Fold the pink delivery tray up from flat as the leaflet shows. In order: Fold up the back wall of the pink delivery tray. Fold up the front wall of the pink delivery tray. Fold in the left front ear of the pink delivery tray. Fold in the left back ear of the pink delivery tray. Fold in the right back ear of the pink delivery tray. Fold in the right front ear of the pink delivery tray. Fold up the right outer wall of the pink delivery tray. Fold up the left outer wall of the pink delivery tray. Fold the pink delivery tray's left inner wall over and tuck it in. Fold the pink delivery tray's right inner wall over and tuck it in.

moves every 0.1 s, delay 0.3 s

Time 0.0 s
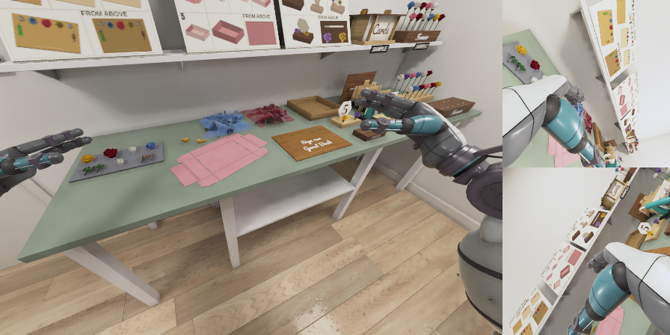C541 R564537343408488537538491592119t521487652i530630654m506630655e626634225 L399552326586485548546484413119t521513652i530370654m506370654e385641200

hold
B500499501
B501497503
B502493505
B502490508
B503486511
B504483514
B504480516
B505478518
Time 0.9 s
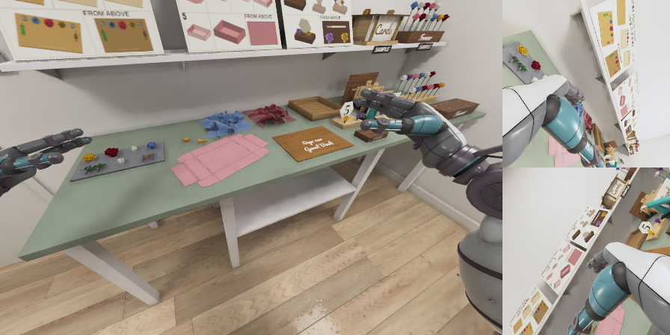C541 R564537343408488537538491592119t521487652i530630654m506630655e626634225 L399552326586485548546484413119t521513652i530370654m506370654e385641200

B506475520
B507472523
B507470525
B508468526
B508466527
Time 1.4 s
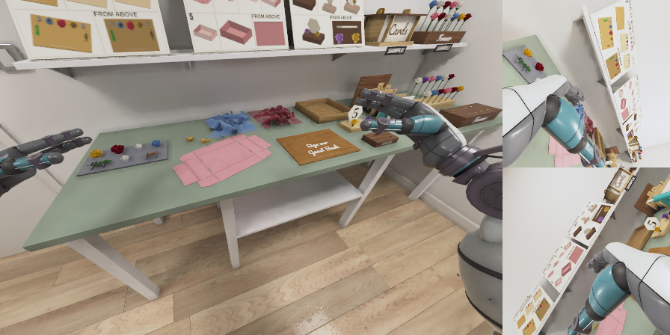C541 R564537343408488537538491592119t521487652i530630654m506630655e626634225 L399552326586485548546484413119t521513652i530370654m506370654e385641201

B508465529
B509464530
B509463531
B509462531
B510461532
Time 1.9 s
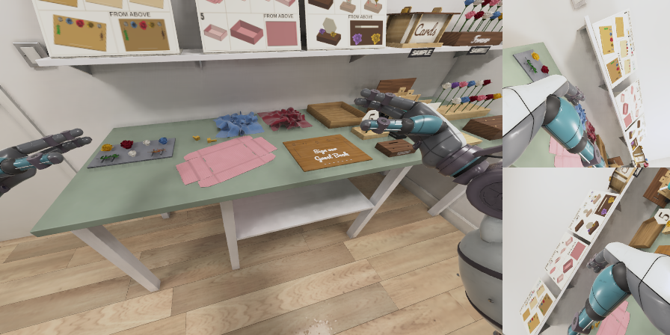C541 R564537343408488537538491592119t521487652i530630654m506630655e626634225 L399552326586485548546484413119t521513652i530370654m506370654e385641200

B510461532
B509461532
B509462531
B509463530
B509464529
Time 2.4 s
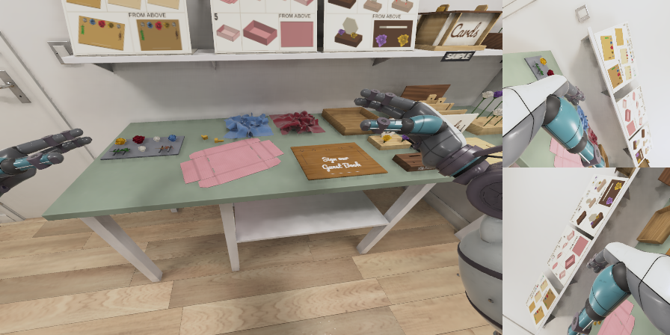C541 R564537343408488537538491592119t521487652i530630654m506630655e626634225 L399552326586485548546484413119t521513652i530370654m506370654e385641200

B509465529
B508467528
B507469526
B507471523
B506473522
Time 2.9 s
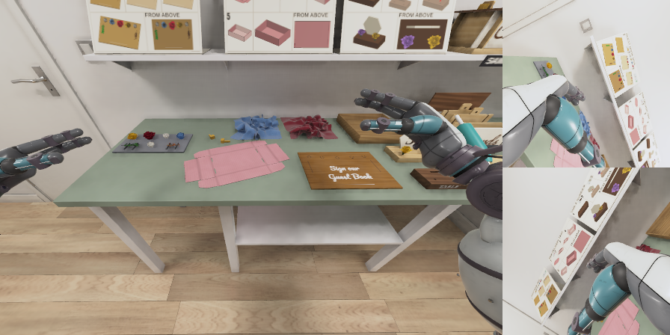C541 R564537343408488537538491592119t521487652i530630654m506630655e626634225 L399552326586485548546484413119t521513652i530370654m506370654e385641200

B506475520
B505478518
B504482515
B503485513
B503488510
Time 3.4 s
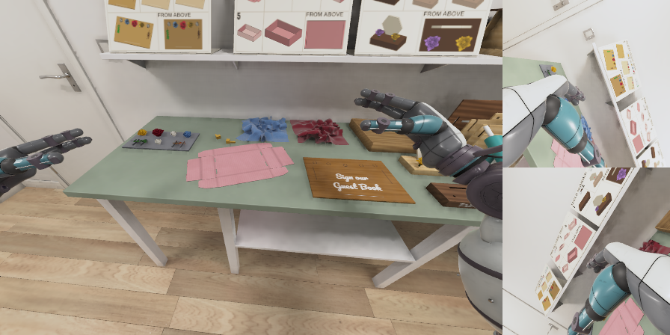C541 R564537343408488537538491592119t521487652i530630654m506630655e626634225 L399552326586485548546484413119t521513652i530370654m506370654e385641200

B502491507
B501494504
hold
hold
hold
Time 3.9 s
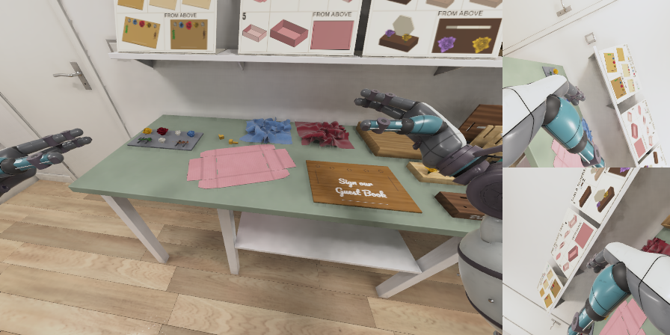C541 R564537343408488537538491592119t521487652i530630654m506630655e626634225 L399552326586485548546484413119t521513652i530370654m506370654e385641200

hold
hold
hold
R500495499e504493498 L500495500e492491492
R500487499e508483497 L500487499e483477485
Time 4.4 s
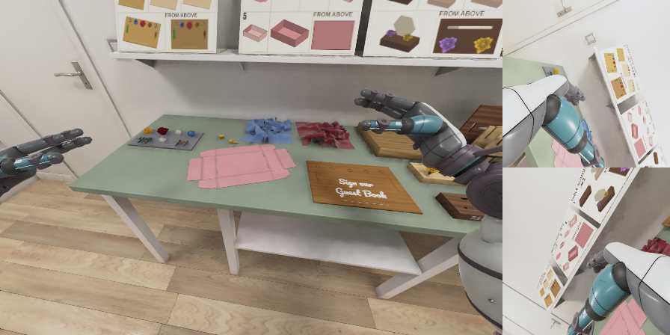C541 R564537343408488537538491592119t521487652i530630654m506630655e626634225 L399552326586485548546484413119t521513652i530370654m506370654e385641200

R500479499e509475497 L500479498e480468483
R500474499e509472499 L500475499501500500500e480465485
R500474500500500500500e508473501 L500474500e481465488
R500478501e505476500 L500477501e486469491
R500480501e504477498 L500480501e490472492
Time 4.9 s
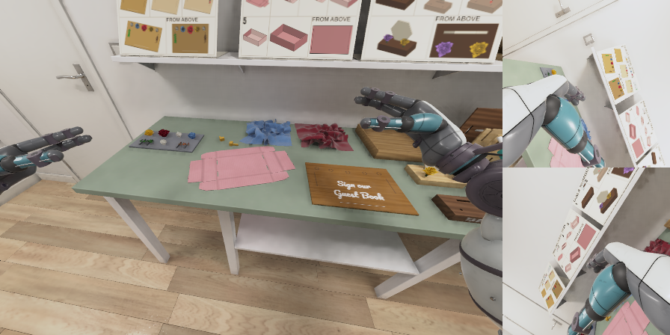C541 R564536344408488537538491592119t521487652i530630654m506630655e629632226 L399551327586485548546484413119t521513652i530370654m506370654e379637197

R500481500e504477498 L500481500e490472491
R500484500e503480496 L500485500499500500500e491473490
Re501485493 L500492500e494478490
R500499501 Le497489492
hold
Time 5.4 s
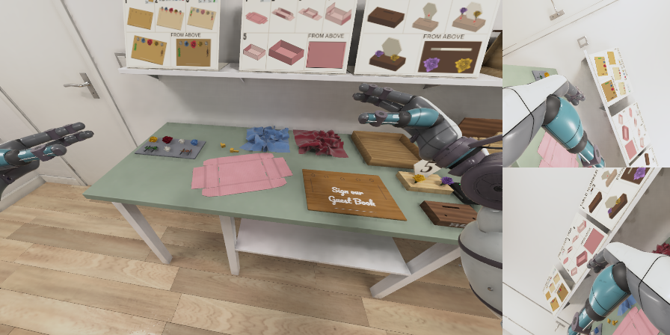C541 R564535346408488537538491592119t521487652i530630654m506630655e632630228 L399550330586485548546485413119t521513652i530370654m506370654e371632194

L500500501
hold
hold
Li499500500m500502500
Li497500500m500524498
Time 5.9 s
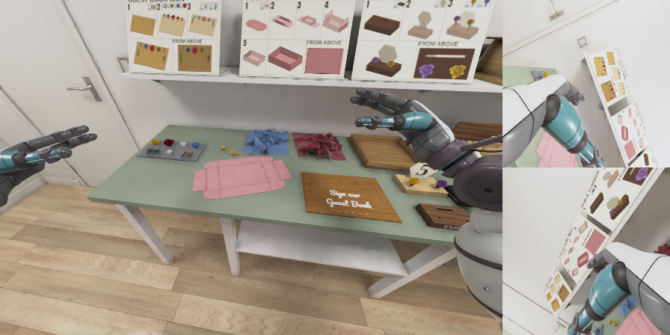C541 R564538348408488537538491592119t521487652i530630654m506630655e632630227 L399552331586485548546484413119t521513652i530370654m506370654e369630192

Li494500500m500554482
Li493500499m502566454
Lm503548449
Lm502521463
hold
Lm500502492
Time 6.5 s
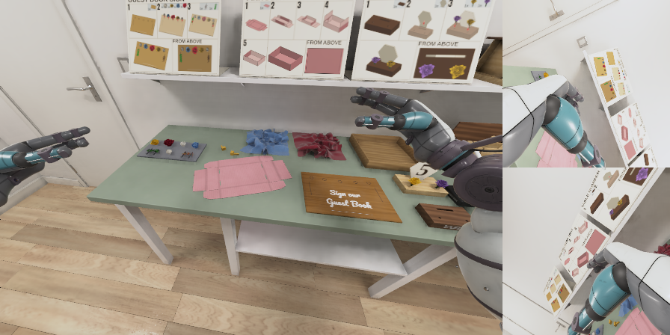C541 R564538348408488537538491592119t521487652i530630654m506630655e632630228 L399552331586485548546484413095t521514652i524372653m506425635e369630192

Lm500500494
Ri499500500m500498500
Ri497500500m500476498
Ri494500500m500446482
Ri493500499m502433454
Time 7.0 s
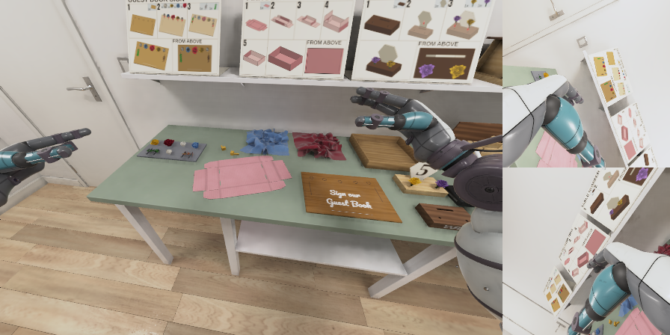C541 R564538348408488537538491592119t521487652i530630654m506630655e632630228 L399552331586485548546484413084t521514652i522375654m508446595e369630193

Rm503452448
Rm502479463
hold
Rm500498492
Ri499499500m500500494 Li499501500
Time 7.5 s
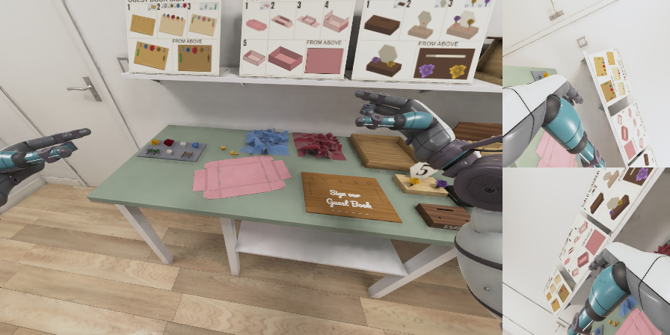C541 R564538348408488537538491592086t521486652i522626654m507559613e632630228 L399552331586485548546484413084t521514652i522375654m508445593e369630193

R496507503502498496500t500503501i499496500 L507507509499501503500t500497501i499504500
R490517508505494490500t500507501i500493500 L519518524497503509500t500493501i500507500
R487524512507491486500t500510501i500493499 L526525535496504512500t500490501i500507499
R486526513508491485500t500511501i500493499 L528527537495504513500t500489501i500507499
R486525513508491485500t500510500i500493499e514483510 L528527536495504514500t500490500i500507499
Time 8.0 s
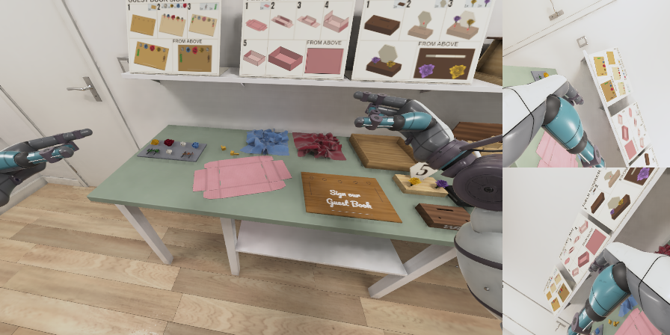C541 R563539348407490536537488592080t521487652i521621655m508554593e633629227 L400553333587487548546484412081t521513652i521379655m508445593e369629194

R485523512508491485500t500510500i500492500 L528527536495504515500t500490500i500508500
R484523512507491485500t500511500i500490500 L528527536495504515500t500489500i500510496
R484523513507491485500t500511500i500489500 L528527536495504515500t500490498i501511490e492486543
R484523513508491485500t500511500i500489500 L528527536495505515500t500490493i502510486e497489546
R484522512508491485500t500510500i500489500 L529527537495505516500t501490487i501504492
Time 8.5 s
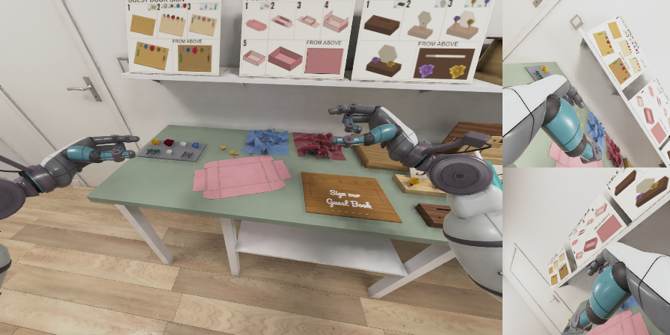C541 R555553354403512520516468593058t522503653i522609655m508555593e642619231 L415569352591512540541488410059t522497653i522391655m508445593e358620209

R483522512508491485500t500510500i501489500 L529527536495504516500t502490483i501503492
R483521512508491485500t500509500i501489500 L529527536494504516500t501492495i501504496
R483521512507491485500t500510500i501489500 L529527536494505517500t500491502i503512493m500500497
R482521513508491485500t500510500i500495500 L529526537495505517500t500500497i500500498m501500500
R482520513508491485500t500510500i500495500 L530527537495505517500t501498496i500501500m500500499
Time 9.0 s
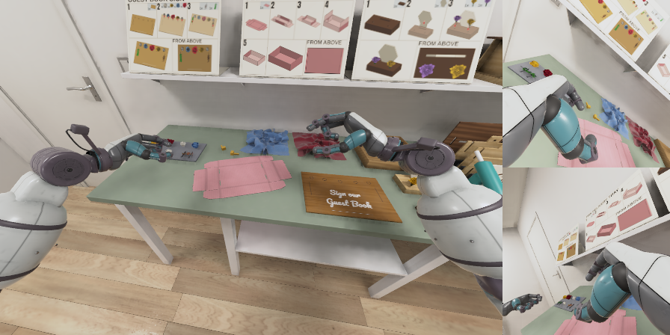C541 R546566360407536508489453588034t522519653i522592655m508554593e639618244 L431585371587541529535490407034t523480641i523405641m508445593e357614234

R482520512508492484500t500503499i501494499 L531528536494505517500t501504495i499494501m500500502
R482519512508492484500t501514496i503482495m500500497 L531528536495505518500t500503497
R481519512508491485500t500502500i500500501m500500501 L531527536495505518500
R481519512508491485500t500503500i500499500m501500500 L531527536495505518500t500501499
R481519512508491485500t501510498i501494498m500500498 L531527535495505518500
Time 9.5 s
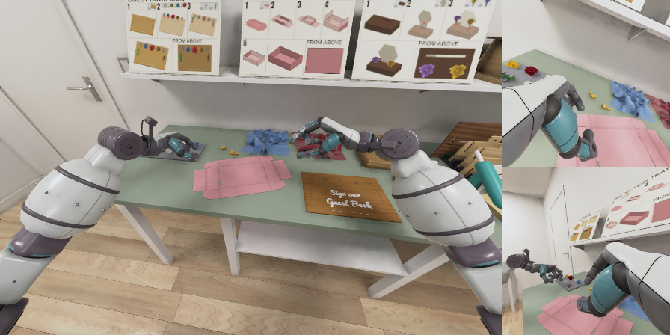C541 R537578366420560500461448576014t522533653i523581655m508554593e635616259 L446601390572568514528490405027t524474637i524409636m508445592e367610262

R481518512508492485500t499498501i499505501m500500501 L530527534495505518500
R480518511508492485500t499496501 L529526532495505518500
R480518511508491485500i498510502m500500502 L522518523496504514500
R480517512508491485500 L511507510
R479517511508492485500 L502501502
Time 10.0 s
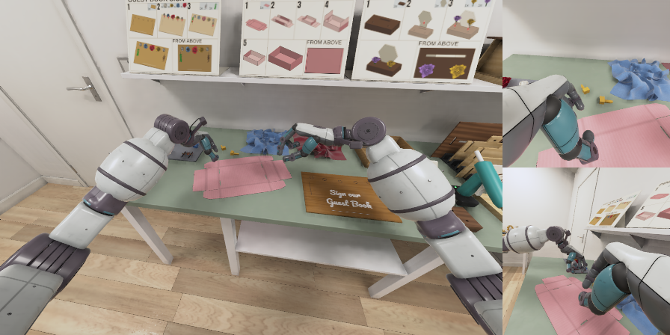C541 R527590373440580498435453560000t522543651i525571653m508554591e629611274 L461618408547588499521488403031t524477635i524407636m508445593e386604287

R478517510508492485500
R479517511508492485500
R480517512508491485500
R479517512508491485500
R478517511508492485500
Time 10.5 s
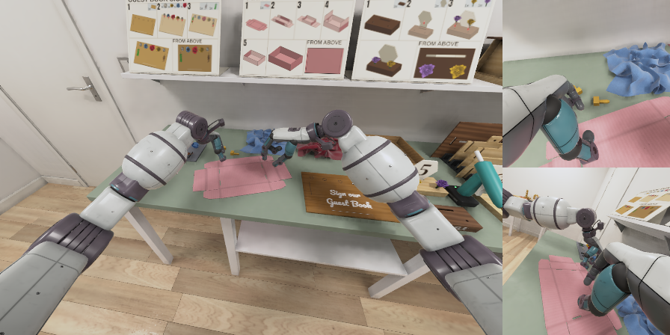C541 R517601379465593503415466541012t521535653i523581655m508554593e620607288 L466623414536593494519487403031t524477635i524407636m508445593e394600296

R478516511508491485500
R478515512508491485500
R478515512508491485500
R478516511508491486500
R484511508507494490500
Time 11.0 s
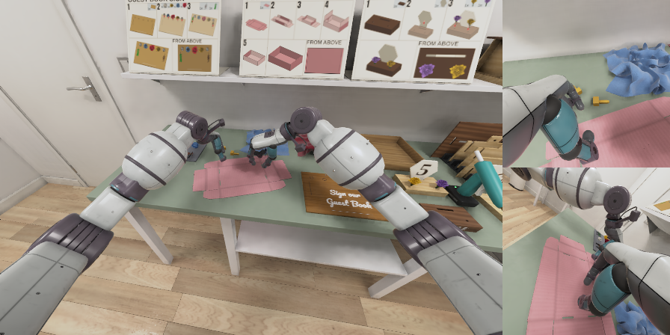C541 R506611386491599514403488521012t521535653i523581655m508554593e609601301 L466623414536593495519487403031t524477635i524407636m508445593e394600295

R493504504503498495500
hold
hold
R500502499 L500501500
R500513500 L500509499
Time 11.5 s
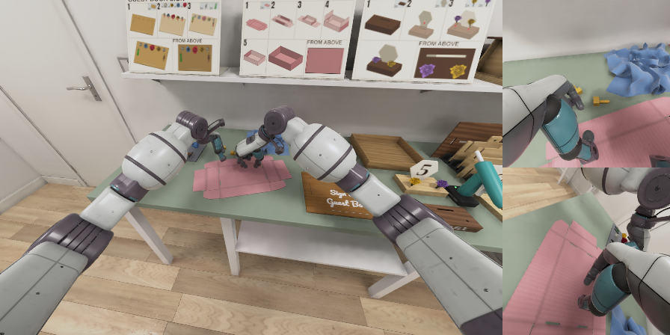C541 R498617391509596525401507509012t521535653i523581655m508554593e599597309 L466623414536593495519487403031t524477635i524407636m508445593e394600295

R500523500 L500516498
R501523500 L500516498
R501518500 L500511498
R501515499 L500507498
R502519499 L500507499
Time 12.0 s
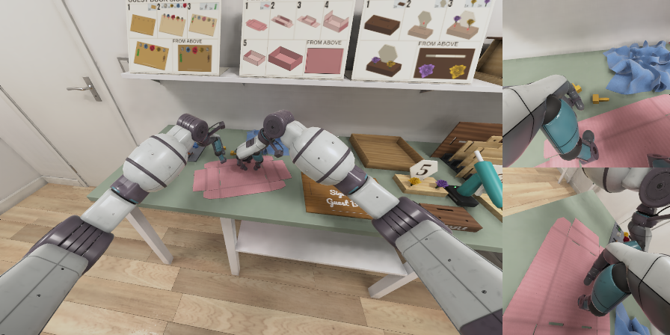C541 R498622391509596525401507509012t521535653i523581655m508554593e598600307 L466626414536593495519487403031t524477635i524407636m508445593e394602294

R503520499i500501501 L500506501
R503520499
Ri499502501
hold
Ri499503501
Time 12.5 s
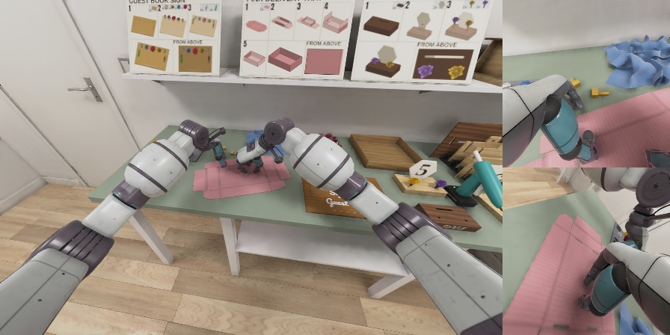C540 R498626392507596527401504509011t521535653i523579654m508554593e599602306 L466630413536593495519487403031t524477635i524407636m508445593e394604294

Ri499503502
L500503503
Ri499504502 L500504504
hold
hold
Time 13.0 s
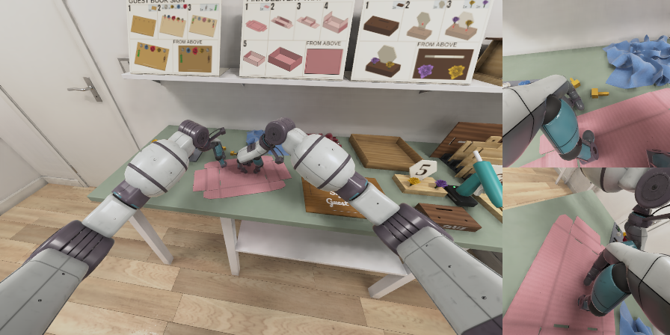C540 R498625392506596527400503509011t521535653i523579654m508554593e599602306 L466630413536593495519487403031t524477635i524407636m508445593e394604294

hold
Ri499505501 L500505500
L500506498
L501506495i499499501
L502506494
Ri499505501 L502506494i499499502
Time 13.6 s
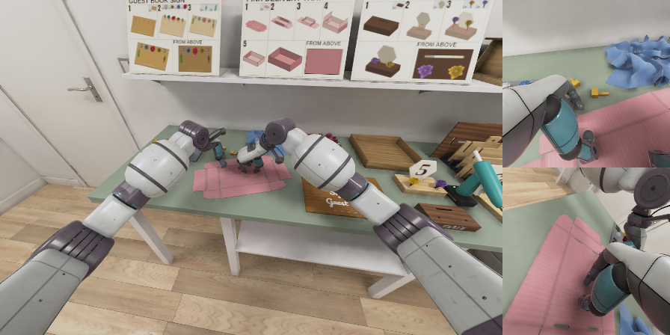C540 R498625392506596527400503509011t521535653i523580655m508554593e599603306 L466631413536593495519488403031t524477635i525407636m508445593e394605294

L502506495
L501506497e496499498
Ri499506501
L501508500i500503501
L501507500
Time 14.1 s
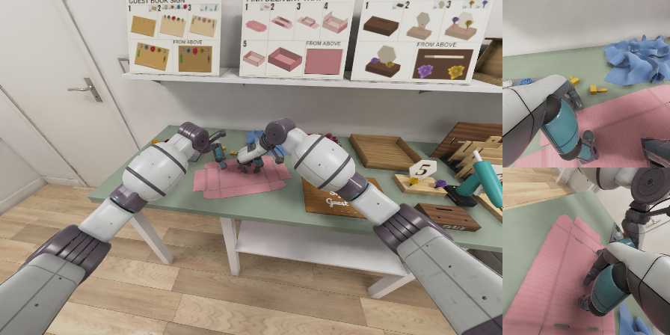C540 R498625392506596527400503509011t521535653i523580655m508554593e599603306 L467630410536593496519488403032t524477635i524404637m508445593e393606292

L501502500i500504500
L501497500i500505500
L501493499
L501489498i501507499
L501489496i501509498
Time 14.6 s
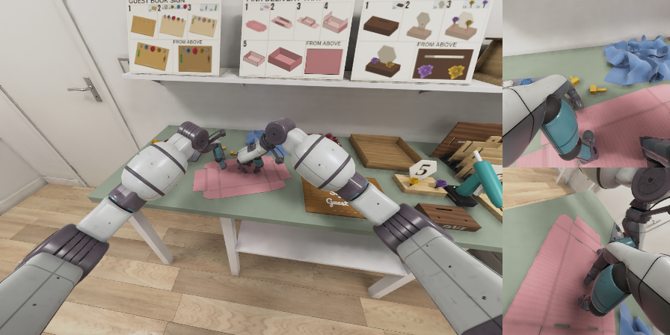C540 R498625392506596527400503509012t521535653i523580654m508554593e599603306 L467630410536593496519488403033t524477635i524403638m508445593e392605292

Ri499507502 L502490495
L502492494i501504498
L501493494i500498500
Li500496500
L501501501
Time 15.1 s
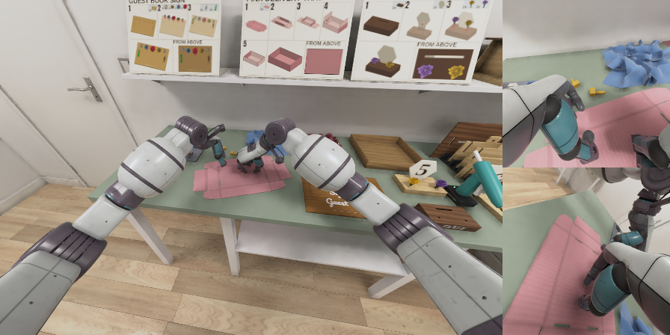C540 R498625392506596527400503509012t521535653i523580654m508554593e599603306 L467623407536593495519487403029t524477635i525410636m508445593e391604292

Ri499507502
hold
hold
hold
hold
L499503503
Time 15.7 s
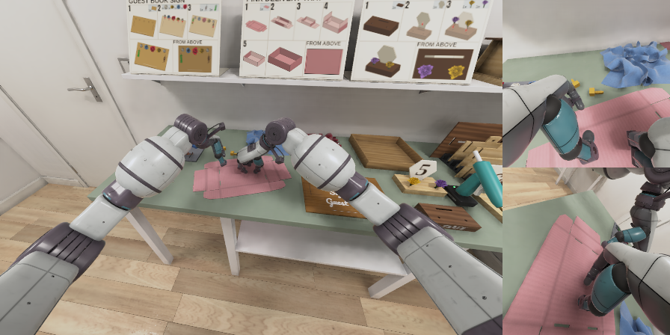C540 R498625392506596527400503509012t521535653i523580655m508554593e599602306 L468621405536593495519487403031t524477635i525407636m508445593e390603292

hold
Ri499508502
L500503502
hold
L499505508
L496508517
L495513522
L495519520500499500500
L497520514
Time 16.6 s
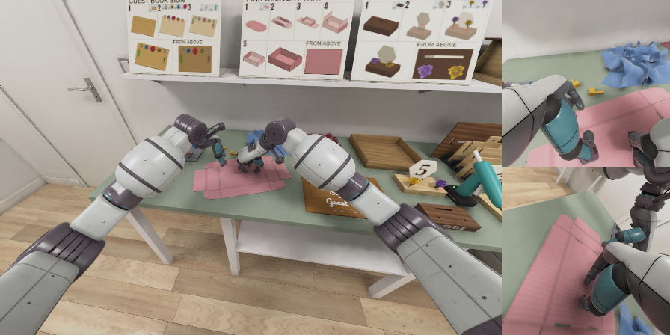C540 R498625392506596527400503509012t521535653i523580655m508554593e600602306 L467622406536593495519487403031t524477635i525407636m508445593e390603292

L499516507
L500512503
Ri499509501 L500511502
L500509500e497500498
L500507498i499500501
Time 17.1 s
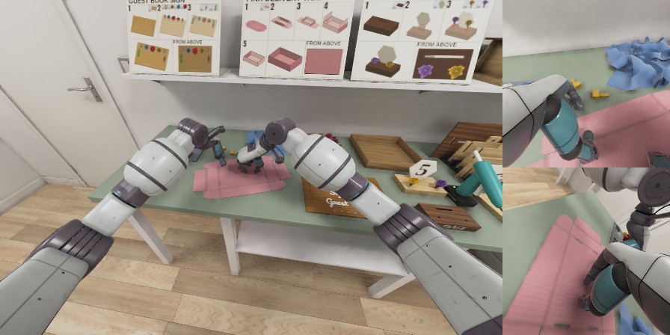C540 R498625392506596527400503509012t521535653i523580655m508554593e600602306 L466629414536593495520487403031t524477635i525407636m508445593e394604294

L501506495
L502506493
Ri499508502 L502507492
L502507492
L501507494i500501501
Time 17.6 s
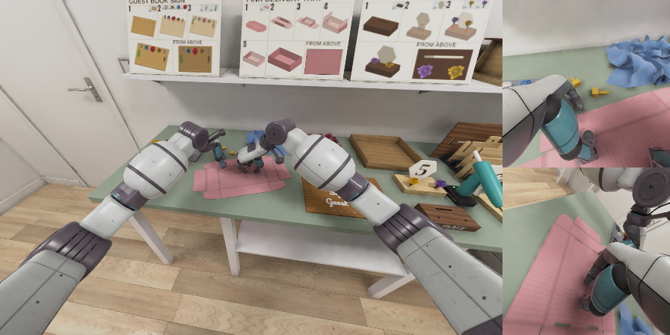C540 R498626392506596527400503509012t521535653i523581654m508554593e599603306 L466631412536593496520488403031t524477635i524407636m508445593e393605293

hold
Li500506501
Li500507500
Li500508500
Li500509500
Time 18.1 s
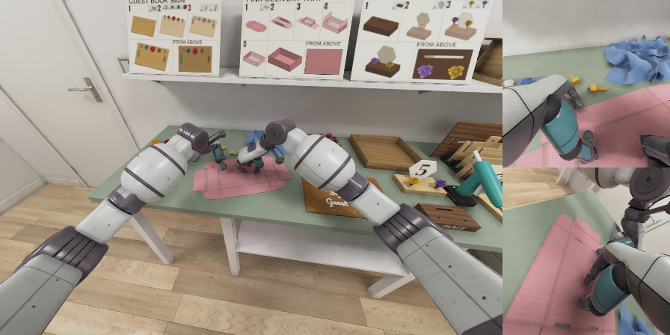C540 R498626392506596527400503509012t521535653i523581654m508554593e599603306 L466630409536593497520489403034t524477635i524401637m508445593e391606291

Li500510500
Ri499508503 Li500511499
Li500512499
L501508499
L501505499i501512498
L502502499i501513498
Ri499510501 L502499499i501513497
Ri499511501 L502495498
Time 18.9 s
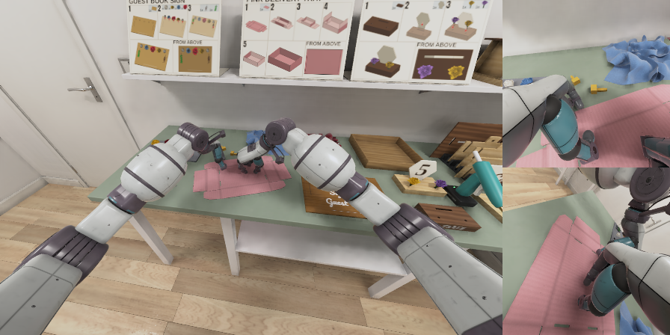C540 R498625392506596527400503509011t521535653i523579656m508554593e600603306 L466630409536593497520489403033t524477635i524403638m508445593e391606291

L502492497i502514496
Ri499512501 L503491496
Ri499512502 L503492495i502514495
Ri499512502 L504493494
Ri499513502 L505495492
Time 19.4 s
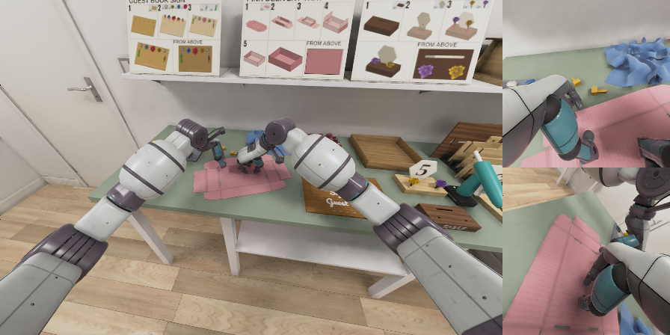C540 R498625391506596526400503509011t521535653i523579655m508554593e600602306 L466626409536593496520488403032t524477635i524405638m508445593e391605292

Ri499513503 L504499492
L503502496
Li500504500
Li499501501
Li499499502
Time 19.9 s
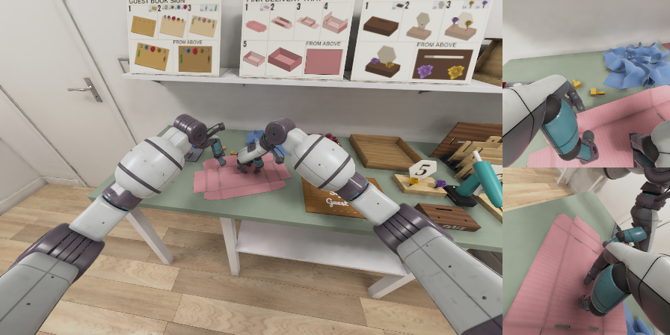C540 R498626391506596526400504509012t521535653i523580654m508554593e599603306 L467621406536593496520488403027t524477635i525414634m508445593e390604292

L500509506i499498502
Ri499513502 L496515515499499500500i499498502
L495520518499498500500i499498501
L497524512i499498501
Ri499513503 L499516503i499496500
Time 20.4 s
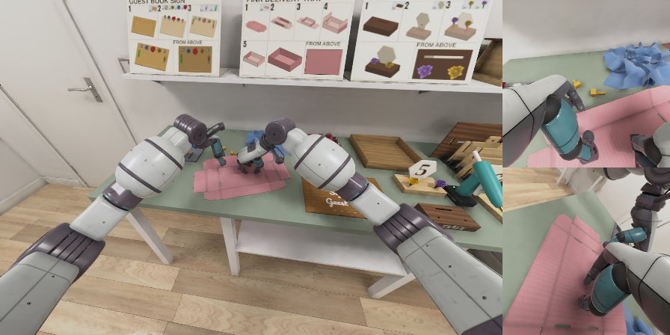C540 R498626392506596526400504509012t521535653i523580655m508554593e599603306 L467622407536593496521488403029t524477635i525411635m508445593e390604292

L501499494e494498498
L502484490
L503481487
L504486484
Ri499514502 L505492480i500501500
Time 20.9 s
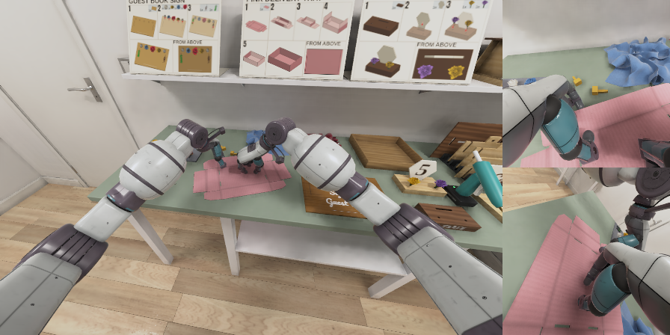C540 R498625391506596526400503509012t521535653i523580655m508554593e600602306 L466626408536593496522487403031t524477635i524407636m508445593e391605292

L505501478
L505509477i501504500
L505517477i500504500
L505521480i500504500
L504518487e494506490
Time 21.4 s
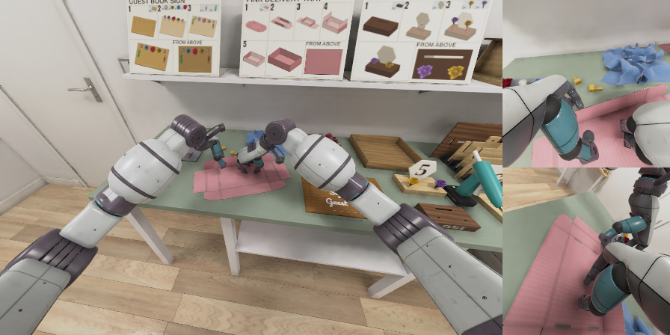C540 R498625391506596526400503509012t521535653i523580655m508554593e599603306 L468619397536593498522489403032t524477635i524405636m508445593e387605289

Ri499514501 L502511495
L501496500
L501476501
Ri499514502 L502468500503501502500
Ri499514503 L502480500511501505500i500501500
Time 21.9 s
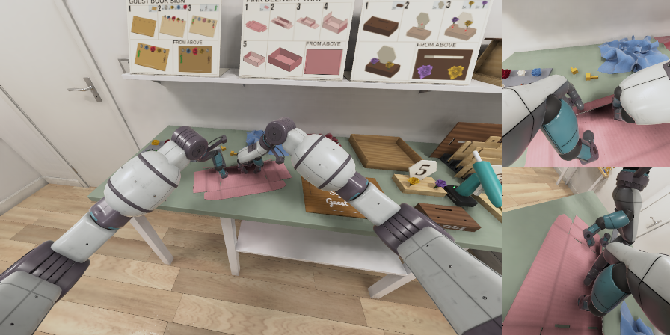C540 R498625391506596526400503509012t521535653i523581655m508554593e600602306 L470624389536593497522488403032t524477635i524405636m508445593e384608283

Ri499514503 L503495499515501506500i500498500
L503501499516501506500
L502502500516501506500e491506487
L503502500516501507500
L505504494515501506500
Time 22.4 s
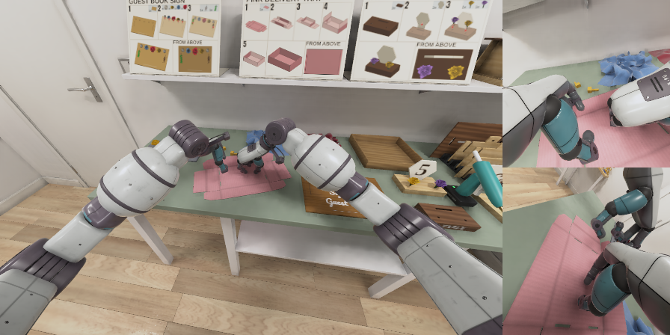C540 R498625391506596526400504509012t521535653i523581654m509554593e599602306 L471613388529595512521506402030t524477635i524408636m508445593e382606283

L508506486513501505500
L509509475509501503500
L510512463e493511480
L510517457e492511478
Ri499514503 L509522457e494514476
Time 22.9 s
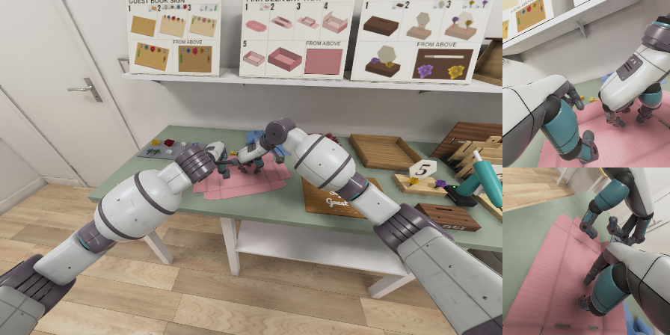C540 R498625391506596526400504509012t521535653i523581654m509554593e600602306 L474613383520591537517535408031t524477635i524407636m508445593e379611276

L507521468e497512481
L503512486
hold
L500504503
hold
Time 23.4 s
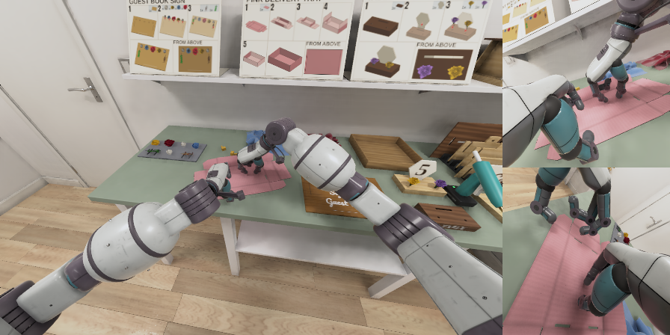C540 R498625392506596526400504509012t521535653i523581655m509554593e600603306 L479620362520590540516537408031t524477635i524407636m508445593e375618264

L500507503t497503506i499497506
L501513504t496504507i498496507
L502517505
L501517505
L499513504
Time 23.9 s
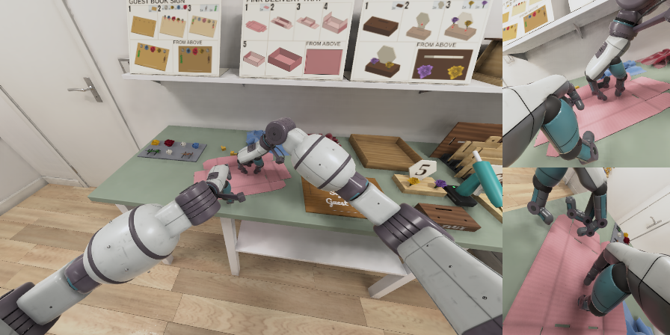C540 R498625391506596526400504509012t521535653i523581655m509554593e599602306 L479622362519590539516536408034t523479638i524405640m508445593e375619263

L499508503t501500500
Lt502502500
Lt502503501
Lt502503501
L500505504
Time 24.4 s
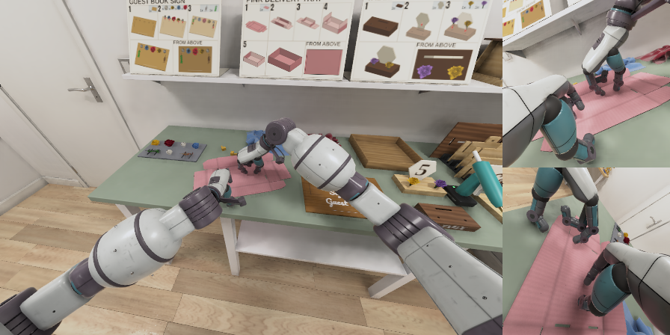C540 R498625392506596526400504509012t521535653i523581655m508554593e600603306 L479627363520590539516536408035t521479641i523403643m508445593e376621262

L500505507t502504501
L499505509t502504502
L499505511
L498506512
L498506513t499502501e499497503
L497507512
Ri499514501
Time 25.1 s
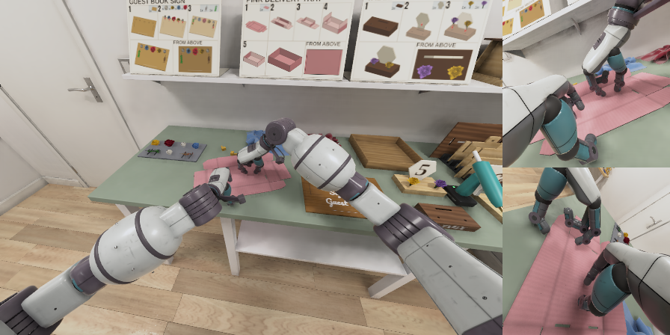C540 R498625392506596526400504509012t521535653i523581655m509554593e600603306 L479626365520590538516535408038t524482642i523403643m508445593e377620263

Lt497497500
Lt497496500
Ri499512502 Lt496495499
L499508508t496494499
L498505508
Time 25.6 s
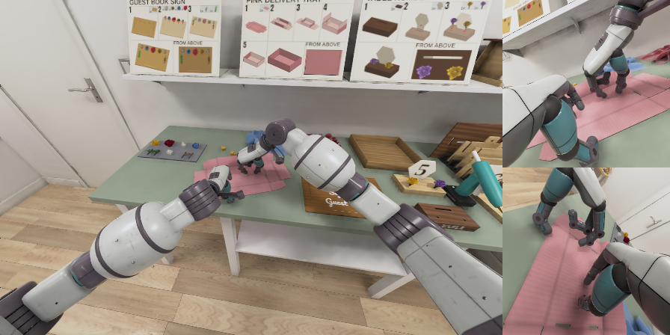C540 R498626392506596527400504509012t521535653i523582655m509554593e599603306 L478626367520591537516534407042t525486643i523403643m508445593e376619265

L498503509t496494498
Ri500511502 L498500508t497493498
L498497508t498493497
Ri500510502 L498493508t499493497
L498490509t500492497
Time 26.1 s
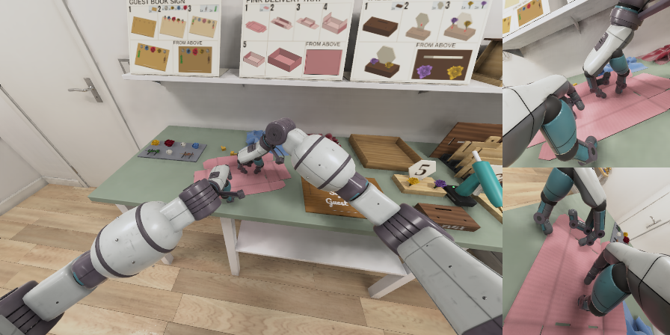C540 R498626392506596527400504509013t521535653i523582655m509554593e599603306 L479626367520591537516534407040t522484643i523403643m508445593e376619265

Ri500509502 L498490511t500492497
Ri500508502 L497491513t501492496
L497493515
Ri500507502 L497498514t501493497
Ri500506502 L498503511t501495498
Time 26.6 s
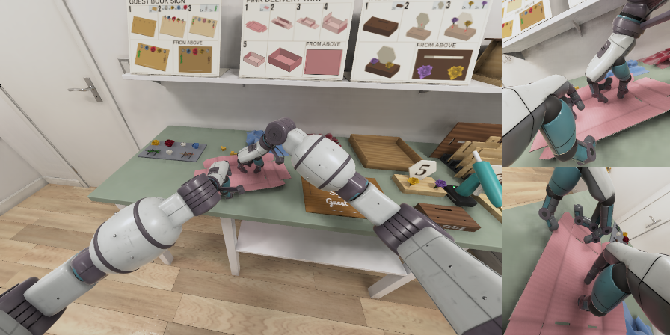C540 R498626392506596527401503510013t521535653i523583655m509554593e600603306 L478621368520591538516535408039t520483643i523403643m508445593e377618266

Lt501498500
Lt501499501
Ri500506502 Lt501500501
Lt501499501
Lt502499501
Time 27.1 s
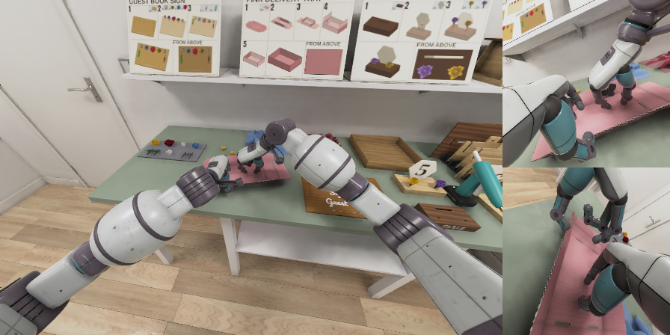C540 R498625392506596527401503510013t521535653i523582655m509554593e600603306 L478618371520590538516535408033t522477639i523403643m508445593e377616269

Lt502499502
Ri500506501
hold
hold
Ri501506500
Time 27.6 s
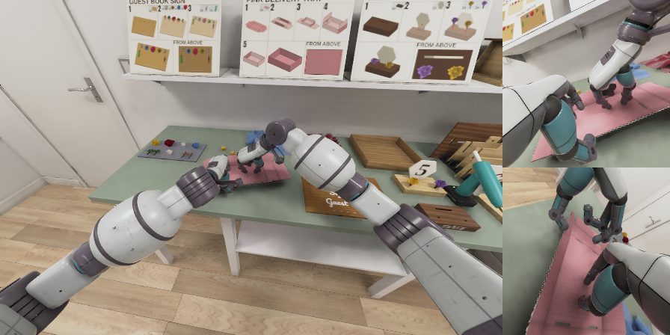C540 R498625392506596527401503510012t521535653i523581656m509554593e600603306 L478618371520590538516535408037t522481641i523403643m508445593e377616269

Ri501505500 L500505503
L499509494500502500500t502496500e493499493
L499515486500503500500e488500486
R501520499498499496500 L499520489t501496500
L499520496t500499500
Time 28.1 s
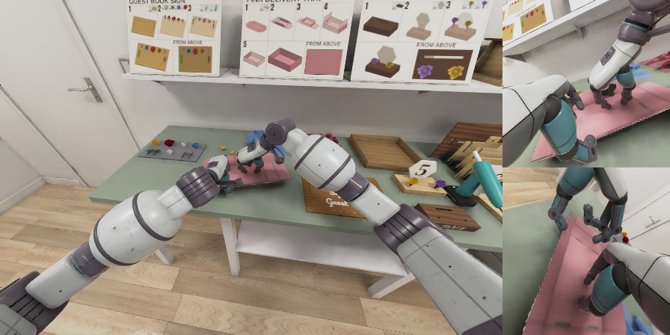C540 R498626392506596527401503510013t521535653i523582655m509554593e600603306 L478618371520590538516535408038t522483642i523403643m508445593e377616268

Ri501504501 L499506506t499502500
L498490513t498503500
L497482518
Ri501503502 L496482521e500488516
Ri501502502 L495488525
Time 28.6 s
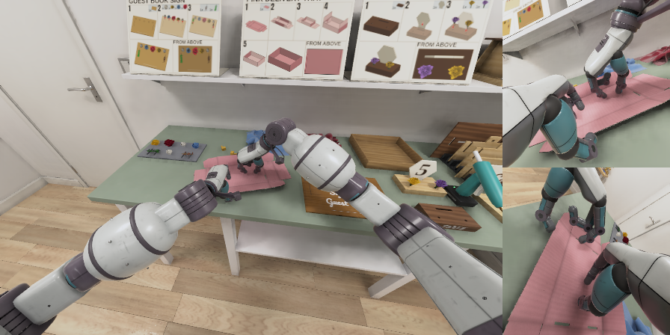C540 R498625392506596527400503509013t521535653i523582654m509554593e600603306 L477624366521590538514536408036t524480642i523403643m508445593e374618263

L494494528t498498499
L494502529t498497499
Ri501502501 L495509529
L495515526
L496517522e502500502
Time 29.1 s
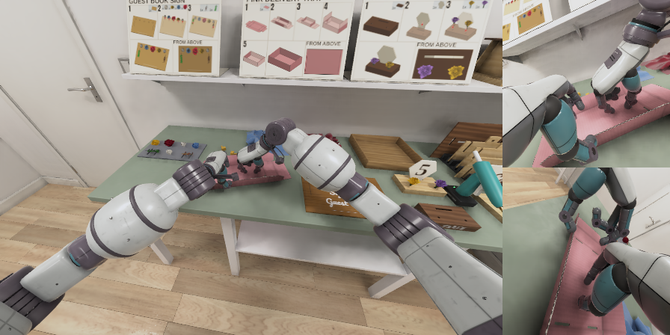C540 R498625392506596527400503509012t521535653i523582655m509554593e600603306 L475616377521590537514535407039t524483642i523403643m508445593e376613271

L497513514
L498503506
L501487498t499498500
Ri501501501 L502469489502501501500
L497465477503504503500t499499501
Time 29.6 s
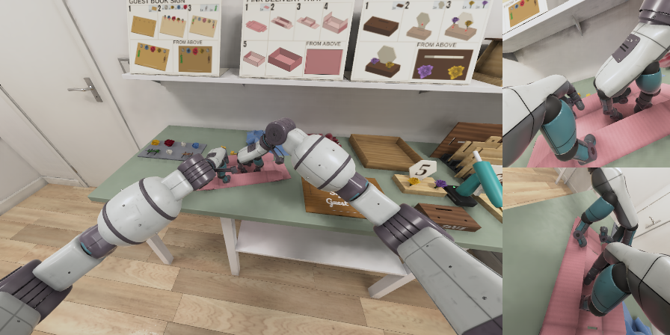C540 R498626392506596527400503509012t521535653i523582655m509554593e600603306 L473620387521591537513535407038t523482641i523403643m508445593e378612273

L489473471504508504500e471481487
L487484474505512506500t501501500
L489492481506514507500
L491497486507514507500
L492499488507515508500
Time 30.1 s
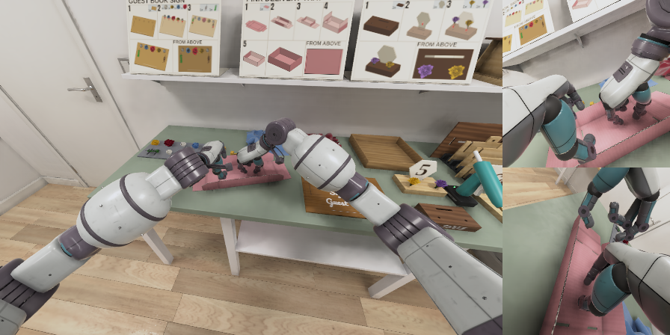C540 R498625392505596527400503509012t521535653i523581655m509554593e599603306 L472607378520590540507539408036t521480642i523403643m508445593e371607271

L492500489506515508500
L492501491506514507500
L496502495504509503500
hold
hold
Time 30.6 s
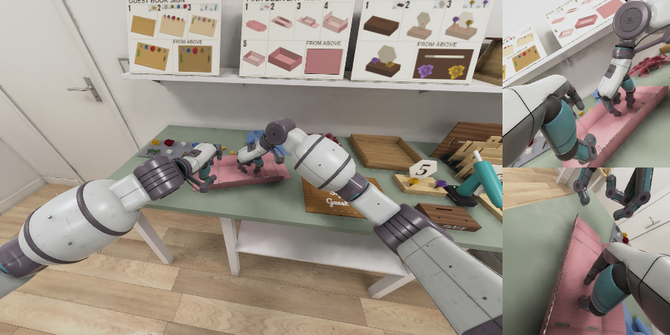C540 R498625392505596527400503509012t521535653i523581655m509554593e600603306 L466603369518587547477550416037t523481642i523403643m508445593e356597260

L500502503499500500500
hold
Ri501502500
Lt500503503i499496504
Lt501512509i498485510
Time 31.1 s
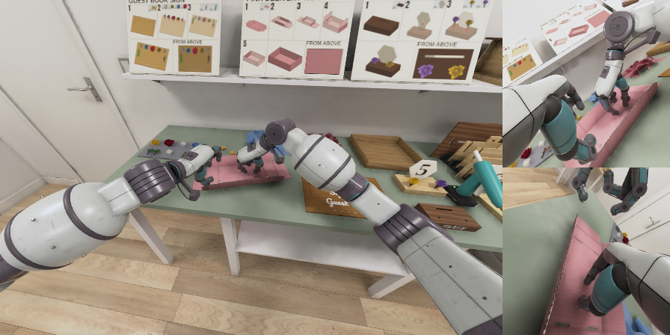C540 R498625392505596527400503509012t521535653i523581655m509554593e600603306 L465603367519586548469552420037t523481642i523403643m508445593e353595257

Ri501502501 Lt500523511i499475510
Lt499526507i500475505
Lt498520502
Lt500509499i501494499
Lt500504499
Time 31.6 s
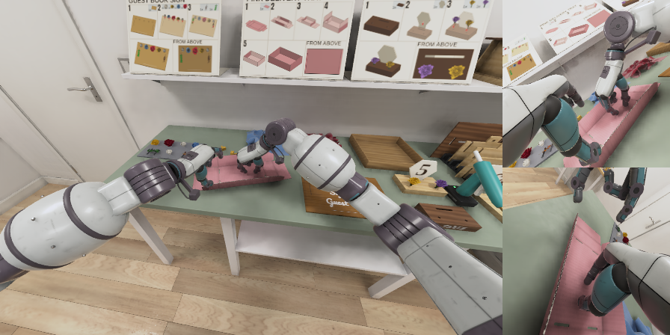C540 R498625392505596527400503509012t521535653i523581654m509554593e600603306 L465603367519586548469552420066t523499652i521381654m508445593e353594257

hold
Ri501501502 L498504502t499495501i500501500
L490516504t499491501i499505501e494498490
L483530505t500489501i500507502e492500483
L487540504t500490500i500509501e496508483
L493541505t500490500i500510501
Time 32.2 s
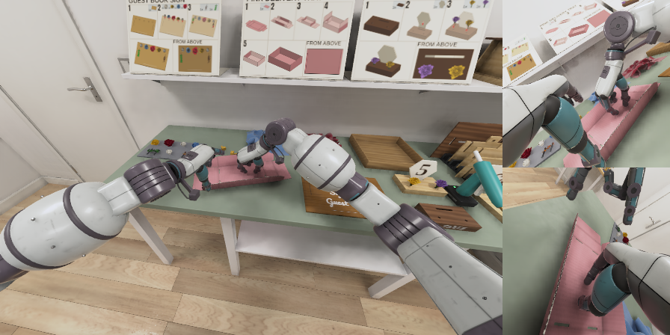C540 R498625392505596527400503509012t521535653i523581655m509554593e600603306 L465603367519586548469552420084t522513652i522371653m508445593e353594257

L492525515t500490500i500511500
L489507525t500494500i500510500
Ri501502500 L493497531t500498500i499500500
L501495532t500489500i500508501m500500498
L510495531t500477499i501518500m500501496
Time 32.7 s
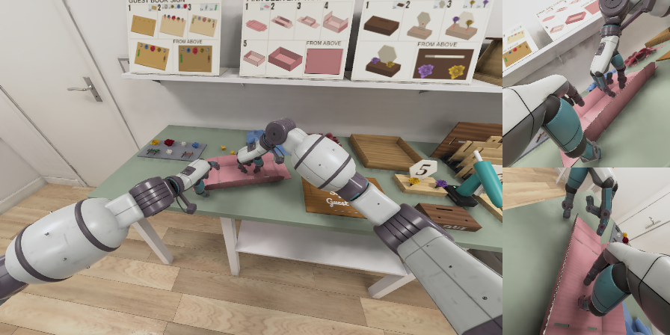C540 R498625392505596527400503509012t521535653i523580655m509554593e600603306 L459619370519586548469552420060t522495653i521386655m508445593e351598250

L517496528t501467496i503531498e517503526
L524498521t502474496i503525497m500500496
L529500513t500519501i499487500m500500503
L531504506t499531502i498477501m500500503
L527505503m500500503
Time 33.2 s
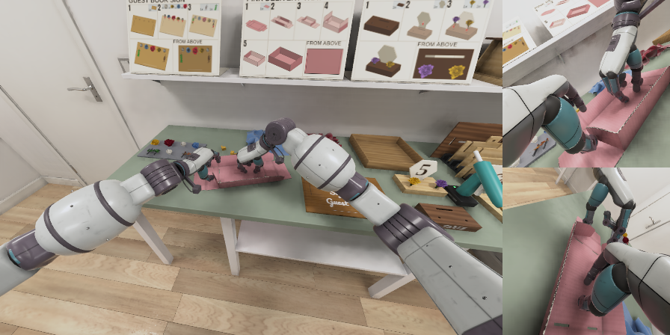C540 R498625392506596527400503509012t521535653i523581655m509554593e600603306 L461617385519586548469551420026t522473652i522408655m508446590e357597262

L498503506t499513499m500500502
L467499511t500506500e480482491
L451497515t500500501
L450497518t501496501
L455496524t500495500
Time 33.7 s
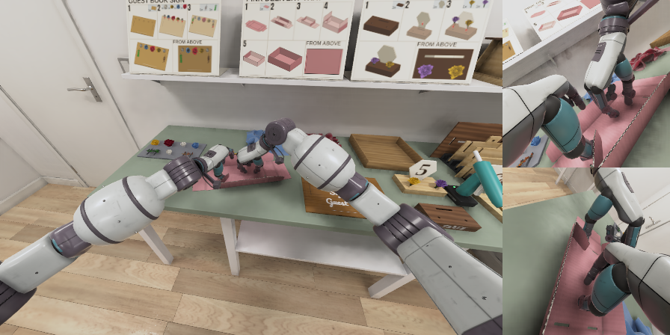C540 R497625392505596527400503509012t521535653i523581655m509554593e599603306 L472617389519586548469551420053t521493653i522394655m508446592e365603269

L459495529
L467497537
L476502544e505483520
L491510547
L506515546
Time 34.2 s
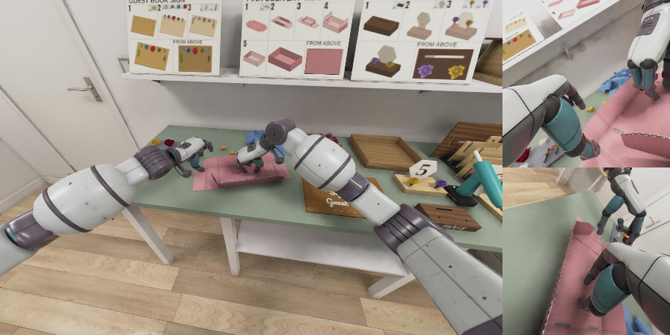C540 R498625392505596527400503509012t521535653i523581655m509554593e600603306 L447614399519586548469552420051t521491653i522394655m508446593e355590265

Ri501501502 L525518536i500499500
L535516523
L522510499
Ri501502501 L503503478
L498497468
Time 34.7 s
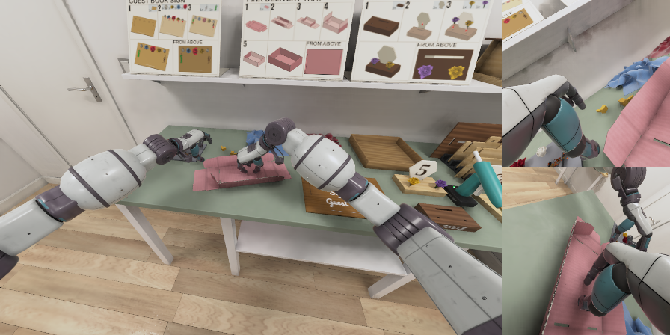C540 R498626392506596527400503509012t521535653i523580655m509554593e600603306 L445618421519586548469551420051t521491653i522394655m508446593e364588279

L507496467e486504481
R502521500 L516497470
Ri501503500 L522498475t501501500
L528499485
L532501496
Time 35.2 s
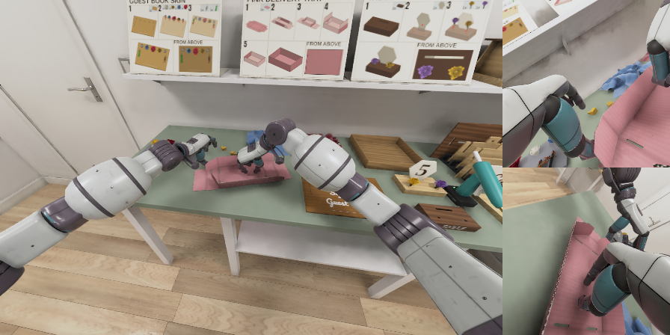C540 R498625392505596527400503509011t521535653i523580655m509554593e600603306 L452618411519585548469552420051t521490653i522393655m508446593e363593274

L533503509
L531504515499499500500t501500501
L522500506496494502500
L512494495492489503500e516501515
L505494495490487503500t500499500e515497516
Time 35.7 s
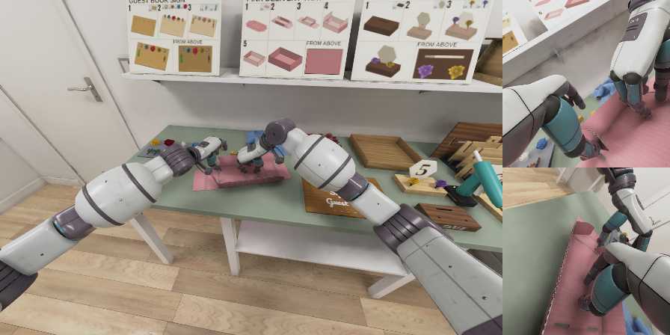C540 R498625392505596527400503509012t521535653i523581654m509554593e600603306 L466616404519586548469552420051t521491653i522393655m508446593e368599276

L501500501488487502500e517496519
L501504504487487502500
L500506505488488503500
L500516504491492502500
L500527503495496501500
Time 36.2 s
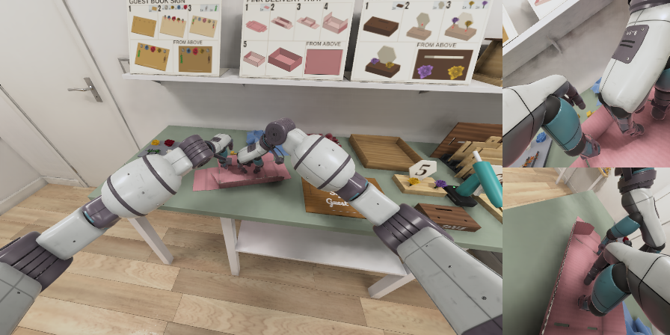C540 R498626392506596527400503509012t521535653i523581654m509554593e600603306 L472615404508592538483539409051t522491654i522393655m508446593e378600285

L499531501498498501500
Ri501502502 L499526500e500507495
L499520500
hold
Lt500505500
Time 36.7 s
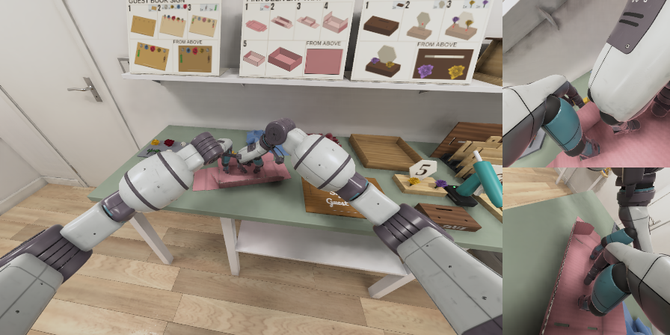C540 R498625392505596527400503509012t521535653i523581654m509554593e600603306 L472623404502597526494526404050t522490654i522393655m508446593e385602289

Lt500507500
Ri502501500 Lt500508500
R501516500t501499500i502502500
R501499500t500496500i501506500 Lt500509500
R501480501497500497500t500492500i501510500 Lt500510500
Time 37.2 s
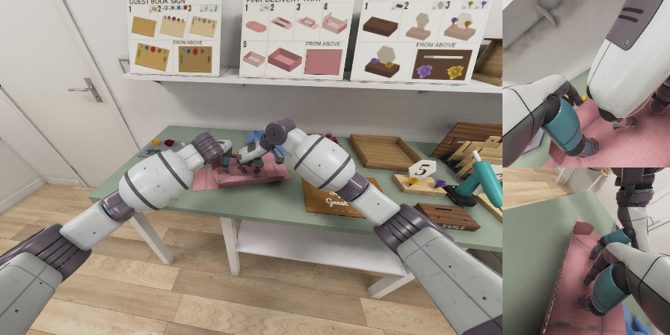C540 R498625392506596528400503509012t521535653i523581656m509554593e600603306 L472623403502597524494524403046t521486653i522393655m508446593e384601290

R501463506498502500500t500490500i499511499 Lt500510500
R503459509497504504500t500489500i498509499 Lt500510500
R505470512496506508500t500489500i498508499e502488505
R508481516495508510500t500488500i498509500 Lt500511500
R509490518495510511500t500488500i499510500 Lt499511500
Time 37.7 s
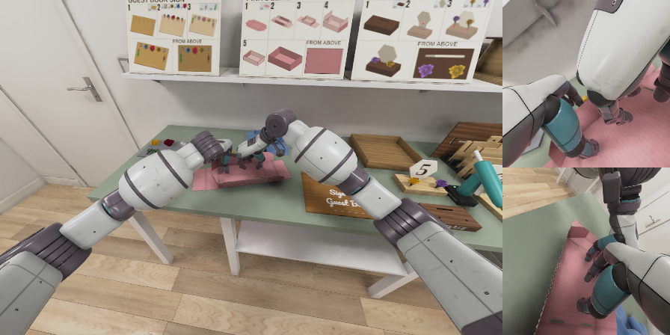C540 R499616392507596525401505511024t521528653i524591655m508554593e599598308 L472623403502597523494523403048t522488653i522393655m508446593e384601289

R509494518495510512500i500508500 Lt500512500
R509497517495510512500
R509498517495510512500
R508501517496510512500 Lt500513500
R508501519497510512500
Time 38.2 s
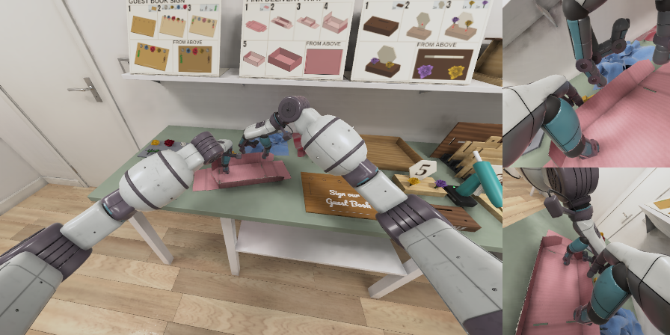C540 R502605399492598517404488526048t521511653i521605655m508554593e600597309 L472624403502597523494524403049t521488653i522393655m508446593e385601289

R507503526500511510500
R506504534504512508500 Lt500514500
R504504537506513507500
R505505536506513507500
R506506535507513507500 Lt499515499
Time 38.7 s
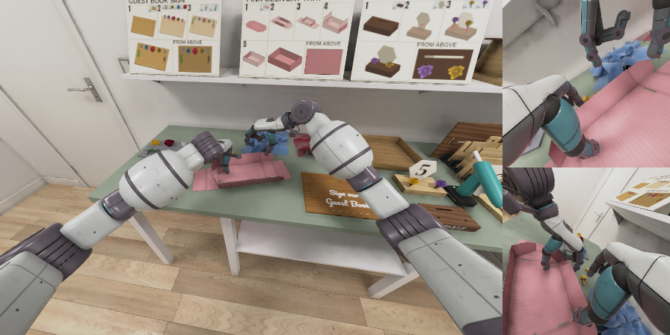C540 R506604409474595514416470545050t521510653i522607654m508554593e600602306 L472624403502597524494524403049t521489653i522393655m508446593e384601289

R506508534507513507500
R506514530506513506500
R506521524505511505500 Lt499516499
R504532510
R505535496502502501500
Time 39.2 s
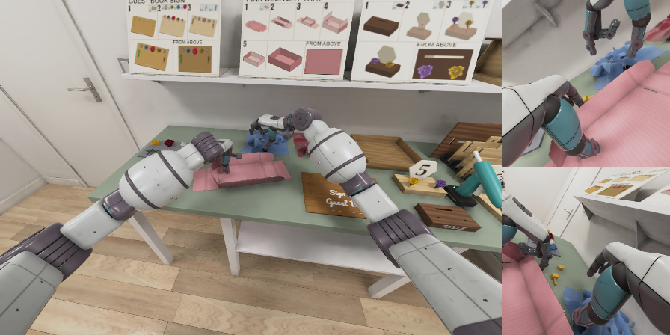C540 R508605428466589530434454559050t521510653i522607654m508554593e595607304 L472623403502597524494524403049t521489654i522393655m508446593e385601289

R511522485501501500500 Lt499516498
R515509477t502495500 Lt499516498
R510504470t503491500 Lt499515498
R501501468t503492500
R493497469
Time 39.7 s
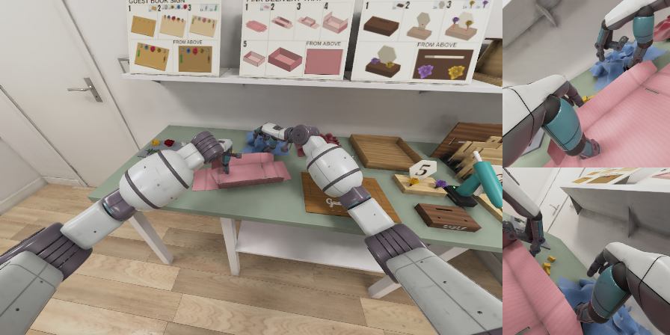C540 R512616430465586538442448563043t519517653i522607654m508554593e596615298 L472623403502597523494524403051t521491654i522393655m508446593e385601290

R486498472t501497500
R477499480 Lt501513499
R470501489t501500500 Lt501512499
R466503500 Lt501511499
R473505505t500502500 Lt501510499
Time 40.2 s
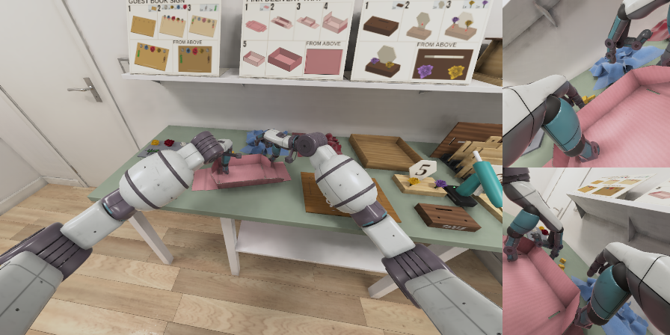C540 R512615413465586538442448563053t522507653i522607654m508554593e604621287 L472623403502597523494523403052t521492653i522393655m508446593e385601290

R502502498 Lt501509499
R533499489t500502500 Lt501507500
R548498485
R548498485t499502500 Lt500505500
R544496483 Lt502505500
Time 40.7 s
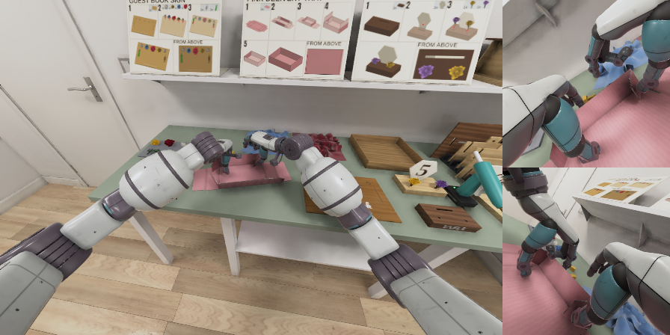C541 R501615409465586538442449563053t522507653i522607654m508554593e598623288 L472624403502597523494523403052t522492652i522393655m508446593e385601289

R540495477t499501500 Lt502504500
R534497469
R526501463 Lt502502501
R513509459 Lt502501501
R498515461
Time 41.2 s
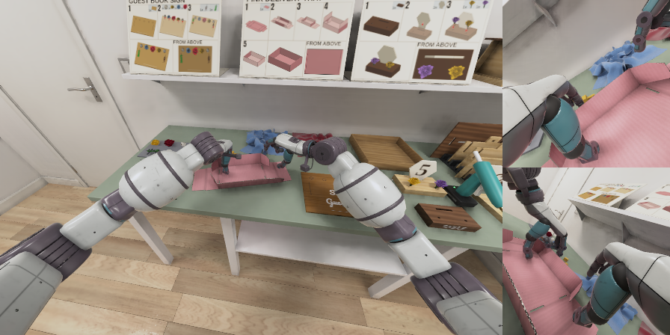C540 R525612399465586539442448563051t521509653i522607654m508554593e618621275 L472624403502597523494523403051t522491651i522393655m508446593e385601289

R478518475 Lt503501501
R467517494
R479511515 Lt504501501
R495503528
R497497531 Lt503502502
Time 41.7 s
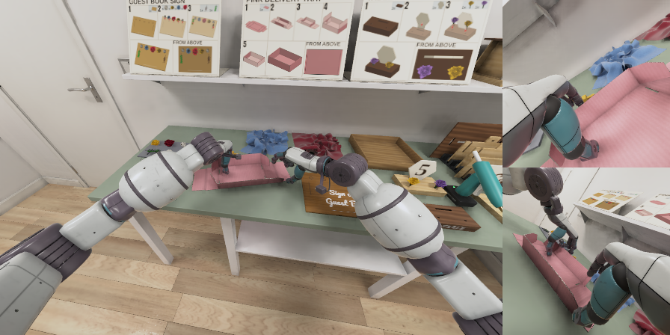C540 R528616379465585539442448563051t521509653i522607654m508554593e628623259 L472624403502597523494523403049t521489651i522393655m508446593e384601290

R490495530
R481495525
R475496519 L500518502503499500500
R471499511 Lt503502501
R470502504
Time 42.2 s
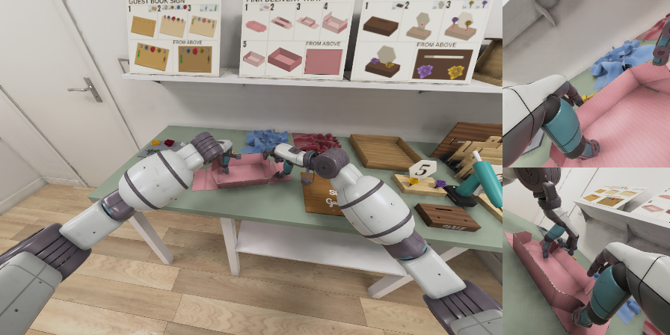C540 R521616391465586538442449563051t521509653i522607654m508554593e619624270 L472624403502597523494523403049t522489652i522393655m508446593e384601289

R470503497
R476504495 Lt503503501
R498503505 Lt503504501
R517501515t501501500
R517500514 Lt502505501
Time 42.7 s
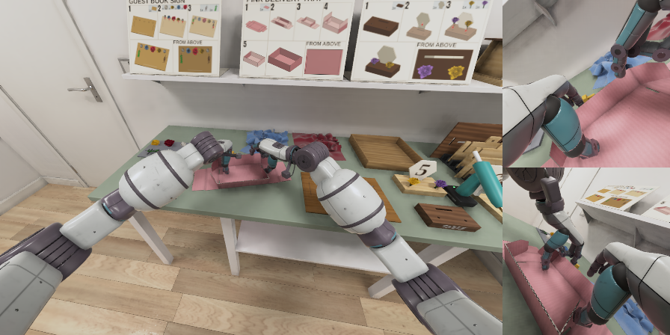C540 R506615394465586538442449563051t521509653i522607654m508554593e607627278 L472624403502597523494523403048t522488653i522393655m508446593e384601290

Rt501500500
R500502503 L500518502t503505501
hold
Lt503506500
Lt502507500
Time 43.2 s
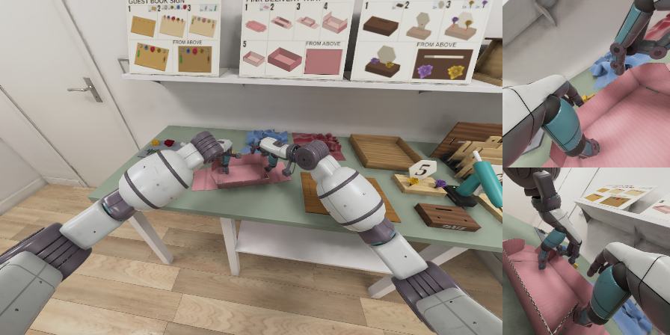C540 R508614397465586538442448563051t522510653i522607654m508554593e607625279 L472624403502597523494523403049t522488653i522393655m508446593e384601290

R500504503
R500505504
Lt502507500
R500503503
Lt502508500
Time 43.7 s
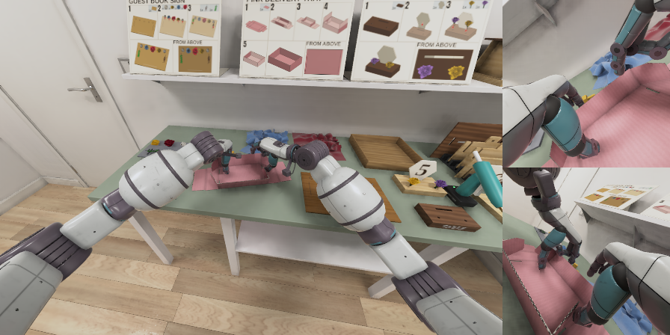C540 R508615397465586538442448563051t522509653i522607654m508554593e608626279 L472624403502597523494523403049t522489653i522393655m508446593e385601290

hold
R501502503t500501500i500498500 Lt502508500
R512501511499494499500t500505500i500495500
R526499521498487498500t500508500i500491500 Lt502509500
R530498519500484498500t500511500i500490500
R524501509503483498500t499511500i500489500
R518503503505483497500t500510500i501489500
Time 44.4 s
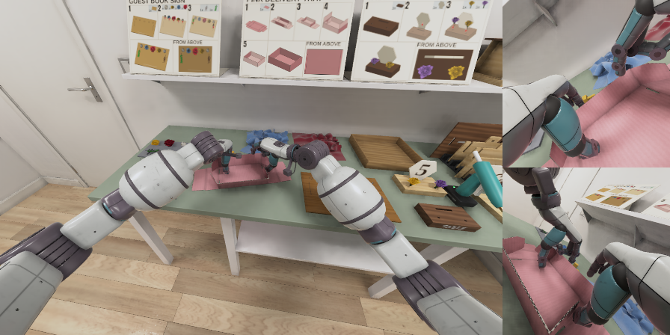C540 R510615399465586537439449561049t522510653i522605654m508554593e610623280 L472624403502597523494523403049t522489653i522393655m508446593e385601290

R515502501505484496500t500509500i501489500
R513503500505484496500t500509500i501489500 Lt502509500
R514503499506484496500t500509500i500496500
R520504498506485496500t500503500i500496500
R527505498505487497500t500503500 Lt502510500
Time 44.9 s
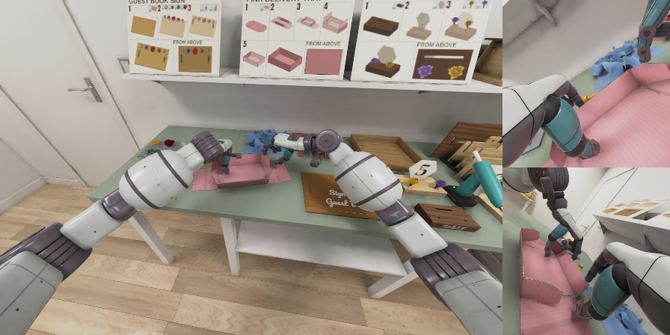C540 R522614402460586531421450537025t521526653i522588655m508554593e617613285 L472624403502597523494523403050t522490653i522393655m508446593e385601290

R535509502503491498500t500503499i500496499
R539514507t500499500i500500501
R528512507t500499500i500501500
Rt500508498i501493498m500500498
R501503503t500501500i500499500m500500501
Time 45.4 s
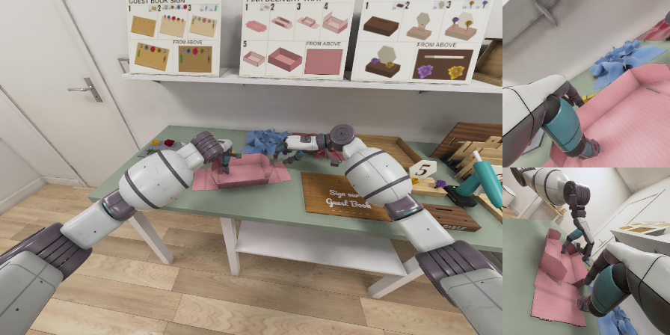C540 R535616401457585530413452511013t521534653i523581654m508554593e620611286 L472624403502597523494523403050t522490653i522393655m508446593e385601290

Rm500500501
Rt500504499i500496499m500500499 Lt502510500
R501508498499502500500t500499500i500501500m500501500
R501515494500503500500m500500501
R500518495500503500500t500497501m500500501 Lt502511500
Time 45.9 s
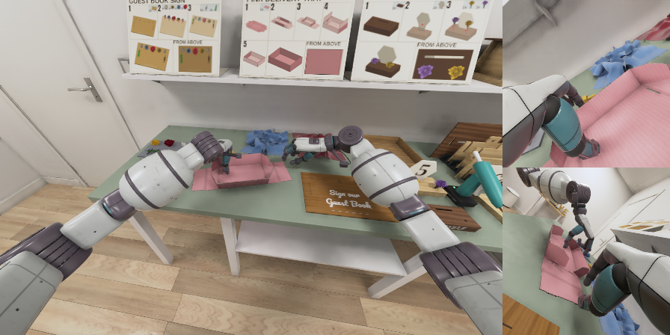C540 R542618402457585529413452510010t521536653i523579655m509554593e621610285 L472624403502597523494523403050t522490653i522393655m508446593e385601290

R499515499
R498510501
hold
hold
R496504502 Lt502511499
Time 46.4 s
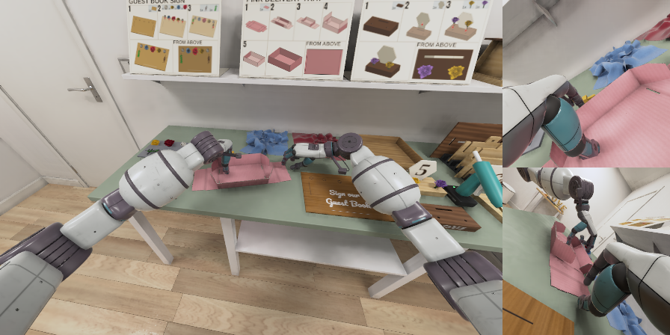C540 R542624400458585531413452513011t521535653i523580655m509555593e622613281 L472624403502597523494523403050t522490653i522393655m508446593e385601290

R492504501t501498501
R490504501
R491504501
R491504501
R491505501t502497501 Lt502510500
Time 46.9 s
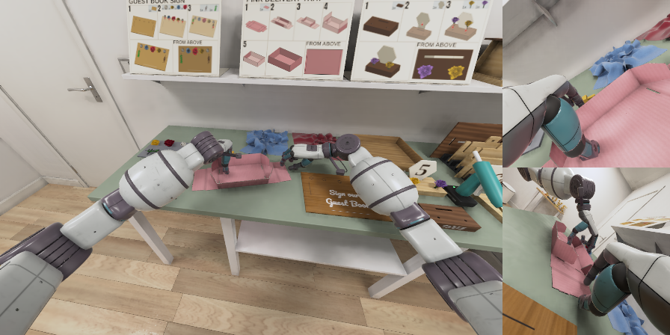C540 R540624399458585531413453513010t520537653i523580655m509555593e621614281 L472624403502597523494523403050t522490653i522393655m508446593e385601290

R493505501
Lt502509500
hold
R498506502t504500500
hold
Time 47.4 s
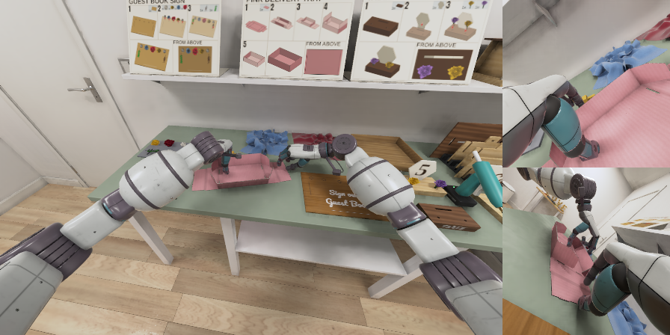C540 R537624399459586531413453513013t519534654i523580655m509555593e620614281 L472624403502597523494523403050t522490653i522393655m508446593e385601290

R496506502t505500500 Lt503508501
R495506501t505501500
R495506501
R496506501
R496503501t506503500e502499500
R496500501t507504500
R497498501t507505500
R497495501t507507499
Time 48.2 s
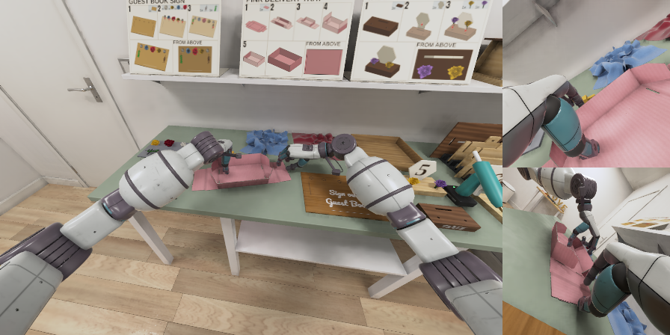C540 R536624399459586531413453513014t519532653i523580655m509555593e620614281 L472624403502597523494523403050t522489653i522393655m508446593e384601290

R496491501t506509499
R494487501t506510498
R490486500t505511498
R486488499t505512498 Lt503509500
R483492499t505512498
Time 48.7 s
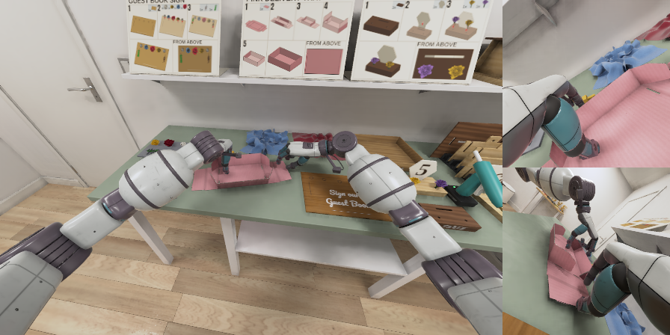C540 R536620399459586531413453513017t522530654i523580655m509555593e621612282 L472623403502597523494523403050t522490653i522393655m508446593e384601290

R482496499t505512497
R485501500
hold
Rt503499501
Rt501496502
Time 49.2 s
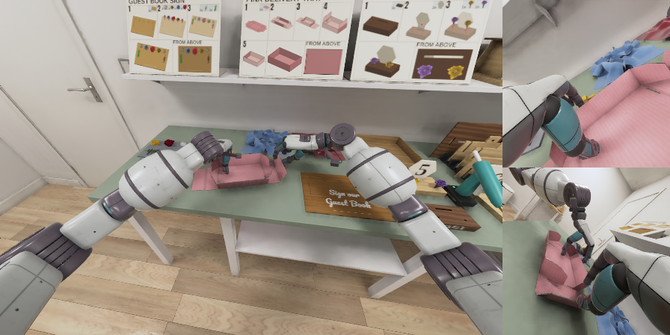C540 R530612398459586531413453513007t523539652i523580655m509555593e621610285 L472623403502597523494523403050t522490653i522393655m508446593e384601290

Rt500494502
Rt500492502 Lt502510499
Rt500491502
Rt500491502
Rt500491502
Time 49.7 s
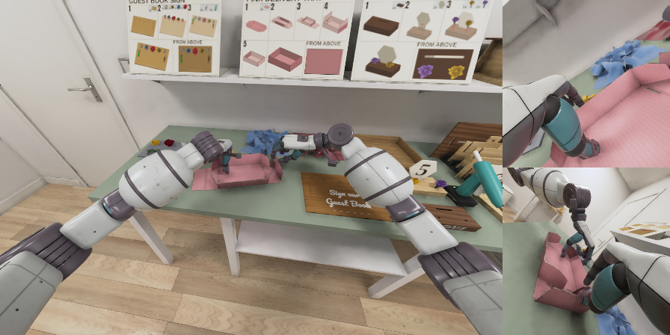C540 R529612397458585531413453513003t524544651i523580655m509555593e620611285 L472623403502597523494523403050t522490653i522393655m508446593e385601290

Rt500491502 Lt502509500
Rt500492502
Lt503508501
Lt503507501
hold
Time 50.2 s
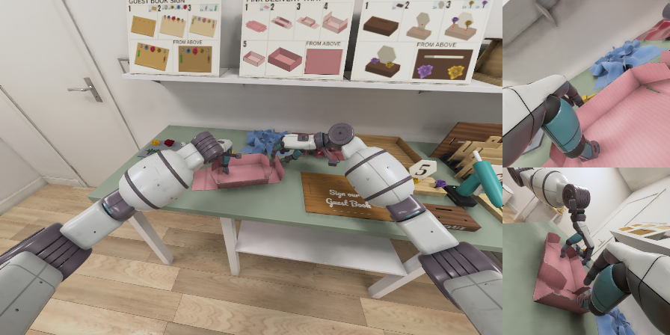C540 R529612397458585531413453513011t522536653i523580655m509555593e620611285 L472624403502597523494523403050t522490652i522393655m508446593e385601290

Rt503500500 Lt503507500
Rt503501500
Rt504503500
R505508504t504503500
R521509507t504504500
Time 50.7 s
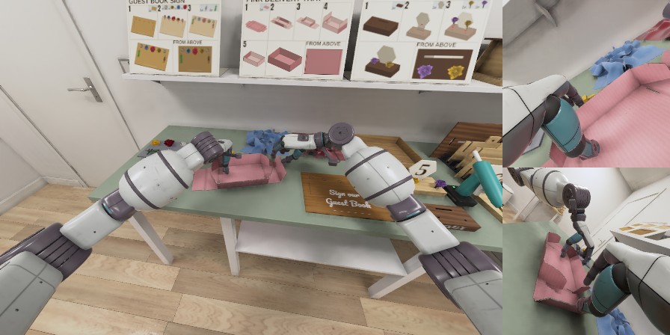C540 R529611397459586531413453514016t520530654i523580655m509555593e620610285 L472624403502597523494523403050t522489653i522393655m508446593e384601290

R531515508t503503500
R529525506t500502499 Lt502507501
R513530504t498501499
R493522502 Lt502507501
R479513499e495504501
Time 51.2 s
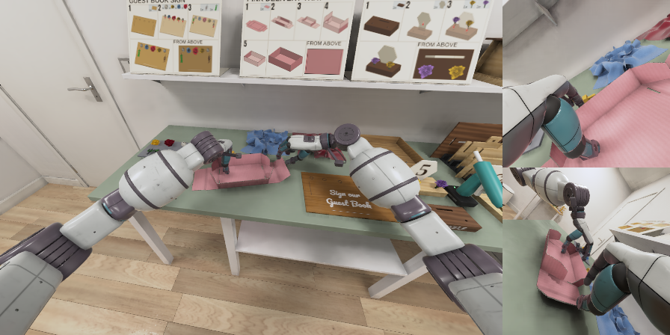C540 R537614399458586531413453513013t523534654i523580655m509555593e622610283 L472624403502597523494523403050t523490652i522393655m508446593e385601289

R474507498
R476499498
R481489499 Lt502508500
R484482500
R484481500
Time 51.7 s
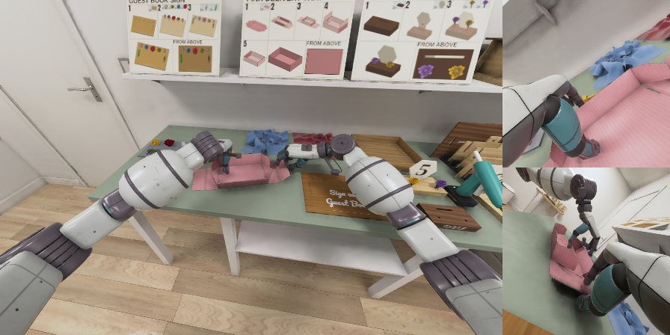C540 R533623398458585531413453513012t522535653i523580655m509555593e620614281 L472623403502597523494523403050t522490653i522393655m508446593e385601290

R482483499t500501500
R480486499t500502500
R478489499
R476493499
R474497499t501503500
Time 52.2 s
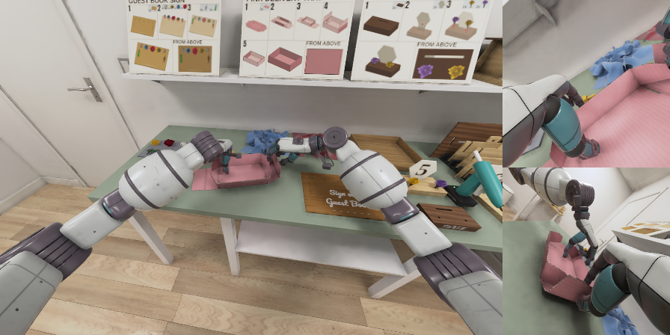C540 R524614397458586531413453514013t521534653i523580655m509555593e618612285 L472623403502597523494523403050t522490653i522393655m508446593e385601290

R473501498
R476506499 Lt502509501
R483508501
R490508501t502500500
Rt502499500 Lt502509500
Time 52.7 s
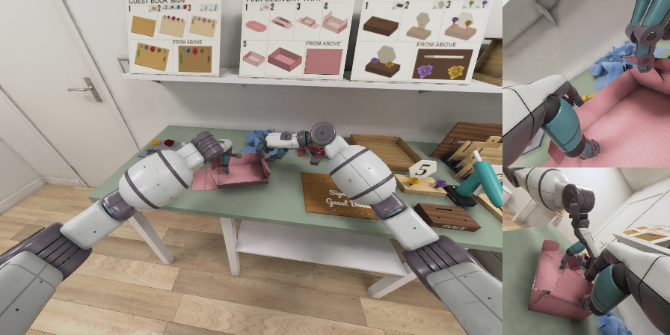C540 R511609395458586531413453513010t520537653i523581655m509555593e613612290 L472623403502597523494523403050t522490653i522393655m508446593e385601290

Lt502510499
R500504503t503499500
hold
R509500504t503495501i499503500
R526493506t503490501i498507500e515491497 Lt502510500
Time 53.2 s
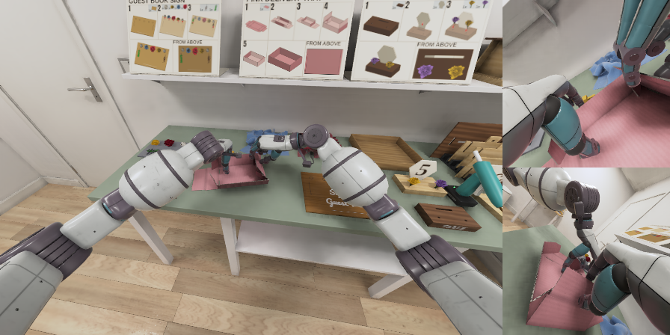C540 R506610394458586531413453513011t521537653i523581655m509555593e611613290 L472623403502597523494523403050t522489654i522393655m508446593e385601290

R541489508t503485501i498512500
R547491509t501484500i499511500
R539487508t498489500i499510500
R522473506t498491500i500509500
R499467505497501501500t498492500i500510500 L500510501
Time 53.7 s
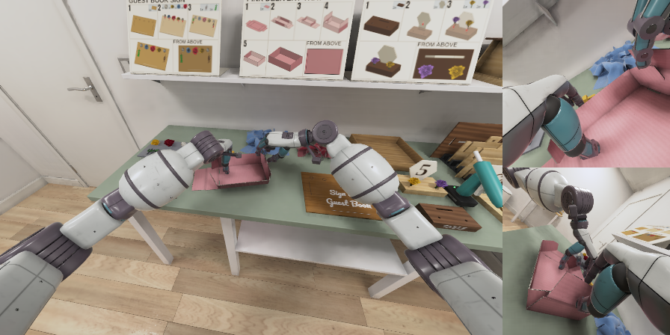C540 R516607395458585531413453513023t524528654i522588655m509555593e616610289 L472623403502597523494523403050t522490653i522393655m508446593e385601290

R475479505492503502500t499492500i500509500 L500492501t502510499
R460491506488504504500 L500475500505502500500
R455493505487504505500e476497520 L498464498506506500500t499500500e487487499
R460496504490507504500e481498515 L497468495507510499500t498493501e481486494
R469503506495513500500 L497476494507514498500t498492501
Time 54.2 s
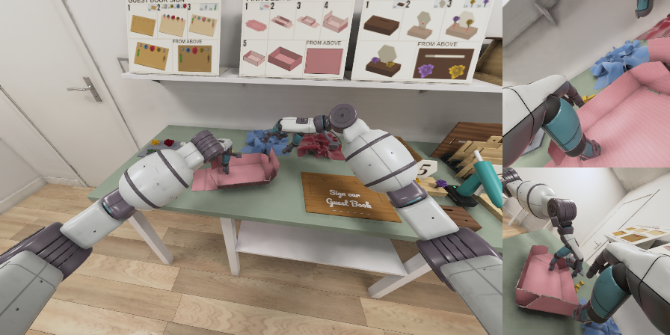C541 R522595397457586527414452518047t522512654i521604655m509555593e618604292 L472622403502597523494523403056t523496653i522393655m508446593e385600289

R476511509497517497500 L496486494507516498500t499494500
R481514510498518496500 L495492494506516498500
R483515508499518496500 L494496493505516498500
R486515507499519496500 L491496493504517498500
R490515505498519496500 L488498492503517498500
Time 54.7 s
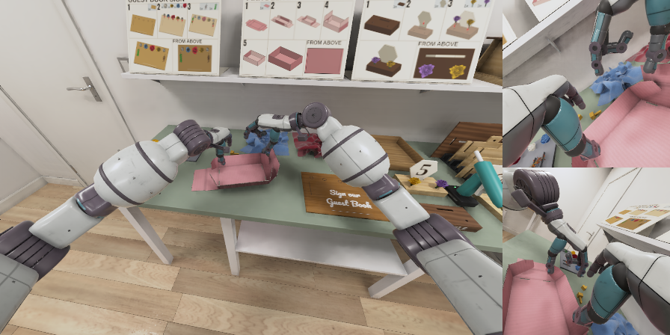C541 R503595401459589520421454541051t521509654i521606655m509555593e609603299 L471607401509594534476535409052t522492654i522393655m508446593e375595285

R495516503497518496500 L485498491503517497500
R499516503496518496500 L483499490502517497500
R501514504496518496500 L481500490502517497500
R503515505496518496500 L484500493501514497500e482479489
R503517505495518496500 L490499497500507498500
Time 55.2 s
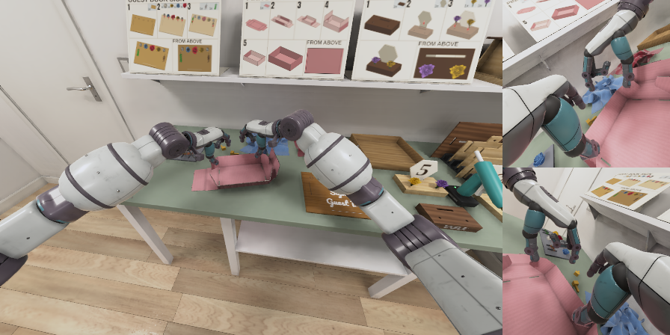C541 R497603404474593527437462568051t521509654i521606655m509555593e604607299 L467605397522591536451542424051t522491653i522393655m508446593e363588277

R504524504496515496500
R503535503498510497500
R503539501499505498500
R502532498
R501521498
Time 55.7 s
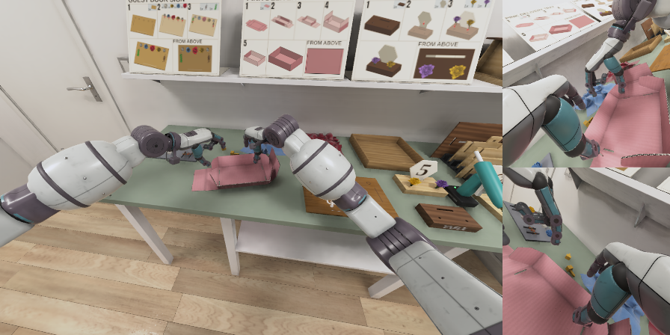C541 R499612407487596524459473587051t521509654i521606655m509555593e596612300 L461605393531589533439546435051t522491653i522393655m508446593e356580272

hold
R500515501t500498500
Rt501496500
Rt501495500
L496503499502503501500t500497500i500503500
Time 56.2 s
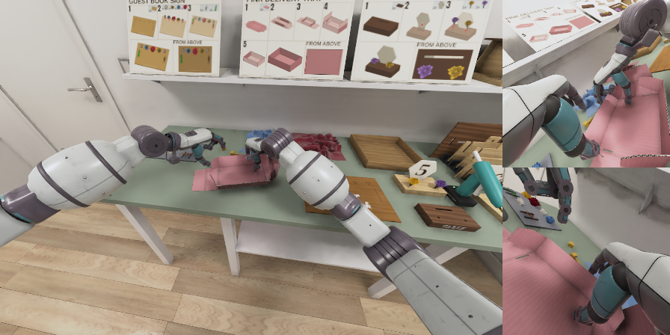C540 R500623407490597523463475589047t521513654i521607655m509555593e594616298 L461605394531589533439546435051t522491653i522393655m508446593e356581273

Rt501495500 L488507493506509504500t500494500i500507500
Rt501494500 L480511488509512505500t500491500i500510500
L476513487509512505500t500489500i500511500
Rt501493500 L475515488508511505500t500489500i500511500
Rt502493500 L475515491506509504500t500490500i501511500
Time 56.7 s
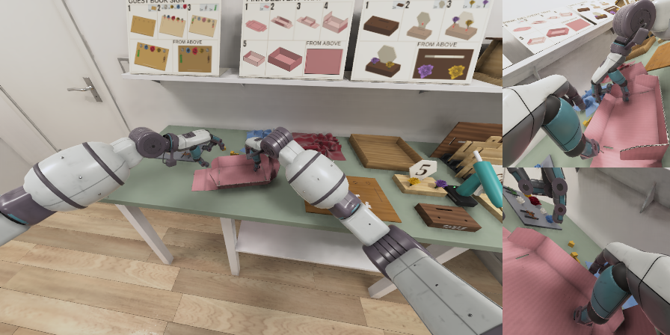C540 R499623407491597522463476590048t521512653i521607655m509555593e594616298 L458606392531589535434546441047t522488653i522396655m508446593e354580270

Rt502492500 L474516493503506502500t500491500i501511500
L475517494501503501500t500491500i501505500
Rt502492500 L475518495t500492500i500505500
Rt502491500 L475518498t500497500i500504500e495503487
L479515500t500501500i500501500e496502491
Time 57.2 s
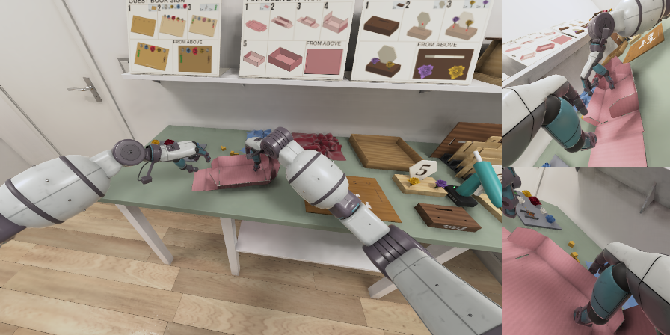C540 R500623407491597522463476590049t521511653i521607655m509555593e594616298 L445613385531586542422548460023t521473653i523413655m508446593e348582259

L489508501t500495499i501506499m500500498e498501496
Rt502490500 Lt500499500i500501500m500499500e500500499
Lt500498500i500502500
Lt501493498i501507498m500500498
Rt502490500 Lt500499500i500499500m500500501
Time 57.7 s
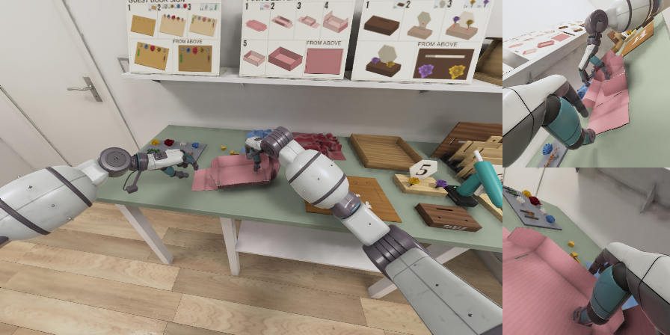C540 R500623407491597522462476590049t521511653i521607655m509555593e594616298 L434619383531585542421548461014t521467653i523419655m508446593e346584253

Rt502489500 Lm500500501
L500501501t499504501m500500501
hold
Rt502489500 L500501501
Rt502488500
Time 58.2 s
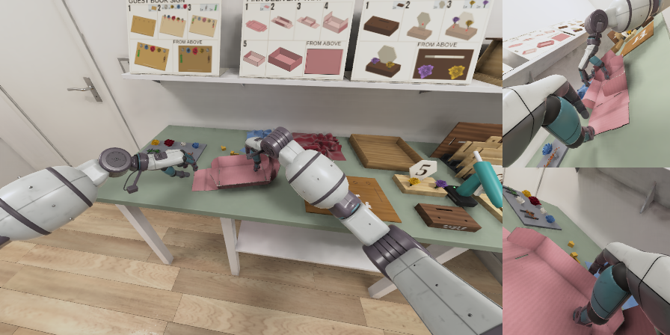C540 R500623407491597522463476589049t521511653i521607655m509555593e594616298 L434620383531586542421547461009t522463653i524421654m508446593e346584253

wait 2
L500508500
Rt502487499 L500515499
L501516500
L501513502
L504509502
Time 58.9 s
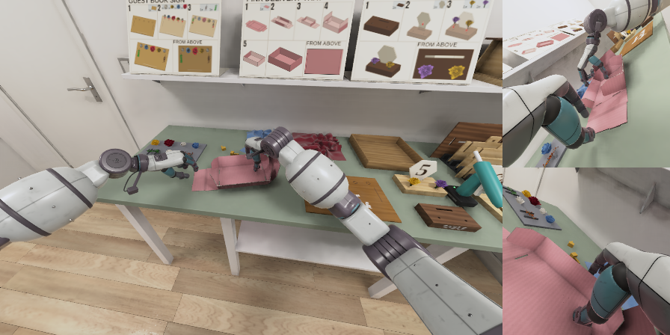C540 R500623407491597522463476589049t522511653i521607655m509555593e594616298 L434622383531586541421547461012t521465653i523419655m508446593e346584252

L508507503
Rt502486500 L511506504t502503501
L511506504t503504501e502500506
Rt502486499 L511506503
L510505502t504505502
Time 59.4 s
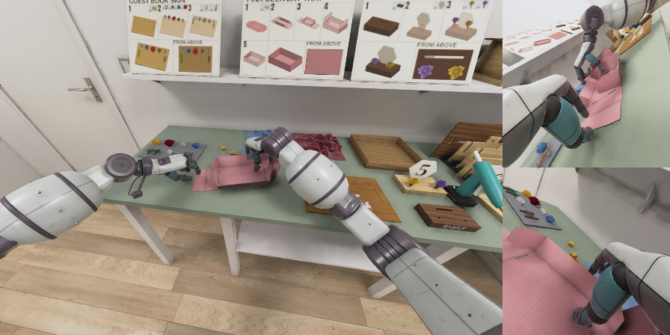C540 R500623407491597523462476589050t521510653i521607655m509555593e594616298 L436625383530586542421547461009t519462652i523419655m508446593e347587253

L508506502
Rt502486499
Rt503485499 Lt506502501
Lt507501501
Rt503486499 L504508502t508501501
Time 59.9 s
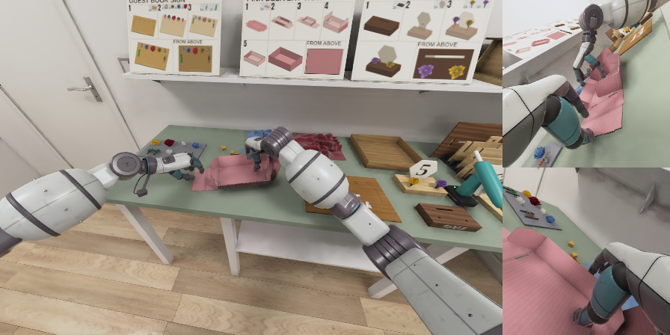C540 R500623407491597523462476589050t521510653i521607655m509555593e594616298 L440624384530586542421547461013t518466653i523419655m508446593e347585255

L504505502
Rt503487499 L504502502t509500500
Rt503488499 L504498501t509499500
L504495500t509497500
Rt503490500 L505491501
Rt503492500 L505487502t503493499
L508486502t503491498
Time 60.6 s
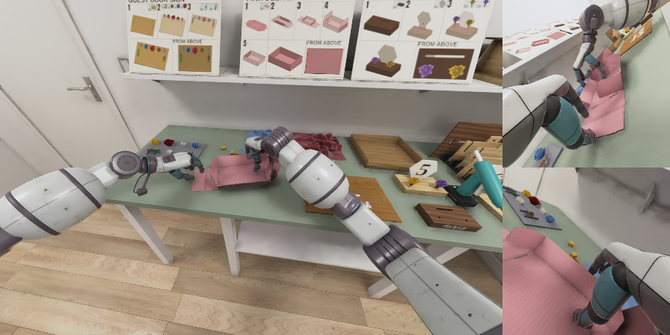C541 R500623407491597522462476589051t521509652i521607655m509555593e594616298 L440623383530586542421546461017t522470654i523419655m508446593e347585255

Rt504493499 L512487502t502490498
Rt504494500 L517490503t502489498
Rt505495500 L518493504t501489498e504497510
Rt505496500 L514498504t502488498e503498507
Rt505496500 Lt502490498
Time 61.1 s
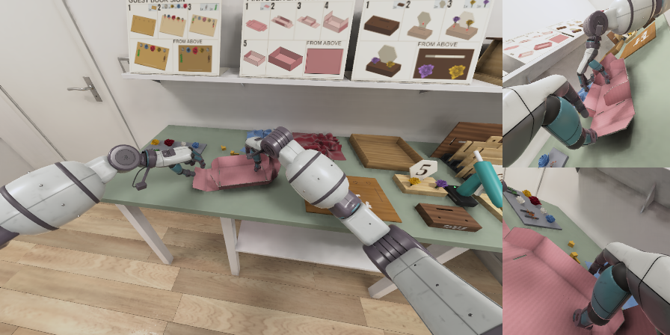C540 R500623407491597522462476589051t521509652i521607655m509555593e594616298 L443616384530586542421547461017t524470654i523419655m508446593e347583257

Rt504497500
Lt499500500
Rt503498501 Lt499503501
Rt504499501 Lt498504501
Rt504500501 Lt498505501
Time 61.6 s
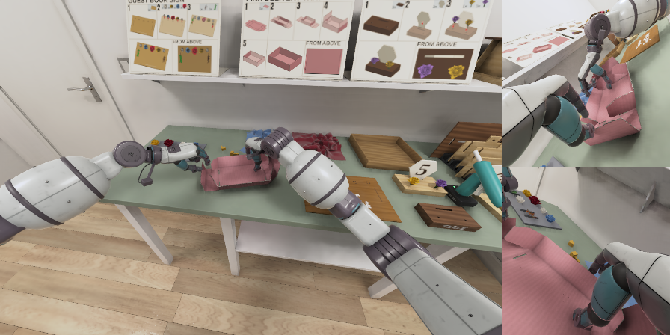C540 R500623407491597522462476589050t522510651i521607655m509555593e594616298 L447613384530586541421547461004t525457652i523419655m508446593e348581260

Rt504500501 Lt497506501
Rt504500501 Lt498506501
Lt499505501
Rt504500501 Lt500504501
Lt500504501
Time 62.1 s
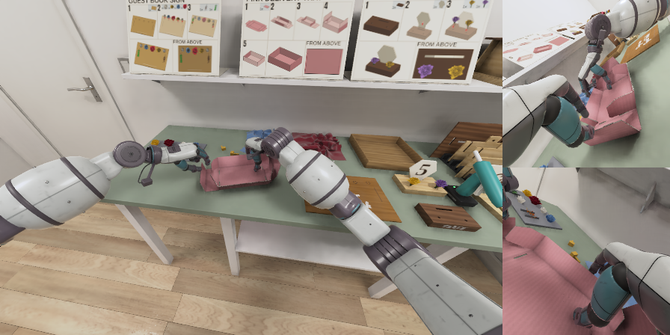C540 R500623407491597522462476589049t522511652i521607655m509555593e594616298 L448613384531586542421547461008t522461652i523419655m508446593e348581260

Rt504500502
Lt501502501
hold
Rt504499501
Rt504498501 L493506501t502500500
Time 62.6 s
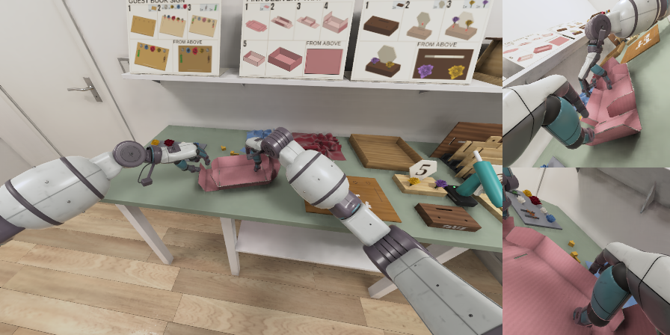C540 R500623407491597522462476589049t522511652i521607655m509555593e594616298 L447613384530586542421547461013t520466653i523419655m508446593e348581260

L478507496500499500500
L470513494500498499500
Rt503497501 L473523496t501499499
Rt503497500 L487528499t500499499
L507522503t500499500e504506503
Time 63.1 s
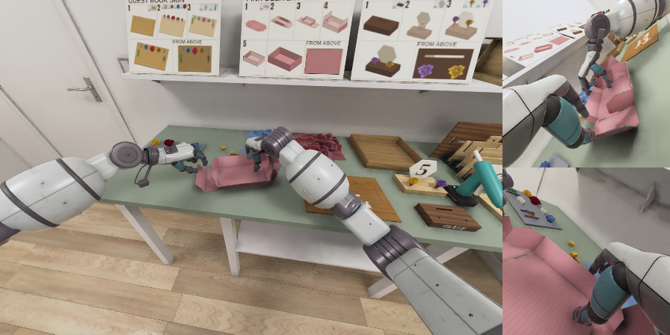C541 R500623407491597522462476589049t522511653i521607655m509555593e594616298 L443614383530586542421547460014t521466654i523419655m508446593e346581257

Rt503496500 L521513506
L526506507
L524499505
Rt503496501 L519489504
L515481504
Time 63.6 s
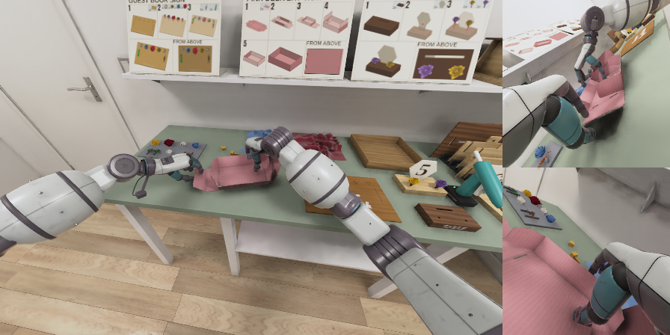C540 R500623407491597522462476589049t521511653i521607655m509555593e594616298 L441624382531585542422548460013t522465653i523419655m508446593e347585254

Rt503495500 L515480505
L518483505t500498499
L520486505e505493514
L522489505
L524492506t501498500
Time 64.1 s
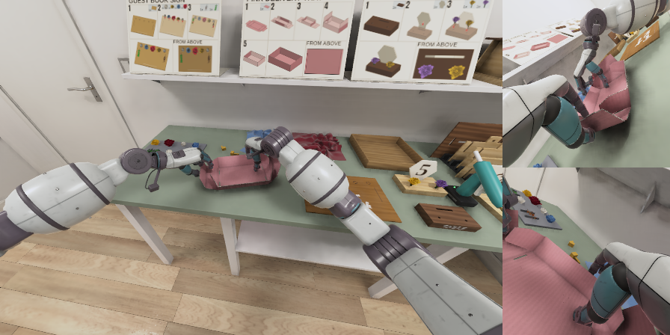C540 R500623407491597522462476589049t521511654i521607655m509555593e594616298 L451617384530585542422548459014t521466654i523419655m508446593e349583261

Rt503494501 L525496506t501498500
L526500506t501499500
L521503506t501497499i500504499m500500499
Rt503494500 L511503504t502494498i501507498m500501496
Lt502492498i501508498
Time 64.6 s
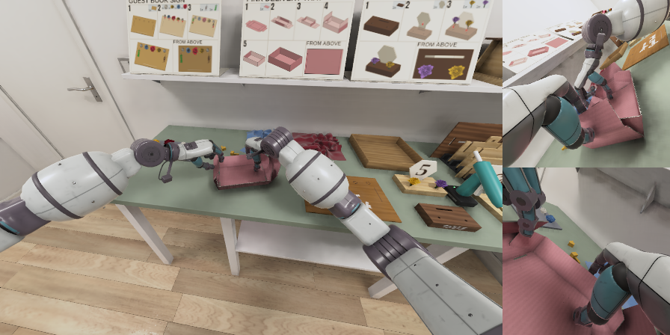C540 R500623407491597522462476589049t521511653i521607655m509555593e594616298 L463610386530586542422547460012t521465653i523419655m508446593e353582269

Rt503493500 Lt502491498i501507498m500500496
Rt503493500 Lm500500496
Lt501493499m500500496
Li500502500m500500496
Lt501496499i500501500m500500496
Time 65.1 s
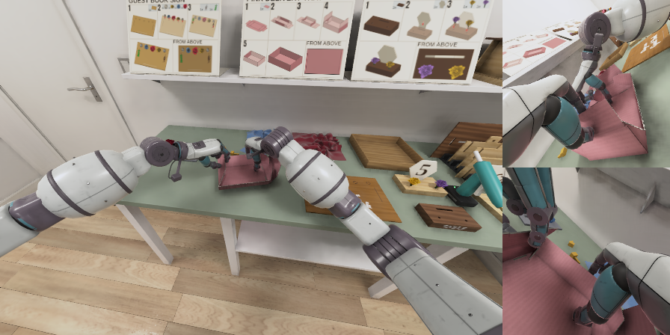C540 R500623407491597522462476589050t521510653i521607655m509555593e594616298 L469610387530586542422547460006t521462652i524426653m509446589e356583272

Lt501497500i500499501m500500496
Rt503492500 L490497500t500499500m500500499
Rt503492499 L472489496499500499500t501500500i500501500m500500502e483487484
L458486491496498497500t500501500i500501499
L455490487492494494500t500502500i500500499m500500502
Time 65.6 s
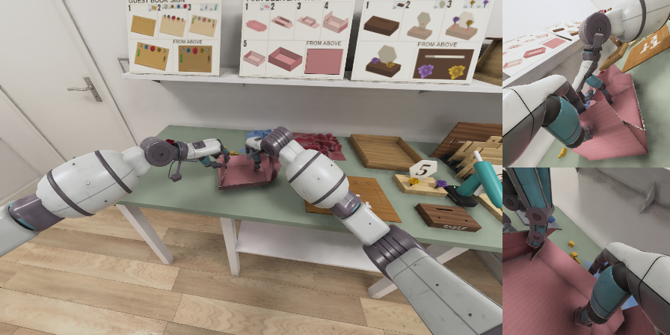C540 R500623407491597522462476590050t521510653i521607655m509555593e594616298 L469610387530586542422547460004t521460652i524426653m509446582e356583272

L462497485489491492500i500498500
L472500485489489491500t500507500i499492501m500500503
L481502484490487493500t500511501i498487502m500501504
Rt503494501 L487502483492485495500t500511501i498487501m500501505e485483477
L493502482495484497500t500508501i498491501m500501504e489490479
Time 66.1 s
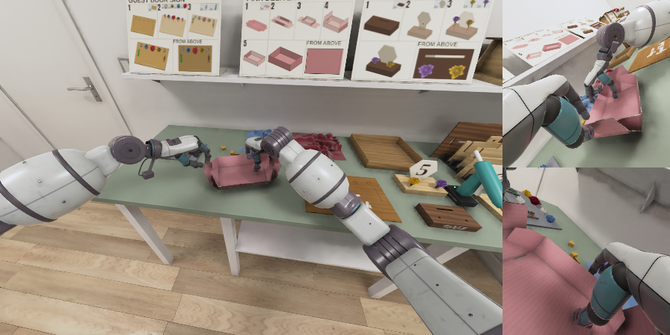C540 R500623407491597522462476589050t521510652i521607655m509555593e594616298 L450605381534587536429549449005t521461652i524426653m509446584e346576259

L496502483496483499500m500500503e494506480
Rt503494500 L498504485497482499500m500499502e499518483
L499504487498482500500i500499500m500499502e502520487
L500504489498482500500m500499502
L502503491498481500500
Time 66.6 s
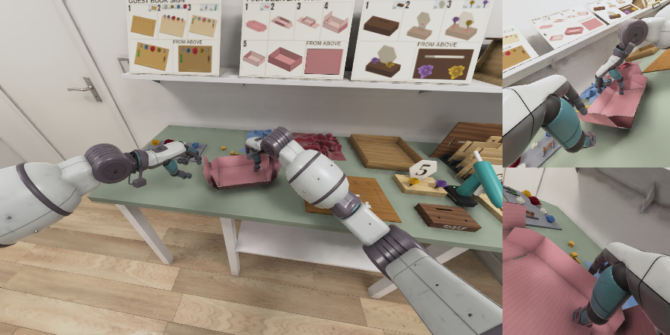C540 R500623407491597522462476589050t521510653i521607655m509555593e594616298 L443605370531588534452546426025t521474653i522410655m509447591e339573246

L504504494499481500500
L505505497499481500500
L506507499499481500500
L506508499499481501500
L507508499499481501500e524529520
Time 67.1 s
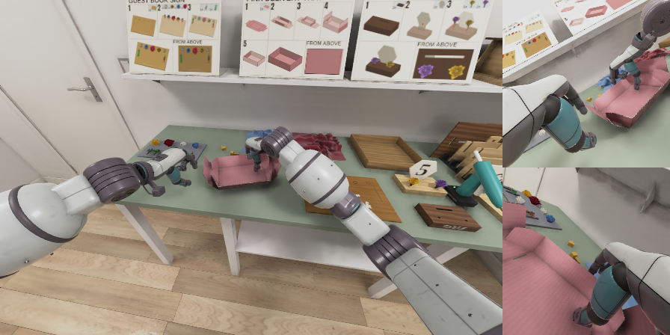C540 R500623407491597522462476589050t521510653i521607655m509555593e594616298 L443606364520589541480544412027t521475653i522409655m509446593e342584242

L507510500499481501500e526529522
Rt503494501 L508512500499481501500e530530523
L509514500499481501500
L509513500499481502500
L510515501499481502500
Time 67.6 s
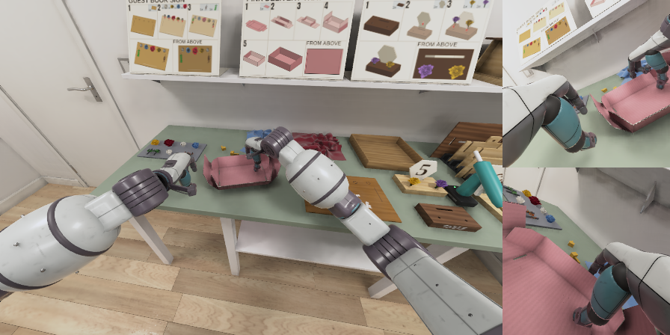C540 R500623407491597522462476589050t521510653i521607655m509555593e594616298 L446609363506589544512544411027t521475653i522409655m509446593e353600250

Rt503493500 L509513501499485502500
L505508501499492502500
hold
hold
Rt503493500
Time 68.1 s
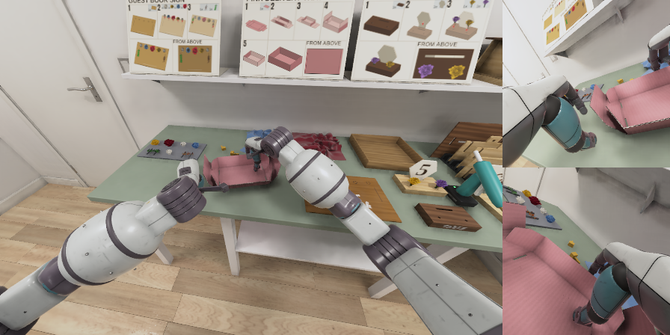C540 R500623407491597522462476590050t522510653i521607655m509555593e594616298 L449615362490589544540544420027t521475653i522409655m509446593e370615261

hold
Rt503492500 L502502502499500500500
L511503502495501498500e509501510
R499514500502500501500 L523504503491501496500e519504519
R498514499502494501500 L530502506495500498500e526507522
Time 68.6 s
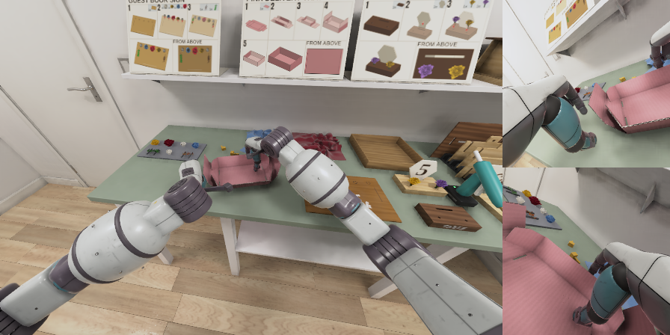C540 R500623407491597522462476589050t522510653i521607655m509555593e594616298 L450615362488589543541544420027t521475653i522409655m509446593e372616262

R496514498502488501500 L531499509503500501500e526508519
R496514498502485501500 L522499510506500503500e518505513
R495514497502484501500 L510500510505499503500e509501508
R495514496502483502500t502491500 L504500511504499502500
R496514496501483502500t502490499 L504500511503500501500
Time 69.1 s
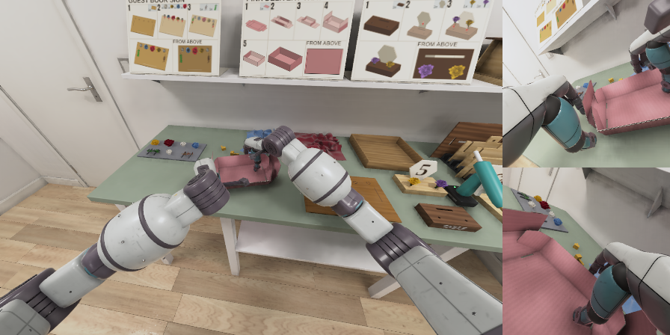C541 R498623406488597521452476584049t521511653i521607655m509555593e596614298 L463615364490591540542540418027t521475653i522409655m509446593e382618270

R497514496501484502500 L506501511503500501500t501499500
R497514496501484502500i500500499 L507501510
R497514495501483502500 L505501507
R497514496501484502500t502489500
R499513497501489502500
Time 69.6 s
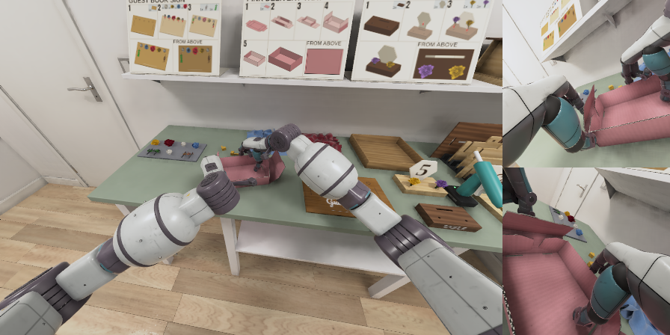C541 R496623404483597516429476566049t522511653i521607655m509555593e600608301 L466615369487588546541547422028t521475653i522409655m509446593e386619274

Lt502498500i500501500
Ri501499501
Rt501488500 Lt502498499
L501501502
L509501505
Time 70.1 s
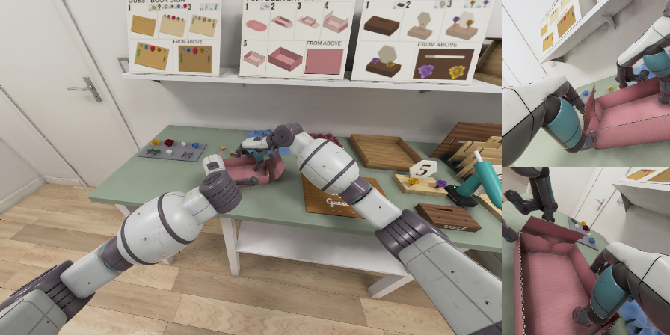C541 R495623403480597513418476552049t523512653i521607654m509555593e601605303 L467615370487588546541547422028t521475654i522409655m509446593e387619275

R501514499i501498500 L517502508499500500500
Rt501487499 L519504509494501498500
L516506509488501495500t501498500e517499514
L509507509485502493500e512498512
Rt501487500e505505494 L503507508484504492500e507498507
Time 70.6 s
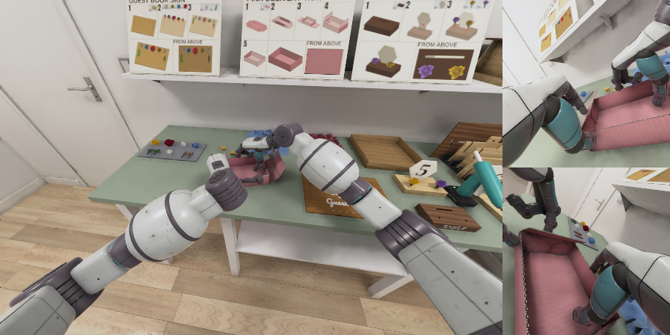C540 R495623403479597513418476552049t523512653i521607655m509555593e601605303 L471615372487588545541546421027t522475653i522409655m509446593e391620277

Rt501488500 L499508507485507494500e499498502
L497508506488511495500e492495499
L495507504491514497500t501498501
Rt501488500i500498501 L493505503494516499500
L493504502497518501500
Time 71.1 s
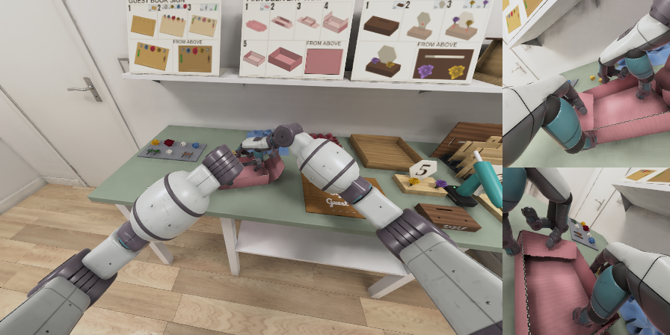C540 R495623403479597513418476552049t523511653i522607654m509555593e601605303 L474618374500598521537519409027t522475653i522410655m509446593e396619282

L494503501498518501500t499497500
Rt500492500i501500500 L494503501498518501500
Rt499501501i500497500m500500499 L494504501498518502500i499499499
Rt499506501i500493500m500499496 L493504500499518502500t498498499e478487492
Rt499507500i500491500 L493503499499518501500
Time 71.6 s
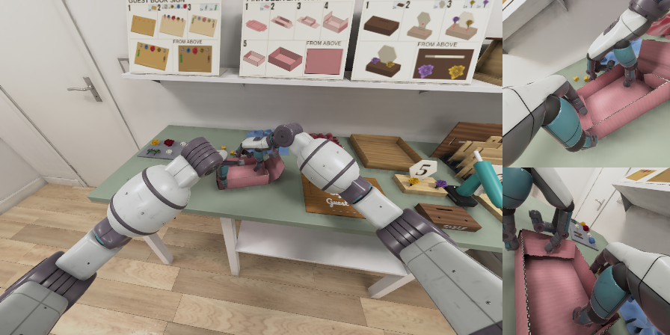C540 R495623403479597513418476552049t523512653i521607655m509555593e601605303 L472619374505599511507511401026t523475654i522410655m509446593e387615279

Rt499503500i501494500m500500496 L494503498499518501500t498498499
Rt499501500i501497500m500500496 L494503498500518501500i499501500
Rt499499500i501498500m500500496 L494502497500518501500t500497499
Rt499498500i501499500m500500496 L495502497500518501500t500494499i500504500m500500497
Ri501499500m500501499 L495502498500519501500t500491499i501509499m500501496
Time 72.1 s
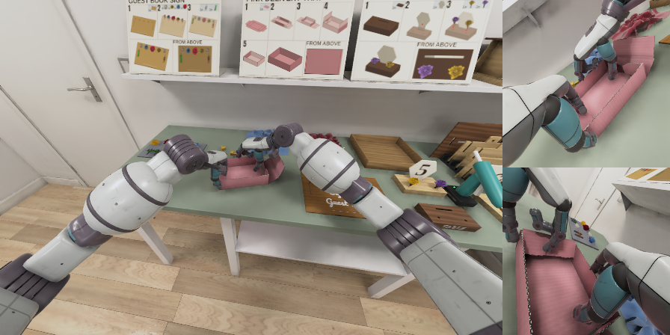C540 R495623402480597512418476552045t523514653i520607654m509554588e601605303 L469620372504600508474509404026t522473653i522408654m509446593e376609275

Rt499497500i501500500m500500501 L496503500500519501500t500491499
Rm500500503 L495503502499518500500t500494499m500500496
Rm500500503 L495503503499517499500t499497500i500501500m500500496
Rm500500503 L496503503499511499500m500500496
Rt499497501i501500501 L498502502500504500500t500501501i500499501m500500496
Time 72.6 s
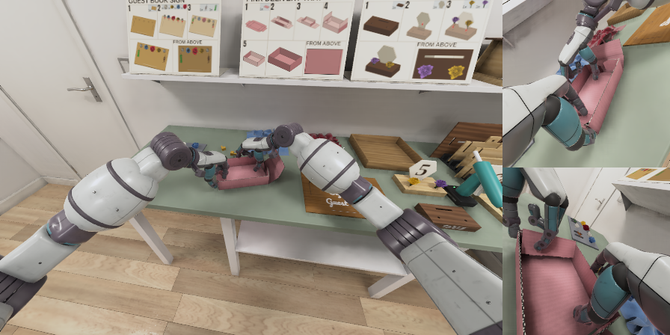C540 R495623402480597512418476552046t523514653i520608654m509554586e601605303 L467620371504600508442509419016t522467652i523414654m509447589e369604272

Rm500500502 Lt499510501i499494501m500499507
Rt499496501 Lt500510501i499494501
L499503502499500500500i499494500
Rm500500501 Lt500503500i499497500
hold
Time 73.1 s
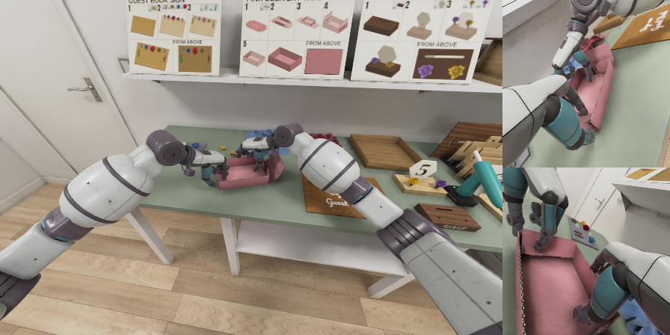C540 R495623402480597512418476552047t523514653i521609655m509554589e601605303 L466620371506600507432509427021t521470653i522411655m509447588e367601272

Rt499497500i501498500 L499502503500504500500t500494500
Rm500500499 L497502506499512501500
L495503509498517502500
L495504511498518502500t500495500i500501500
L495504512498517502500t500496500
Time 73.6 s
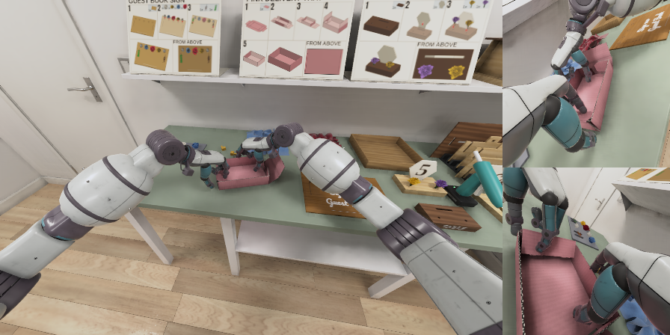C540 R495623402480597512418476552047t523514653i521609655m509554590e601605303 L465621371506600506429509431026t521472653i521407655m509446593e367601272

L496504512498515502500t500496500
Ri501499500 L497505513498512503500t500496500
Rm500500501 L498506513498509504500
L499505510498506503500t500496500
L499504505t500496500
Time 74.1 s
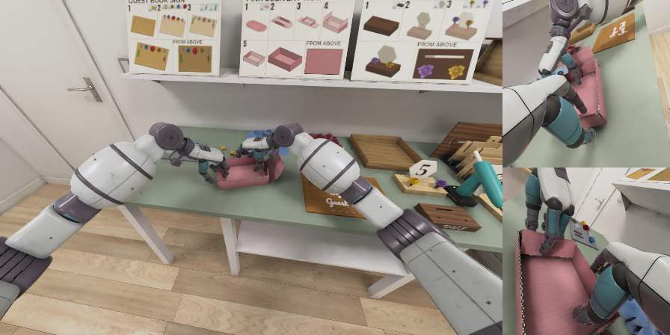C540 R495623402480597512418476552047t523514653i521609655m509554589e601605303 L463622376503600502410504456019t522465653i522407655m509446593e371597279

hold
Rt498496500 Lt499496500
L500502502500500500500t499496500
Rm500500501 Lt500496500
Lt500496500
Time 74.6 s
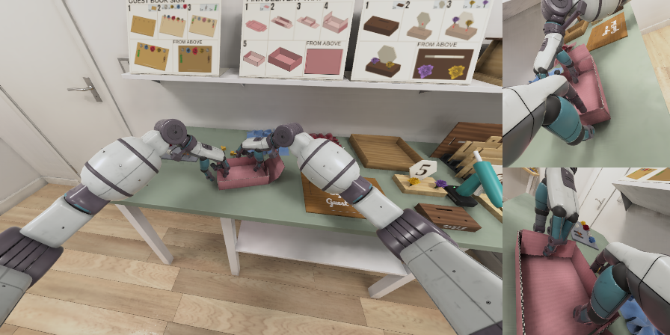C540 R495623402480597512418476552047t523514653i521609654m509554590e601605303 L462623379500600500407500463013t522460653i522407655m509446593e374596284

Lt500496500
Lt500496500
Lt500496500
Lt500496500
Lt500498499i500504500
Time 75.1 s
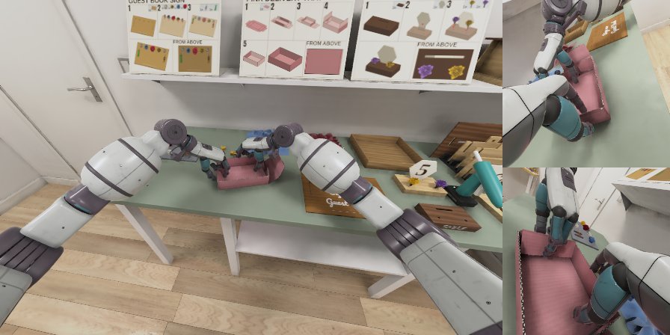C540 R495623402480597512418476552047t523514652i521609654m509554591e601605303 L462623379500600500407500463007t521454654i522407655m509446593e374596284

Lt501496498i501507499m500500498
Lt500495498i501508499
Lt500496499i501507499m500500497
Lt500496499i501506499
Lt500496498i501506499m500500498
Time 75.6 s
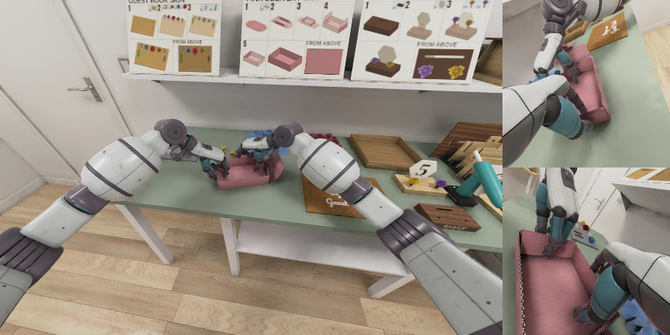C540 R495623402480597512418476552047t523514652i521609654m509554591e601605303 L462623379500600500407500463000t522448652i522409655m509446591e374596284

Lt501495498i501507499m500500498
Lt501494498i501507499m500500498
Lt501493498i501508499m500500497
Lt501492498i501508499m500500497
Lt501492497i501509498m500500496
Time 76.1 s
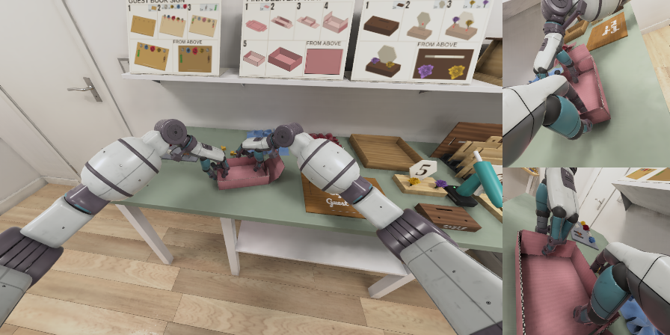C540 R495623402480597512418476552047t523514652i521609654m509554591e601605303 L462623379500600500407500463000t522447652i522412654m509446588e374596284

Lt501490497i501510498
Lt501489496i501511498m500499497
Lt501488496i501511498m500499497
Lt501487495i501512497
Lt502486495i502512497m500500498
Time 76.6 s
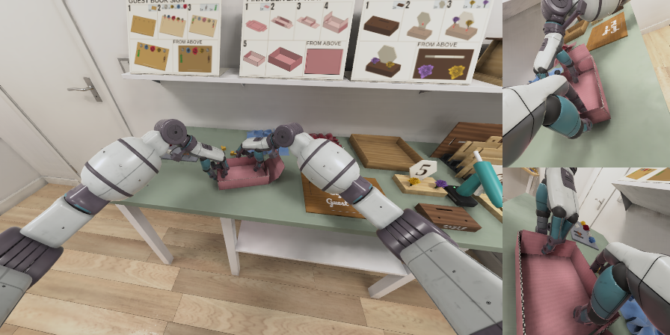C540 R495623402480597512418476552047t522514652i521609654m509554591e601605303 L462623379500600500407500463000t522446652i523414654m509445583e374596284

Lt502485494i502513497
Lt502484494i502513497
Lt502483494i502514497
Lt502482493i502515496m500500501
Lt502482492i502516496
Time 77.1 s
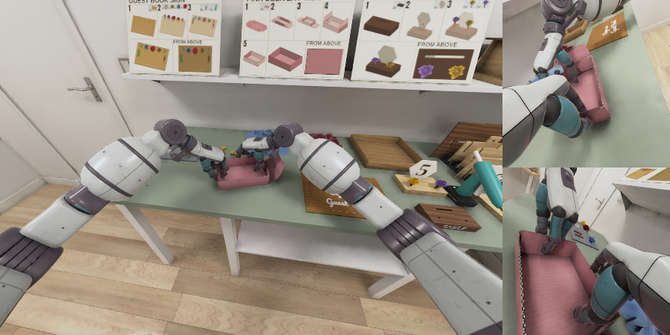C540 R495623402480597512418476552047t522514652i521609654m509554591e601605303 L462623379500600500407500463000t522445652i523416654m509445580e374596284

Lt502481492i502516496m500500502
Lt503480491
Lt503480491i503517495
Lt503479491
Lt503478490i503518494
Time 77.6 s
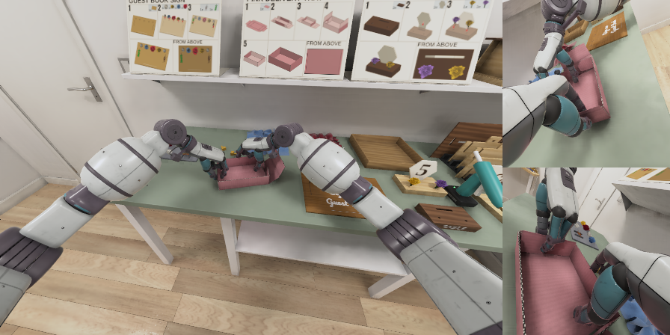C540 R495623402480597512418476552047t522514652i521609654m509554591e602605303 L462623379500600500407500463000t522443652i523419654m509445581e374596284

hold
Lt504477489i503519494
Lt504476489i503520494
Lt504475488i503520493m500500499
L502500502
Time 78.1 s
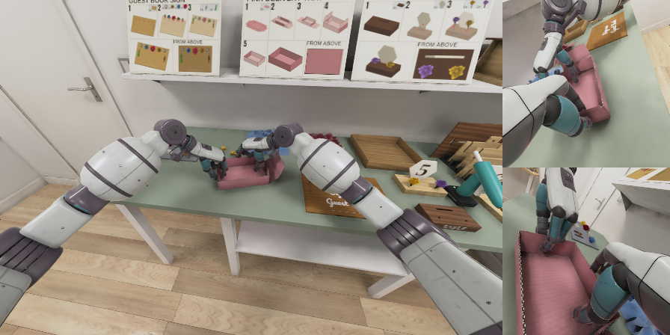C540 R495623402480597512418476552047t522514652i521609654m509554591e602605303 L462623379500600500407500463000t522443652i523419653m509445582e374596284

Lt504474487i503520493
hold
Lt504473486i504522492m500500499
Lt504472486
Lt504471485i504523491
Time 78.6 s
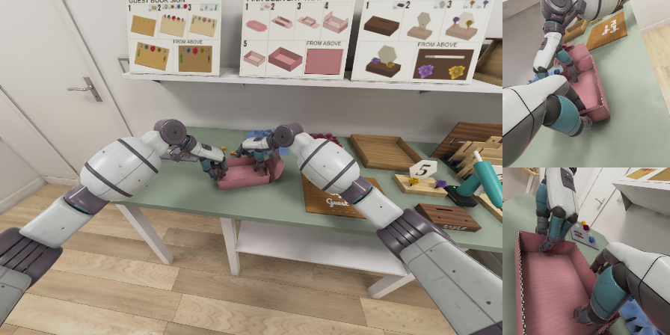C540 R495623402480597512418476552047t522513652i521609654m509554591e602605303 L462623379500600500407500463000t523442651i523421653m509445581e374596284

hold
Lt505470484i504525490m500500499
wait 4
Lt505469483i505526490m499502506
Lm499500510
Lm499499510
Lm500500508
Lm500502506
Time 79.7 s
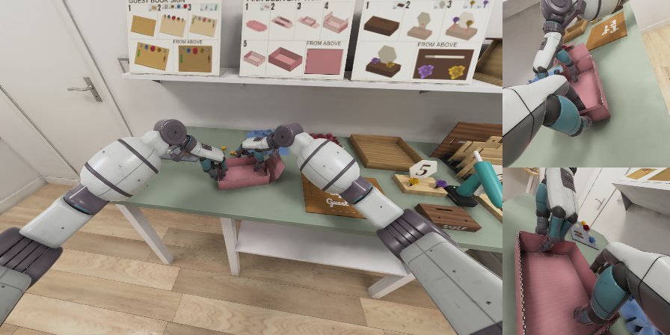C540 R495623402480597512418476552048t522513652i521608654m509554591e602605303 L462623379500600500407500463000t524441651i525421653m509446583e374596284

Lm500502505
Lm500502506
hold
Lm500501506
Lm499500507
Lm499499508
Lm499498509
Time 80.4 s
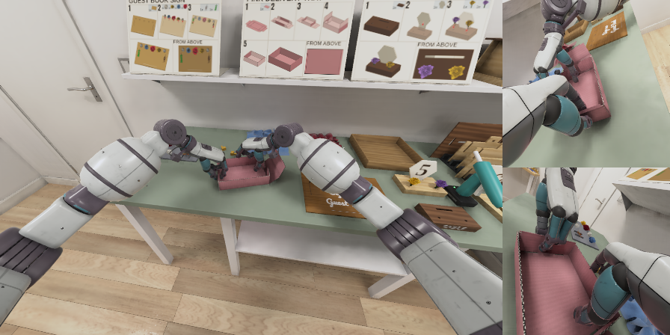C540 R495623402480597512418476552048t522513652i521608654m509554591e602605303 L462623379500600501407500463000t524442651i526422653m508449595e374596284

L502502502m500496511
L502505502m500495512
L501509502
L501513502
L500516502m500500507
L500517502
Lm500499508
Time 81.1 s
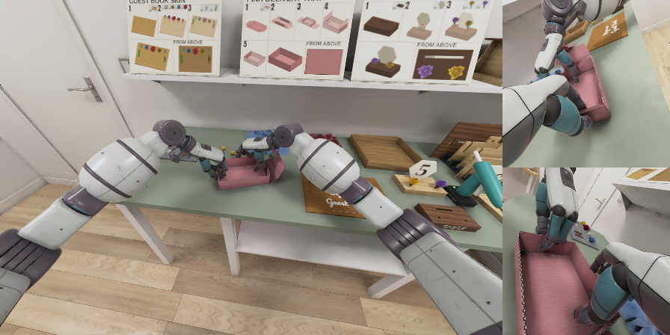C540 R495624403480597513418476552048t521513652i521609654m509554591e602605303 L462623379501600502407501462000t524441651i526421654m508451599e374596283

Lm500498509
Lm500497510
Lt499492496i504510500m500496511
Lt493516501i504509500m499495511
Lt493514501m499494512
L500516502t494516501m499493512
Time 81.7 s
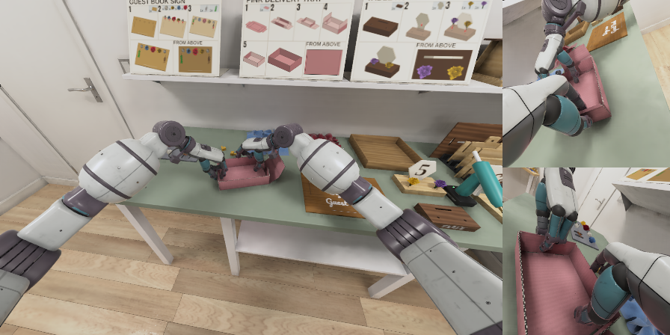C540 R495624403480597513418476552047t521514652i521609654m509554591e601605304 L462623380501600503407502463000t524441651i526421654m508452599e373597283

Lt499504501i501509499
Lt501496500i501509499m500493513
Lt502493500i501509499
Li501509499
Lt501497500m500493513
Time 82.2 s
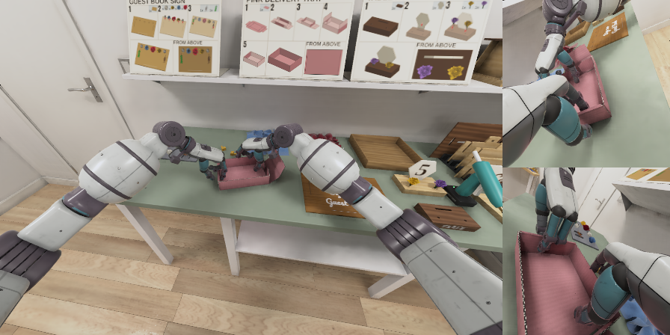C540 R495624403480597513418476552047t521514652i521609654m509554591e601605304 L462623380502600503407503462000t518457652i531422656m507452601e373597283

Li501509498
hold
hold
Lt499501501i495500499
Lt499501500i495499499
Lm498493513
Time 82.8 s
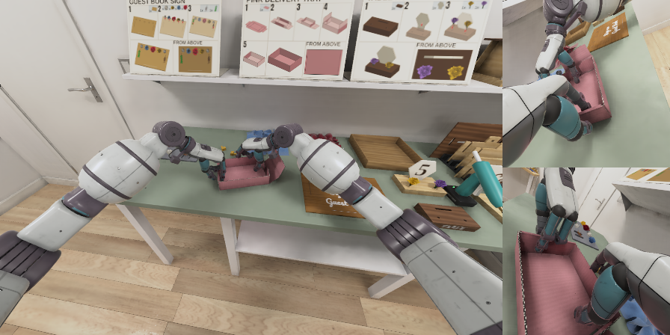C540 R495624403480597513418476552047t521514652i521609654m509554591e601605304 L462623380502600503408503462000t520451653i535424657m509452603e373597283

Li498501499m498493512
Li498502499
Li498502499m500493512
Li498501499m501493512
Li498501499
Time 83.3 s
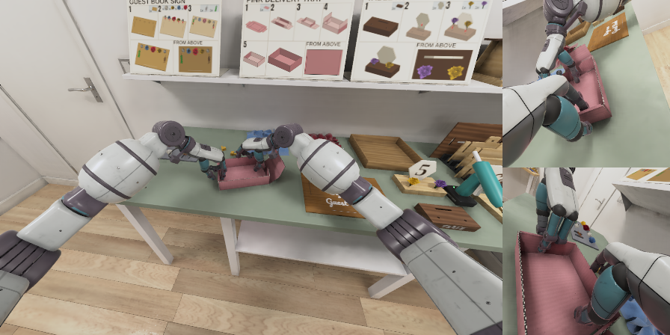C540 R495624403480597513418476552047t521514652i521609654m509554591e601605304 L462623380502600503408503462000t519452653i530420657m507452605e373597283

Li498501499m501493512
Li498501499
Li497501498m500494511
hold
Lt499500500i498501499m499503496
Li499501499m498504488
Li499501499
Lm499502493
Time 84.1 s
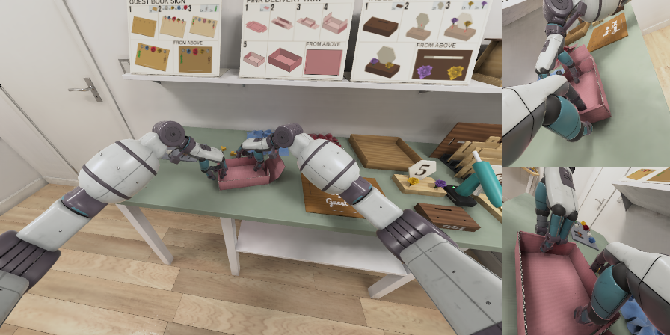C540 R495624403480597513418476552047t521514652i521609654m509554591e601605304 L462623380502600503407503462000t520452653i525419655m509452605e373597283

Lm499501496
Lm499501496
Lm498501495
Lm499501495
hold
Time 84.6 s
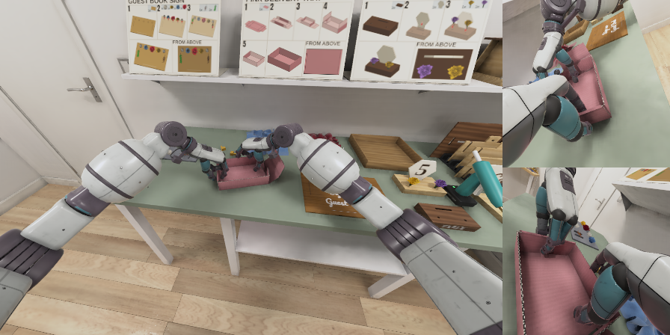C540 R495623402480597513418476552047t522514652i521609654m509554591e601605303 L462624379501600502407501463000t520452653i523420653m507455591e374597284

hold
hold
R499502502500500500500
hold
Ri500499500
Ri500498500
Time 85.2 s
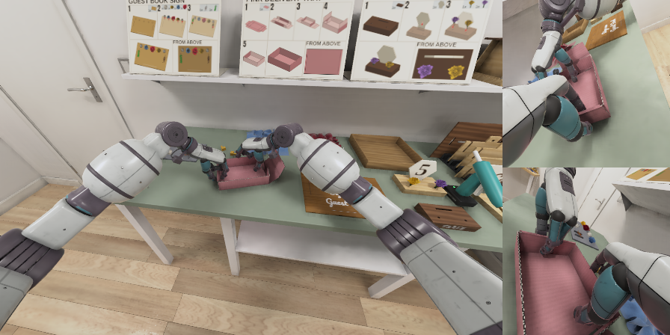C540 R495623402480597513418476552047t522514652i521609654m509554591e601605303 L462625379500600501407500463000t520452653i523420653m506455585e374597284

hold
Rt500501500
R499501501500500500500
hold
hold
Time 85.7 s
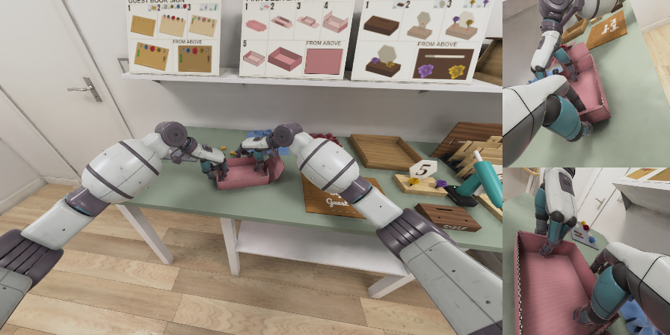C541 R495623402480597512418476552048t522512653i522607655m509554591e601605303 L462625379500600501407501463000t520452653i523420653m506456583e374597283

R500502501
Lt501505500i500502501m501496505
Rt500500501 L497504500t502514500i500498501m502491509
Rt500497500i500501500m500500501 L497496500t502516500i499495501m502490510
Rt500495500i500502500 L499495501t501516500i499491500m502491508
Rt500495500m500500502 L500496501t500513500i498490500m501495504
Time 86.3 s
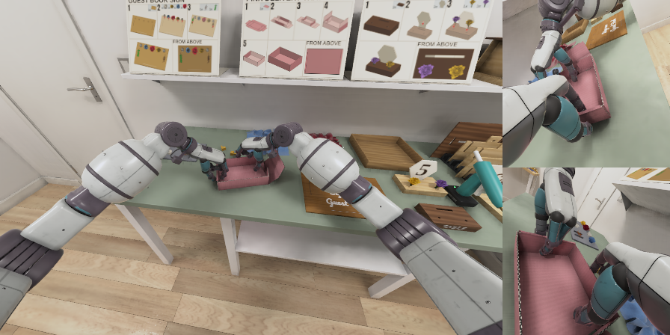C541 R495623402480597512418477552048t522512653i522607655m509554591e601604303 L462625379500600501407501463000t520455653i523420654m507454584e374597283

R501494500501499502500t500495500m500500501 L500486500t500512500i499489500m500499501
R501483499502499502500t499495500 L500470500500500499500t500512500i499489500
R500472497502498503500 L503465502502500495500t500511500i500489500m500502499
R499466495503496504500t500499500 L506471505505500489500t500511500i500489500
R498468493503493506500t500501500 L507482507506500484500t500508500
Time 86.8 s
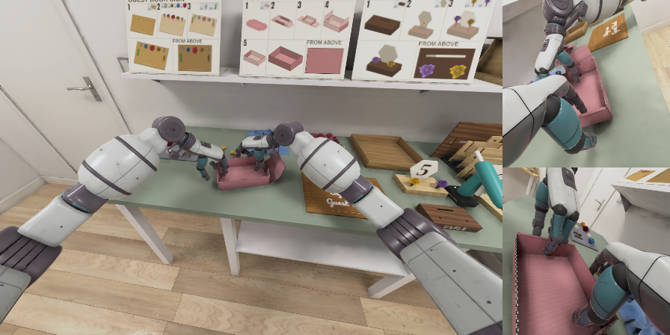C541 R495621402479597513418475551053t522507653i522608655m509554593e601604302 L462619379500600500407500463032t521477653i522406655m509444594e374595283

R497472491504491508500 L507491508506500483500
R505476492504490510500 L508497511505495487500
R519477493504488512500 L509498514504487493500
R533480494504487512500 L510498515503483497500e499504496
R543485496503486511500 L510498515502482498500
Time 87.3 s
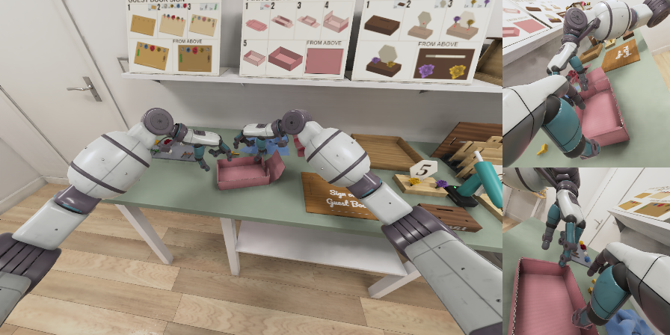C541 R494604399467593516416463540054t521507653i522609655m509554593e604602303 L466607382523597509411525463050t521490653i522394655m509446593e374597282

R549492500501487507500 L509499515502482498500
R552499506500490502500 L508501514502482499500
R553505506499491498500 L507501513501482499500
R553508503498491497500e514486500 L506500511501481499500
R551514499498491495500e515486499 L505500509501481500500
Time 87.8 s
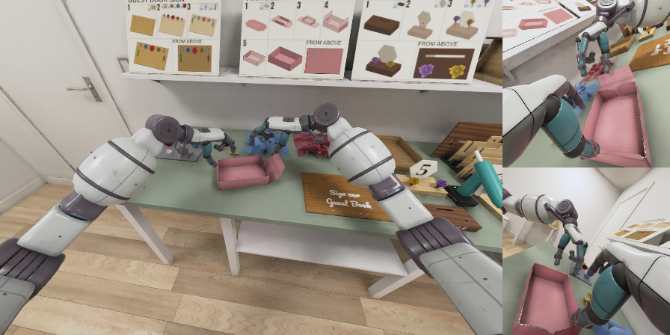C541 R514595397448585512417447518054t521507653i522609655m509554593e611604297 L471606391524595520428531438050t521490653i522394655m509446593e375601280

R547520495499491493500e513488498 L505501508501482500500
R532518495499493494500 L504503507500482500500
R514509498 L502505506499481501500
L501507506498481501500
L501508506498482501500
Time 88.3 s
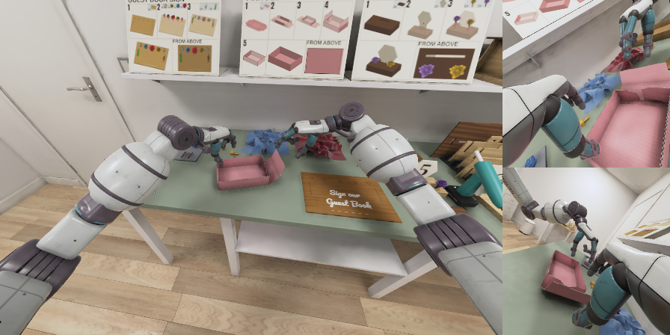C541 R540602396453588504412453505054t521507653i522609655m509554593e618599296 L473606397517595527453532418050t521490653i522394655m509446593e380605282

L501512506498482502500
R500500500 L501516505497482502500
L501526504498486502500e516511502
L500536502499491502500e509513494
L499537500e504513490
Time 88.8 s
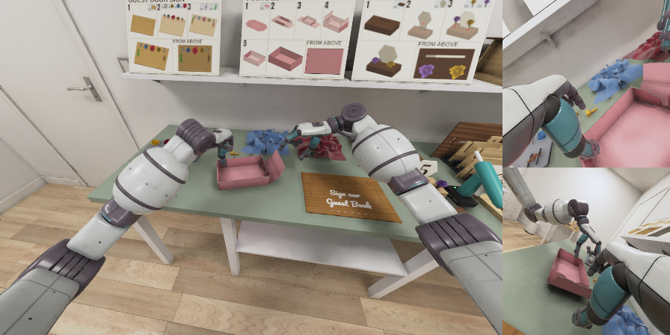C541 R542603396455589502411455504054t521507653i522609655m509554593e619598296 L474610400507596527483528405050t521490653i522394655m509446593e390611285

L499528498
L500517497
L500515499
Lt500506501
Lt501508501
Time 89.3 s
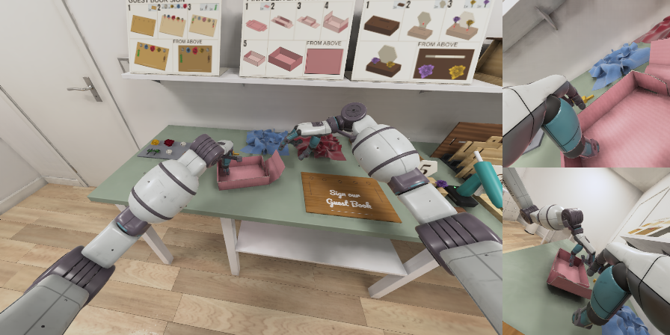C540 R542603396455589502411455503054t521507653i522609655m509554593e619598296 L473623401503597525493526404047t521487653i522394655m509446593e395617283

Lt501508501
Lt501509501
Lt501510501
R499501501 Lt501511500
Lt501512500
R500501502 L500515501t501513500
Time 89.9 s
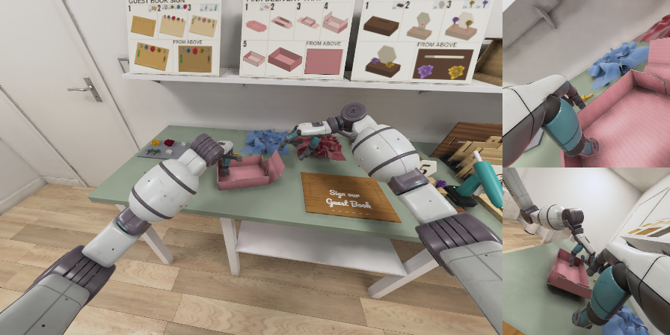C540 R542603396455589502411455504054t521507653i522609655m509554593e619598296 L473623401502597524493524403046t521486653i522394655m509446593e395617284

Lt501514500
hold
R501502502t500503500i500497500 Lt501515499
R506506503500500497500t500507500i500494500 Lt501516499
R509510503499500495500t500510500i500491500
R508512503499500493500t500511500i500489500 Lt501517499
R506514503500500492500t500511500i500489500
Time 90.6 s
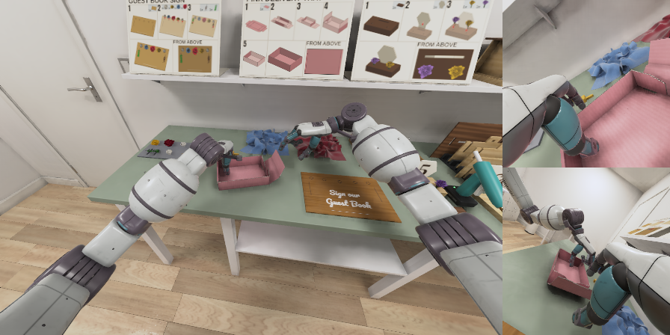C540 R542603396455589502411455503052t521508653i522607655m509554593e619598296 L473623401502597524493524403047t521487653i522394655m509446593e395616284

R501515502500500491500t500510500i500489500 Lt501518499
R497516501499500490500t500509500i501490500
R493516501499500490500t500508500i500495500 Lt501519498
R493513501500500492500t500502500i500496500 Lt501519498
R496507501t500502500i500498500 Lt501519498
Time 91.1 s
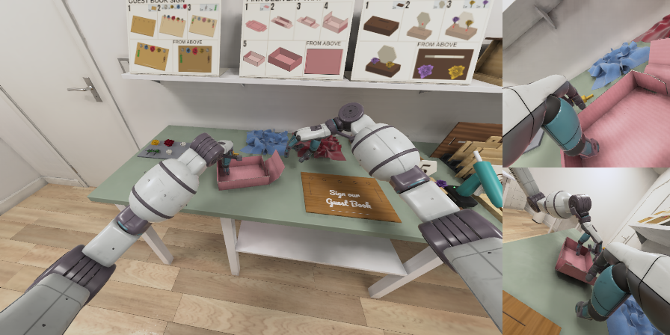C540 R545610396468595501405468504028t521524653i522591655m509554593e620595297 L473623401502597524493524403048t521488653i522394655m509446593e395616284

R499502501500500499500t501502500i501496500 Lt501519499
Rt500499500i500499500 Lt501519499
Rt501500500
R497505501500500499500t500501500 Lt501519498
R489514500500500496500
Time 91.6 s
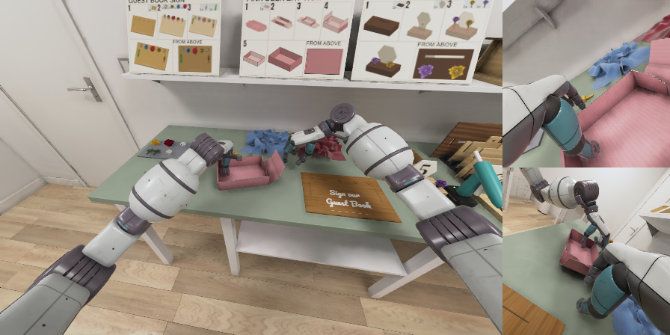C541 R544615396477597501403477504019t521530653i523585655m509554593e619594298 L473623401502597524493524403049t521489653i522394655m509446593e395616284

R480520499499500495500 Lt502518498
R472514497e491504505 Lt502517498
R470503496500500500500 Lt503516498
R473490496501500503500 Lt504515499
R476482497500500506500 Lt505514499
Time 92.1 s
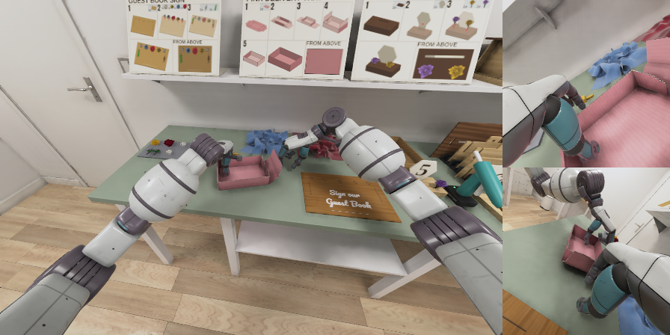C541 R538620395482598500402482504019t522530653i523585655m509554593e617596299 L473623401502597524493524403050t521490652i522394655m509446593e395616283

R477481497500500507500 Lt504512499
R475487497500500506500 Lt503511499
R473498497 Lt504510499
R474509497500500498500 Lt503511499
R480517498500500490500i500503500
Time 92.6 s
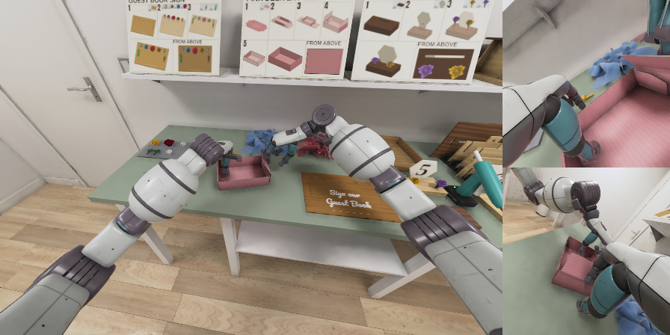C540 R523613393475597501403475504019t522530653i523585655m509554593e613597301 L473624401502597524493524403051t523491651i522394655m509446593e395616283

R489517501499500486500
R496510502499500491500i500502500 Lt502510500
R499505501500500497500
R501502501
Ri499500501
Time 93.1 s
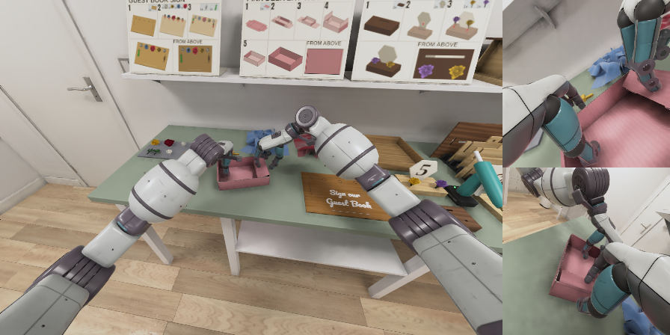C541 R514617391487599500401487504019t522530653i523586654m509554593e607597305 L473624401502597524493524403051t524491649i522394655m509446593e395617283

hold
hold
Ri500498500
Rt500501500i500497500
R500506502500500496500t500504500
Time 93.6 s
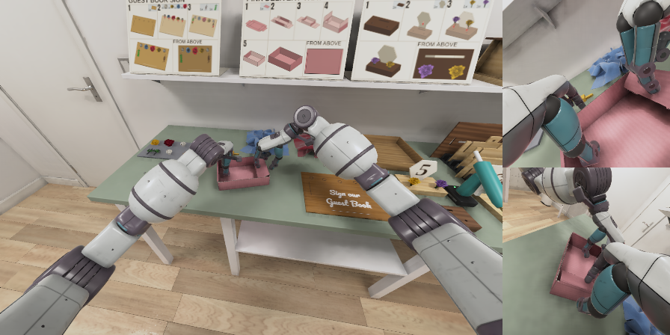C540 R514617391488599501401488504020t522530653i522587655m509554593e607597305 L473624401502597524493524403051t523491649i522394655m509446593e395617283

R500510502499500492500t500505500e498491506 Lt502509501
R501512502499500492500i500499499
R503511502500500493500t499504500
R503508502t499503500
Rt500504500
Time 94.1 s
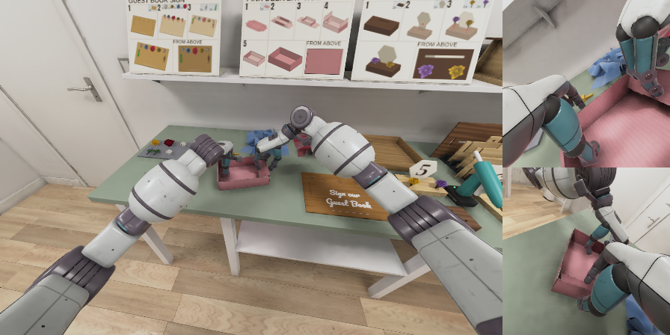C540 R514620391495600500400495504014t522534653i522585655m509554593e606595307 L473624401502597524493524403051t523491650i522394655m509446593e395617283

Rt500504500i500501500
Rt500504500
Rt500504500 Lt502509500
Rt500504500
Rt500504500
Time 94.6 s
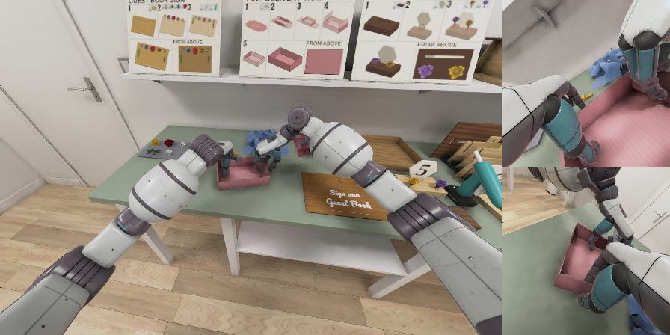C540 R515622392499600500400499504010t521540653i523586655m509554593e606594307 L473624401502597524493524403051t523491650i522394655m509446593e395617283

Rt500504500
Rt500504500 Lt502508501
Rt500503500
R500502501499500499500t500503500
Rt500503500
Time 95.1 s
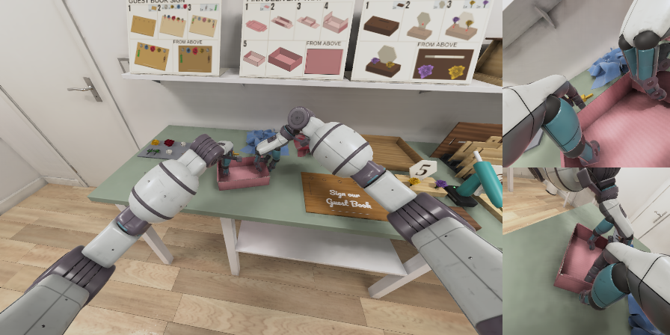C540 R515622392499600501400499504004t522546653i523586655m509554593e606594307 L473624401502597524493524403051t523491650i522394655m509446593e395617283

R500502502500500500500t500504500 Lt502508500
Rt501509497i501490498m500500499
Rt502522490i503476493m500500496
Rt504533483i506464487 Lt503507501
Rt505533483m500500496 Lt503507501
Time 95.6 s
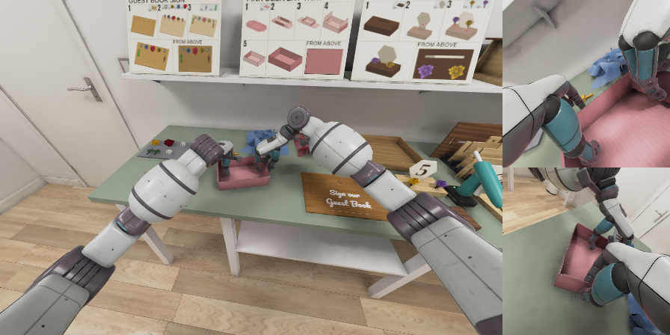C540 R516622392500600500400500504001t522549654i523586655m509554593e606594308 L473624401502597524493524403050t523490650i522394655m509446593e395617283

Rt504532484m500500496 Lt503506501
Rm500500496
Rm500500496 Lt503505501
Rm500500496
Rm500500496 Lt503504501
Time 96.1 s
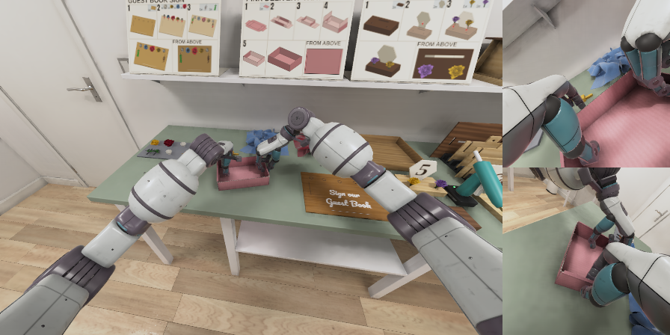C541 R516623392500600500400500504000t522555651i524575652m509554587e606594307 L473624401502597524492524403051t523490650i522394655m509446593e395617283

hold
Rm500501497 Lt503504501
Lt503503501
Lt503502501
Rt505530484m499496503
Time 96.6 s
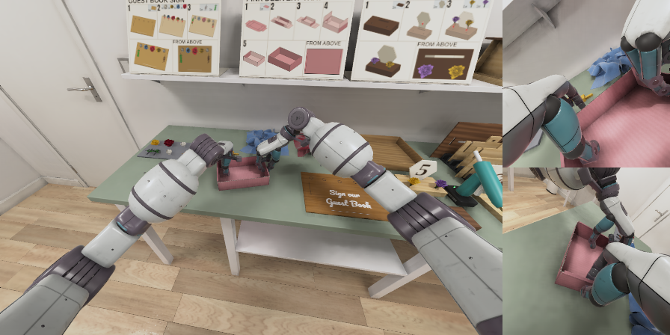C541 R516623392500600500400500504000t522555651i524575652m509554581e606594307 L473624400502597524492524403050t523490650i522394655m509446593e395617283

Rm499497505 Lt503501502
Rm499497505 Lt503500502
Rm500497506
Rm500497505 Lt503500501
Rm500497505
Rm500497505 Lt503501501
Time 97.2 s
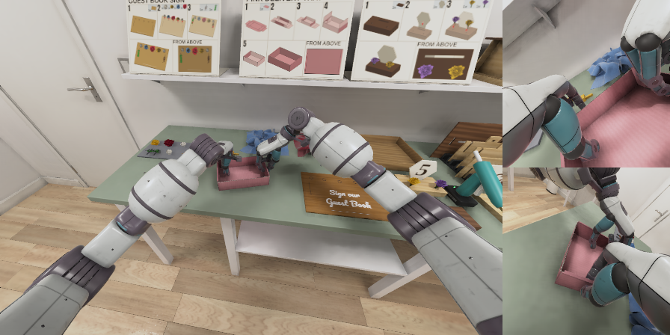C540 R516623392500600500400500504000t522555651i524575653m508552584e606594307 L473624400502597524492524403048t523488651i522394655m509446593e395617283

hold
Lt503502502
hold
hold
Lt503503501
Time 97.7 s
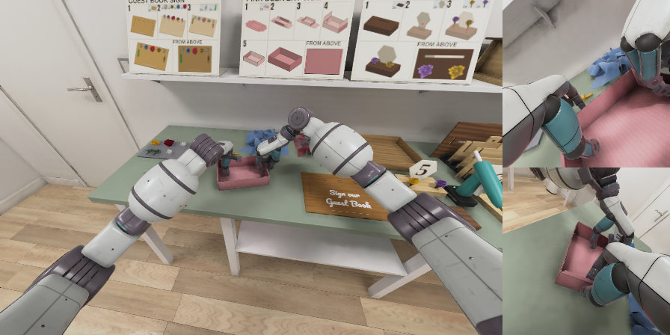C540 R516623392500600500400500504000t522555651i524575653m508546592e606594307 L473624400502597523492524403047t523487652i522394655m509446593e395616283

Lt502504501
hold
R497503501 Lt502505501
R497507501
R498511501 Lt502506501
R498515501
R498516501 Lt502507501
Rm500498505 Lt502508500
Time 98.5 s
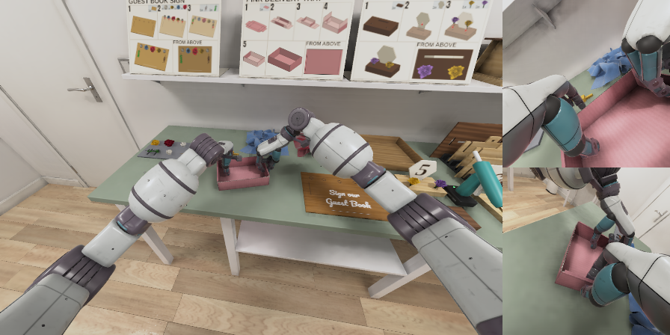C540 R516623392500600501400500504000t522556651i524575652m508546592e606594308 L473624401502597524493524403047t522487653i522394655m509446593e395617284

Rm500498506 Lt502509500
Rm499499506 Lt502510500
Rt502512495i504484496m499499507 Lt502511500
Rt497486504i504491500m499500508 Lt502512500
Rt495479505i504491500m500501509
Rt495476505i504491500m501503511 Lt501513499
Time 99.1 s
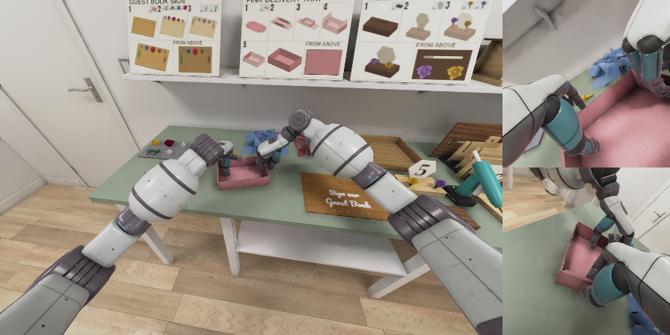C540 R516623392499600501400499504000t522556651i524575652m508544594e606595307 L473623401502597524493524403047t523487654i522394655m509446593e395617284

Rt498494501i503491499m502505513 Lt501513499
Rt502508498i503491499m502505513 Lt500514499
Rt502514497i501489497m501506513
R501514502t502510498i499489496m499506513 Lt501514499
Rt500507499i497492497m497506513 Lt501515499
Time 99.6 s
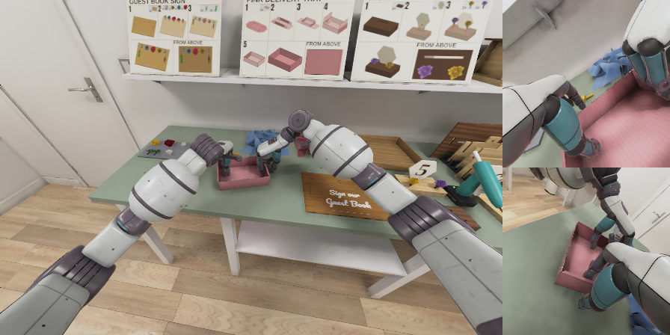C540 R516624392498600502400498504001t518535656i531572656m509541597e606595307 L473623401502597524493524403048t523488653i522394655m509446593e395617284

Rt500505499i496495497m496506513
Ri496497498m497506513
Ri496498498m498506513
Ri498496498m500506513
Ri500500498m502505501 Lt501514499
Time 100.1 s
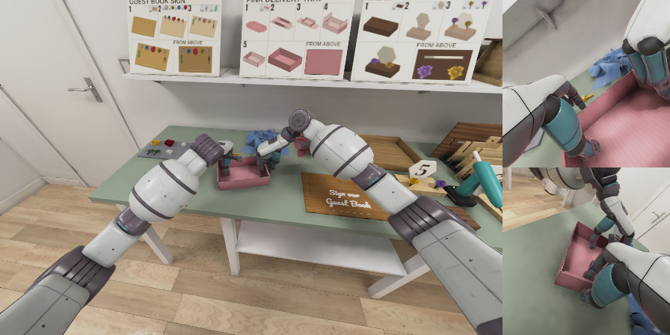C540 R516624392498600502400498504000t521547653i530573655m506542599e607595307 L473623401502597524493525403049t523489653i522394655m509446593e395617284

Ri503500499m504504497
Ri504500499m504503495 Lt501513499
Ri504499499m504502493
Ri502499500m503501494 Lt502512500
Ri500500501m501498496 Lt502511500
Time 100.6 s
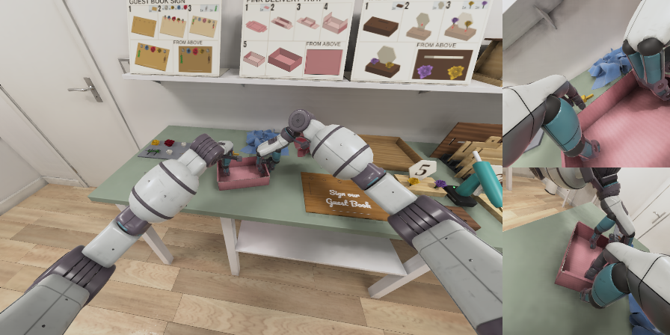C540 R516624392499600502400498504000t521548653i529575654m508545594e606595307 L473624401502597524493525403049t523489652i522394655m509446593e395617284

Ri498500501m497495502 Lt502510500
Rt500503499m496496503 Lt501511499
Rt500506498m496498506 Lt501510500
Rt501508497m496500508
Rt501510496m497502511 Lt502509500
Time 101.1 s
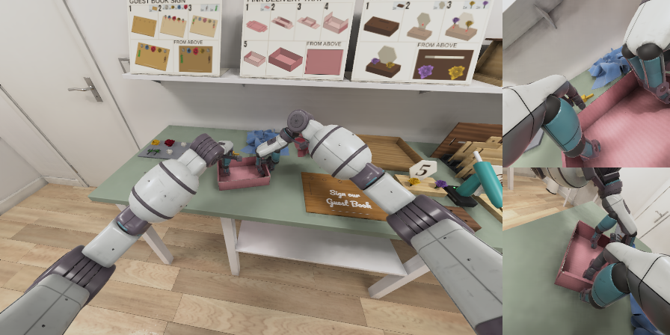C540 R516625392500600501400500504000t521548653i530574654m509544587e606595307 L473624401502597524493524403049t524489652i522394655m509446593e395617284

Rt501510495m500503512 Lt502509500
hold
Rt498495502m504500499 Lt502508500
Rt498492504i500498500m504500496 L500503503500500500500
Rt498491505i500496500m504500494 Lt502507500
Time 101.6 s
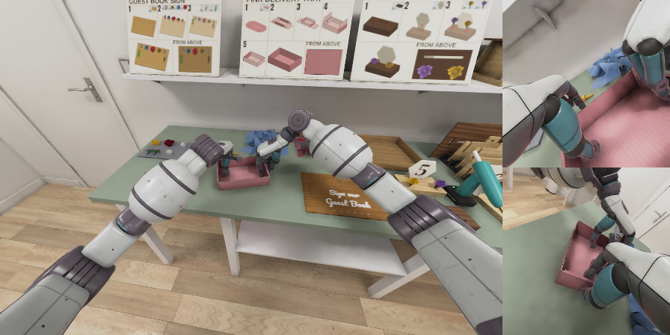C540 R516624392499600502400499504000t521553650i530575655m505544594e606595307 L473624401502597524493524403049t523489652i522394655m509446593e395617284

Rt499496502i500498500m504500498 Lt502505500
Rt500502500i500500499m502500504 Lt502500500
Rt501505498i500502500m499499508 L500501501500500500500t501499500
R502510501m496501510 Lt501498500
Rm496502512 L501502502t500498500
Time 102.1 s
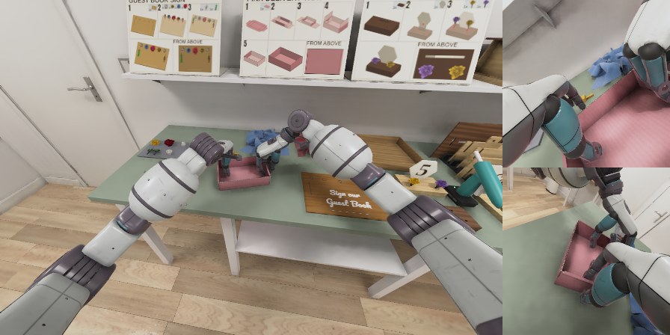C540 R516625392499600502400499504000t519544655i530573655m511545587e606595307 L473623401502597524493524403054t525494652i522394655m509446593e395616284

Rm496504513 Lt497498501
Rm498504512 Lt496499501
Rm500504511 Lt496499501
R500511500m501501504 Lt498501501i500498500
R500508500m501501501 Lt498506500i500495500
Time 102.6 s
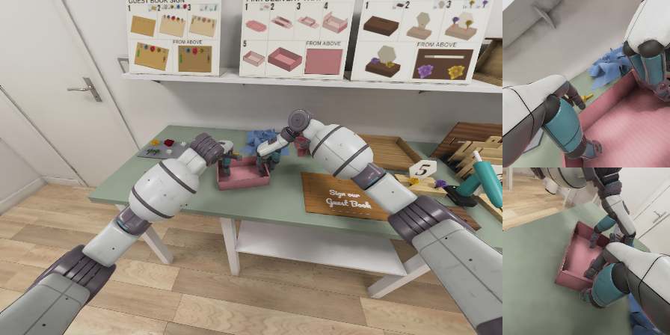C540 R516624392499600502400499504000t520549653i530575655m505544593e606595307 L473623401502597524493524403052t524491652i522394655m509446593e395616284

R499504500t500499500i500500499m500500499 Lt498511500i500491500
R499499500i500501500 Lt498515499i500490500
R500496500t500498500 Lt498515499
R500496500t500498500i500502500 Lt498513499i500497500
R500493500t500496500i500504500 L499500499502500501500
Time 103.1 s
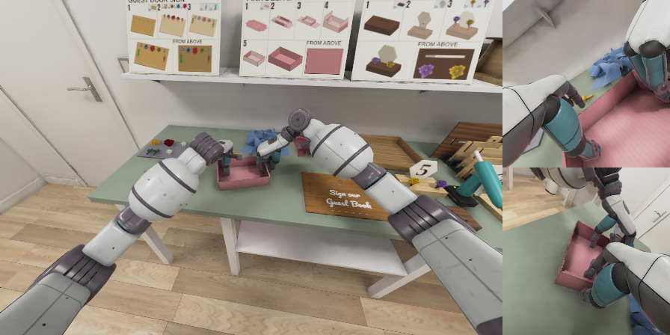C541 R516624391499600501400499504000t520548653i530575655m506544593e606595306 L473623401503597523493524403058t522495654i522387655m509446593e395616283

R499479501500500501500t501490500i498508500m501504500 L500489499503499501500t499506499
R499468500500500504500t501485500i496511500m502506501 L500476498503500500500
R498472499500500510500t501484500i494512500m502507500 L498464496504502500500t501495500
R497483498500500515500t501486500i495511500m502506500 L495463493506505499500t501493501
R496493498500500517500t501488500i496511499m501504499 L493469489509508498500e476494489
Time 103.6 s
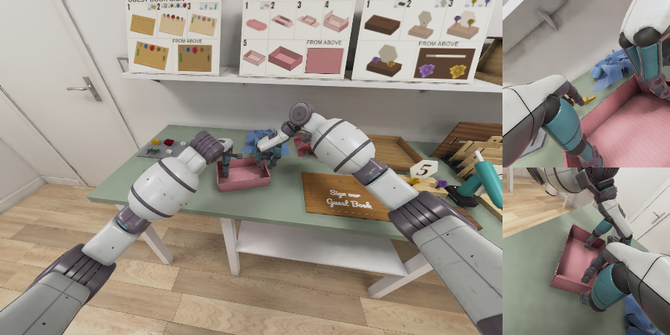C541 R516616391498600500400498504003t520541653i529583655m506546593e606593307 L474619400502597525493525404075t520509653i521382655m509446593e395616283

R499496499501502516500t500488500i497511499 L489475484512510498500e469497479
R511492500502507514500t500488500i499511500 L483477478512510498500e464498471
R522487500503512511500t500488500i499511500 L479477473511509498500e462496467
R527485499503515510500t500489500i500511500 L477479469509508498500
R527485499503515510500t500489500i500511500 L474483468507507498500
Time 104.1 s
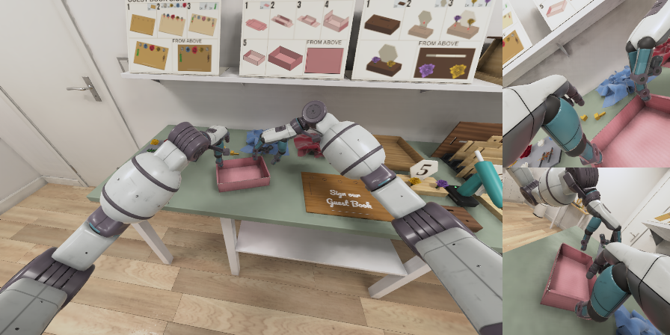C541 R514608391472596502404472506037t521520653i522601654m508554593e609598303 L470602395508591540482541410069t521503653i522382655m509446593e386612280

R527486500502515510500t500489500i500511500e528507470 L472487468505506498500
R526487500502515510500t500490500i500508500 L471490467504504498500
R526486500503515510500t500494500i500503500 L471493467502503498500
R523488499503513509500i500499500 L475496471501503498500
R513493499502507505500i500497500 L486499483
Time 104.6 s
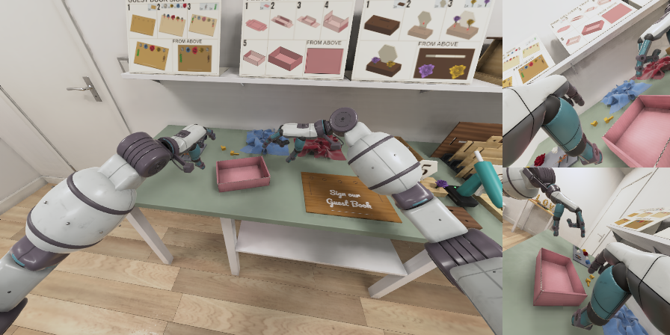C541 R528600391458589516416455529064t521502653i521619655m508554593e623603288 L456591379516584552473554420068t521502653i521382655m509446593e365608260

hold
R500502502 L499502502
Ri500499500
hold
hold
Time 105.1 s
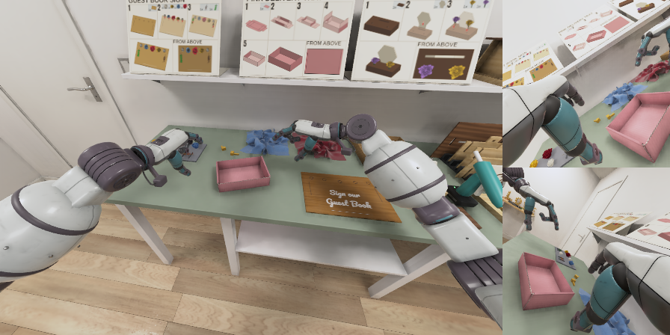C541 R535595392452584526426445539067t521498653i521618655m508554593e630606278 L448590369520583553471556423068t521502653i521382655m509446593e353603245

R500499499 L500500499
R500499499 L500499498
hold
R500500499
hold
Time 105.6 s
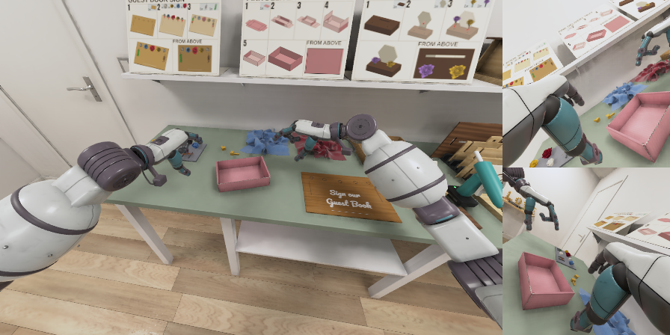C541 R535595391452584526426446539067t521498653i521617655m508554593e630606278 L448590369520583553471556422068t521502653i521382655m509446593e353603245

hold
hold
hold
hold
hold
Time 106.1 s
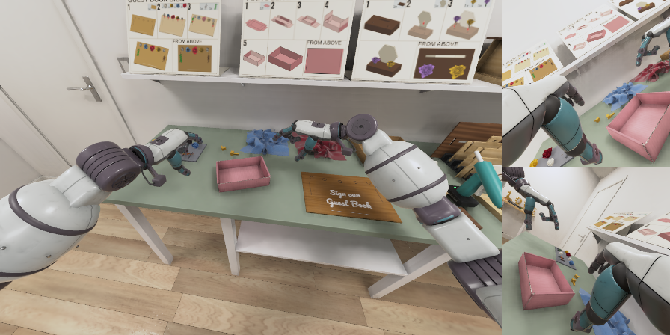C541 R535595391452584526426446539067t521498653i521617655m508554593e631605278 L448589368520583552471556422068t521502653i521382655m509446593e353602245

hold
hold
hold
hold
hold
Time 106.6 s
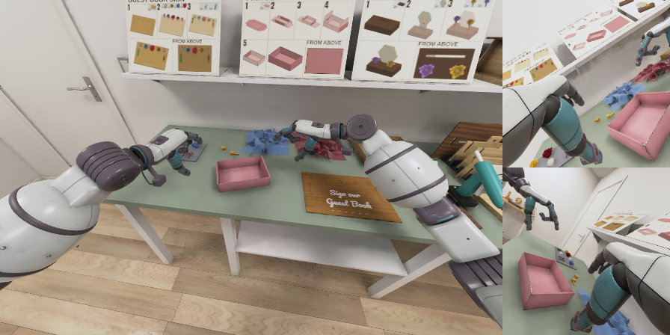C541 R535595391452584526426446539067t521498653i521617655m508554593e631605278 L448589368520583552471556422068t521502653i521382655m509446593e353602245

done
